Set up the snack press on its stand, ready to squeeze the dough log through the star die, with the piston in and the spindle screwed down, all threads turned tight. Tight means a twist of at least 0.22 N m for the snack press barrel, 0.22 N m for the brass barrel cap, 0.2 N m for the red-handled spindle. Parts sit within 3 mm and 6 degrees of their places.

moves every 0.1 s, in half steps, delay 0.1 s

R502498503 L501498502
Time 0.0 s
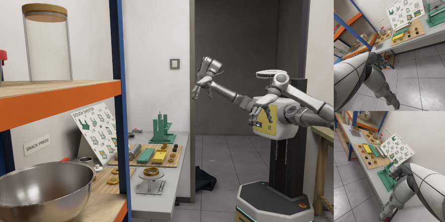C509 R559547671500600500408500461104t509490633i525612635m507613635r489613631e574523764 L618567569500600500592500539104t509510633i525388635m506387635r489387631e711565549

R502494503 L501494502
R501486502e499490498 L502484503e496490501
R499474503e497476499 L502472503e497476499
R501460504e497464499 L502460503e497464499
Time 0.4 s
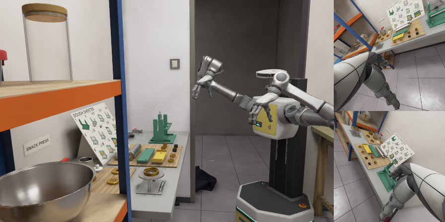C509 R559545671500600500408500461104t509490633i525612635m507613635r489613631e574522763 L618565569500600500592500539104t509510633i525388635m506387635r489387631e710564549

R502452503e499458498 L502452503e494458499
R502446503e499456496 L502446503e493454500
R501448502e501456497 L501448502e493454500
R501454502e501458497 L499454503e494458499
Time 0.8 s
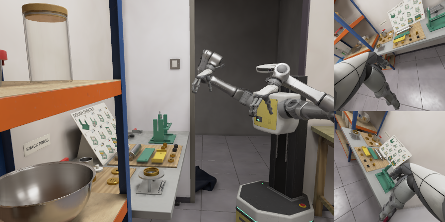C509 R559534671500600500408500461104t509490633i525612635m507613635r489613631e574513763 L619554569500600500592500539104t509510633i525388635m506387635r489387631e710555549

R502458503e499462498 L501458502e494462499
R502458503e499462498 L501458502e494462499
R501462502e497464499 L502460503e497464499
R499458503e499462498 L502458503e496462501
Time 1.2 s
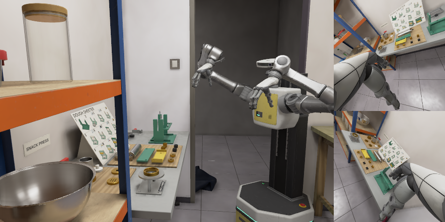C509 R559524671500600500408500461104t509490633i525612635m507613635r489613631e574503763 L618545569500600500592500539104t509510633i525388635m506387635r489387631e710545549

R501462504e497464499 L502460503e497464499
R502458503e497462499 L502458503e494462499
R502456503e499458498 L499454503e494458499
R502456503e499460498 L501454502e496458501
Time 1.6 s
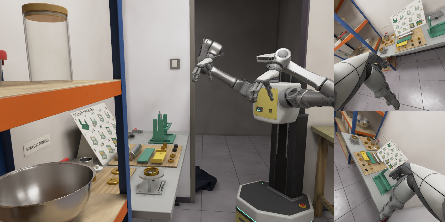C509 R559514671500600500408500461104t509490633i525612635m507613635r489613631e574492763 L618535569500600500592500539104t509510633i525388635m506387635r489387631e710534549

R502460503e499464498 L502460503e497464499
R501468502e497468499 L502468503e499470498
R501480502e496478501 L502480503e500478500
hold
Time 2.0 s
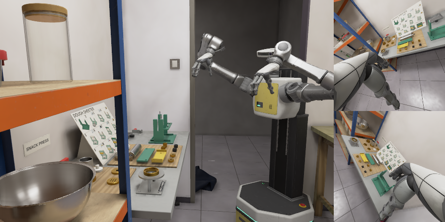C509 R559508671500600500408500461104t509490633i525612635m507613635r489613631e574486763 L619529569500600500592500539104t509510633i525388635m506387635r489387631e710528549

R501498504
hold
hold
hold
B501501500
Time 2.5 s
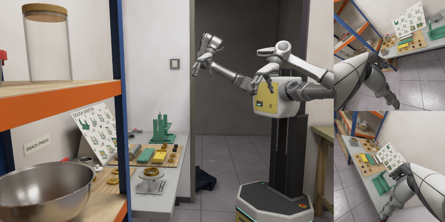C509 R559508671500600500408500461104t509490633i525612635m507613635r489613631e574485764 L618529569500600500592500539104t509510633i525388635m506387635r489387631e711527549

B503504499
B508509498
B513515497
B518520497
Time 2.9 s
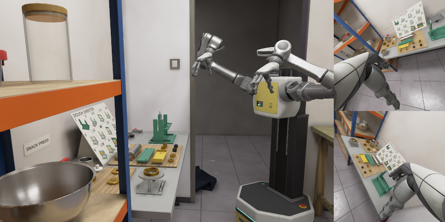C509 R558507669500600500408500461104t509490633i525612635m507613635r489613631e573485762 L617528566500600500592500538104t509510633i525388635m506387635r489387631e709527547

B522525496
B526530495
B530535493
R503498501 B534538493
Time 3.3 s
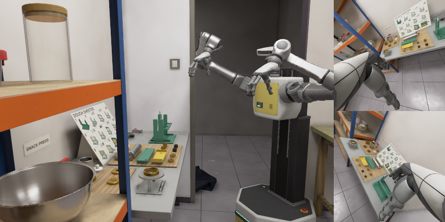C509 R552508656500600500407500463104t509490633i525612635m507613635r489613631e569485750 L610528552500600500593500537104t509510633i525388635m506387635r489387631e703527533

B537542493
B540545492
B542547491
B544550491
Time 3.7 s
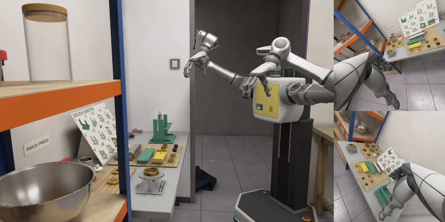C509 R542508635500600500406500465104t509490633i525612635m507613635r489613631e563485729 L598529530500600500594500535104t509510633i525388635m506387635r489387631e691527510

B545552491
B547553490
B547553490
B547553490
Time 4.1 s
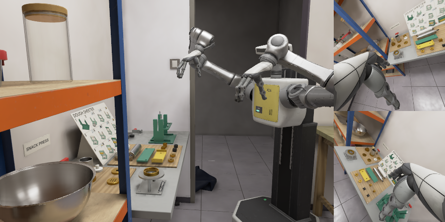C509 R531508611500600500405500468104t509490633i525612635m507613635r489613631e554485705 L583529504500600500595500532104t509510633i525388635m506387635r489387631e676527482

B546552491
B546551491
B544549491
B541547491
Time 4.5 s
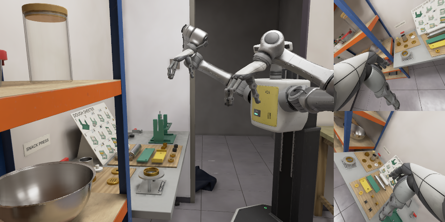C509 R518508587500600500404500470104t509490633i525612635m507613635r489613631e543485680 L567529479500600500596500529104t509510633i525388635m506387635r489387631e659526453

B539545492
L503496505 B537542493
B533538493
B529533494
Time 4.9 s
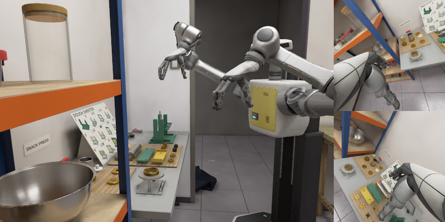C509 R507508566500600500404500473104t509490633i525612635m507613635r489613631e534485659 L553529458500600500596500527104t509510633i525388635m506387635r489387631e644526429

B526529495
B522524495
B517520496
B512514498
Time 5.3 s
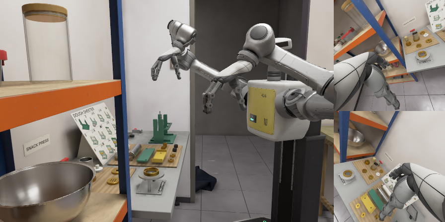C509 R499508554500600500403500474104t509490633i525612635m507613635r489613631e528485646 L544529445500600500597500525104t509510633i525388635m506387635r489387631e633526414

B508509499
hold
hold
hold
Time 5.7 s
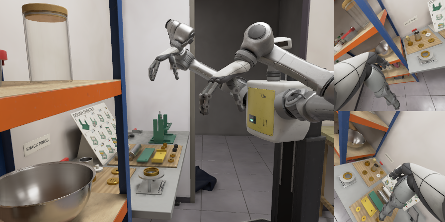C509 R497508551500600500403500475104t509490633i525612635m507613635r489613631e526485641 L542529441500600500597500525104t509510633i525388635m506387635r489387631e630526409

hold
hold
hold
Rr500499500
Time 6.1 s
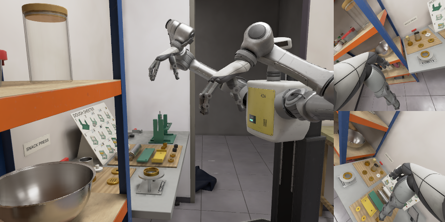C509 R497508551500600500403500475104t509490633i525612635m507613635r489613631e526485641 L542529441500600500597500525104t509510633i525388635m506387635r489387631e630527409

Rr499479500
Ri501500500r499445485
Rr500438458
Rr501459444
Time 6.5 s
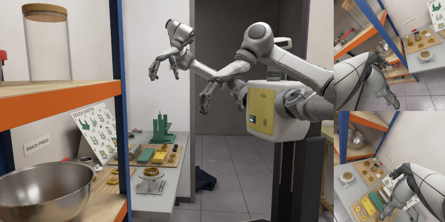C509 R498508551500600500403500475104t509490633i525612635m507613635r487569623e526485641 L542528441500600500597500525104t509510633i525388635m506387635r489387631e630527409

Rr502487459
hold
hold
R505508511500502500500t501504501i500498501m500498500 L512496497
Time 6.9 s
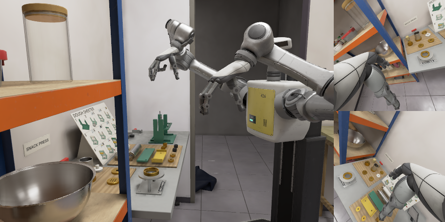C509 R497508551500600500403500475104t509490633i526612635m507613635r489544572e526485641 L542529441500600500597500525104t509510633i525388635m506387635r489387631e630527409

R507520522500504500500t501507501i500494501m500495500r500500499 L524498486
R510538537500506500500t501509500i500491500m500492500 L544498469
R513556549500508500500t502510500i500492499m500490500 L563496454e569512500
R516568557500510500500t502510500m500489500 L573496444e557544499
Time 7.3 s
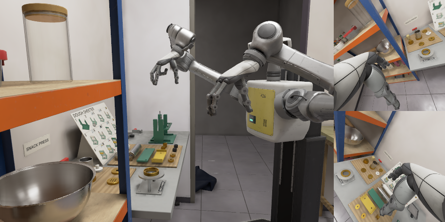C509 R499515557500600500402500478089t510499634i526603637m506606635r490544571e526487645 L549528436500600500597500525104t509510633i525388635m506387635r489387631e638526409

R516574561500512500500t502510500i500495499m500489500 L579500438e550554500
R515576562500514500500t501505500i500493500m500490500 L582500436e560544504
R517576563502514499500t501504500m500495500 L583498438e567528506
R518570560501512497500t500503500i500494500m500497500 L577498442
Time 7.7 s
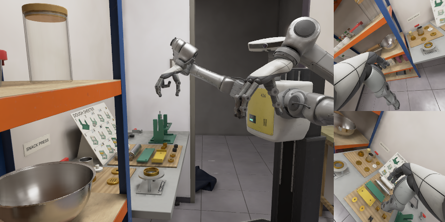C509 R502531570499600500401499488068t512509634i526595635m506592635r490544571e528493658 L566529422499600501597501525104t509510633i525388635m506387635r489387631e652537409

R514560553500510500500t500504500i500498500m500498500 L567498449e553510511
R508544538500508500500t501514499i500493500m500492499r500500498 L548498464e553490511
R508528526t500501500i500499500m500499500r499500500 L532498479e536492507
R504514514t499496500r500500501 L515498490e517492503
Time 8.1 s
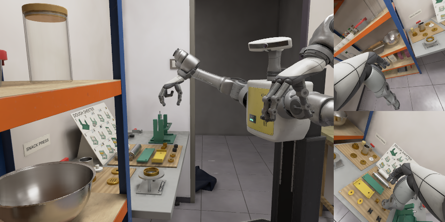C509 R505543579500600500400500494053t513518634i526589635m506587635r490544570e531499668 L579529412499600501597500525104t509510633i525388635m506387635r489387631e664541411

Rt499493500i500502500
hold
hold
hold
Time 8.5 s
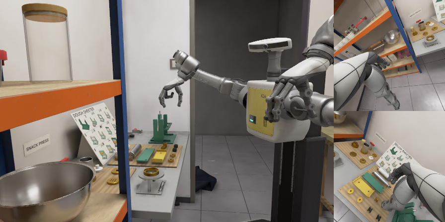C509 R505544580500600500400500494062t512512634i526590635m506589635r490544572e532500669 L580528411500600500597500525104t509510633i525388635m506387635r489387631e666540412

hold
R502498503 L503498505
L503496505
R501498504 L503496505
hold
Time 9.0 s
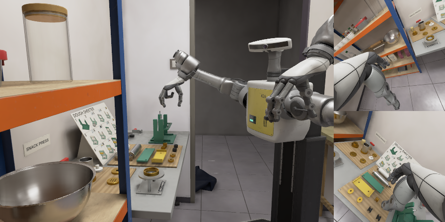C509 R505544580500600500400500494062t512512634i526590635m506589635r490544572e532500669 L580528411500600500597500525104t509510633i525388635m506387635r489387631e666540412

R502498503
hold
B501501500
B506507498
B513515496
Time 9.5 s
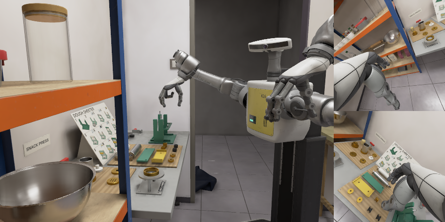C509 R505544580500600500400500494062t512512634i526590635m506589635r490544572e532500669 L580528411500600500597500525104t509510633i525388635m506387635r489387631e666540411

B519523495
B525530494
B531537492
B536542491
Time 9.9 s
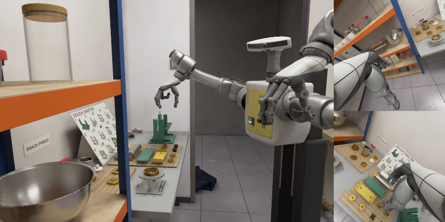C509 R497544567500600500400500496062t512512634i526590635m506589635r490544572e527500655 L569528397500600500597500523104t509510633i525388635m506387635r489387631e654540395

B539545490
B541548489
B543550488
B543551488
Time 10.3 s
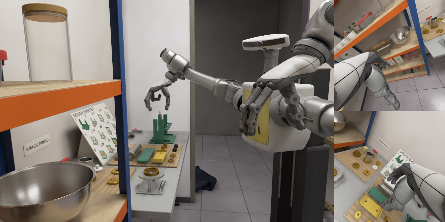C509 R485544547500600500400500500062t512512634i526590635m506589635r490544572e517500634 L551528374500600500598500520104t509510633i525388635m506387635r489387631e636540370

B542549489
B540546490
B537543491
B532538492
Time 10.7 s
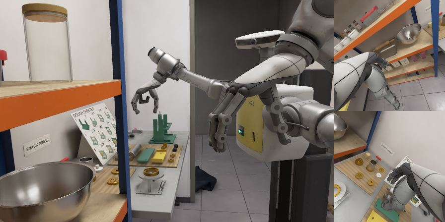C509 R474544529500600500400500503062t512512634i526590635m506589635r490544572e510500618 L534529355500600500599500517104t509510633i525388635m506387635r489387631e622540351

B527532493
L503496505 B521525494
B514517496
B507509498
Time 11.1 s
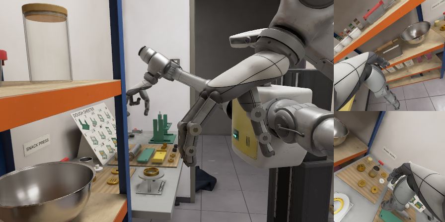C509 R465544517500600500400500505062t512512634i526590635m506589635r490544572e503500605 L522529342500600500599500515104t509510633i525388635m506387635r489387631e609540334

hold
hold
hold
hold
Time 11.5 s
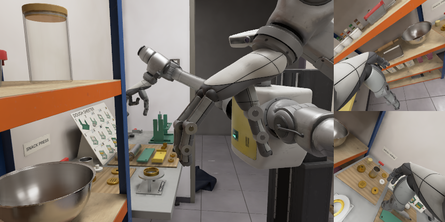C509 R465544517500600500400500505062t512512634i526590635m506589635r490544572e502500602 L522528341500600500599500515104t509510633i525388635m506387635r489387631e607540332

hold
hold
hold
hold
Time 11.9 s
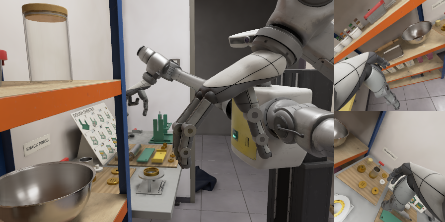C509 R465544516500600500400500505062t512512634i526590635m506589635r490544572e502500602 L522528341500600500599500515104t509510633i525388635m506387635r489387631e607540332

R495506503
R486518504500498500500
R476544507500494500500
R466570510500492500500
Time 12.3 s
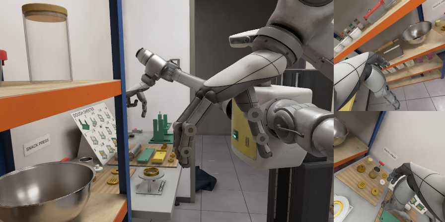C509 R463547517500600500400500504062t512512634i526590635m506589635r490544572e501501602 L522528341500600500599500515104t509510633i525388635m506387635r489387631e607540332

R462588511498492501500
R461596509498492501500
R462598508498492501500
R462598508498490501500
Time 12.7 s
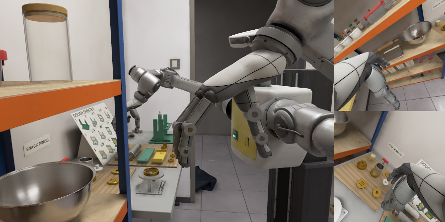C509 R454567518500600500400500497062t512512634i526590635m506589635r490544572e499511604 L522528341500600500599500515104t509510633i525388635m506387635r489387631e607540332

R462598508498490501500
R463598510498492501500
R468588509499494503500e491540497
R474570508499494503500
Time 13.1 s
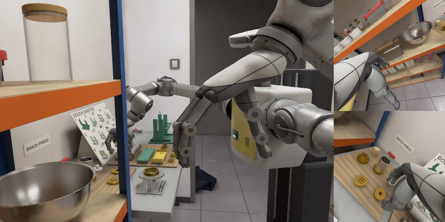C509 R445588520501600500400501491062t512512634i526590635m506589635r490544572e497522605 L522528341500600500599500515104t509510633i525388635m506387635r489387631e607540332

R483550504
R489534505500496500500
R492520503
R497512502
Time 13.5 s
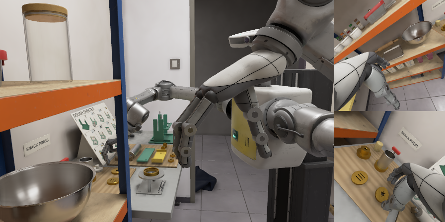C509 R441599521501600500401501487062t512512634i526590635m506589635r490544572e496528604 L522528341500600500599500515104t509510633i525388635m506387635r489387631e607540332

hold
R501500502
hold
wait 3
R502510503
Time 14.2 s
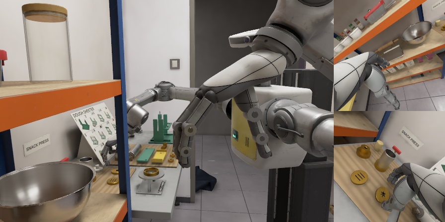C509 R441600521500600500401500487062t512512634i526590635m506589635r490544572e496529604 L522528341500600500599500515104t509510633i525388635m506387635r489387631e607540332

R502520503
R501530504
R499536503499500503500
R501532502
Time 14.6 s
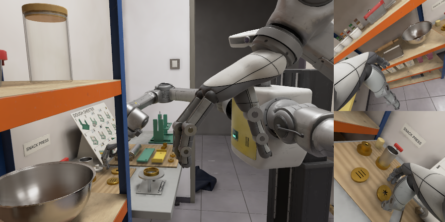C509 R441605521500600500401500487062t512512634i526590635m506589635r490544572e496531604 L522528341500600500599500515104t509510633i525388635m506387635r489387631e607540332

R502522503
R501512502
R501508502
R503506501m501501500
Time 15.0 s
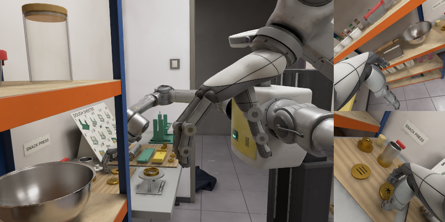C509 R441610521499600500401499487062t512511634i526590635m506589635r490544572e495534604 L522528341500600500599500515104t509510633i525388635m506387635r489387631e607540332

hold
hold
R501502502499498498500t500503500i500498500m500499500
Rt501506500i500495500m500495500
R503500501500498500500
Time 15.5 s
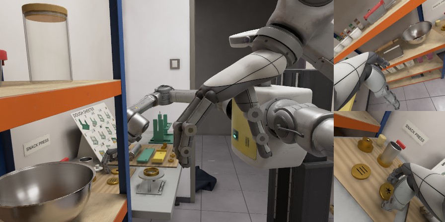C509 R440610521500600500401500486060t512513634i525590635m507589635r490544572e495534604 L522528341500600500599500515104t509510633i525388635m506387635r489387631e607540332

R504500502500496500500t501505500i500495500m500495500
Ri500495500m500496500
R501500502500498500500t501504500i500495500m500496500
R501500502500498500500t500498500i500495500m500496500
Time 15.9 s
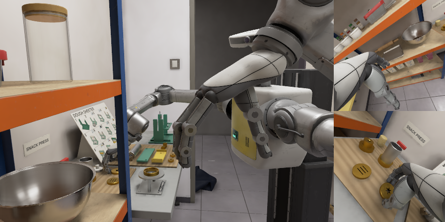C509 R441610521500600500401500484051t513517634i526585635m507583635r490544572e496534604 L522528341500600500599500515104t509510633i525388635m506387635r489387631e607540332

R501502502500496500500i500495500m500501500
Ri500495500
R504502502500498500500i500495500
Ri500495500
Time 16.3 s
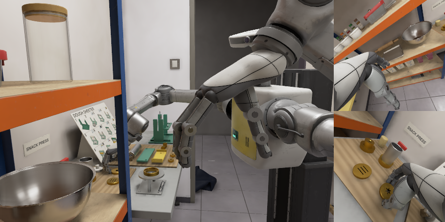C509 R440610521499600500402499482051t513515634i526581636m507583635r490544572e496534604 L522528341500600500599500515104t509510633i525388635m506387635r489387631e607540332

R502500503t500501500i500499499
R504492502499504498500t500506500i500497499m500498500r500500499
R508478497500508500500t501510499i499496499m500496499r500500497
R527462482500504500500t501512499i499494499m500495499
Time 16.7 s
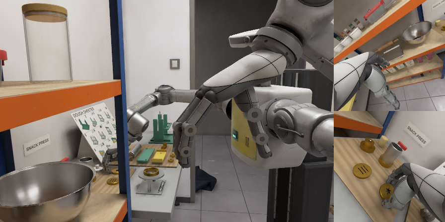C509 R441609521500600499401500483049t513516634i526579635m507583635r490544572e496534605 L522528341500600500599500515104t509510633i525388635m506387635r489387631e607540332

R548452464500496500500t500509499i499494499m500495499r500500497
R565448450502492499500t500507499i500495500m500495500r500500497
R574450442502492499500t499496501i501503501m500501501r500500503
R553468458500494500500t499498501i501501501m500499501
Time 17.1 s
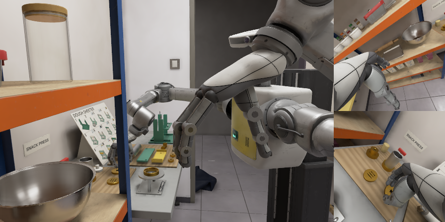C509 R450600514499600500402499482030t515529633i525572634m507577634r490544567e494529602 L522528341500600500599500515104t509510633i525388635m506387635r489387631e607540332

R523488485t500500502i500498501m500497501
hold
Rt501504500i500495500m500495500
Rt501506500i500494500m500495500
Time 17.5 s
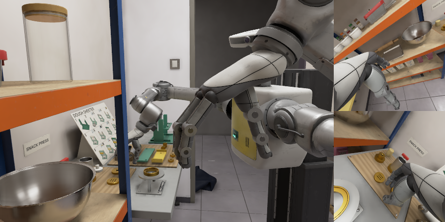C509 R457596508499600500402499480028t515528635i525571636m507574635r490544571e492528599 L522528341500600500599500515104t509510633i525388635m506387635r489387631e607540332

Rt501506500i500495500m500495500
Ri500495500m500495500
Rt501505500i500494500m500495500
Rt501505500i500494500m500495500
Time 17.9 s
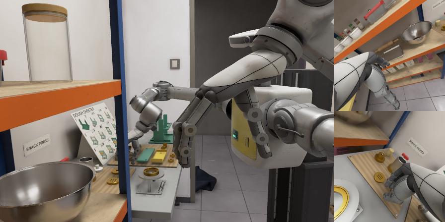C509 R457596508499600500402499480017t516534635i525565636m507568635r490544571e492528599 L522528341500600500599500515104t509510633i525388635m506387635r489387631e607540332

Rt501505500i500494500m500495500
Rt501505500i500494500m500495500
Rt501505500m500495500
R498494504t499496500i500508500m500503500
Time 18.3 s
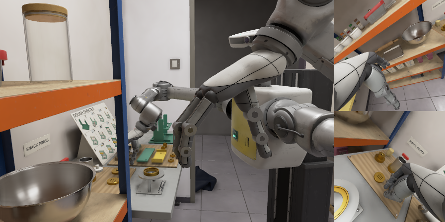C509 R457596508499600500402499480002t517541635i526557636m507561635r490544571e492528599 L522528341500600500599500515104t509510633i525388635m506387635r489387631e607540332

R494488509500502500500t499491500i500513501m500509500
R480490520500504500500t498488500i500514500m500512500
R459500536500506500500t498489500i500512499m500511500
R449512543500506500500t498489500i500511499m500511500
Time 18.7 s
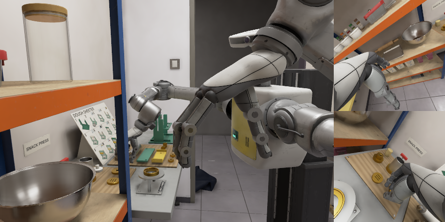C509 R455594510500600500402500481019t516533635i526568636m507568635r490544571e493527600 L522528341500600500599500515104t509510633i525388635m506387635r489387631e607540332

R451520542500506500500t498489500i500511500m500511500
R459520536500506500500t498489499i500511500m500511500
R472514526t498489499i500511500m500510500
R482510517498502501500m500507500
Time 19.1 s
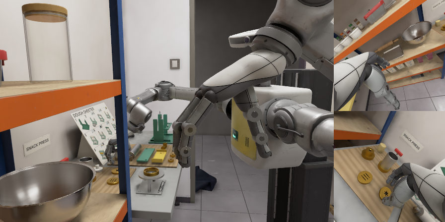C509 R444598518500600500401500486047t513520634i526582636m507583635r490544571e496528604 L522528341500600500599500515104t509510633i525388635m506387635r489387631e607540332

R491506511m500504500
R496502508501502502500
hold
hold
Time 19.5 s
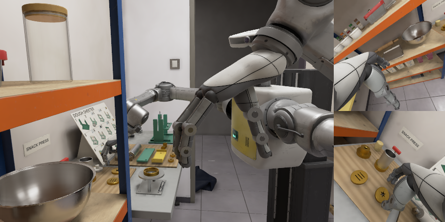C509 R441600521500600500401500487061t512512634i526589636m507590635r490544571e496529605 L522528341500600500599500515104t509510633i525388635m506387635r489387631e607540332

hold
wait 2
R502500499
hold
R501498502
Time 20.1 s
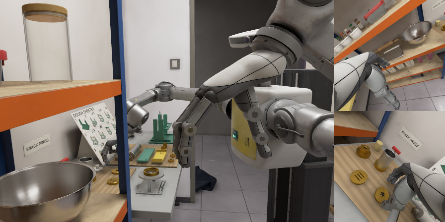C509 R441600521500600500401500487061t512512634i526590636m507590635r490544571e496529604 L522528341500600500599500515104t509510633i525388635m506387635r489387631e607540332

hold
hold
R501508502
R502520503
R504530502
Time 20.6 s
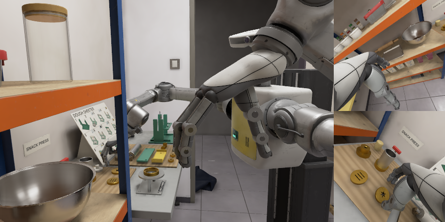C509 R441602521500600500401500487061t512512634i526590636m507590635r490544571e496531604 L522528341500600500599500515104t509510633i525388635m506387635r489387631e607540332

R503536501
R501532502
R502522503
R502514503
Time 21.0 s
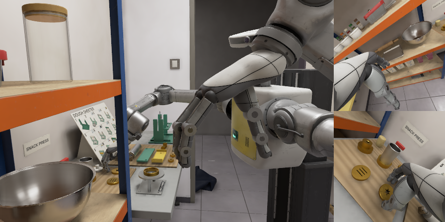C509 R441608521500600500401500487061t512512634i526590636m507590635r490544571e495534604 L522528341500600500599500515104t509510633i525388635m506387635r489387631e607540332

R501508502
R501504502499500498500
Ri500501500
hold
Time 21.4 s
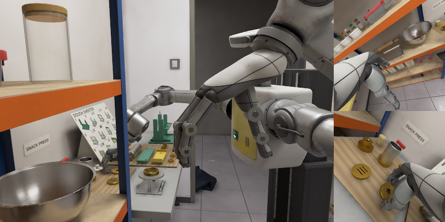C509 R441610521500600500401500487061t512512634i525589636m507590635r490544571e495535604 L522528341500600500599500515104t509510633i525388635m506387635r489387631e607540332

hold
R503502501500498500500t501504500i500497500m500497500
R503500501t501506500i500495500m500495500
R501498502499498498500
R502500503499498498500t501504500i500495500m500495500
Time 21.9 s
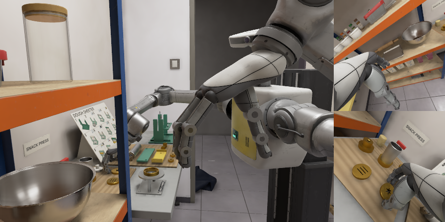C509 R441610521500600500401499486055t513516634i525586636m507586635r490544571e495535604 L522528341500600500599500515104t509510633i525388635m506387635r489387631e607540332

R502500503500496500500t500499500i500495500m500495500
Ri500495500m500495500
R501500502500498500500i500495500m500501500
R503500501500498500500i500495500m500502500
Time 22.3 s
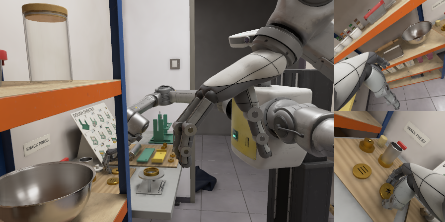C509 R441610521500600500401499484050t513515634i526582636m507581635r490544571e496535604 L522528341500600500599500515104t509510633i525388635m506387635r489387631e607540332

R504500502500496500500i500494500
Ri500494500
R501500502499498498500t500504500i500498499m500498500
R501498502t501509500i499497499m500496499r500500498
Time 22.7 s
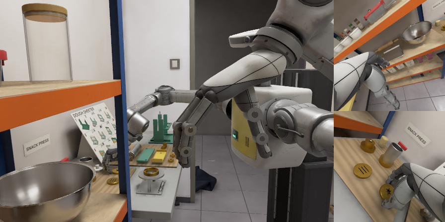C509 R441609521499600500402499482050t513515634i526578636m507584635r490544571e496534605 L522528341500600500599500515104t509510633i525388635m506387635r489387631e607540332

R503490501500504500500t501513499i499496499m500494499r500500497
R508476497500510500500t501512499i499494499r500500497
R525460483500506500500t500512499i499491499m500494499r500500497
R546450465500498500500t500512499r500500497
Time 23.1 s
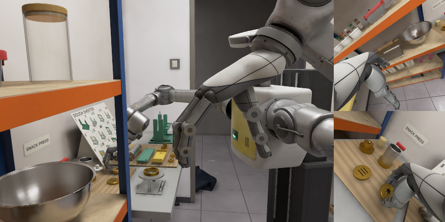C509 R443605519500600499401500486046t513518634i526578636m507581635r490544568e496532604 L521528341500600500599500515104t509510633i525388635m506387635r489387631e607540332

R562446449500492500500t500512499r500500497
R574448442502490499500t500513498r500500497
R579452438502490499500t500513498m500496499r500501497
R581456437500490500500t500513498r500501497
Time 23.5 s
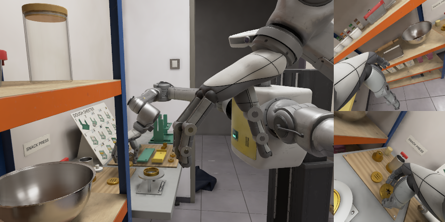C509 R456596509500600500402500480046t513517634i525577636m507580635r490544564e493529601 L522528341500600500599500515104t509510633i525388635m506387635r489387631e607540332

R583462433500490500500t500513498r500501497
R581466434500490500500t500513498
R571474444499492498500t500513498r499501499
R560482456501494497500t500513498r499502499
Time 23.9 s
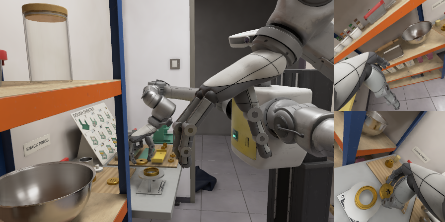C509 R474588494499600500404499473046t513517634i526578636m507580635r489545561e486526589 L522528341500600500599500515104t509510633i525388635m506387635r489387631e607540332

R544492469501494497500t500513498
R529498479500496500500t500513498
R517502489t500513498
R509504496t500513498
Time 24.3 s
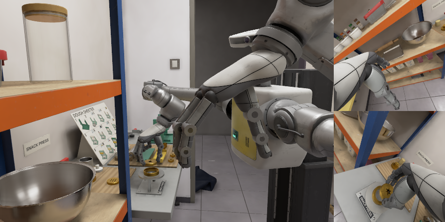C509 R482587488500600500404500470045t513517634i526578636m507580635r489547560e481526579 L522528341500600500599500515104t509510633i525388635m506387635r489387631e607540332

Rt500513498
Rt500513498
Rt500513498i500493498
Rt500513498
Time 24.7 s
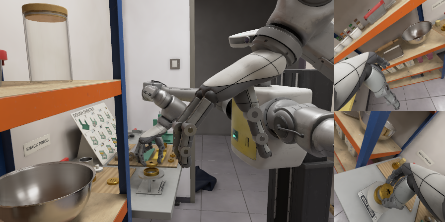C509 R482588487500600500405500470045t513517634i526578636m507580635r489547560e481526578 L522528341500600500599500515104t509510633i525388635m506387635r489387631e607540332

R501500502t499513498
R501508502t499512498
R500518500t499512498
R500522500t499513498
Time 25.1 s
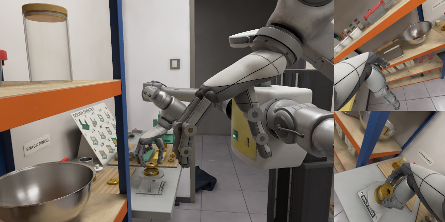C509 R482590487500600500405500470046t513517634i526577635m507580635r489547560e480528577 L522528341500600500599500515104t509510633i525388635m506387635r489387631e607540332

R501520502t499513498
R502514503t499513498
R502508503t499513498
R501504502t499513498
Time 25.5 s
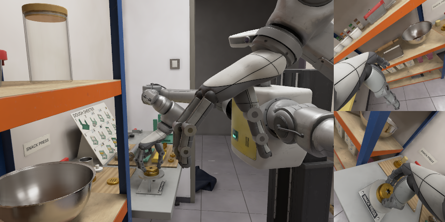C509 R482593487500600500404500470045t513517634i526577635m507580635r489547560e480530577 L522528341500600500599500515104t509510633i525388635m506387635r489387631e607540332

Rt499513498
Rt499513498
Rt499513498
Rt500510499i499495500m500497500
Rt500503500i500498500m500499500
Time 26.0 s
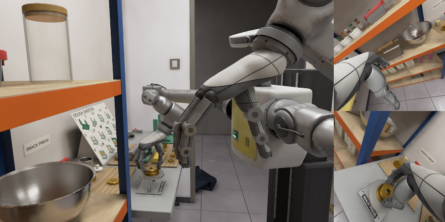C509 R482594487499600500404499470046t513517634i526577635m507580634r489547560e480530577 L522528341500600500599500515104t509510633i525388635m506387635r489387631e607540332

Rt500499500i500501500m500501500
R504502502499502498500
R504500502t500499500i500502500
R501488502t500499500m500502501
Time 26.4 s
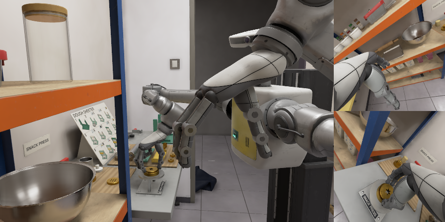C509 R482594487500600499404500471048t513516634i527579636m507581634r489547560e480530577 L522528341500600500599500515104t509510633i525388635m506387635r489387631e607540332

R497476502502498499500t500497500i500503500m500504501
R478472500t499495500i500508500m500507501r500498503
R455476496500502500500t500497500i499509500r500499505
R425482495498504501500t500500499m500503500r500499506
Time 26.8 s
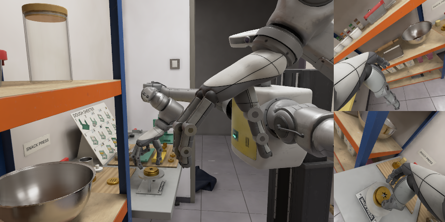C509 R479589487500600500404500471057t512512634i527584636m507587635r489546562e480528578 L522528341500600500599500515104t509510633i525388635m506387635r489387631e607540332

R402486493498504501500t500501500r500499506
R394490491500506500500t500501500r501499505
R392494490498506501500r501498504
R392496490498506501500
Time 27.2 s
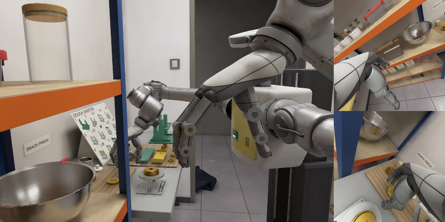C509 R457587484501600500403501474060t512513634i526589636m507588635r489545569e481526578 L522528341500600500599500515104t509510633i525388635m506387635r489387631e607540332

R392498492499506503500
R391500491499506503500
R392500490499506503500
R392500490499506503500
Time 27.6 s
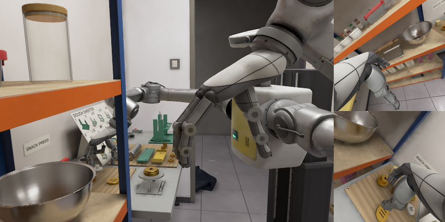C509 R433587481501600501402501479059t512513634i526589636m507588635r490543571e479528573 L522528341500600500599500515104t509510633i525388635m506387635r489387631e607540332

R391502491498506504500
R394504491498506504500
R396502492499506503500
R405502491499506503500
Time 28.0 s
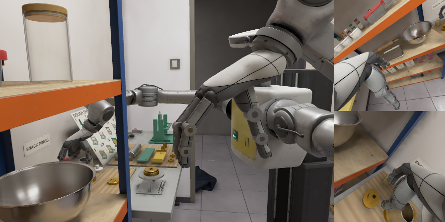C509 R409587479501600500401501483059t512513634i526589636m507588635r490543571e476531562 L522528341500600500599500515104t509510633i525388635m506387635r489387631e607540332

R420502491
R442500495499504503500
R463500498
R477500498
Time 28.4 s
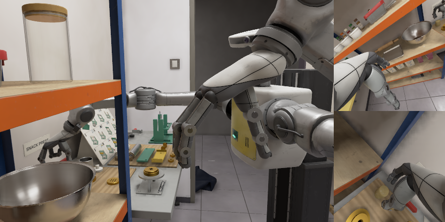C509 R392588477502600500401502486059t512513634i526589636m507588635r490543571e474533547 L522528341500600500599500515104t509510633i525388635m506387635r489387631e607540332

R486500500
R496500501499502503500
R501498502
hold
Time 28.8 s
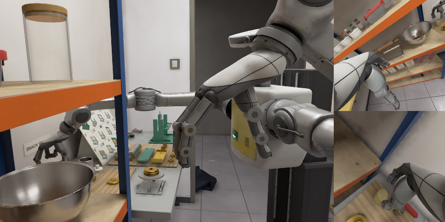C509 R390588477501600500401501487059t512513634i526589636m507588635r490543571e474533545 L522528341500600500599500515104t509510633i525388635m506387635r489387631e607540332

hold
R501512504t500502500i500499500m500498500
R501530504t500501500i500500499m500499500
R502546503t501510499i500495499m500495499r500500499
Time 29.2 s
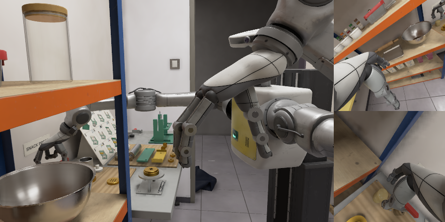C509 R390590477500600500401500487058t513514634i526588636m507587635r490543571e474534545 L522528341500600500599500515104t509510633i525388635m506387635r489387631e607540332

R501554502t500501500i500499500m500499500r500500501
R501546502t500503500i500498501m500498500r500500501
R504532502t500498500m500500501
R504518502
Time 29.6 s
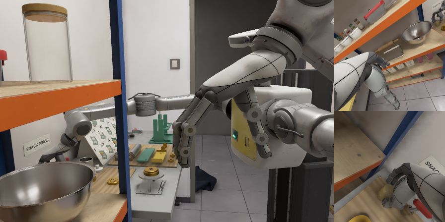C509 R390601477501600500401501487052t513518634i526586636m507585635r490543572e474539545 L522528341500600500599500515104t509510633i525388635m506387635r489387631e607540332

R501510502t500499500
R502504503
hold
hold
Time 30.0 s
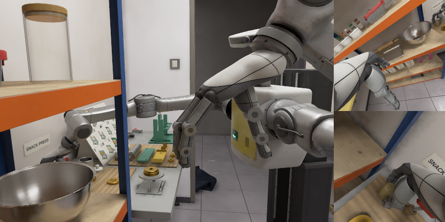C509 R390603477500600500401500487052t513517634i526585636m507585636r490543572e474541544 L522528341500600500599500515104t509510633i525388635m506387635r489387631e607540332

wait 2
Rt500502500i500497499m500497499
R501498502t501505501i500494500m500494500
Rt501505500
Rt501504500i500495500m500495500
Rt501504500i500494500m500494500
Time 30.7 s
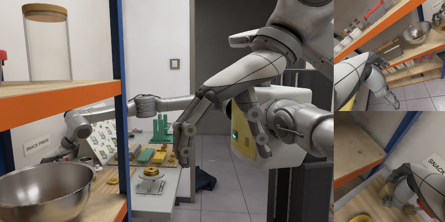C509 R390603477500600500401500487043t514521634i526580636m507580636r490543572e474541544 L522528341500600500599500515104t509510633i525388635m506387635r489387631e607540332

Rt500500501i500494500m500494500
Rt500499500i500495500m500500499
Rt500504499i500499499m500498499
Rt501509498i500499499m500497499r500501497
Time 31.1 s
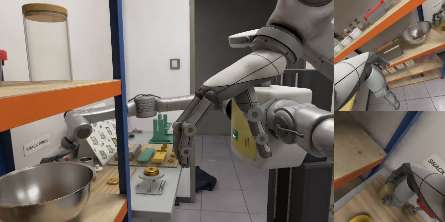C509 R390603477500600500401500487039t514520635i526574636m507576636r490543572e474541544 L522528341500600500599500515104t509510633i525388635m506387635r489387631e607540332

Rt501507499r500500497
Rr500500497
R504498502500498500500t500504500r500500497
R504496502
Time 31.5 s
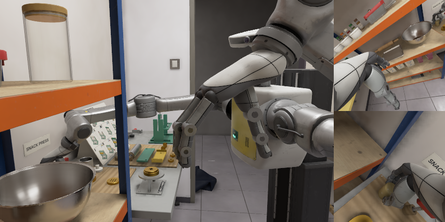C509 R390603477500600500401500487036t514523634i526575635m507576635r490543569e474541544 L522528341500600500599500515104t509510633i525388635m506387635r489387631e607540332

R502486503
R507470503
R525452505t500505499i499497500m500497499r500501499
R548438507498498501500
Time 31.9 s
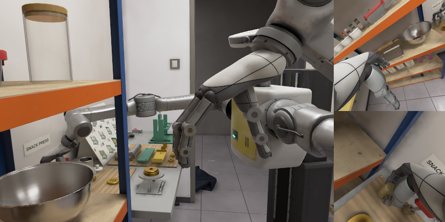C509 R390601477500600500401500486036t514523634i526574635m507575635r490544566e474539546 L522528341500600500599500515104t509510633i525388635m506387635r489387631e607540332

R572440510500494500500t500506499m500496499
R589450511500494500500t500506499r500500499
R597460513500494500500t500506499
R601464512501494497500t500506499r500500499e512482554
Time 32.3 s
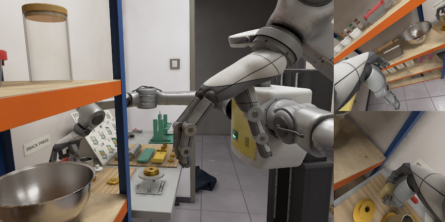C509 R404589479499600500401499483035t514523634i525574635m507575635r490545565e475531559 L522528341500600500599500515104t509510633i525388635m506387635r489387631e607540332

R601470512t500506499e511484543
R601476512501496497500
R604480513501494497500
R604480513501494497500
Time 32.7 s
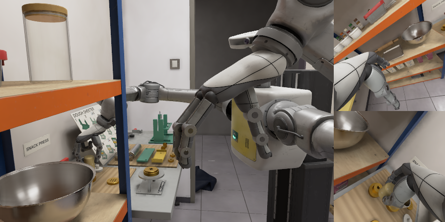C509 R426583481499600500402499480034t514524634i525573635m507574635r490545564e478526571 L522528341500600500599500515104t509510633i525388635m506387635r489387631e607540332

R604484513501494497500
R604486513501494497500t500505499r499501499
R604488513501494497500t500505499
R604490513501494497500t499505499
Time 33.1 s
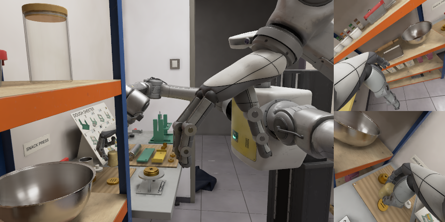C509 R448580484499600500403499476034t514524634i525573635m507574635r489545564e481522578 L522528341500600500599500515104t509510633i525388635m506387635r489387631e607540332

R604494513501494497500t499505499
R600496510t499505499
R585500509502496499500t499505499
R568502508502496499500t499505499
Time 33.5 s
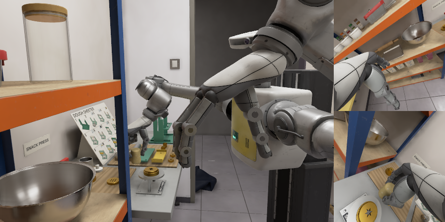C509 R470579486499600499404499472033t514524634i525573635m507574635r489546563e483519580 L522528341500600500599500515104t509510633i525388635m506387635r489387631e607540332

R548504507t499505499
R532506505501498497500t499505500m500496499
R519506504t499505500
R511506502t499505499i500498500
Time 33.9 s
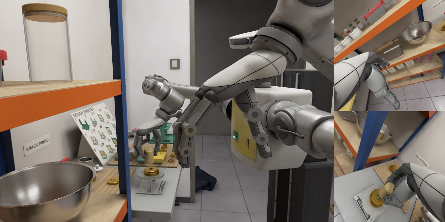C509 R481580488500600500405500470033t514524634i525573635m507574635r489546563e482519579 L522528341500600500599500515104t509510633i525388635m506387635r489387631e607540332

Rt499505499m500497499
Rt499505499
Rt499505499
Rt499505499
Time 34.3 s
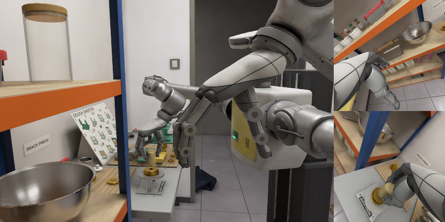C509 R482581488500600500405500470033t514524634i525573636m507574635r489546563e482520579 L522528341500600500599500515104t509510633i525388635m506387635r489387631e607540332

Rt499505499
R500506500t499505499
R500514500t498505499
R500516500t498505499
R501514502t498505499
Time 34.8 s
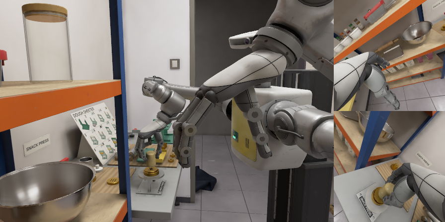C509 R482583487500600500405500470033t514524634i525573636m507574635r489546563e481521578 L522528341500600500599500515104t509510633i525388635m506387635r489387631e607540332

R501512502t498505499
R501508502t498505499
Rt498505499
R503500501t498505499
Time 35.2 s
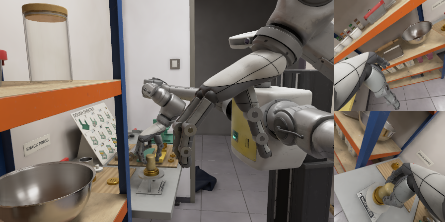C509 R482586487500600500405500470033t514524634i525573636m507574635r489546563e481523578 L522528341500600500599500515104t509510633i525388635m506387635r489387631e607540332

Rt498505499
Rt498505499
Rt498504499m500498499
R502500503498498501500t499501500i500499500m500499500
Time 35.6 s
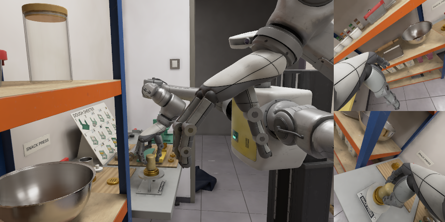C509 R482586487500600500405500470033t514524634i525573636m507574635r489546563e481523578 L522528341500600500599500515104t509510633i525388635m506387635r489387631e607540332

Rt500499500i500501500m500501500
R502498503500498500500
R501496502t500499500i500501500m500501500
R501486502t500499500i500502500m500501500
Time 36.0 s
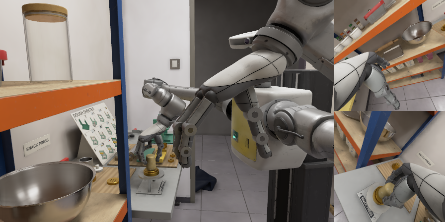C509 R482586487500600500405500469036t514522634i525574636m507575635r489546563e481523578 L522528341500600500599500515104t509510633i525388635m506387635r489387631e607540332

R501470502500502500500t500497500i500503500m500503500
R498454504t499494500i500508500m500507500r500499502
R489446505500500500500t499492500i500511500m500510500r500498505
R461454509500496500500t499491500i500512500m500511500r500499505
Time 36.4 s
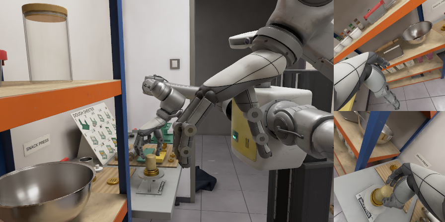C509 R481578487500600500405500469046t513518634i525580636m507580635r489545565e482519579 L522528341500600500599500515104t509510633i525388635m506387635r489387631e607540332

R432466516500492500500t499493500i500509500m500509500r501499505
R410482523500492500500t499497500
R399494526498492501500
R396500523498490501500r500500501
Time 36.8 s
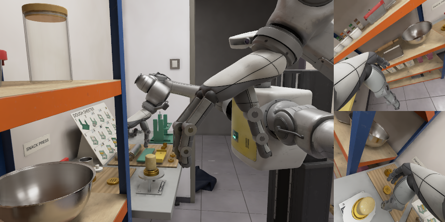C509 R465572491500600500407501464064t512510634i525591636m507591635r490543571e486517586 L522528341500600500599500515104t509510633i525388635m506387635r489387631e607540332

R396504523498490501500
R396510523499492503500
R397514525499492503500
R397514525498490501500
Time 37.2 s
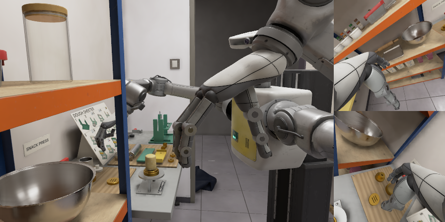C509 R442574495500600500409501458065t512511634i525591636m507591635r489543571e487521591 L522528341500600500599500515104t509510633i525388635m506387635r489387631e607540332

R400514523498490501500
R412514520499492503500
R427514517499494503500
R447510514
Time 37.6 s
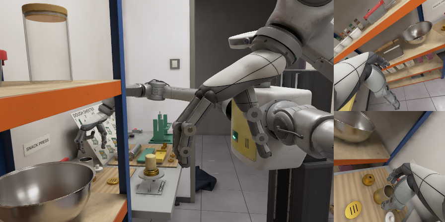C509 R419577500501600500413501451065t512511634i525591636m507591635r489543571e485528588 L522528341500600500599500515104t509510633i525388635m506387635r489387631e607540332

R467508508499498503500
R479504504499498503500
R488502503
hold
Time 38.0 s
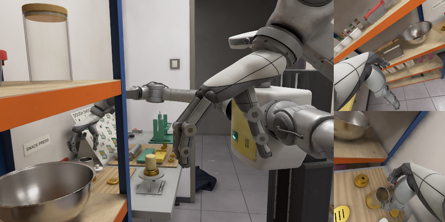C509 R413578501500600500413500450065t512511634i525591636m507591635r489543571e484529586 L522528341500600500599500515104t509510633i525388635m506387635r489387631e607540332

hold
hold
R502512503
R502530503
R501546502
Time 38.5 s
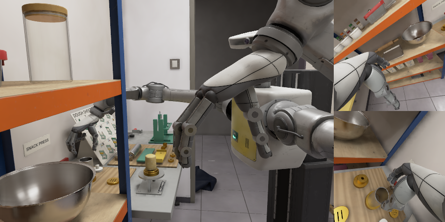C509 R413579501500600500413500450065t512511634i525591636m507591635r489543571e484530586 L522528341500600500599500515104t509510633i525388635m506387635r489387631e607540332

R501554502
R501548502
R501532502
R504518502500500500500
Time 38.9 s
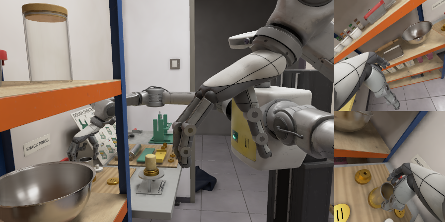C509 R413590501500600500413500450065t512511634i525591636m507591635r489543571e484535586 L522528341500600500599500515104t509510633i525388635m506387635r489387631e607540332

R504512502
hold
hold
hold
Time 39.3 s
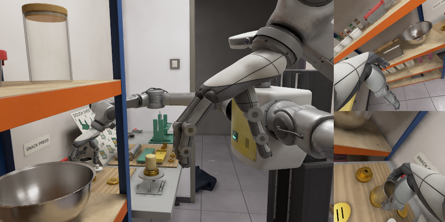C509 R413594501500600500413500450065t512511634i525591636m507591635r489543571e484537586 L522528341500600500599500515104t509510633i525388635m506387635r489387631e607540332

Rt500502500i500498500m500496500
Rt501504500i500497500m500495500
Ri500496500m500495500
Rt501503500i500496500m500495500
Rt500499500i500496500m500495500
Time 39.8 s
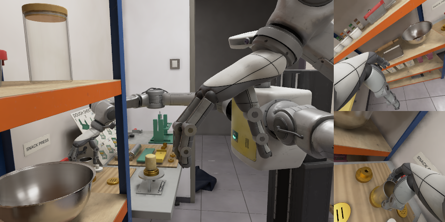C509 R413594501500600500413500450058t512513634i525588636m507587635r489543571e484537586 L522528341500600500599500515104t509510633i525388635m506387635r489387631e607540332

Ri500495500m500495500
Ri500495500m500495500
Ri500494500m500500499
Ri500494500
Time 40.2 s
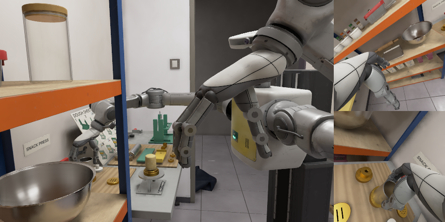C509 R413594501500600500413500450054t512512634i525582636m507582636r489543571e484537586 L522528341500600500599500515104t509510633i525388635m506387635r489387631e607540332

Ri500497500m500501500
Rt501509499i500495498m500495499r500500499
Rt501519498i499491498m499490498r500500497
Rt502525496i499488497m499488497
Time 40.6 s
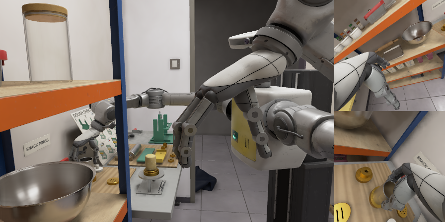C509 R413594501500600500413500450051t512513634i526579635m507581635r489543571e484537586 L522528341500600500599500515104t509510633i525388635m506387635r489387631e607540332

Rt501524496r500500497
R503492501t502525496i498486497m500488497r500500497
R504480502500498500500t501525496r500500497
R518462498500492500500t501525496r500500497
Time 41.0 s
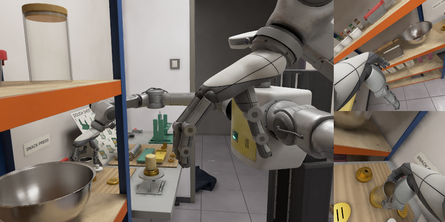C509 R413594501500600500413500450049t513514634i526579635m506580635r489544567e484537586 L522528341500600500599500515104t509510633i525388635m506387635r489387631e607540332

R542444494500486500500t501525496r500501497
R566434490500482500500t501525496r500501497
R582432487499478498500t501525496r500501497
R590434484499474498500t501525496
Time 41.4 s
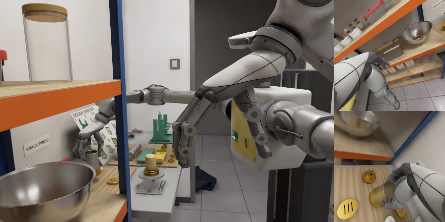C509 R421584499500600500418500442049t513514634i526578635m507580635r489544563e486532589 L522528341500600500599500515104t509510633i525388635m506387635r489387631e607540332

R594438483500474500500t501525496r500501498
R597440484499474498500t501525496r499502499
R599440483499474498500t501525496
R599444483499474498500t501525496
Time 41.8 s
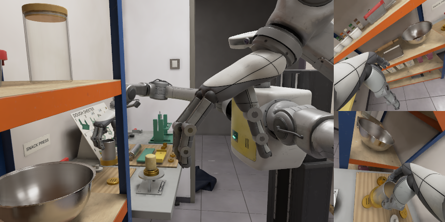C509 R441571496499600500431499428049t513514634i526578635m507580635r489546560e490526595 L522528341500600500599500515104t509510633i525388635m506387635r489387631e607540332

R599448483501476497500t501525496
R602450483501476497500t501525496i499487498
R603454482501474497500t501525496
R594464483499476498500t501525496e502480496
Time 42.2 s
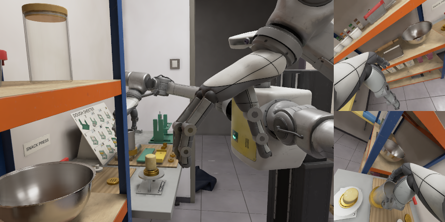C509 R462560492499600500446499416049t513514634i526578636m507580635r488547560e492520597 L522528341500600500599500515104t509510633i525388635m506387635r489387631e607540332

R579474486499480498500t501525496i498487497e501484497
R561488491501486497500t501525496e497494495
R542500494502490499500t501525496e495500496
R524508496500492500500t501525496e496506498
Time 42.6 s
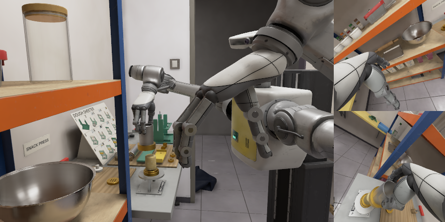C509 R480555488500600500459500409049t513514634i526578636m507580635r488547560e492517597 L522528341500600500599500515104t509510633i525388635m506387635r489387631e607540332

R510508501499496498500t501525496e498508501
R504504502t501525496
Rt500525496
Rt500525496
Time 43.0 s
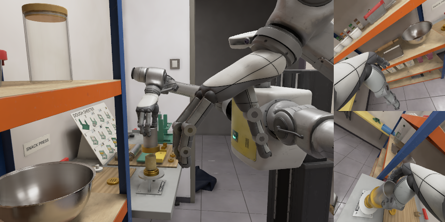C509 R483557488500600500462500408049t513514634i526578636m507580635r488547560e492518597 L522528341500600500599500515104t509510633i525388635m506387635r489387631e607540332

Rt500525496
Rt500525496
R501502502t500525496
R502512499t500525496
R502526499t500525496
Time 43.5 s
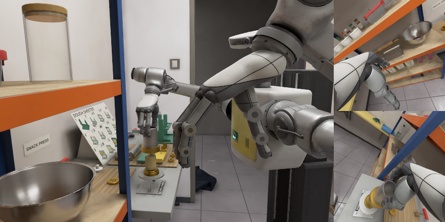C509 R483558488500600500462500408049t513514634i526578636m507580635r488547560e492518597 L522528341500600500599500515104t509510633i525388635m506387635r489387631e607540332

R502538499t500525496e494514499
R500546500t500525496
R501550502t500525496
R504548502t500525496
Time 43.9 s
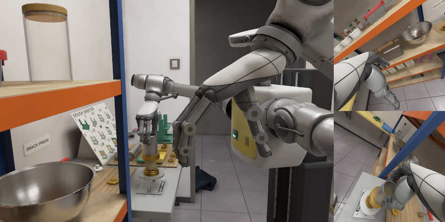C509 R482566487500600500462500408049t513514634i526578636m507580635r488547560e491522597 L522528341500600500599500515104t509510633i525388635m506387635r489387631e607540332

R504540502t500525496
R502532503t500525496
R501524502t500525496
R501514502t500525496
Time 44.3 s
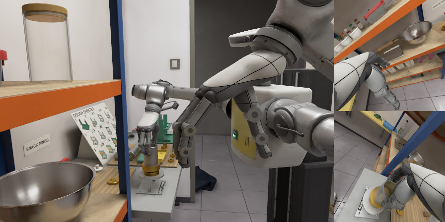C509 R482576487500600500462500408049t513514634i526578636m507580635r488547560e491527597 L522528341500600500599500515104t509510633i525388635m506387635r489387631e607540332

R501508502t500525496
Rt500525496
Rt500525496
Rt500525496
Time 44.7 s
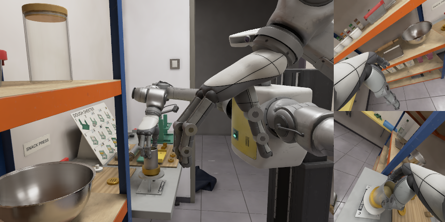C509 R482579487500600500462500408049t512513634i526578636m507579635r488547560e490529597 L522528341500600500599500515104t509510633i525388635m506387635r489387631e607540332

Rt500525496
Rt500525496
R501500502500512500500t500525496
R501500502500536500500t500525496
R501500502501562502500t500525496
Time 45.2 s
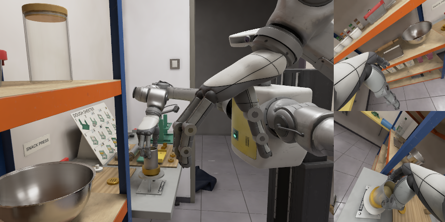C509 R482579487500600500451500413049t512513634i526578636m507579635r488547560e490527596 L522528341500600500599500515104t509510633i525388635m506387635r489387631e607540332

R501500502501586502500t500525496
R501500502500600500500t500525496
R501498502500606500500t500525496
R501498502503606501500t499525496e452482376
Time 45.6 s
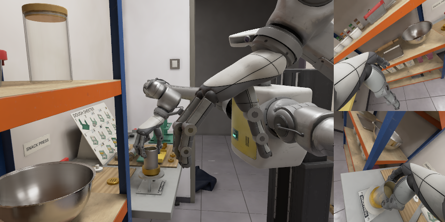C509 R482579487501600499410500457049t513514634i526578636m507580635r488547560e484524586 L522528341500600500599500515104t509510633i525388635m506387635r489387631e607540332

R503498501503604501500t499525496e466444372
R503498501503604501500t499525496e482410375
R503498501503606501500t499525496e498398381
R504498502503606501500t499525496e510404392
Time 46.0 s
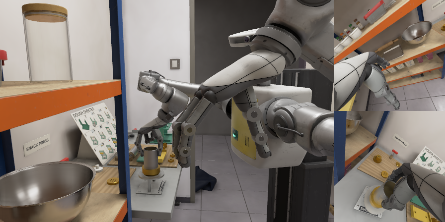C509 R481579488500600499410500544049t513514634i526578636m507580635r488547560e478507555 L522528341500600500599500515104t509510633i525388635m506387635r489387631e607540332

R502498503502606499500t499525496e523410404
R502498503502606499500t499524496e529418416
R504498502500606500500t499525496e521450438
R504498502499606498500t499525496
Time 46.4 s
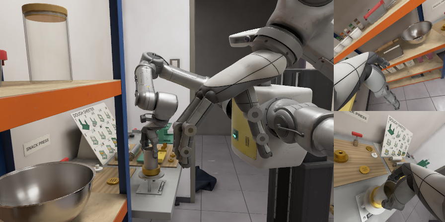C509 R482579488499600500460499591049t513514634i526579636m507580635r488547560e482493541 L522528341500600500599500515104t509510633i525388635m506387635r489387631e607540332

R501498502499606498500t499524496e489522495
R504498502499604498500t499524496m500487496
R504498502499606498500t499524496
R503498501497606499500t499524496e489528538
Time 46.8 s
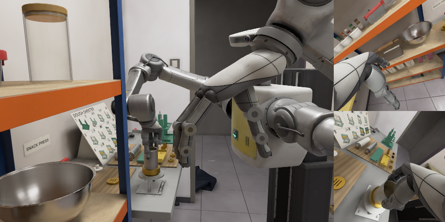C509 R482579489499600501537500593049t513514634i526579636m507580635r488547560e481495539 L522528341500600500599500515104t509510633i525388635m506387635r489387631e607540332

R503498501497606499500t499524496
R504498499497606499500t498524496
R503498501497606499500t499524496
R503498501497606499500t499524496
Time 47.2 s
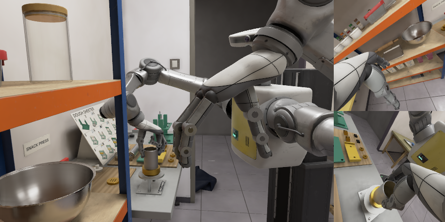C509 R483579489499600501592500538049t513514634i526579636m507580635r488547560e479500549 L522528341500600500599500515104t509510633i525388635m506387635r489387631e607540332

R502498499497606499500t498524496
R502498499497606499500t498524496
R502498499496606501500t498524496
R502498499496606501500t498525496
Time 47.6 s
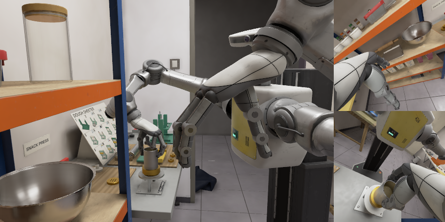C509 R483579488500600502592501461049t513514634i526578636m507580635r488547560e482501567 L522528341500600500599500515104t509510633i525388635m506387635r489387631e607540332

R502498499496606501500t498525496
R500498500496596501500t498525495e541466555
R500498500497576499500t498525495
R501496502498550501500t498525495
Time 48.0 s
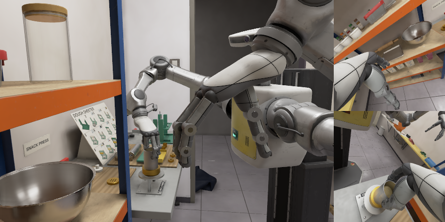C509 R483579487501600501536500407049t513514634i526578636m507580635r488547560e492493584 L522528341500600500599500515104t509510633i525388635m506387635r489387631e607540332

R501496502498522501500t498525496m500488497
Rt498525496
Rt498525496
Rt498525495
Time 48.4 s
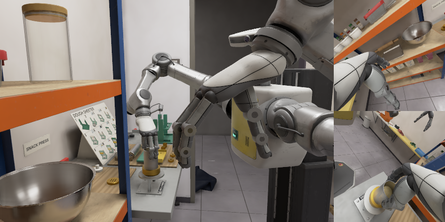C509 R483579487500600500527500404049t513514634i526578636m507580635r488547560e493492585 L522528341500600500599500515104t509510633i525388635m506387635r489387631e607540332

R504500502t499513499i499494499m500494499
Rt500500501i500500501m500499500
R502498503500498500500t500499500i500501500m500501500
R502500503500496500500
R502500503500484500500t500500499i500501499m500501499
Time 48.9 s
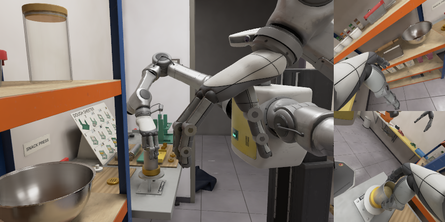C509 R483579487500600500529500404053t512511634i526579636m507581635r488547560e493492585 L522528341500600500599500515104t509510633i525388635m506387635r489387631e607540332

R502498503500464500500i500501500m500501500
R501498504500438500500t499496500i500505500m500505500
R501500504500414500500t499495500i500510500m500510500r500498505
R501500504500400500500t500498500m500508500r500499505
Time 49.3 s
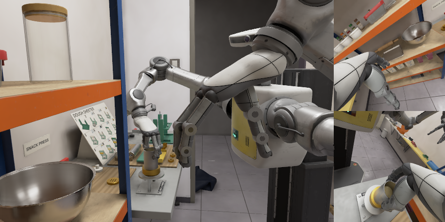C509 R484579488500600500560500420059t512509634i526583636m507585635r488547560e490497583 L522528341500600500599500515104t509510633i525388635m506387635r489387631e607540332

R502500503500396500500t500501500m500503500r500499506
R502498503501396502500t500503500r501499506e465512408
R499498503501394502500t501503500
R498498504503394501500r500499503
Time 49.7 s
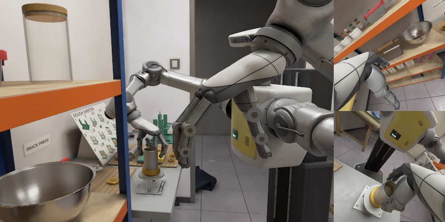C509 R483579488500600499599500486065t512509634i526590636m507590635r489544569e482502568 L522528341500600500599500515104t509510633i525388635m506387635r489387631e607540332

R498500504503396501500t500502500r500499502e486496406
R499498503501396502500
R499498503501396502500
R498498501502396503500
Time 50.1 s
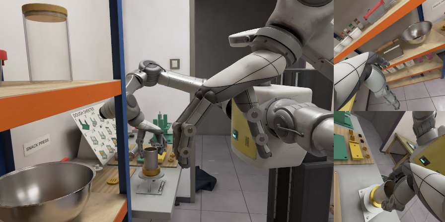C509 R483579489501600499579500561063t512511634i526590636m507590635r489543571e479502550 L522528341500600500599500515104t509510633i525388635m506387635r489387631e607540332

R497498499502396503500e509474444
R497498499501396502500e519450449
R498498501501394502500e524442460
R500498500502396503500
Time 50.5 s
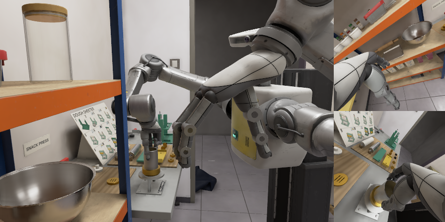C509 R482579488501600499512501599062t512512634i526590636m507590635r489543571e481495539 L522528341500600500599500515104t509510633i525388635m506387635r489387631e607540332

R500498500501396502500
R499496498498396501500e516468513
R500498500499396503500
R503498498499396503500
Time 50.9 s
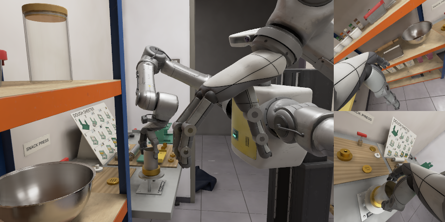C509 R481579488501600500437501578062t512512634i526590636m507590635r489543571e485487539 L522528341500600500599500515104t509510633i525388635m506387635r489387631e607540332

R503498498500396500500e505496569
R503496498500398500500
R504498499498396501500
R506498501497396499500e523504607
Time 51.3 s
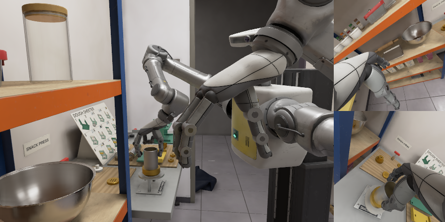C509 R482579487500600501400500510062t512512634i526590636m507590635r489543571e486484553 L522528341500600500599500515104t509510633i525388635m506387635r489387631e607540332

R506498501497396499500
R506498501497402499500
R505500504497408499500e530514588
R505498504497414499500
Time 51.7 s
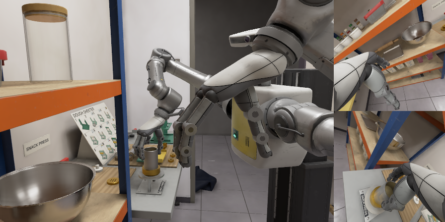C509 R483580487500600502422501438062t512512634i526590636m507590635r489543571e492486575 L522528341500600500599500515104t509510633i525388635m506387635r489387631e607540332

R504496502496428498500
R501496502496444498500
R498498501496470498500
hold
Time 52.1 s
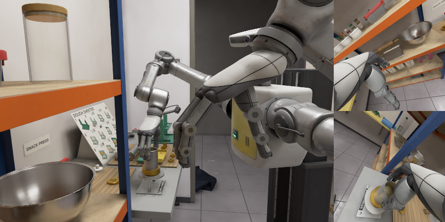C509 R483579487499600501462500408062t512512634i526590636m507590635r489543571e496490587 L522528341500600500599500515104t509510633i525388635m506387635r489387631e607540332

hold
hold
Ri500496500m499496500
R501500502500502500500i500495500m499495500
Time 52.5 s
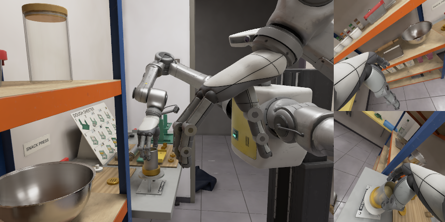C509 R483579487500600500462500408062t512511634i526589636m507589635r489543571e496490588 L522528341500600500599500515104t509510633i525388635m506387635r489387631e607540332

Ri500495500m500495500
R501498502500502500500i500495500m500495500
R501498502500504500500i500495500m500495500
Ri500494500m500495500
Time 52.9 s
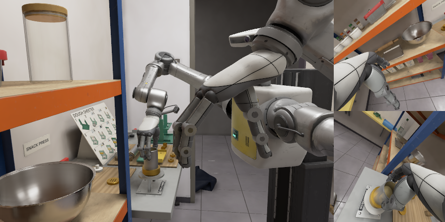C509 R483579487500600500460500408056t512511634i526583636m507583635r489543571e496490587 L522528341500600500599500515104t509510633i525388635m506387635r489387631e607540332

R503498501498502501500i500494500m500495500
R504498502500508500500i500494500m501500500
R502500503500526500500i500497500m500501500
R502500503500548500500t501510500i499496499m500495499r500500499
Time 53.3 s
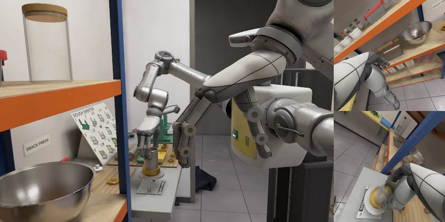C509 R483579487500600500455500411053t512511634i526578636m507581636r489543571e496489586 L522528341500600500599500515104t509510633i525388635m506387635r489387631e607540332

R499500503502576499500t501519498i498492498m499489497r500500497e480492456
R497498502501596502500t502525497i498488497m499486496
R497498502501604502500t501523497i498487497r500500497
R498498504501604502500t501523496r500500497e467488388
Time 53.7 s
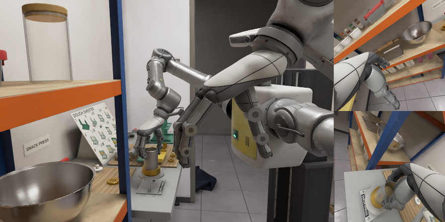C509 R482580486501600499408501461049t513514634i526577635m506581635r489543568e490486572 L522528341500600500599500515104t509510633i525388635m506387635r489387631e607540332

R498498504501604502500t501523496i498488497r500500497
R499498506503604501500t501523496r500500497e478498387
R502498506503604501500t501523496r500501497
R502498506503606501500t501523496r500501497
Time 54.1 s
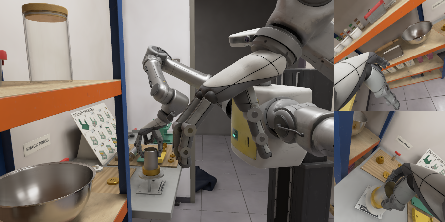C509 R481580487500600499404501529049t513514634i526577635m506580635r489543565e486485555 L522528341500600500599500515104t509510633i525388635m506387635r489387631e607540332

R504498507502606499500t501523496r500501497
R506498506502604499500t500523496r500501498e487524448
R506498506502604499500t500522496e489526462
R508498504501604497500t500522496m500487496r500502499e487532480
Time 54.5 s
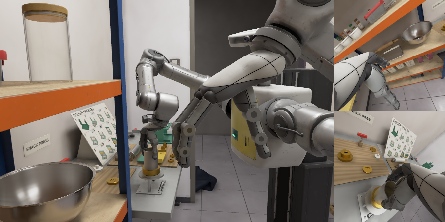C509 R481580488499600500453500588048t513515634i526577635m506581636r489545561e483490540 L521528341500600500599500515104t509510633i525388635m506387635r489387631e607540332

R508498504499604498500t500522496e487532494
R509498503499604498500t500521497
R508498502499604498500t500522497
R507498500499604498500t500522497
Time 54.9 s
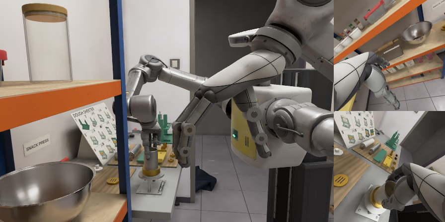C509 R482580489499600500530500595049t513515634i526578635m507581636r489547560e481496539 L521528341500600500599500515104t509510633i525388635m506387635r489387631e607540332

R509498499499604498500t499522496e493524543
R508498497496604498500t499522496e496518555
R508498497496604498500t499522496e497528572
R507498496497606499500t499522496
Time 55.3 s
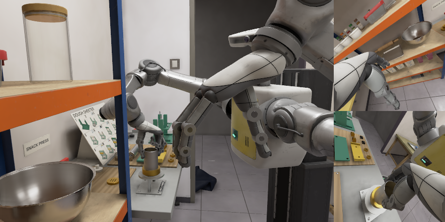C509 R483580489499600501589500546049t513515634i526578635m507581636r489547560e479501548 L522528341500600500599500515104t509510633i525388635m506387635r489387631e607540332

R506498494497606499500t499522496
R506498494496604501500t499522496
R503498493496604501500t499523497
R500498493496606501500t499523497i498489498e533488586
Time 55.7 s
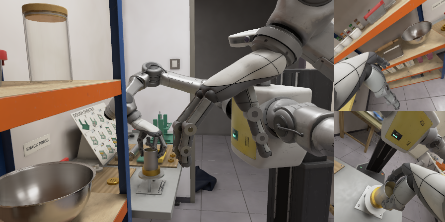C509 R484580489499600502595501469049t513513634i526577635m507580635r489547560e481504566 L522528341500600500599500515104t509510633i525388635m506387635r489387631e607540332

R498498494496606501500t499524497
R498498494496602501500t499524496i498490498
R497498495496586501500t499524496m500489497
R496496498496564501500t499524496
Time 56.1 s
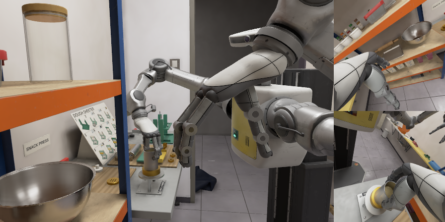C509 R484580487500600501547501412049t512513634i526576635m507580635r489547560e489499583 L522528341500600500599500515104t509510633i525388635m506387635r489387631e607540332

R497496499496534501500t499524496
Rt499524496
R497498499498502501500t499524496
Rt499524496
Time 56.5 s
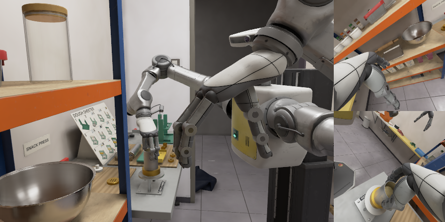C509 R484580487501600500527500404049t512513634i526576635m507580635r489547560e493495586 L522528341500600500599500515104t509510633i525388635m506387635r489387631e607540332

Rt499524496
Rt499518498i499493499m499491498
R498498501498498501500t500506500i500497500m500497500
Rt500499500i500501500m500501500
R498498501498496501500
R498498501499492503500i499501500
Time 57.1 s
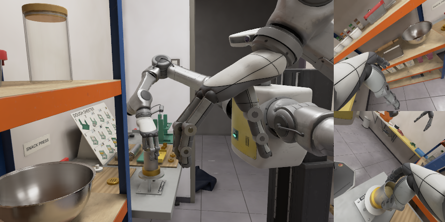C509 R484580487501600500527500404052t512511634i527578636m507581636r489547560e493495586 L522528341500600500599500515104t509510633i525388635m506387635r489387631e607540332

R499498503501474502500t500500499m500501500
R502498503500450500500t500498500i500503500m500503500
R502500503500424500500t499495500i500509499m500508500r500499503e467536464
R501500504500406500500i500512499m500508500r500499506
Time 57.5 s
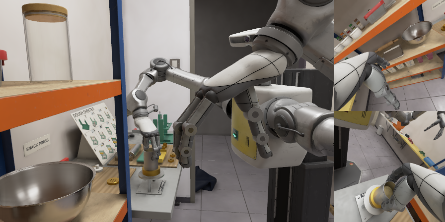C509 R484580487500600500553500415056t512509634i526580636m507583636r489547561e490498585 L522528341500600500599500515104t509510633i525388635m506387635r489387631e607540332

R501500504500398500500t500499500i499508500r500499506
R501498504500396500500t500502500r500499506
R501498504500394500500t501504500r500498504e469506406
R501498504503396501500t501504500r500498503
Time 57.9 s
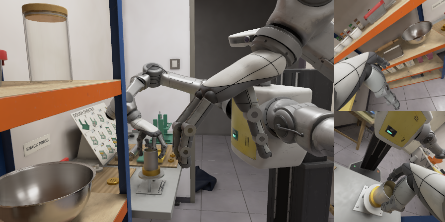C509 R483580488500600498599500486066t512508634i525590636m507590636r489544569e481505566 L522528341500600500599500515104t509510633i525388635m506387635r489387631e607540332

R501500504503396501500r500499502
R499500503501394502500t500502500
R498498504501394502500
R497498502502396503500e501480430
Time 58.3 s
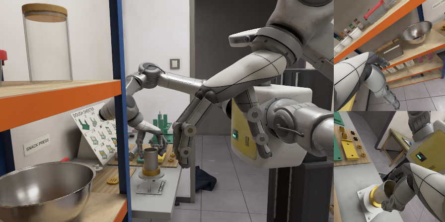C509 R483580488501600498585500553063t512511634i525590636m507590636r489543571e478504552 L522528341500600500599500515104t509510633i525388635m506387635r489387631e607540332

R498498501502396503500
R500498500501396502500e516452444
R500498500501396502500e522442454
R500498500501396502500
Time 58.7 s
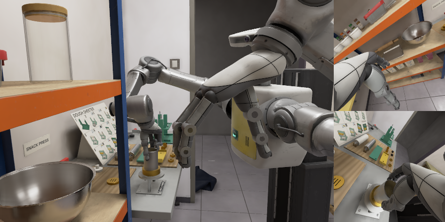C509 R482580488501600499513501599063t512512634i525590636m507590636r489543571e481495538 L522528341500600500599500515104t509510633i525388635m506387635r489387631e607540332

R498498501499394503500
R497498499499396503500
R500498500499396503500e515468516
R503498498499396503500
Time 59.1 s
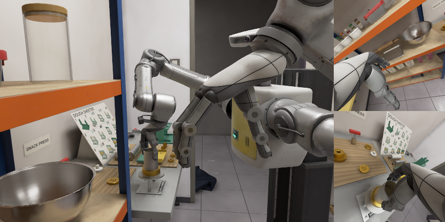C509 R481580488500600499438501578063t512512634i525590636m507590636r489543571e484488540 L522528341500600500599500515104t509510633i525388635m506387635r489387631e607540332

R503496498500396500500e507486558
R503496498500396500500
R503498501498398501500
R504498499498398501500
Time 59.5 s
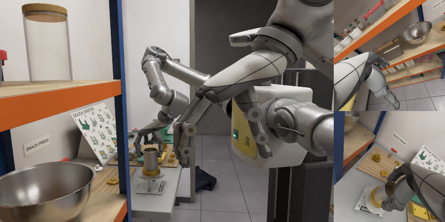C509 R482580487500600501401500510063t512512634i525590636m507590636r489543571e486486555 L522528341500600500599500515104t509510633i525388635m506387635r489387631e607540332

R506498501497396499500
R507500503497396499500e531514616
R505500504497402499500
R505498504497408499500
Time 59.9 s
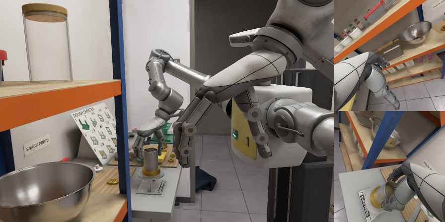C509 R483580486500600501417501445063t512512634i525590636m507590636r489543571e490487573 L522528341500600500599500515104t509510633i525388635m506387635r489387631e607540332

R504498502496420498500
R501498502496434498500
R499498503496460498500e505516523
R499498503496486498500
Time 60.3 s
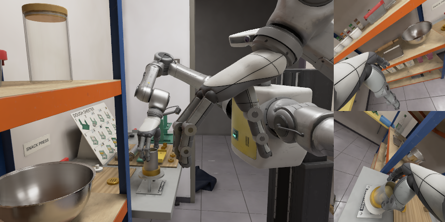C509 R483580487500600501459501409063t512511634i525590636m507590636r489543571e495491586 L522528341500600500599500515104t509510633i525388635m506387635r489387631e607540332

R501498502497498499500
hold
Rm499499500
R501498502i500496500m499495500
R501498502500502500500
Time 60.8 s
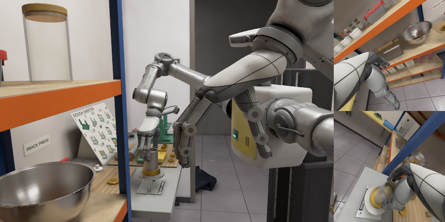C509 R483580487500600500462500408063t512511634i525590636m507590636r489543571e495491588 L522528341500600500599500515104t509510633i525388635m506387635r489387631e607540332

Ri500495500m500495500
R503498501500504500500i500495500m500495500
Ri500495500m500495500
Ri500495500m500495500
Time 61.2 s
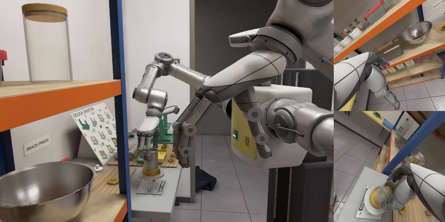C509 R483580487500600500460500408057t512511634i525584636m506583636r489543571e495491587 L522528341500600500599500515104t509510633i525388635m506387635r489387631e607540332

R501500502500502500500i500494500m500495500
R501500502500504500500i500494500m500499500
R502500503500520500500i500494499
R502500503500544500500t500505500i500498499m500497499
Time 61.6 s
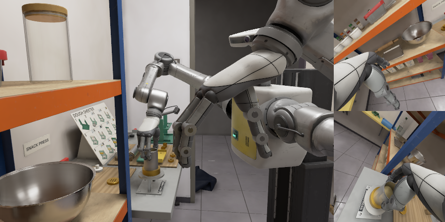C509 R483580486500600500458500409053t512510634i525578636m506580636r489543571e495490587 L522528341500600500599500515104t509510633i525388635m506387635r489387631e607540332

R501500502500570500500t501517499i499493498m500490497r500500498e482494462
R497498502500592500500t502528496i498487497m500484495r500500497
R495498503500604500500t502532494i498484497m500481494r500500497
R498498504501608502500t502531494r500500497e464488384
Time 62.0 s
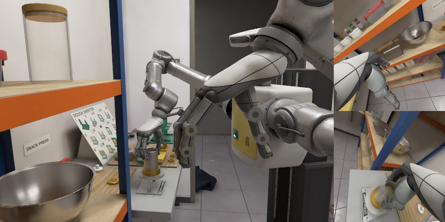C509 R483580486501600499420501440049t513514634i526577635m507580636r489543569e492488579 L522528341500600500599500515104t509510633i525388635m506387635r489387631e607540332

R501498504502600503500t502533493i498484496m499481494r500500497
R501498504503584501500t503533493r500500497
R503498505502568499500t503533493r500501497
R503498505503556501500t503533493r500501497
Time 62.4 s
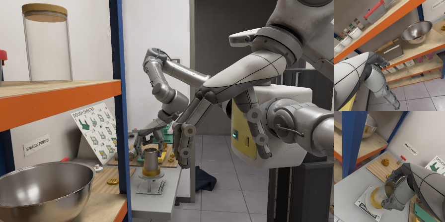C509 R481580487500600499400500509048t513514634i526576636m507580636r489543565e486487558 L522528340500600500599500515104t509510633i525388635m506387635r489387631e607540332

R505498504503546501500t503533493m499480493r500501497
R505498504502540499500t503533493e496502462
R504498502501536497500t503532493r500501498
R504498502502534499500t503532493
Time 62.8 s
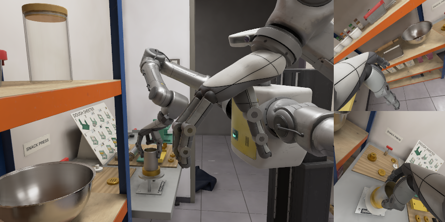C509 R481580487500600499410500544048t513514634i527576636m507580636r489545562e484488548 L521528341500600500599500515104t509510633i525388635m506387635r489387631e607540332

R506498501500530500500t503532493r500502499
R507498503499526498500t503532493
R505498504501520497500t503532493
Rt503531494
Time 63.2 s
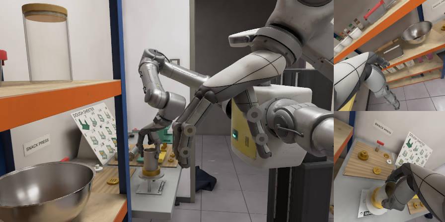C509 R481580487500600499422500563047t513515634i527575635m508581636r489547560e483489544 L521528341500600500599500515104t509510633i525388635m506387635r489387631e607540332

Rt503531494
Rt503531493
Rt503530494i497486496
Rt501515498i498493498m499490497
R509498506500500500500t500500501i500501500m500500501
Rt500499500m500501500
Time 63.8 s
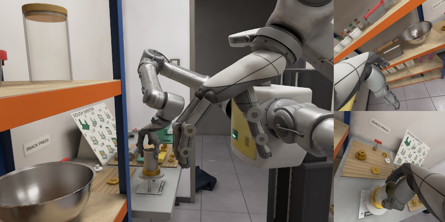C509 R481580487500600499423500564047t513515634i527575635m508581636r489547560e483489543 L522528341500600500599500515104t509510633i525388635m506387635r489387631e607540332

R508498504501500497500
R505500504501498497500t500500499i499499499m500500499
R504500502t500499500i499499500m500500499
R504490502t499496500i499504500m500505500r500499501
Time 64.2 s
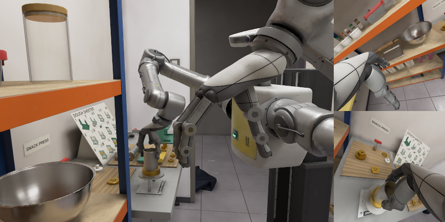C509 R481580487500600500423500564052t512513634i528579635m508583636r489547560e483489544 L522528341500600500599500515104t509510633i525388635m506387635r489387631e607540332

R503476501500504500500t499494500i499512500m499509499r500498505
R501456502i499515499m499508499r500497507
R498440504500496500500t500499500i499509500m499504500r500498507
R482444517499488498500t500502500i499502500r500499505
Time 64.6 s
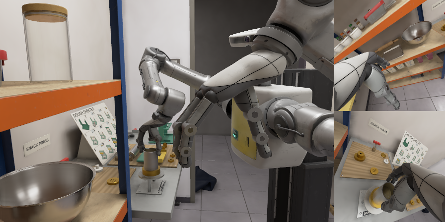C509 R481575487500600500424500565067t512508634i527590635m507591635r489544565e485486545 L522528341500600500599500515104t509510633i525388635m506387635r489387631e607540332

R458462530499482498500t500503500i499498500m500499500r500500504
R435486543500478500500
R420510553500472500500e509514578
R415524556498470501500
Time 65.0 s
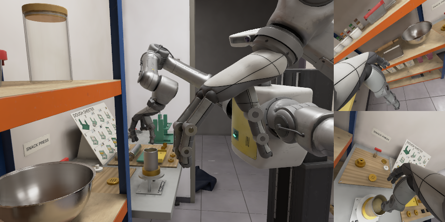C509 R473567493501600500416501555066t512510634i525592635m507592635r489544571e488483558 L522528341500600500599500515104t509510633i525388635m506387635r489387631e607540332

R413532557499470503500
R415538556499468503500
R417542555499468503500
R417544555499470503500
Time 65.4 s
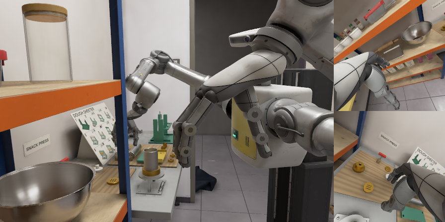C509 R451575506501600500405501531065t512510634i525591635m507591635r489544571e490492579 L522528341500600500599500515104t509510633i525388635m506387635r489387631e607540332

R417548555498470501500
R418550554498468501500
R420550553499468503500e504540536
R427546548499472503500
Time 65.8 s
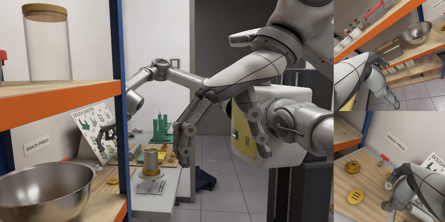C509 R435584516501600500401501510065t512510634i525591635m507591635r489544571e491499588 L522528341500600500599500515104t509510633i525388635m506387635r489387631e607540332

R435540543498476501500
R450532533497482502500
R467522522497488502500
R480514513499492503500
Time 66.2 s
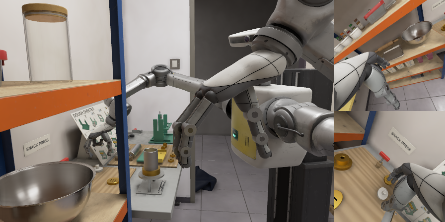C509 R419593525501600500400501491065t512510634i525591635m507591635r489544571e492508593 L522528341500600500599500515104t509510633i525388635m506387635r489387631e607540332

R489508509499494503500
R496504505
hold
hold
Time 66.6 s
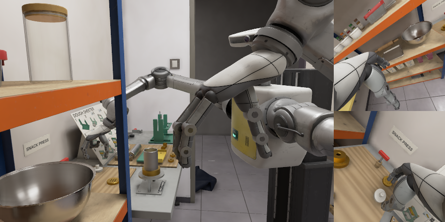C509 R417595527500600500401500487065t512510634i525591635m507591635r489544571e491509593 L522528341500600500599500515104t509510633i525388635m506387635r489387631e607540332

R501500502i500499500
R501508502t501504500i500496500m500496500
R501520502t501507500i500492500m500493500
R501532502t502510500i500490500m500490500
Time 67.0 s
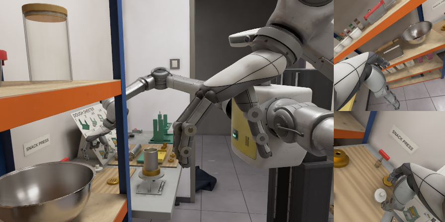C509 R417597527500600500401500487058t513513634i525587635m507588635r489544571e491510593 L522528341500600500599500515104t509510633i525388635m506387635r489387631e607540332

R501536502500498500500t502511500i500489500m500489500
R501532502t502510500i500490500m500489500
R502524503500500500500t501509500i500490500m500490500
R501514502t501508500i500496500m500495500
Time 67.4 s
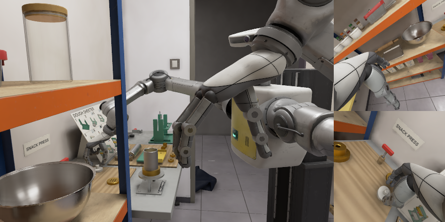C509 R417604527500600500401500487034t514525634i525575635m507575635r489544571e490513592 L522528341500600500599500515104t509510633i525388635m506387635r489387631e607540332

R503508501t500502500i500496500m500496500
Rt500502500
Rt500502499m500497499
Rt501512497i499494498m500494497r500500498
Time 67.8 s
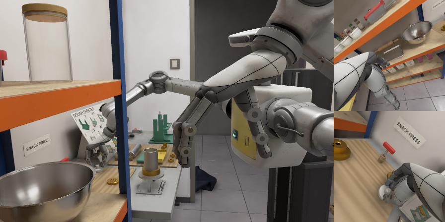C509 R417606527500600500401500487024t515530634i525570635m507570635r489544571e489515592 L522528341500600500599500515104t509510633i525388635m506387635r489387631e607540332

Rt500501500i501500500m500501500r500499500
Rt500501500i500499500m500499500r500500499
Rt499503500i500498500m500498500r500500497
Rt500507498i499496499m500495499
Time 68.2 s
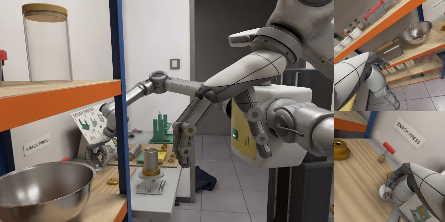C509 R417606527500600500401500487018t516534633i525568635m507568634r489543570e489515592 L522528341500600500599500515104t509510633i525388635m506387635r489387631e607540332

Rt500498501i500500501m500500501r500500502
Rt499494502i501498501m500503501
hold
Ri500495500
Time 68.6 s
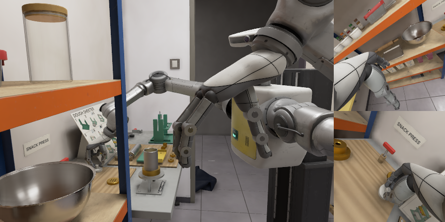C509 R417606527500600500401500487017t516533634i526565635m507567635r489543571e489515592 L522528341500600500599500515104t509510633i525388635m506387635r489387631e607540332

Ri500495500
Ri500495500
Ri500494500
Rt500503499i500499499
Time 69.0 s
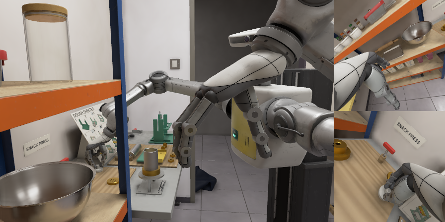C509 R417606527500600500401500487016t515532635i526559636m507568635r489544571e489515592 L522528341500600500599500515104t509510633i525388635m506387635r489387631e607540332

Rt501508499i499498499m500497500r500500499
Rt500502500i500498500m500499500r500500501
Rt501503500m500496500
Rt501503500m500496500
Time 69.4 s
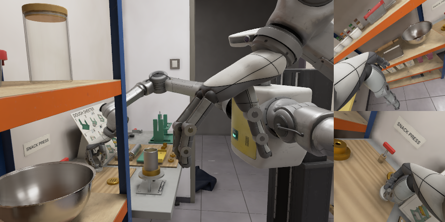C509 R417606527500600500401500487009t516536634i526556636m507566635r489544572e489515592 L522528341500600500599500515104t509510633i525388635m506387635r489387631e607540332

Rt501504500m500496500r500500499
Rt500502500i499498500m500500499r500500499
Rt500506498i499497499m500498498r500500498
Rt501510497i498495498m500496498r500500497
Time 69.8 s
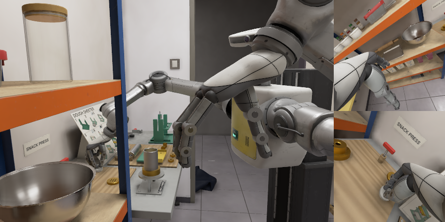C509 R417606527500600500401500487007t516537635i526555636m507565635r489544571e489515592 L522528341500600500599500515104t509510633i525388635m506387635r489387631e607540332

Rt500508497i499496498r500500497
R501496502t500506498i500498499m500494498r500500497
R501486502t500506498r500500497
R506470498t500506498i500499500r500500497
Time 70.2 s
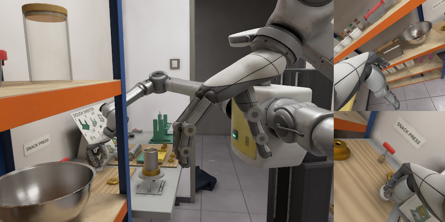C509 R417605527500600500401500487004t517539634i525552635m507565635r489544567e489515592 L522528341500600500599500515104t509510633i525388635m506387635r489387631e607540332

R524450489500498500500t500506498r500500497
R543434479500496500500t500506498r500501497e515458505
R560430468500494500500t500507498m499494498r500501497e517452503
R569432459500494500500t500508498i499498499
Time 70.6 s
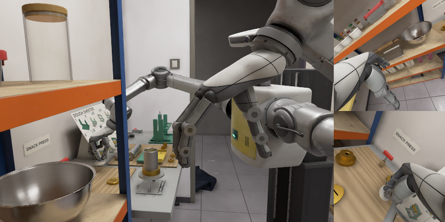C509 R425592522500600500401500484004t517539634i525552635m507565635r489545563e493506594 L522528341500600500599500515104t509510633i525388635m506387635r489387631e607540332

R575438458499494498500t500509497m499493497r500501498
R578442455501494497500t500509497i499498499
R578444455502494499500t500509497r500501499
R580446454502494499500t500509497r500501499
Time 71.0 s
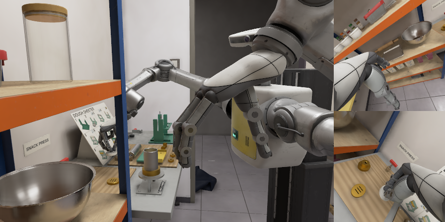C509 R441579512499600500402499480003t517539633i525552635m506565635r489546561e496497594 L522528341500600500599500515104t509510633i525388635m506387635r489387631e607540332

R585448454499494498500t499509497
R583452452499494498500t499509497e505462478
R583454452501494497500t499509498e502460470
R585458451501494497500t499509498m500492497e498462465
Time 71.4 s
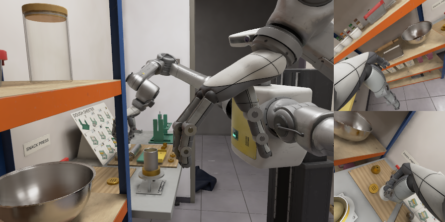C509 R457570503499600500403499476003t517540633i525552635m506565635r489546560e497491591 L522528341500600500599500515104t509510633i525388635m506387635r489387631e607540332

R587462450499494498500t499509498
R583468452500494500500t499509497
R572480460t499509497
R557490470501496497500t499509497i500498500
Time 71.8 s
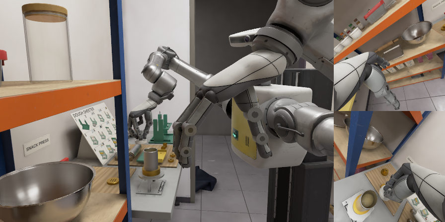C509 R477562491499600500404499472003t517540634i525552635m507565635r489546560e497482581 L522528341500600500599500515104t509510633i525388635m506387635r489387631e607540332

R539500479t499509497
R524508489t498507498i500499500
R512510497500498500500t498504499i499498499m500495498r500500501
R506508501t498504499m500494498
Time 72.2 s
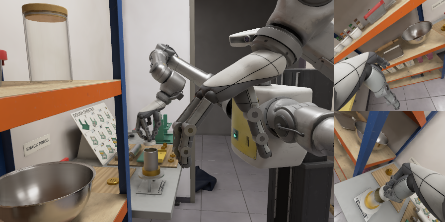C509 R482563488500600500405500470003t517539634i525552635m507565635r489546560e495481576 L522528341500600500599500515104t509510633i525388635m506387635r489387631e607540332

Rt498506498
R501500502t498505498m500495498
Rt498506498r500500501
Rt498507498m500494498
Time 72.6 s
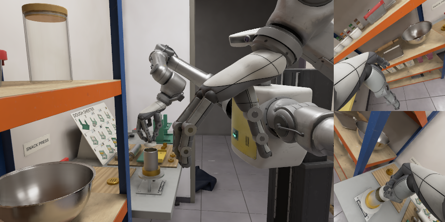C509 R483564487500600500405500470003t517538634i525551634m507565636r489546561e495481576 L522528341500600500599500515104t509510633i525388635m506387635r489387631e607540332

R501500502499500498500t498507498
R498504501495500489500t498507498r500500499
R497512502494500480500t498507498m499494497
R495522503495500477500t498507498e492526517
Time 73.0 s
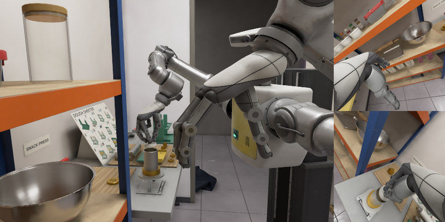C509 R482566487508600498405507470003t517539634i525551634m507565636r489546561e494484578 L522528341500600500599500515104t509510633i525388635m506387635r489387631e607540332

R494530502496500479500t498507498e489528512
R498528501497500488500t498505499i500499500m500495498e489524505
R501524502t498506498r500500501
R504518502t498505499
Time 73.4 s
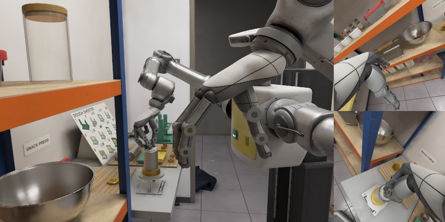C509 R482571487518598496406516469003t517538634i525551635m507565635r489546561e492488580 L521528341500600500599500515104t509510633i525388635m506387635r489387631e607540332

R504512502t498505498
Rt498506498
R501504502499500498500t498508497m500495498
Rt498509497i500499499
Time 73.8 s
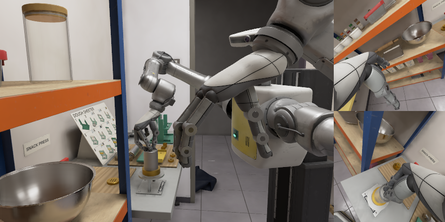C509 R482573487518598495406516469003t516538634i525550634m507564634r489546562e492489579 L522528341500600500599500515104t509510633i525388635m506387635r489387631e607540332

Rt498511497i499498499m500495498r500500499
Rt499509498m500496499
Rt499503499i500500501m500499499
R502502503501498502500t500499500i501501501m500501500r500500501
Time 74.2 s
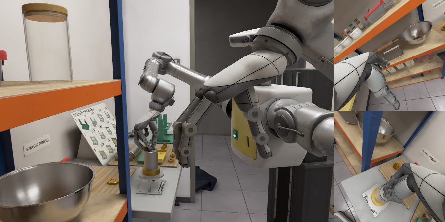C509 R482573487518598495406516469003t516537634i524549634m507563634r489546561e492490579 L522528341500600500599500515104t509510633i525388635m506387635r489387631e607540332

R504494502504498509500i500501500
R506482501505500518500t500500499i500502500m500502500
R507472500505502523500t500500499m500501500
R503464501505500523500t500497500i500504501m500503500
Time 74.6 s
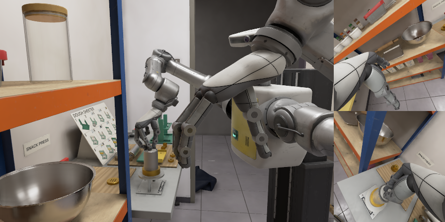C509 R482570487507600498405506470006t516536634i524551634m507565634r489546562e492485576 L522528341500600500599500515104t509510633i525388635m506387635r489387631e607540332

R484464498503496515500t499494500i501511501m500507500r500499503
R461470495501494504500t499491500i501516501m500510501r500499505
R434488491500492500500t498490500i501518501m500511501r500499506e496510505
R413508488500492500500t498489500i500518500m500511501r500499505e486524497
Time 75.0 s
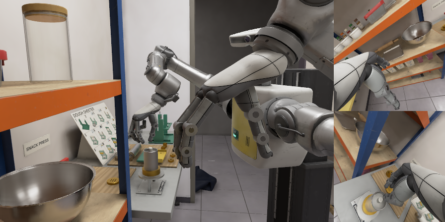C509 R476564486500600500406500467025t515528634i525565635m507574635r489545566e494483576 L522528341500600500599500515104t509510633i525388635m506387635r489387631e607540332

R406524485498490501500t498489500i500515500m500511500r500498504e477536494
R407536487498490501500t498489500i500513500m500511500
R407542487498490501500t498489500i500512500m500511500
R407544487498490501500t498490500i500511500m500511500r500500501
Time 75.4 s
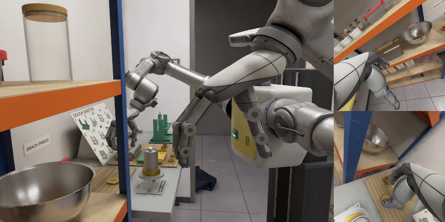C509 R455570482501600500408501460056t513515634i525584636m507588635r489543571e490490575 L522528341500600500599500515104t509510633i525388635m506387635r489387631e607540332

R410546487499490503500t499492500i500509500m500509500
R412550486499490503500m500504500
R415552487498490501500t500499500
R416550489497490502500m500498500
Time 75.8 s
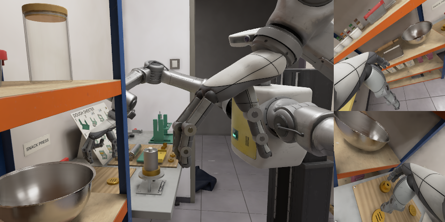C509 R433582478501600501412501452075t511505634i526595636m507598635r489543571e482504569 L522528341500600500599500515104t509510633i525388635m506387635r489387631e607540332

R427544491498492504500
R442538493499494503500m500498500
R460526493498496501500
R473518496498496501500e492520481
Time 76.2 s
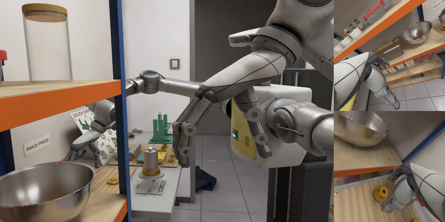C509 R420590476501600501415501448073t511506634i526595636m507596635r489543571e478513565 L522528341500600500599500515104t509510633i525388635m506387635r489387631e607540332

R484510498e496510486
R492506498e496512491
R496502501
hold
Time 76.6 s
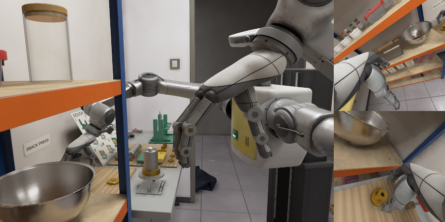C509 R416592475501600500416501446073t511506634i526595636m507596635r489543571e477516562 L522528341500600500599500515104t509510633i525388635m506387635r489387631e607540332

hold
hold
R502510503
R502522503
R501538502
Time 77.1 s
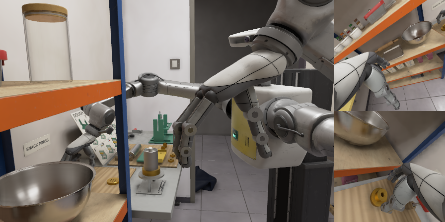C509 R416593475500600500416500446073t511506634i526595636m507596635r489543571e477516562 L522528341500600500599500515104t509510633i525388635m506387635r489387631e607540332

R501550502
R503552501
R504544502
R502530503
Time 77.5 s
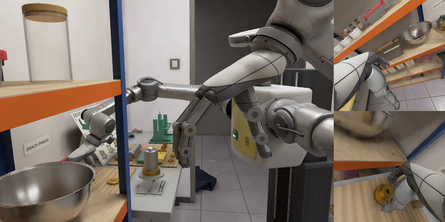C509 R416604475501600500416501446073t511506634i526595636m507596635r489543571e476522561 L522528341500600500599500515104t509510633i525388635m506387635r489387631e607540332

R501520502
R501512502
R503508501
hold
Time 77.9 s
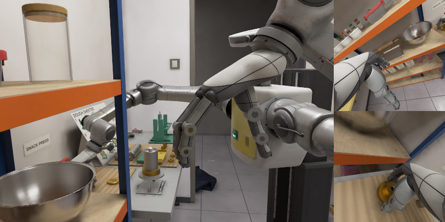C509 R416609475500600500416500446073t511506634i526595636m507596635r489543571e476525560 L522528341500600500599500515104t509510633i525388635m506387635r489387631e607540332

hold
hold
Rt500503500i500497500m500496500
Rt501504500i500496500m500495500
Rt501504500i500496500m500495500
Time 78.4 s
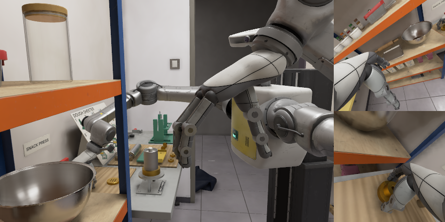C509 R416609475500600500416500446068t512508634i525593636m507593635r489543571e475525560 L522528341500600500599500515104t509510633i525388635m506387635r489387631e607540332

Rt501504500i500496500m500495500
Rt500499500i500495500m500495500
Ri500495500m500495500
Ri500495500m500495500
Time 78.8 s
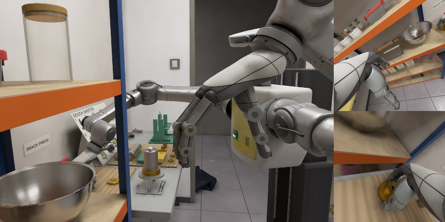C509 R416609475500600500416500446063t512508634i525587636m507588635r489543571e475525560 L522528341500600500599500515104t509510633i525388635m506387635r489387631e607540332

Ri500495500m500501500
Ri500495500m500501500
Rt501509500i500497499m500496499r500500499
Rt501519499i499494499m500491498r500500497
Rt502526497i499490498m500488497
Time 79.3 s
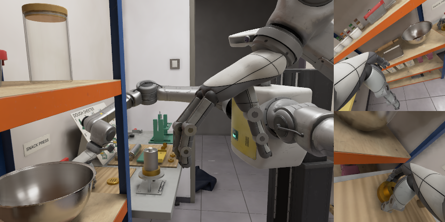C509 R416610475500600500416500446060t512509634i526584635m507586635r489543571e475525560 L522528341500600500599500515104t509510633i525388635m506387635r489387631e607540332

R502490503498498501500t501524498m500489498r500500497
R504476502t501525497i499487498m500487498r500500497
R517454503500494500500t501525497r500500497
R539432508500486500500t501525497r500500497
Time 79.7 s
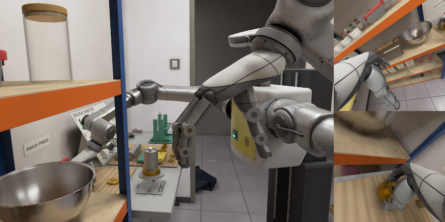C509 R417607475500600500416500445058t512510634i526584635m507585636r489543567e476525561 L521528341500600500599500515104t509510633i525388635m506387635r489387631e607540332

R559418514500480500500t501525497r500501497
R575418515500478500500t501525497r500501497
R583422517500478500500t501525497r500501497
R589428518500476500500t501525497r500501498e526456547
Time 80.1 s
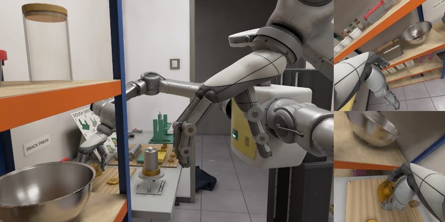C509 R430591478499600500425499433058t512510634i526584635m507585636r489544563e479515570 L522528341500600500599500515104t509510633i525388635m506387635r489387631e607540332

R591432519501476497500t501525497e528460546
R594434519501476497500t501525497r500502499e530466545
R596438518501476497500t502525497e531470547
R599440519501476497500t502525497e530474542
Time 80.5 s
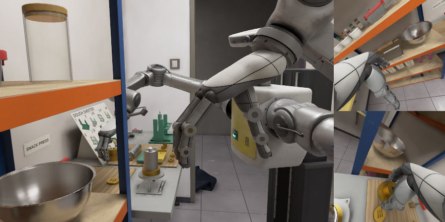C509 R452575482499600500440499420058t512510634i526584635m507585636r489547560e488504584 L522528341500600500599500515104t509510633i525388635m506387635r489387631e607540332

R599444519501478497500t502525497e531476540
R601450519499478498500t502525497e533478538
R594460519501478497500t502525497e528484532
R580472516501482497500t502525497e521490525
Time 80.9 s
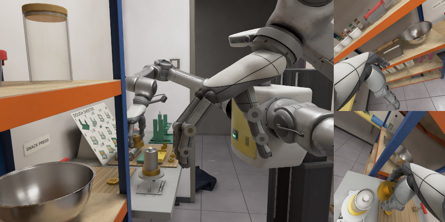C509 R471566485499600499452499412058t512510634i526584635m507585636r489547560e494499591 L522528341500600500599500515104t509510633i525388635m506387635r489387631e607540332

R561486512501486497500t502525497e513496516
R540500510502490499500t502525497
R522506505500494500500t502525496m499487496
R511508502t502525496
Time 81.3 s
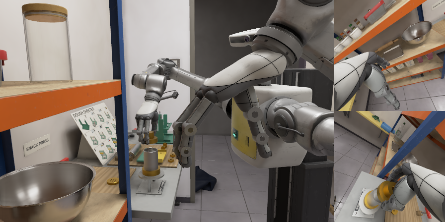C509 R482564488499600500461500408058t512510634i526584635m507585636r489547560e497497596 L522528341500600500599500515104t509510633i525388635m506387635r489387631e607540332

R504504502499498498500t502525497
R504500502t502525497m500488497
Rt502525497
Rt502525497
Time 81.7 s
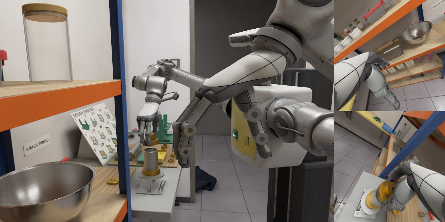C509 R483566487500600499462499408058t512510634i526583635m507585635r489547560e497498596 L522528341500600500599500515104t509510633i525388635m506387635r489387631e607540332

Rt502525497
R501504502t502525497
R500516500502500499500t502525497
R500524500t502525497
R500528500t502525497
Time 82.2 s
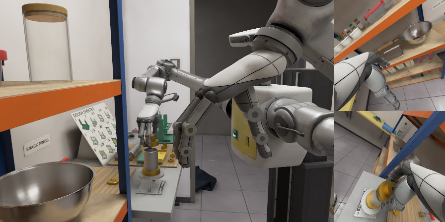C509 R483568487500600500462500407058t512510634i526583635m507585635r489547560e496499595 L522528341500600500599500515104t509510633i525388635m506387635r489387631e607540332

R501524502t502525497
R504514502t502525497
R502506503t502525497
Rt502525497
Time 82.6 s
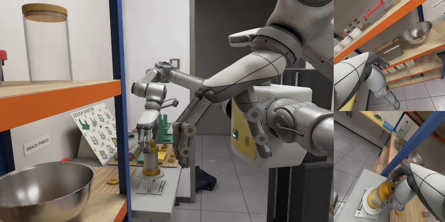C509 R483573487501600500462500407058t512510634i526583635m507585635r489547560e495502594 L522528341500600500599500515104t509510633i525388635m506387635r489387631e607540332

Rt502525497
Rt502525497
Rt502525497
R501500502500514500500t502525497
R501502502501536502500t502525497
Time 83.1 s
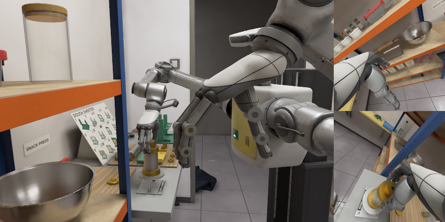C509 R483573487500600500462500407058t512510634i526584635m507585635r489547560e495502594 L522528341500600500599500515104t509510633i525388635m506387635r489387631e607540332

R504502502501562502500t502525497
R504500502500584500500t502525497
R501500502500598500500t502525497m500487497
R502500503501604502500t502525497
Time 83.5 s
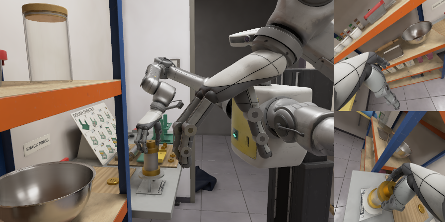C509 R482573487501600500426500432058t512510634i526584635m507585635r489547560e493495587 L522528341500600500599500515104t509510633i525388635m506387635r489387631e607540332

R504500502501604502500t502525497
R503498501503604501500t502525497i498487498
R504498502503606501500t502525497e473494379
R504500502503606501500t502525497
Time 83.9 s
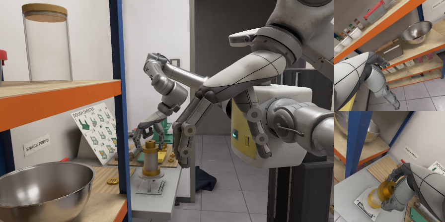C509 R482573487501600499400501504058t512510634i526584635m507585635r489547560e485492565 L522528341500600500599500515104t509510633i525388635m506387635r489387631e607540332

R506500501503604501500t502524497e496482400
R504500502502604499500t502524497e510466410
R503498501502606499500t502524497e511474426
R503498501500606500500t502524497
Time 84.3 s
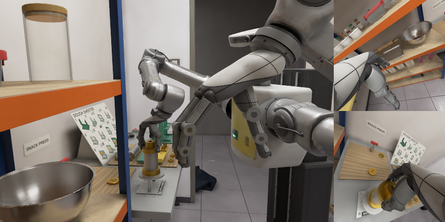C509 R482573488500600500433500574058t512511634i526584635m507585635r489547560e484488544 L522528341500600500599500515104t509510633i525388635m506387635r489387631e607540332

R503498501500606500500t502524497
R503498501500604500500t501523497
R503500501499604498500t501524497
R503500501499606498500t501524497
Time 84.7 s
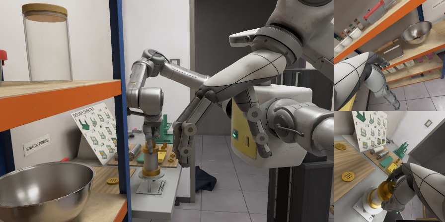C509 R482573489499600500507500600058t512511634i526584635m507586635r489547560e483491539 L522528341500600500599500515104t509510633i525388635m506387635r489387631e607540332

R503500501499606498500t501524497
R503500501497606499500t501523497
R503498501497606499500t501524497
R501500502499606498500t501524497e502512565
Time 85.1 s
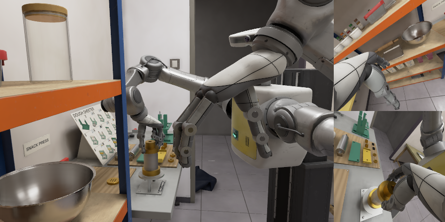C509 R483574489499600501582500557058t512511634i526584635m507586635r489547560e480498550 L522528341500600500599500515104t509510633i525388635m506387635r489387631e607540332

R501500502499606498500t501524497
R501498502498606501500t501524497
R501500502496606501500t501524497
R501500502496606501500t501524497e531492590
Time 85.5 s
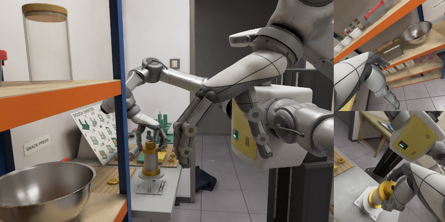C509 R483574488499600502600501491058t512511634i526584635m507586635r489547560e482498563 L522528341500600500599500515104t509510633i525388635m506387635r489387631e607540332

R501498502497606499500t502524497
R501500502498606501500t501524497
R501500502498598501500t502524497
R501498502496578501500t502524497e537466538
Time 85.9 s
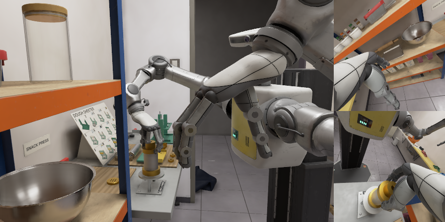C509 R483574488500600502556502417058t512511634i526584635m507585635r489547560e492492583 L522528341500600500599500515104t509510633i525388635m506387635r489387631e607540332

R501498504496552501500t502524497
R501498504498526501500t502524497
Rt501523497
Rt501524497
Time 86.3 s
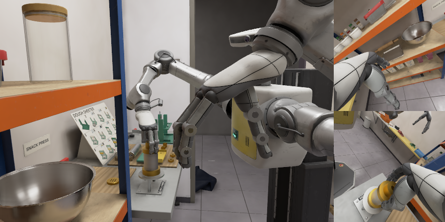C509 R483574488500600501527501404058t512511634i526584635m507585635r489547560e496488586 L522528341500600500599500515104t509510633i525388635m506387635r489387631e607540332

Rt501524497
R502500503t501513499i499492499m500492498
R502500503500498500500t500501500i500499500m500499500
Rt500499500i500501500m500501500
R501500504500496500500
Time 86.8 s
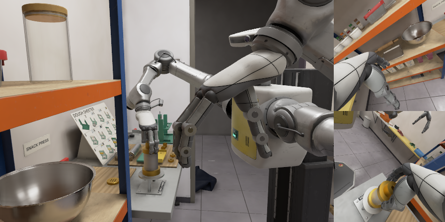C509 R483574488500600501527501404060t512510634i526585635m507587635r489547560e496488586 L522528341500600500599500515104t509510633i525388635m506387635r489387631e607540332

R502500503500486500500t500499500i500501500m500501500
R502500503500466500500
R501500504500440500500t499496500i500504500m500504500
R501500504500414500500t499496500i500508500m500508500r500498505
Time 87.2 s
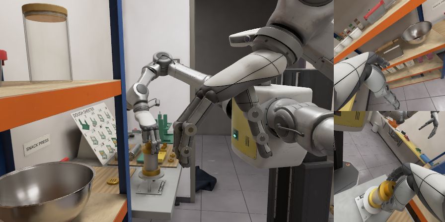C509 R483574488500600501545501411063t512509634i526587635m507589636r489547560e494491585 L522528341500600500599500515104t509510633i525388635m506387635r489387631e607540332

R499500503500400500500t500498500
R498498501500398500500t500501500i499504500m500503500r500499506
R501498502502396499500r500499506e463514407
R501498502502396499500m500499500r500499505
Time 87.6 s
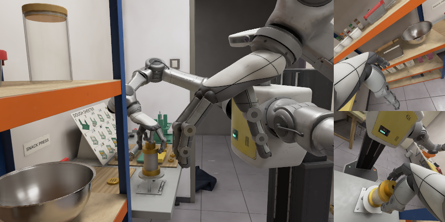C509 R483574488499600499594500465073t511506634i526595636m507596636r489545567e485498573 L521528341500600500599500515104t509510633i525388635m506387635r489387631e607540332

R501498502502396499500
R499500503503394501500e484498407
R498498501501396502500r500500501
R500498500501396502500
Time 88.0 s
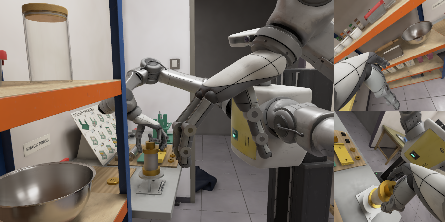C509 R482574488501600499586500551072t511507634i525595636m507595636r489544571e480499550 L522528341500600500599500515104t509510633i525388635m506387635r489387631e607540332

R500498500501396502500e504482433
R500498500501394502500e516458437
R500498500502394503500e522448450
R502498499501396502500
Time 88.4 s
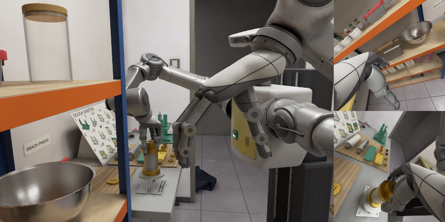C509 R482574488501600500533500594072t511507634i525595636m507595636r489544571e481494541 L522528341500600500599500515104t509510633i525388635m506387635r489387631e607540332

R502498499501396502500e516466487
R501498502499396503500
R503496501500396500500
R503498501500396500500e514474532
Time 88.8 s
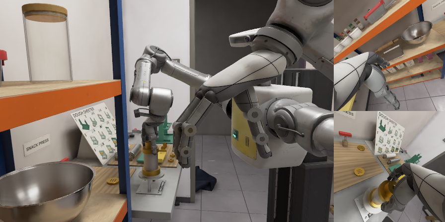C509 R482574488500600500456500590072t511507634i525595636m507595636r489544571e485486539 L522528341500600500599500515104t509510633i525388635m506387635r489387631e607540332

R503498501498396501500
R504496499498396501500e507496572
R503498501498398501500
R504500502498398501500
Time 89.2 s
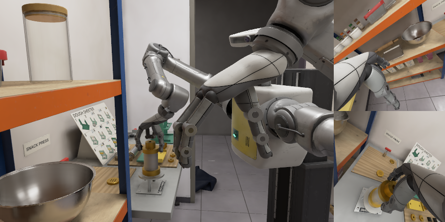C509 R482574487500600501405500531072t511507634i525595636m507595636r489544571e487483550 L522528341500600500599500515104t509510633i525388635m506387635r489387631e607540332

R505498504500396500500
R505498504499396498500e528518618
R504498502497400499500
R505498504497408499500
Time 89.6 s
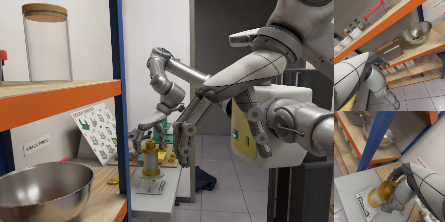C509 R483574487500600502411501454072t511507634i525595636m507595636r489544571e491485573 L522528341500600500599500515104t509510633i525388635m506387635r489387631e607540332

R503500505498414497500
R501498504498426497500
R499498503496442498500
R498498501496468498500
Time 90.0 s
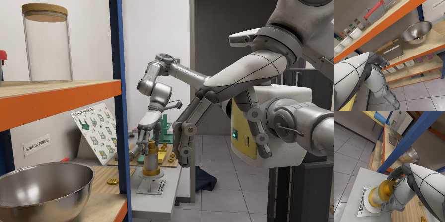C509 R483574488499600502458501409072t511507634i525595636m507595636r489544571e496493591 L522528341500600500599500515104t509510633i525388635m506387635r489387631e607540332

R500498500496490498500
hold
hold
Rt500502500i500499500m500498500e501496497
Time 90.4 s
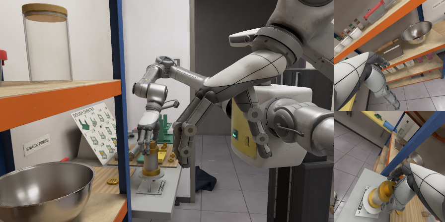C509 R483574487500600501462500408072t511507634i525595636m507595636r489544571e496495592 L522528341500600500599500515104t509510633i525388635m506387635r489387631e607540332

R501500504500504500500t501505500i500496500m500495500
Rm500495500
Rt501505500i500495500m500495500
R501498502500502500500t500499500i500495500m500495500
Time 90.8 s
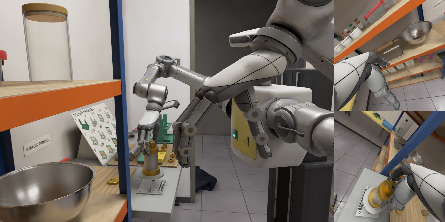C509 R483574488500600501460501408064t512511634i525591636m507590636r489544571e496494592 L522528341500600500599500515104t509510633i525388635m506387635r489387631e607540332

R501498502500504500500t500499500i500495500m500495500
R503498501500504500500i500495500m500500499
R504500502500506500500t500501500i501500500m500499499
R502500503500526500500t501510500i500497500m500495499r500500499
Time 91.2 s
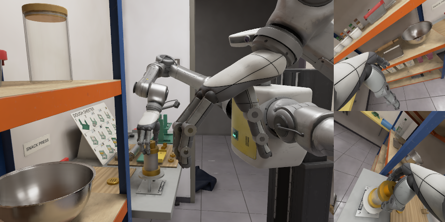C509 R483574487500600501457501410062t512509634i526587636m507588635r489544571e496493591 L522528341500600500599500515104t509510633i525388635m506387635r489387631e607540332

R502500503500550500500t501519498i499492499m499490498r500500497
R503498501500574500500t501524497i499488499m499487498e484476453
R500498500500590500500t501522497r500500497
R497498499500600500500t501523497i499487498m500485497r500500497
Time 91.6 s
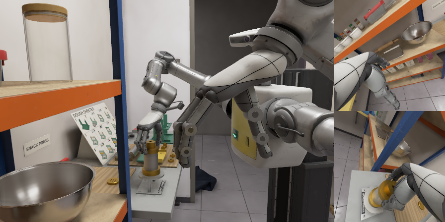C509 R483574487501600500424501435058t512513634i526586636m506588635r489544569e495489585 L522528341500600500599500515104t509510633i525388635m506387635r489387631e607540332

R500498500501604502500t501523497r500500497e466474383
R500498500501604502500t501524496m500487497r500500497
R501498502503604501500t501524496r500501497
R501498502503604501500t501525496r500501497e481498391
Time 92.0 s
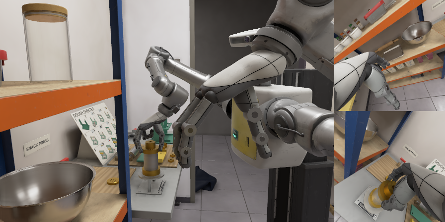C509 R482574487501600499402501518058t512512634i526585635m507587635r489544564e487485558 L522528341500600500599500515104t509510633i525388635m506387635r489387631e607540332

R501498502503604501500t501525496r500501497
R502498503503604501500t501525497
R502498503502604499500t501525497r500501498
R502498503502606499500t501525496
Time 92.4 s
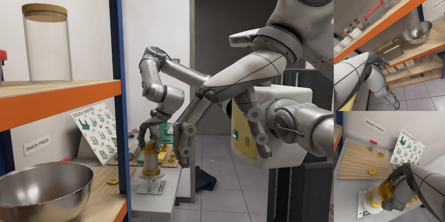C509 R482574488500600499435500576058t512512634i526585635m507587635r489545561e485486545 L522528341500600500599500515104t509510633i525388635m506387635r489387631e607540332

R502498503502606499500t501524496r499501499
R502498503501604497500t501525496
R502498503499604498500t501524496
R502498503499604498500t501524496
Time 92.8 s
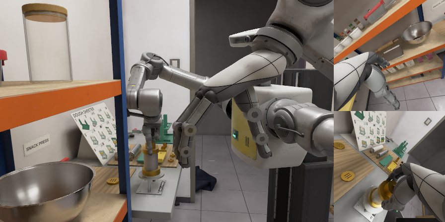C509 R482575488500600500509500600058t512512634i526585635m507587635r488546560e482494540 L522528341500600500599500515104t509510633i525388635m506387635r489387631e607540332

R504498502499604498500t501524496
R504498502499604498500t501524496
R504498502499604498500t501524497e497516550
R504498502499606498500t501524497
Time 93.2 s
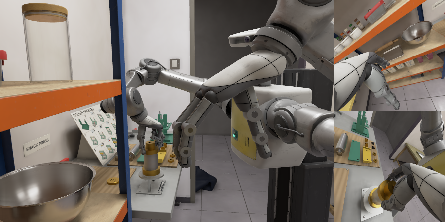C509 R482575489499600500577500564058t512512634i526585635m507587635r488546560e479500546 L522528341500600500599500515104t509510633i525388635m506387635r489387631e607540332

R504498502499604498500t501524497
R503498501497604499500t501525497
R503498501497606499500t501525497i498489499e520498585
R503498501496606498500t501525497
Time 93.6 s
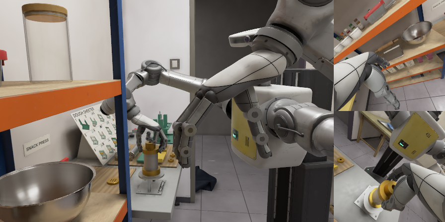C509 R483575488499600501600501490058t512512634i526585635m507587635r488546560e481501562 L522528341500600500599500515104t509510633i525388635m506387635r489387631e607540332

R503498501497604499500t501525496
R503498501497604499500t501525496
R502498499496602501500t501525496
R501498502496588501500t501525496
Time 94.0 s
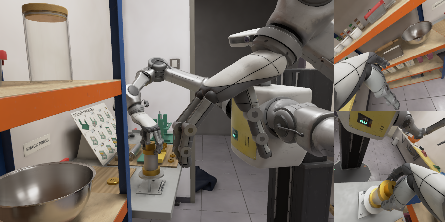C509 R483575488500600502563501423058t512512634i526585636m507587635r488546560e488498580 L522528341500600500599500515104t509510633i525388635m506387635r489387631e607540332

R501498502496566501500t500525496e533462528
R501498502498538501500t500524496
R501496502498514501500t500524496
Rt500525496
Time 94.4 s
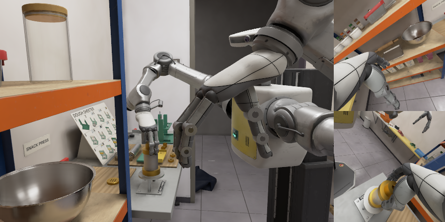C509 R483575488500600500527500404058t512512634i526585636m507587635r488546560e495490587 L522528341500600500599500515104t509510633i525388635m506387635r489387631e607540332

Rt500525496
Rt500524496
Rt500524496
Rt500524496
Rt500524496
Rt500524496
Rt500524496
Rt500524496
Rt500524496
R501496502500500500500t500514499i499494499m500493499
R501496502500498500500t500501500i500499500m500499500
Rt500499500i500501500m500501500
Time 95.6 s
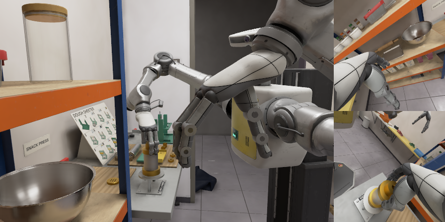C509 R483575488500600500527500404059t512512634i526586636m507587635r488546560e495491587 L522528341500600500599500515104t509510633i525388635m506387635r489387631e607540332

R502496503500498500500
R502498503500486500500t500500499i500501500m500501500
R502498503500464500500t500499500i500501500
R501500504500440500500t499496500i500504500m500504500
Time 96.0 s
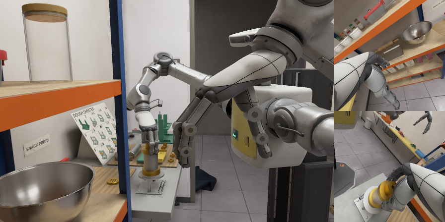C509 R483575488500600500535500406062t512510633i526588636m507589636r488546560e493493586 L522528341500600500599500515104t509510633i525388635m506387635r489387631e607540332

R499500503500416500500t499495501i500507500m500507500r500498505
R499500503500402500500t500498500m500505500
R501500502500396500500r501499506
R501498502500396500500r501499506
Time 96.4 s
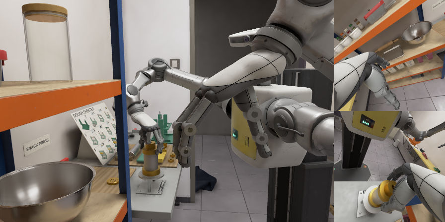C509 R483575488500600500579500439073t511506634i526594636m507595636r488545564e487499578 L522528341500600500599500515104t509510633i525388635m506387635r489387631e607540332

R501498502503396501500t500501500r501499505
R501500502503396501500i499500500r500499504e478500404
R499500503501394502500
R499498503501396502500
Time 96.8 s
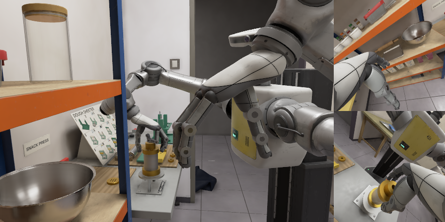C509 R483575488501600499599500513072t511507634i526595636m507595636r490543570e480502560 L522528341500600500599500515104t509510633i525388635m506387635r489387631e607540332

R501498502501396502500
R500500500502394503500e506472429
R500498500502396503500e516448434
R502496499502396503500e526434442
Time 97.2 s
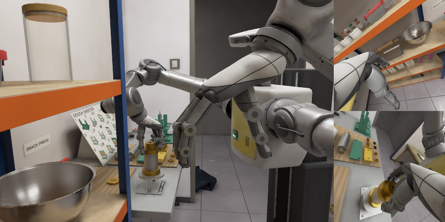C509 R482575488501600499551501586071t512507634i525595636m507595636r489543571e481496542 L522528341500600500599500515104t509510633i525388635m506387635r489387631e607540332

R503498501501394502500e528438460
R501498502501394502500
R499498503499396503500
R500498500499396503500e515470516
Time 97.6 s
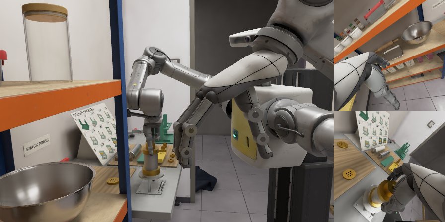C509 R482575488501600500474501597071t512507634i525595636m507595636r489543571e485486539 L522528341500600500599500515104t509510633i525388635m506387635r489387631e607540332

R502498499499398503500
R504498499500398500500
R504498502500396500500
R503498501498396501500
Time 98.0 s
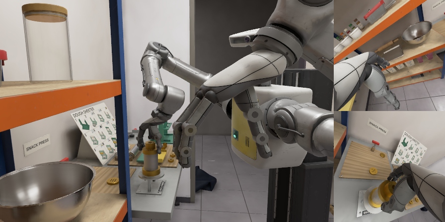C509 R482575487501600500419501558071t512507634i525595636m507595636r489543571e487482545 L522528341500600500599500515104t509510633i525388635m506387635r489387631e607540332

R504498502498396501500
R504498502497396499500
R505498504497398499500
R505498504497400499500e529524610
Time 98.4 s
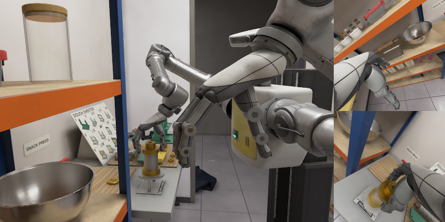C509 R482575487500600501402501482071t512507634i525595636m507595636r489543571e490483566 L522528341500600500599500515104t509510633i525388635m506387635r489387631e607540332

R505498504497406499500
R503500505496414498500
R502500503496426498500
R499498503496442498500
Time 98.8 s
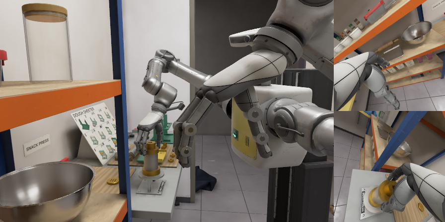C509 R483575488500600502443501418071t512507634i525595636m507595636r489543571e496490589 L522528341500600500599500515104t509510633i525388635m506387635r489387631e607540332

R498498501496468498500
hold
hold
hold
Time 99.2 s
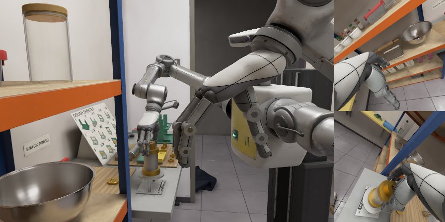C509 R483575488500600500462500408071t512507634i525595636m507595636r489543571e496493592 L522528341500600500599500515104t509510633i525388635m506387635r489387631e607540332

R502498503500500500500
hold
Rt501504500i500498500m500497500
R501500502500502500500t501506501i500496500m500495500
R501500502500504500500m500495500
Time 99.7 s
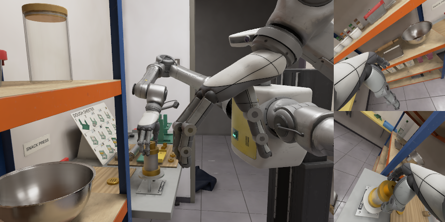C509 R483574488500600500462500408070t512508634i525594636m507594636r489543571e497493592 L522528341500600500599500515104t509510633i525388635m506387635r489387631e607540332

Rt500499500i500496500m500495500
R503498501498502501500i500496500m500495500
R503498501498502501500i500496500m500495500
R502498503500504500500t500499500i500496500m500501500
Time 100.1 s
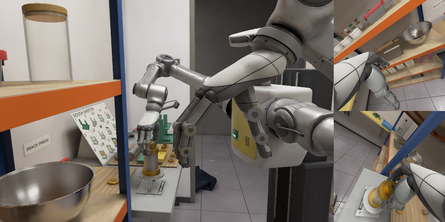C509 R483575487500600500460500408063t512510634i525589636m507588636r489543571e497493591 L522528341500600500599500515104t509510633i525388635m506387635r489387631e607540332

Ri500495500
R502500503500516500500t500505500i500498500m500496499
R501500502500538500500t501518499i500492499m500489498r500501498e499466469
R503500501502562499500t502529496i499486498m500484497r500500497e488476460
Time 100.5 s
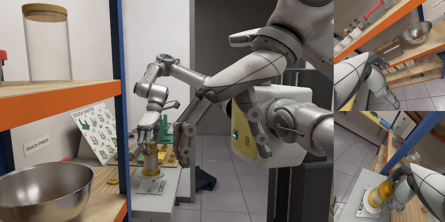C509 R483575488500600500451500413060t512511634i526587636m507588635r489543571e497489588 L522528341500600500599500515104t509510633i525388635m506387635r489387631e607540332

R501498502500584500500t502532494i498484497m499483496r500500497
R500498500501598502500t502532493i498482497m499481495r500500497
R500498500501606502500t502532494r500500497
R500496500501602502500t502532494r500500497
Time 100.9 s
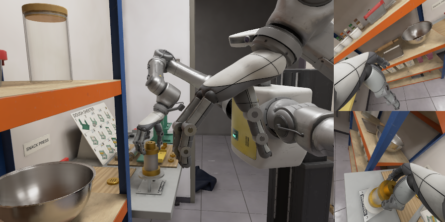C509 R483575487501600500413501452057t512513634i526585635m506587635r489544568e493486578 L522528341500600500599500515104t509510633i525388635m506387635r489387631e607540332

R500496500501588502500t502533494i498483497m500482496r500501497
R501498502503574501500t502533493i498484497m500483496r500501497
R501496502503560501500t502534493r500501497
R503496501503550501500t502534493r500501497e495494441
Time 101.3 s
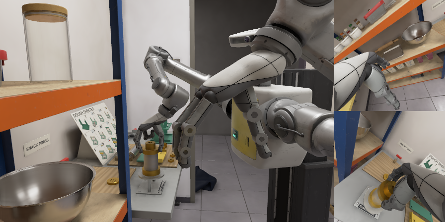C509 R482575487500600499401501517057t512512634i526584635m507586635r489544564e487485558 L522528341500600500599500515104t509510633i525388635m506387635r489387631e607540332

R503498501501544502500t502534493e500486450
R501496502500538500500t502533493r500501499
R502496503502534499500t502533493m499482495r500501499
R504498507502532499500t502533494m499481495
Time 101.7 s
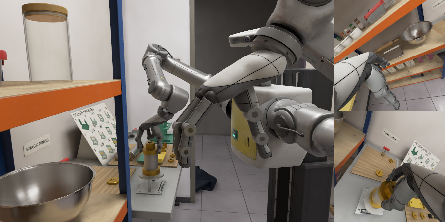C509 R482575487500600499413500550057t512513634i527583635m508587636r489546561e486484547 L522529340500600500599500515104t509510633i525388635m506387635r489387631e607540332

R506498508500528500500t502533494i497486498
R507498510502522499500t502532494m498480495
R507496510502514499500t502532494
R507496507t503533494
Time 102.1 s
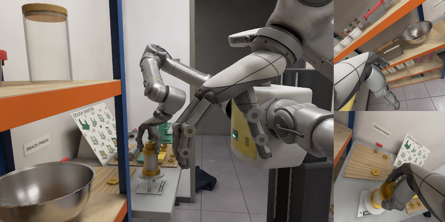C509 R481575487499600500422500563056t512513634i528583635m508587636r489546560e486484544 L522528341500600500599500515104t509510633i525388635m506387635r489387631e607540332

Rt503533493
Rt503533493
Rt502520498i498492499m499488498
Rt500503500i500499500m500498500
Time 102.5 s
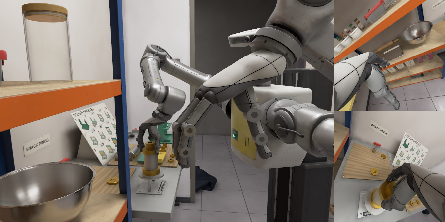C509 R481575487499600500423499564056t512513634i527583636m508587636r489546560e486484544 L521528341500600500599500515104t509510633i525388635m506387635r489387631e607540332

R506496508501500497500t500499500i500501500m500501500
hold
R505498504499498498500i499500500m500501500
Rt500501500i499500500m500501500
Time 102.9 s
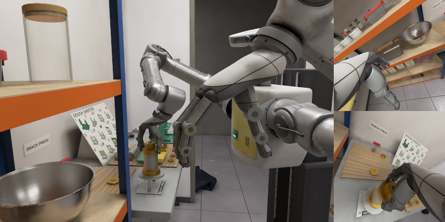C509 R482575488500600500423500564061t512510634i528585636m508589636r489546560e486484545 L522528341500600500599500515104t509510633i525388635m506387635r489387631e607540332

R502494503t500497500i500503500m500504500
R502482503500504500500t499495499i499509499m499507499r500498504
R502466503t499495499i498511499r500497507
R503446501500502500500t500498500i498506500m499503500r500497507
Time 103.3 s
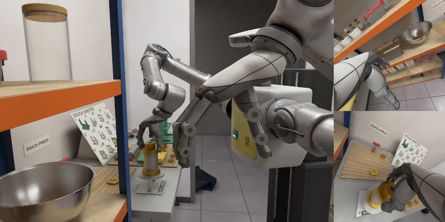C509 R482571488500600500423500564073t511506633i527594635m507596635r489544564e487482546 L522528341500600500599500515104t509510633i525388635m506387635r489387631e607540332

R497440502m499500500r500499506e522466515
R480450506500496500500t500501500i500499500r500500504
R457468511500490500500t500501500i500499500m500499500r500501503
R429486516500486500500
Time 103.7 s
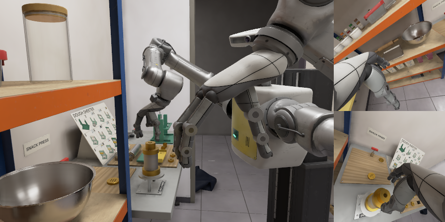C509 R479561488500600500422500563073t511506634i526595635m507596635r489543570e490477550 L522528341500600500599500515104t509510633i525388635m506387635r489387631e607540332

R408500520500484500500r500500501
R401508520500484500500
R400512518499484503500
R401518520499482503500e489526524
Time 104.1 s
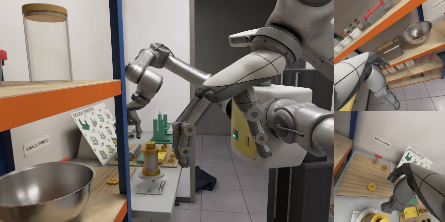C509 R455562492501600500414501552073t511506634i526595635m507595635r489543571e489483560 L522528341500600500599500515104t509510633i525388635m506387635r489387631e607540332

R401520520499482503500
R401522520499482503500
R401524520498482501500
R401524520497484502500
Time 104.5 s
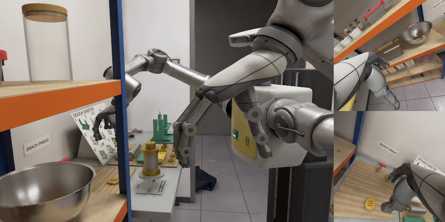C509 R436566495501600501409501541073t511506634i526595635m507595635r489543571e487488563 L522528341500600500599500515104t509510633i525388635m506387635r489387631e607540332

R401524520498484504500
R402526519499482503500
R404528518499482503500
R401528517498482504500
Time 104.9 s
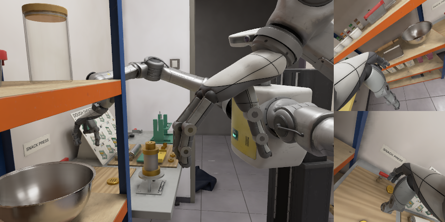C509 R411572499501600501404501527073t511506634i526595635m507595635r489543571e482499564 L522528341500600500599500515104t509510633i525388635m506387635r489387631e607540332

R408526517498484504500
R422524516498486504500
R438520512498488504500
R458514509499492503500
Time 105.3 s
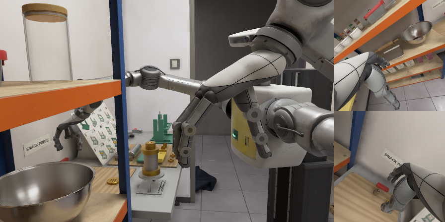C509 R393577503501600500401501517073t511506634i526595635m507595635r489543571e478509561 L522528341500600500599500515104t509510633i525388635m506387635r489387631e607540332

R474508505499494503500
R483504504
R489504502
hold
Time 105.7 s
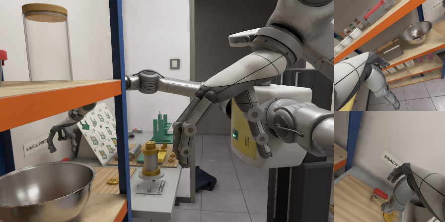C509 R388579503500600500401500514073t511506634i526595635m507595635r489543571e477512559 L522528341500600500599500515104t509510633i525388635m506387635r489387631e607540332

hold
hold
R503508501t500502500i500499500m500499500
R503522501500498500500t501505500i500495500m500495500
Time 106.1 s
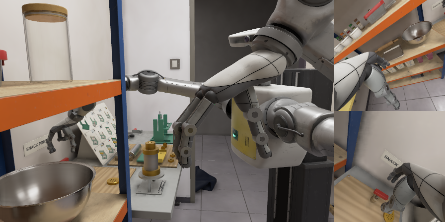C509 R388579503500600500401500514073t511506634i526595635m507595635r489543571e477512559 L522528341500600500599500515104t509510633i525388635m506387635r489387631e607540332

R503536501t501508500i500492500m500492500
R503544501t502510500i500490500m500490500
R502538503t502511501i500490500m500490500
R502526503t502510501i500489500m500490500
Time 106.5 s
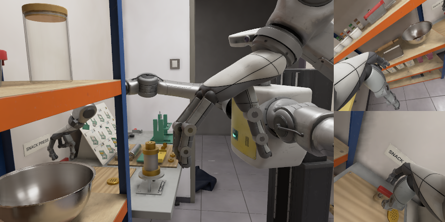C509 R388589503500600500401500513050t513518634i526584635m507584636r489543571e476517558 L522528341500600500599500515104t509510633i525388635m506387635r489387631e607540332

R504516502t501509500i500489500m500489500
R503510501t501508500i500495500m500495500
Rt501504500i500495500m500495500
Rt501503500
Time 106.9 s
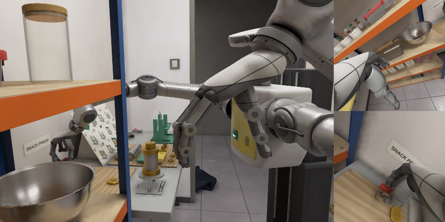C509 R389592503500600500401500513031t515527634i526574635m507575636r489543571e476518558 L522528341500600500599500515104t509510633i525388635m506387635r489387631e607540332

R502498503t500507498i499495499m500495498r500500499
Rt500501500i500499500m500499500r500501500
Ri500501500r500500501
Rr500500501
Rt500502500i500497500m500497500
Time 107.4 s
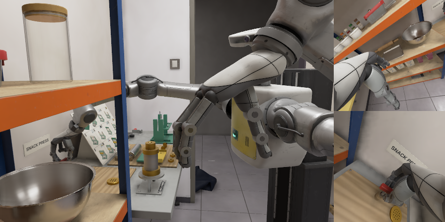C509 R389592503500600500401500513026t515530634i526571635m507572635r489544572e476519558 L522528341500600500599500515104t509510633i525388635m506387635r489387631e607540332

Rt501505500i500496500m500494500
Rt501505500i500496500
Rt501504500i500495500m500494500
Rt501504500m500494500
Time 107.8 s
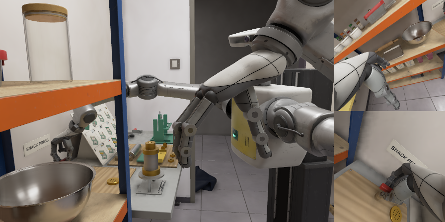C509 R389592503500600500401500513016t516534634i526567635m507566636r489544572e476519558 L522528341500600500599500515104t509510633i525388635m506387635r489387631e607540332

Rt501504500i500495500m500494500
Rt500501500i500499500m500498499
Rt501509497i499497498m499496497r500500498
Rt502517494i499493497m499492495r500500497
Rt502523492i498490497m499489495r500500497
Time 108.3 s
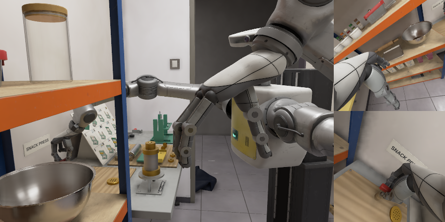C509 R388592503500600500401500513012t516535634i525564635m507563635r489544571e476519558 L522528341500600500599500515104t509510633i525388635m506387635r489387631e607540332

R501490502t502521492i498490497r500500497
R501478502t502521493r500500497
R504460502t502520492r500500497
R504444502t502520493r500500497
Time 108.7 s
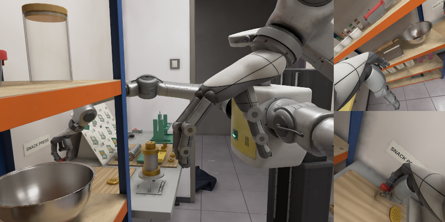C509 R388589503500600500401500513011t516536634i525564635m506563635r489544567e476516558 L522528341500600500599500515104t509510633i525388635m506387635r489387631e607540332

R510438501t502520492r500501497
R522446500t501520493r500501497
R543452496t501520493r500501497
R566450490t501520493e518450524
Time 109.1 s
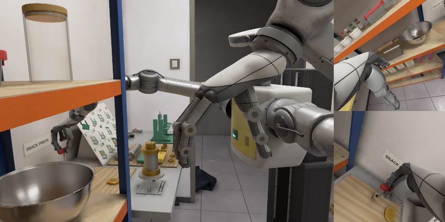C509 R391578503500600500401500513011t516536634i525564635m506563635r489545563e478511560 L522528341500600500599500515104t509510633i525388635m506387635r489387631e607540332

R582448489t501520493r500501498e522444526
R590448488t501520493e525448527
R594450486t501520493r500502499e525452524
R594452486t501520493e525454520
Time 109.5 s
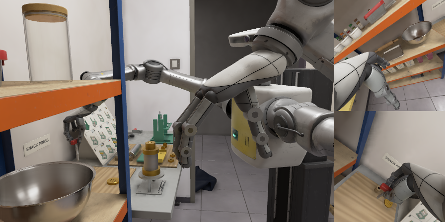C509 R407567500499600500401499513011t516536634i525564635m506563635r489546560e483499567 L522528341500600500599500515104t509510633i525388635m506387635r489387631e607540332

R595454488t501520493e524458518
R597456487t501520493e524460515
R597456487t500520493e524462511
R598458485t500520493e523462506
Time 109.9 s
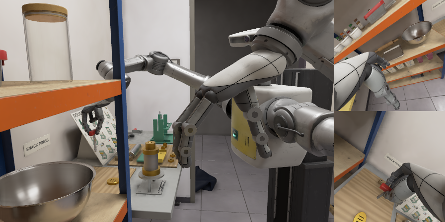C509 R427557497499600500401499513011t516536634i525564635m506563635r489547560e489489572 L522528341500600500599500515104t509510633i525388635m506387635r489387631e607540332

R598460485t500520493e524462503
R598462485t500520493e522464500
R598462485t500520493e522464497
R598464485t500520493
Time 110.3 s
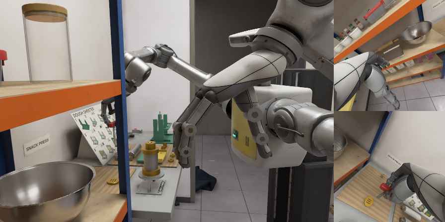C509 R451548493499600500401499513011t516536634i525564635m506563635r489547560e496478574 L522528341500600500599500515104t509510633i525388635m506387635r489387631e607540332

R601468486t500520493
R600472484t500520493
R589480487t500520493
R573490490501498497500t500520493
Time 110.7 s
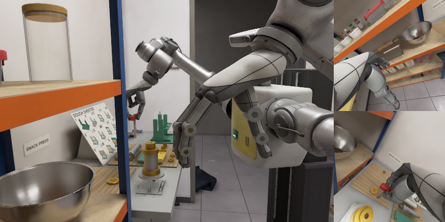C509 R470542490499600500401499514011t516536634i525564635m506563635r489547560e500472572 L522528341500600500599500515104t509510633i525388635m506387635r489387631e607540332

R553498494t500520493e507484486
R534506497t499520493e503490486
R521508498t499520493
R510508501t499520493
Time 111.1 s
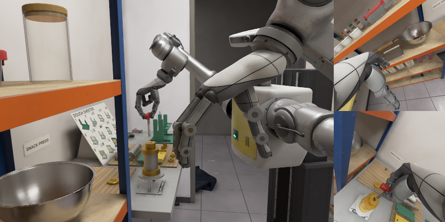C509 R482542488499600500401499513011t516536634i525564635m506563635r489547560e501469569 L522528341500600500599500515104t509510633i525388635m506387635r489387631e607540332

R504504502t499520493
R501502502t499520493
Rt499520493
Rt499520493
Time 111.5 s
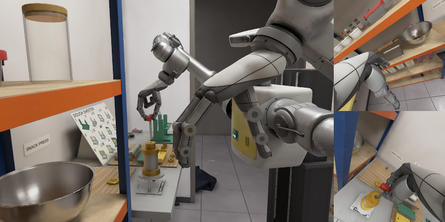C509 R483543488500600500401500513011t516536634i525564635m506563635r489547560e501469568 L522528341500600500599500515104t509510633i525388635m506387635r489387631e607540332

Rt499520493
R501502502t499520493
R499512498t499520493
R497520499t498520493
R498522501t498520493
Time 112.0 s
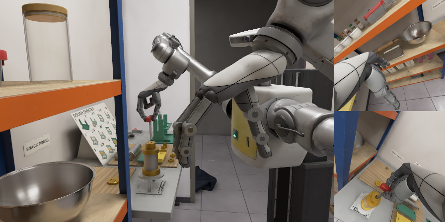C509 R482544488500600500401500513011t516536634i525564635m506563635r489547560e500469568 L522528341500600500599500515104t509510633i525388635m506387635r489387631e607540332

R501520502t498520493
R504514502t498520493
R504506502498508501500t498520493
R501500502498522501500t498520493m500491496
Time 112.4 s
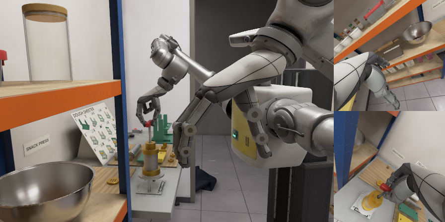C509 R482549488500600500401500514011t516536634i525563635m506562635r489547560e498471566 L522528341500600500599500515104t509510633i525388635m506387635r489387631e607540332

R500500500500540500500t498520493
R500500500500556500500t498520493e495488441
R501500502500558500500t498520493
R501500502500548500500t498520493
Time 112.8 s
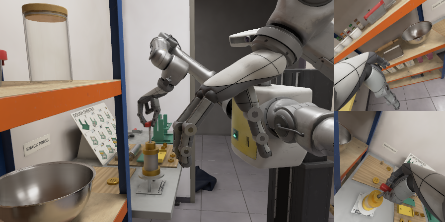C509 R482549488500600500411500545011t516536634i525563635m507563635r489547560e497469556 L522528341500600500599500515104t509510633i525388635m506387635r489387631e607540332

R499500503500530500500t498520493
R501500502500514500500t498520493
Rt498520493
Rt497520493
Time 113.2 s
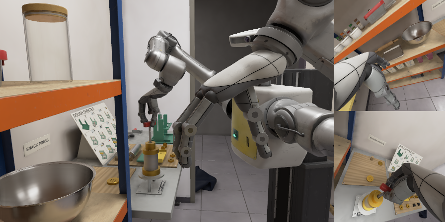C509 R482549488500600500421500561011t516536634i525563635m507563635r489547560e497469553 L522528341500600500599500515104t509510633i525388635m506387635r489387631e607540332

Rt497520493
Rt498510497i500495498m500495498
R500498500t500499500i500499500m500499500
R497498499i500501500m500501500
R493498493
R489496491t500500499i500501500m500501500
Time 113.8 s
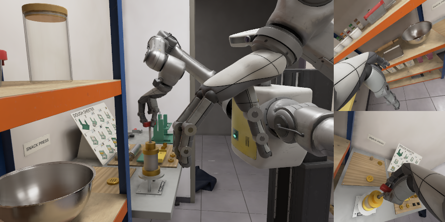C509 R481549487500600500421500561014t516533634i525564635m507564636r489547560e497469552 L522528341500600500599500515104t509510633i525388635m506387635r489387631e607540332

R488496489i500502500m500501500
R483496492500498500500t499496500i500505500m500505500
R476496497500494500500t499493500i500508500m500510500r500498505
R468496507498492501500t498489500i500511500m500512500
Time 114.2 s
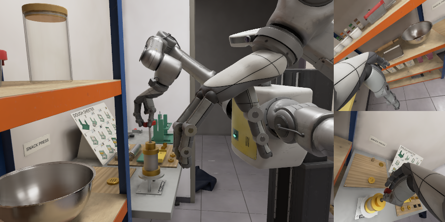C509 R477548485500600500419500559026t515527634i525569635m507569636r489546561e496470551 L522528341500600500599500515104t509510633i525388635m506387635r489387631e607540332

R463498517498488501500t498488499i500512500m500512500r500499506
R467500529500486500500t498488499i500511501m500511500r500499506e503504537
R474500541500486500500t498489498i500510500m500510499r500499505
R489500545498484501500t499493499m500507500r500499504
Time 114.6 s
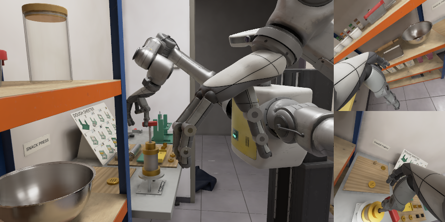C509 R470548488500600500415500553055t512512633i525583636m507583636r489545569e496471556 L522528341500600500599500515104t509510633i525388635m506387635r489387631e607540332

R505500544498482501500r500499502
R522498541501482502500
R535498527501482502500t499496500
R542500506500484500500t499496501
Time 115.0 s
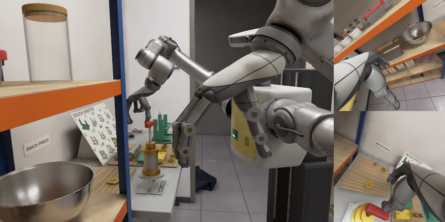C509 R471549497500600499409500542060t512511633i525587635m507588636r489543571e498472568 L522528341500600500599500515104t509510633i525388635m506387635r489387631e607540332

R543500489500484500500t499497501
R537500473502484499500t500498501
R528500462500484500500
R513500458500484500500t500501500
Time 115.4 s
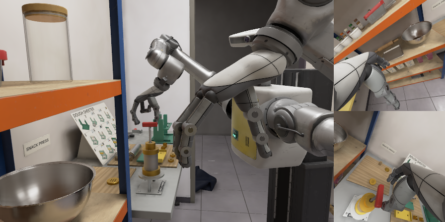C509 R479549492500600500404500529062t512509634i525587635m507588636r489543571e499471567 L522528341500600500599500515104t509510633i525388635m506387635r489387631e607540332

R497500456500484500500
R482500459500484500500t500502500e488504472
R469500468497484499500t500502500e490508485
R462500482497484499500t501503500
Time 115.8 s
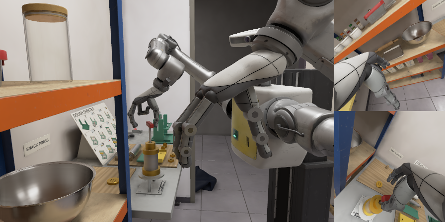C509 R476549482500600500401500517062t512509634i525587635m507588636r489543571e497472561 L522528341500600500599500515104t509510633i525388635m506387635r489387631e607540332

R458500499498486501500t501504500
R462500515498486501500t501505500
R471500529498484501500t501506500
R483500535499484503500t501507500
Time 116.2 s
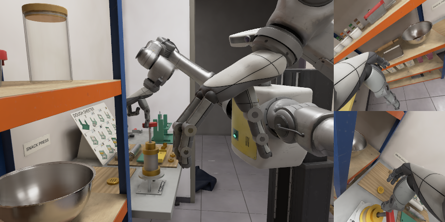C509 R468549484500600500400500505060t512511634i525587635m507588636r489543571e496475568 L522528341500600500599500515104t509510633i525388635m506387635r489387631e607540332

R499500542500484500500
R516498539500484500500
R529500533500484500500
R539500520500484500500t500498500
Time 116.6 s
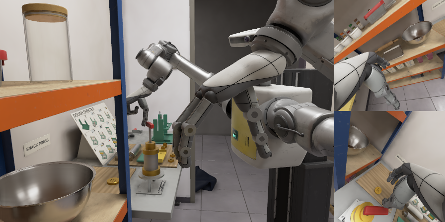C509 R468549491500600500400500494053t513518634i525587635m507588636r489543571e498477576 L522528341500600500599500515104t509510633i525388635m506387635r489387631e607540332

R547500505500484500500t499496500
R547500488500484500500t499494500
R540500474500484500500t499493500e497490481
R527500461500484500500t499494500e491490468
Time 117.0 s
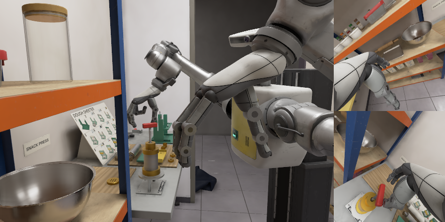C509 R477550490500600500402500482055t513516634i525587635m507588636r489543571e500477580 L522528341500600500599500515104t509510633i525388635m506387635r489387631e607540332

R514500455500484500500t499496500
R497500456499486498500t500498500
R484500461499486498500
R471500471498484501500t500502500
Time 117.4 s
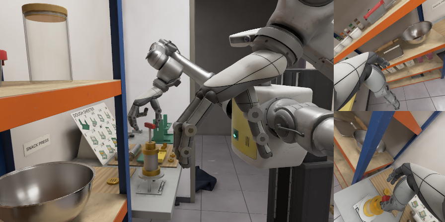C509 R479550480500600500404500471063t512509634i525587635m507588636r489543571e497476573 L522528341500600500599500515104t509510633i525388635m506387635r489387631e607540332

R463500484498484501500t501504500
R462500501498484501500t501505500
R463500517498484501500t501506500
R474500529498484501500t501507500
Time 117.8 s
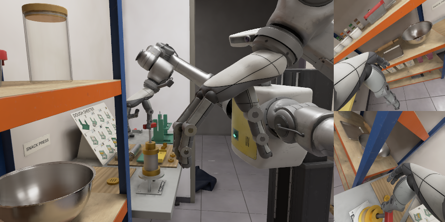C509 R471550477500600500409500459062t512510634i525587635m507588636r489543571e494480573 L522528341500600500599500515104t509510633i525388635m506387635r489387631e607540332

R488500539498484501500
R504500543500484500500
R520500542500484500500
R534500533500484500500t499497501e521504539
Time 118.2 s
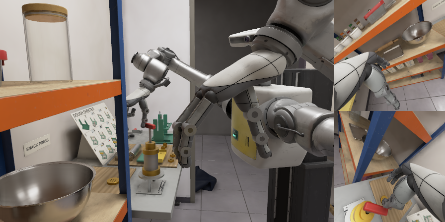C509 R469551485500600500414500448054t513518634i525587635m507588636r489543571e496484583 L522528341500600500599500515104t509510633i525388635m506387635r489387631e607540332

R542500520500484500500t499495501e518498527
R547500502500484500500
R547500488500486500500t499495500
R540500474499484498500t499495500
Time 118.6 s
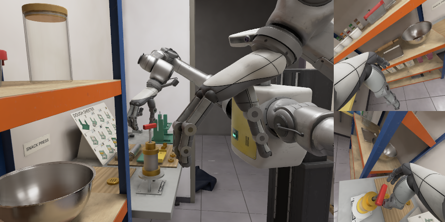C509 R478551487499600500421500438056t513515635i525587635m507588636r489543571e500484589 L522528341500600500599500515104t509510633i525388635m506387635r489387631e607540332

R530500461499484498500
R518500462500488500500
R506498470500490500500t500501499
R502498489t501503499
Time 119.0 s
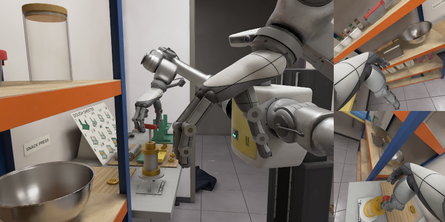C509 R483551479500600500429500429063t512509634i525587635m507588636r489543571e496484582 L522528341500600500599500515104t509510633i525388635m506387635r489387631e607540332

R504498509
R503500529t501505500
R500502543
R498502544
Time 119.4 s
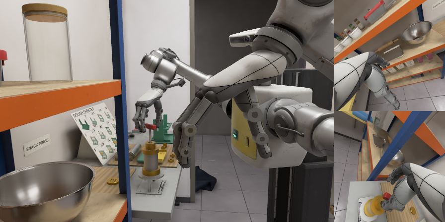C509 R483551482500600500429500429059t512513634i525587635m507588636r489543571e497485585 L522528341500600500599500515104t509510633i525388635m506387635r489387631e607540332

R498502533e515506531
R499500517500498500500e510500515
R503500508
hold
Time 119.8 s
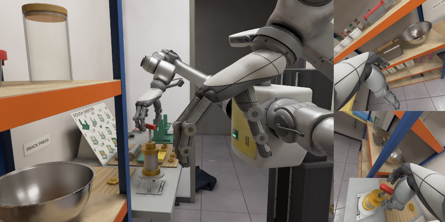C509 R483552488500600500430500428058t513514634i525587635m507588636r489543571e501486592 L522528341500600500599500515104t509510633i525388635m506387635r489387631e607540332

hold
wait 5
Rt500503500i500497500m500496499
Rt501505500i500495500m500494499
Ri500495500m500495500
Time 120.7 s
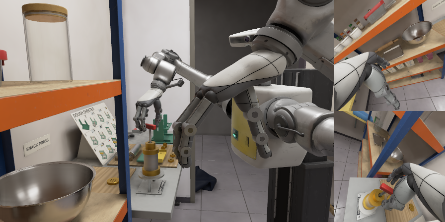C509 R483552488500600500430500429054t513515634i525586635m507586635r489543571e501486592 L522528341500600500599500515104t509510633i525388635m506387635r489387631e607540332

Rt501504500i500495500m500496500
Rt501504500i500495500m500496500
Ri500496500m500495500
Rt501503500i500496500m500495500
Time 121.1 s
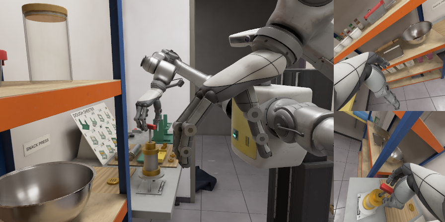C509 R483552488500600500430500429042t514521634i525579635m507580635r489543571e501486592 L522528341500600500599500515104t509510633i525388635m506387635r489387631e607540332

Rt500503500i500496500m500495500
Rt500503500i500496500m500495500
Rt500503500i500496500m500495500
Rt501503500i500496500m500495500
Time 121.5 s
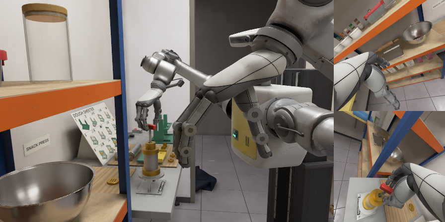C509 R483552488500600500430500429033t514524634i525574635m507573635r489543571e501486592 L522528341500600500599500515104t509510633i525388635m506387635r489387631e607540332

Rt501503500i500496500m500495500
Rt501503500i500496500m500495500
Rt500503500i500496500m500495500
Rt501503500i500495500m500495500
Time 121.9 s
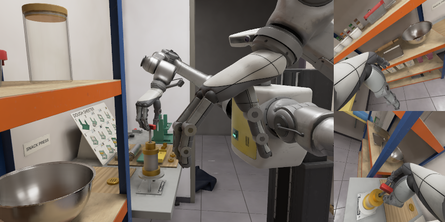C509 R483552488500600500430500429024t515528634i525569635m507567635r489543571e501486592 L522528341500600500599500515104t509510633i525388635m506387635r489387631e607540332

Rt501503500i500495500m499500500
R502500503t501504501i500495500m500501500
Ri500499500
Rt501504501
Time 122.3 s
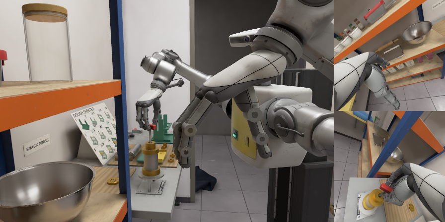C509 R483552488500600500430500429018t515532634i526564636m507566636r489543571e501486592 L522528341500600500599500515104t509510633i525388635m506387635r489387631e607540332

Rt501506500
Rt501507500
Rt501504500
Rt501514495i499492497m499493497r500500499
Rt503526489i498485495m499486494r500500497
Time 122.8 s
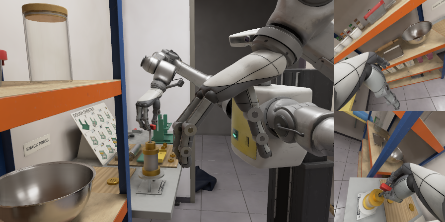C509 R483552488500600500430500429012t516537635i526565636m507566635r489543571e501486592 L522528341500600500599500515104t509510633i525388635m506387635r489387631e607540332

Rt504536482i497480492m499482491r500500497
Rt504535483r500500497
R501498502500502500500t504535483r500500497
Rt504535483r500500497
R503498501500514500500t504535483r500500497
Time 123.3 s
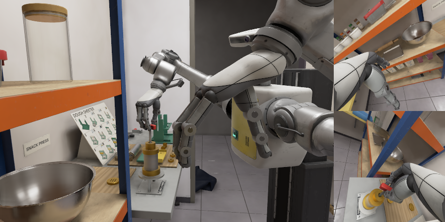C509 R483552488500600500429500429010t516538634i528563635m508565635r489543567e501486592 L522528341500600500599500515104t509510633i525388635m506387635r489387631e607540332

R501498502500534500500t504535483r500501497
R503498501500558500500t504535483r500501497
R503498501500580500500t504535483r500501497
R503498501501594502500t504535483r500501498e485444397
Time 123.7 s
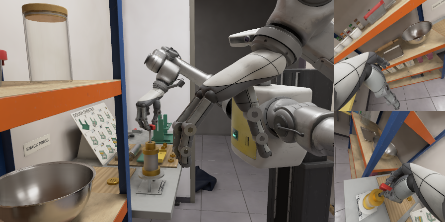C509 R483552488501600500414500449010t516538634i528563635m508565635r489544563e500482587 L522528341500600500599500515104t509510633i525388635m506387635r489387631e607540332

R502498499501598502500t505535483
R502498499501598502500t505535483r500502499e486462385
R501498502500598500500t505536483m497482492
R501498502502588499500t505536483m497481491
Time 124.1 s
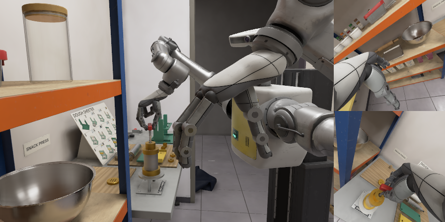C509 R483552488500600499402500517010t516538634i528562635m509566635r489546561e497472565 L522528341500600500599500515104t509510633i525388635m506387635r489387631e607540332

R501498502503572501500t505536483e493492428
R501498502501548502500t505536483
R504498502500524500500t505537482i495486494m498478489
R502498503t505537482i495487494m497478489
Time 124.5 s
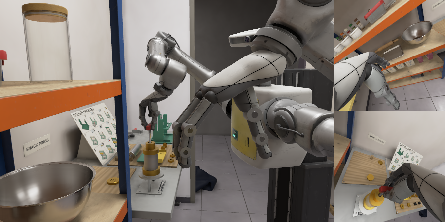C509 R482552488500600500422500563012t516537635i527560634m508569636r489547560e496470551 L522528341500600500599500515104t509510633i525388635m506387635r489387631e607540332

Rt506537482m496476488
Rt506537482
R502498503500498500500t503520493i499493497m498487495
R501498502500486500500t500501500i501500500m500500501
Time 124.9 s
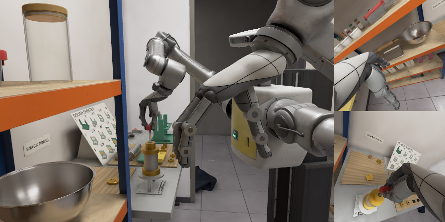C509 R482552488500600500424500565012t516537635i526561635m510569636r489547560e496470550 L522528341500600500599500515104t509510633i525388635m506387635r489387631e607540332

R501496502498478501500t500499500m500501500
R502496503498476501500i500501500m500501500
R504490502500480500500t500500499m500501500
R501480502500488500500i499501500m500502500
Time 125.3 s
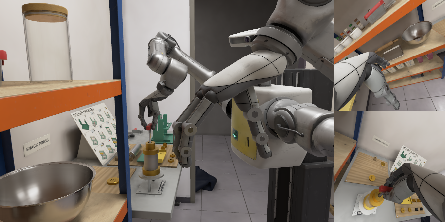C509 R482552488500600500414500552016t516534635i527563635m510570637r489547560e496470554 L522528341500600500599500515104t509510633i525388635m506387635r489387631e607540332

R502460503500492500500t499495500i499504500m500505500
R504434509500490500500t499492500i500509500m499507499r500498505
R505424523500484500500t499491500i500511500m498508499r500497507e534476552
R508434541500474500500t499491499i500512500m498508499r500497507e537486574
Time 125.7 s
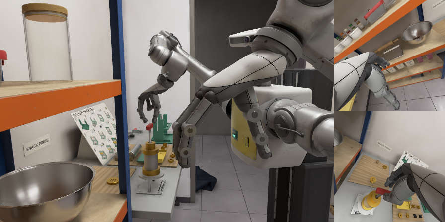C509 R483543488500600500410500544025t515530635i526568635m509575636r489546562e500467560 L522528341500600500599500515104t509510633i525388635m506387635r489387631e607540332

R509452549500470500500t499491499i499511500m498509499r500499506e532500584
R508470552500470500500t498490500i500511500m499510500e528510582
R507482543500476500500t498490500i500511500m500510500
R504490531500482500500t498490500i500511500m500510500r500500501
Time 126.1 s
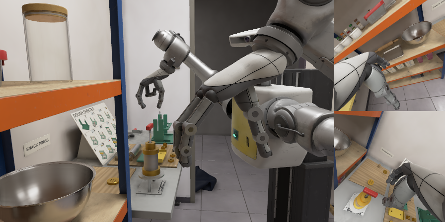C509 R484532499500600500402500521053t513517634i526585635m507588635r489544571e508467581 L522528341500600500599500515104t509510633i525388635m506387635r489387631e607540332

R503494519500488500500t498490500i500511500m500510500
R504496514500494500500t498489500i500510500m500511500
R504498509500496500500t498489500i500510500m500511500
Rt498489500i500510500m500511500
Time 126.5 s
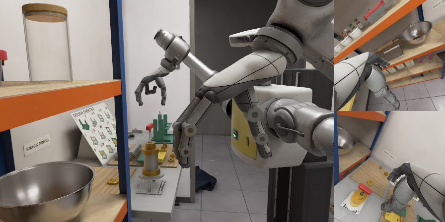C509 R484531502500600500401500514077t511505634i526597635m507600635r489543571e510469585 L522528341500600500599500515104t509510633i525388635m506387635r489387631e607540332

Rt498490499i500509500m500509500
R501498502t499492499i500508500
hold
hold
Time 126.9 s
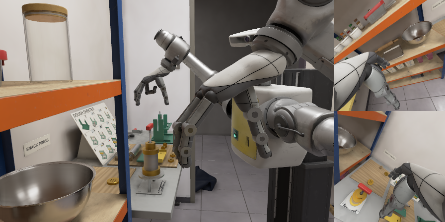C509 R484531503500600500401500513103t509492633i526610635m507612635r489543571e510469586 L522528341500600500599500515104t509510633i525388635m506387635r489387631e607540332

hold
hold
hold
hold
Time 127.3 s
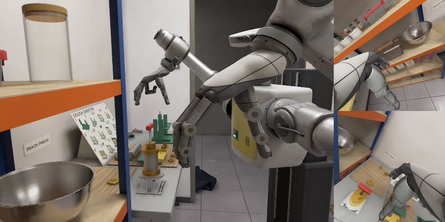C509 R484531503500600500401500513104t509490633i526612635m507613635r489543571e510469586 L522528341500600500599500515104t509510633i525388635m506387635r489387631e607540332

hold
hold
hold
hold
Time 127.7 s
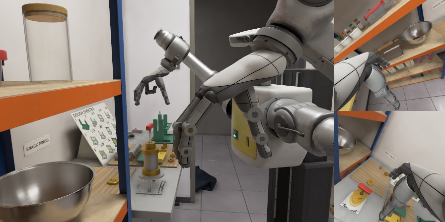C509 R484531503500600500401500513104t509490633i526612635m507613635r489543571e510469586 L522528341500600500599500515104t509510633i525388635m506387635r489387631e607540332

done
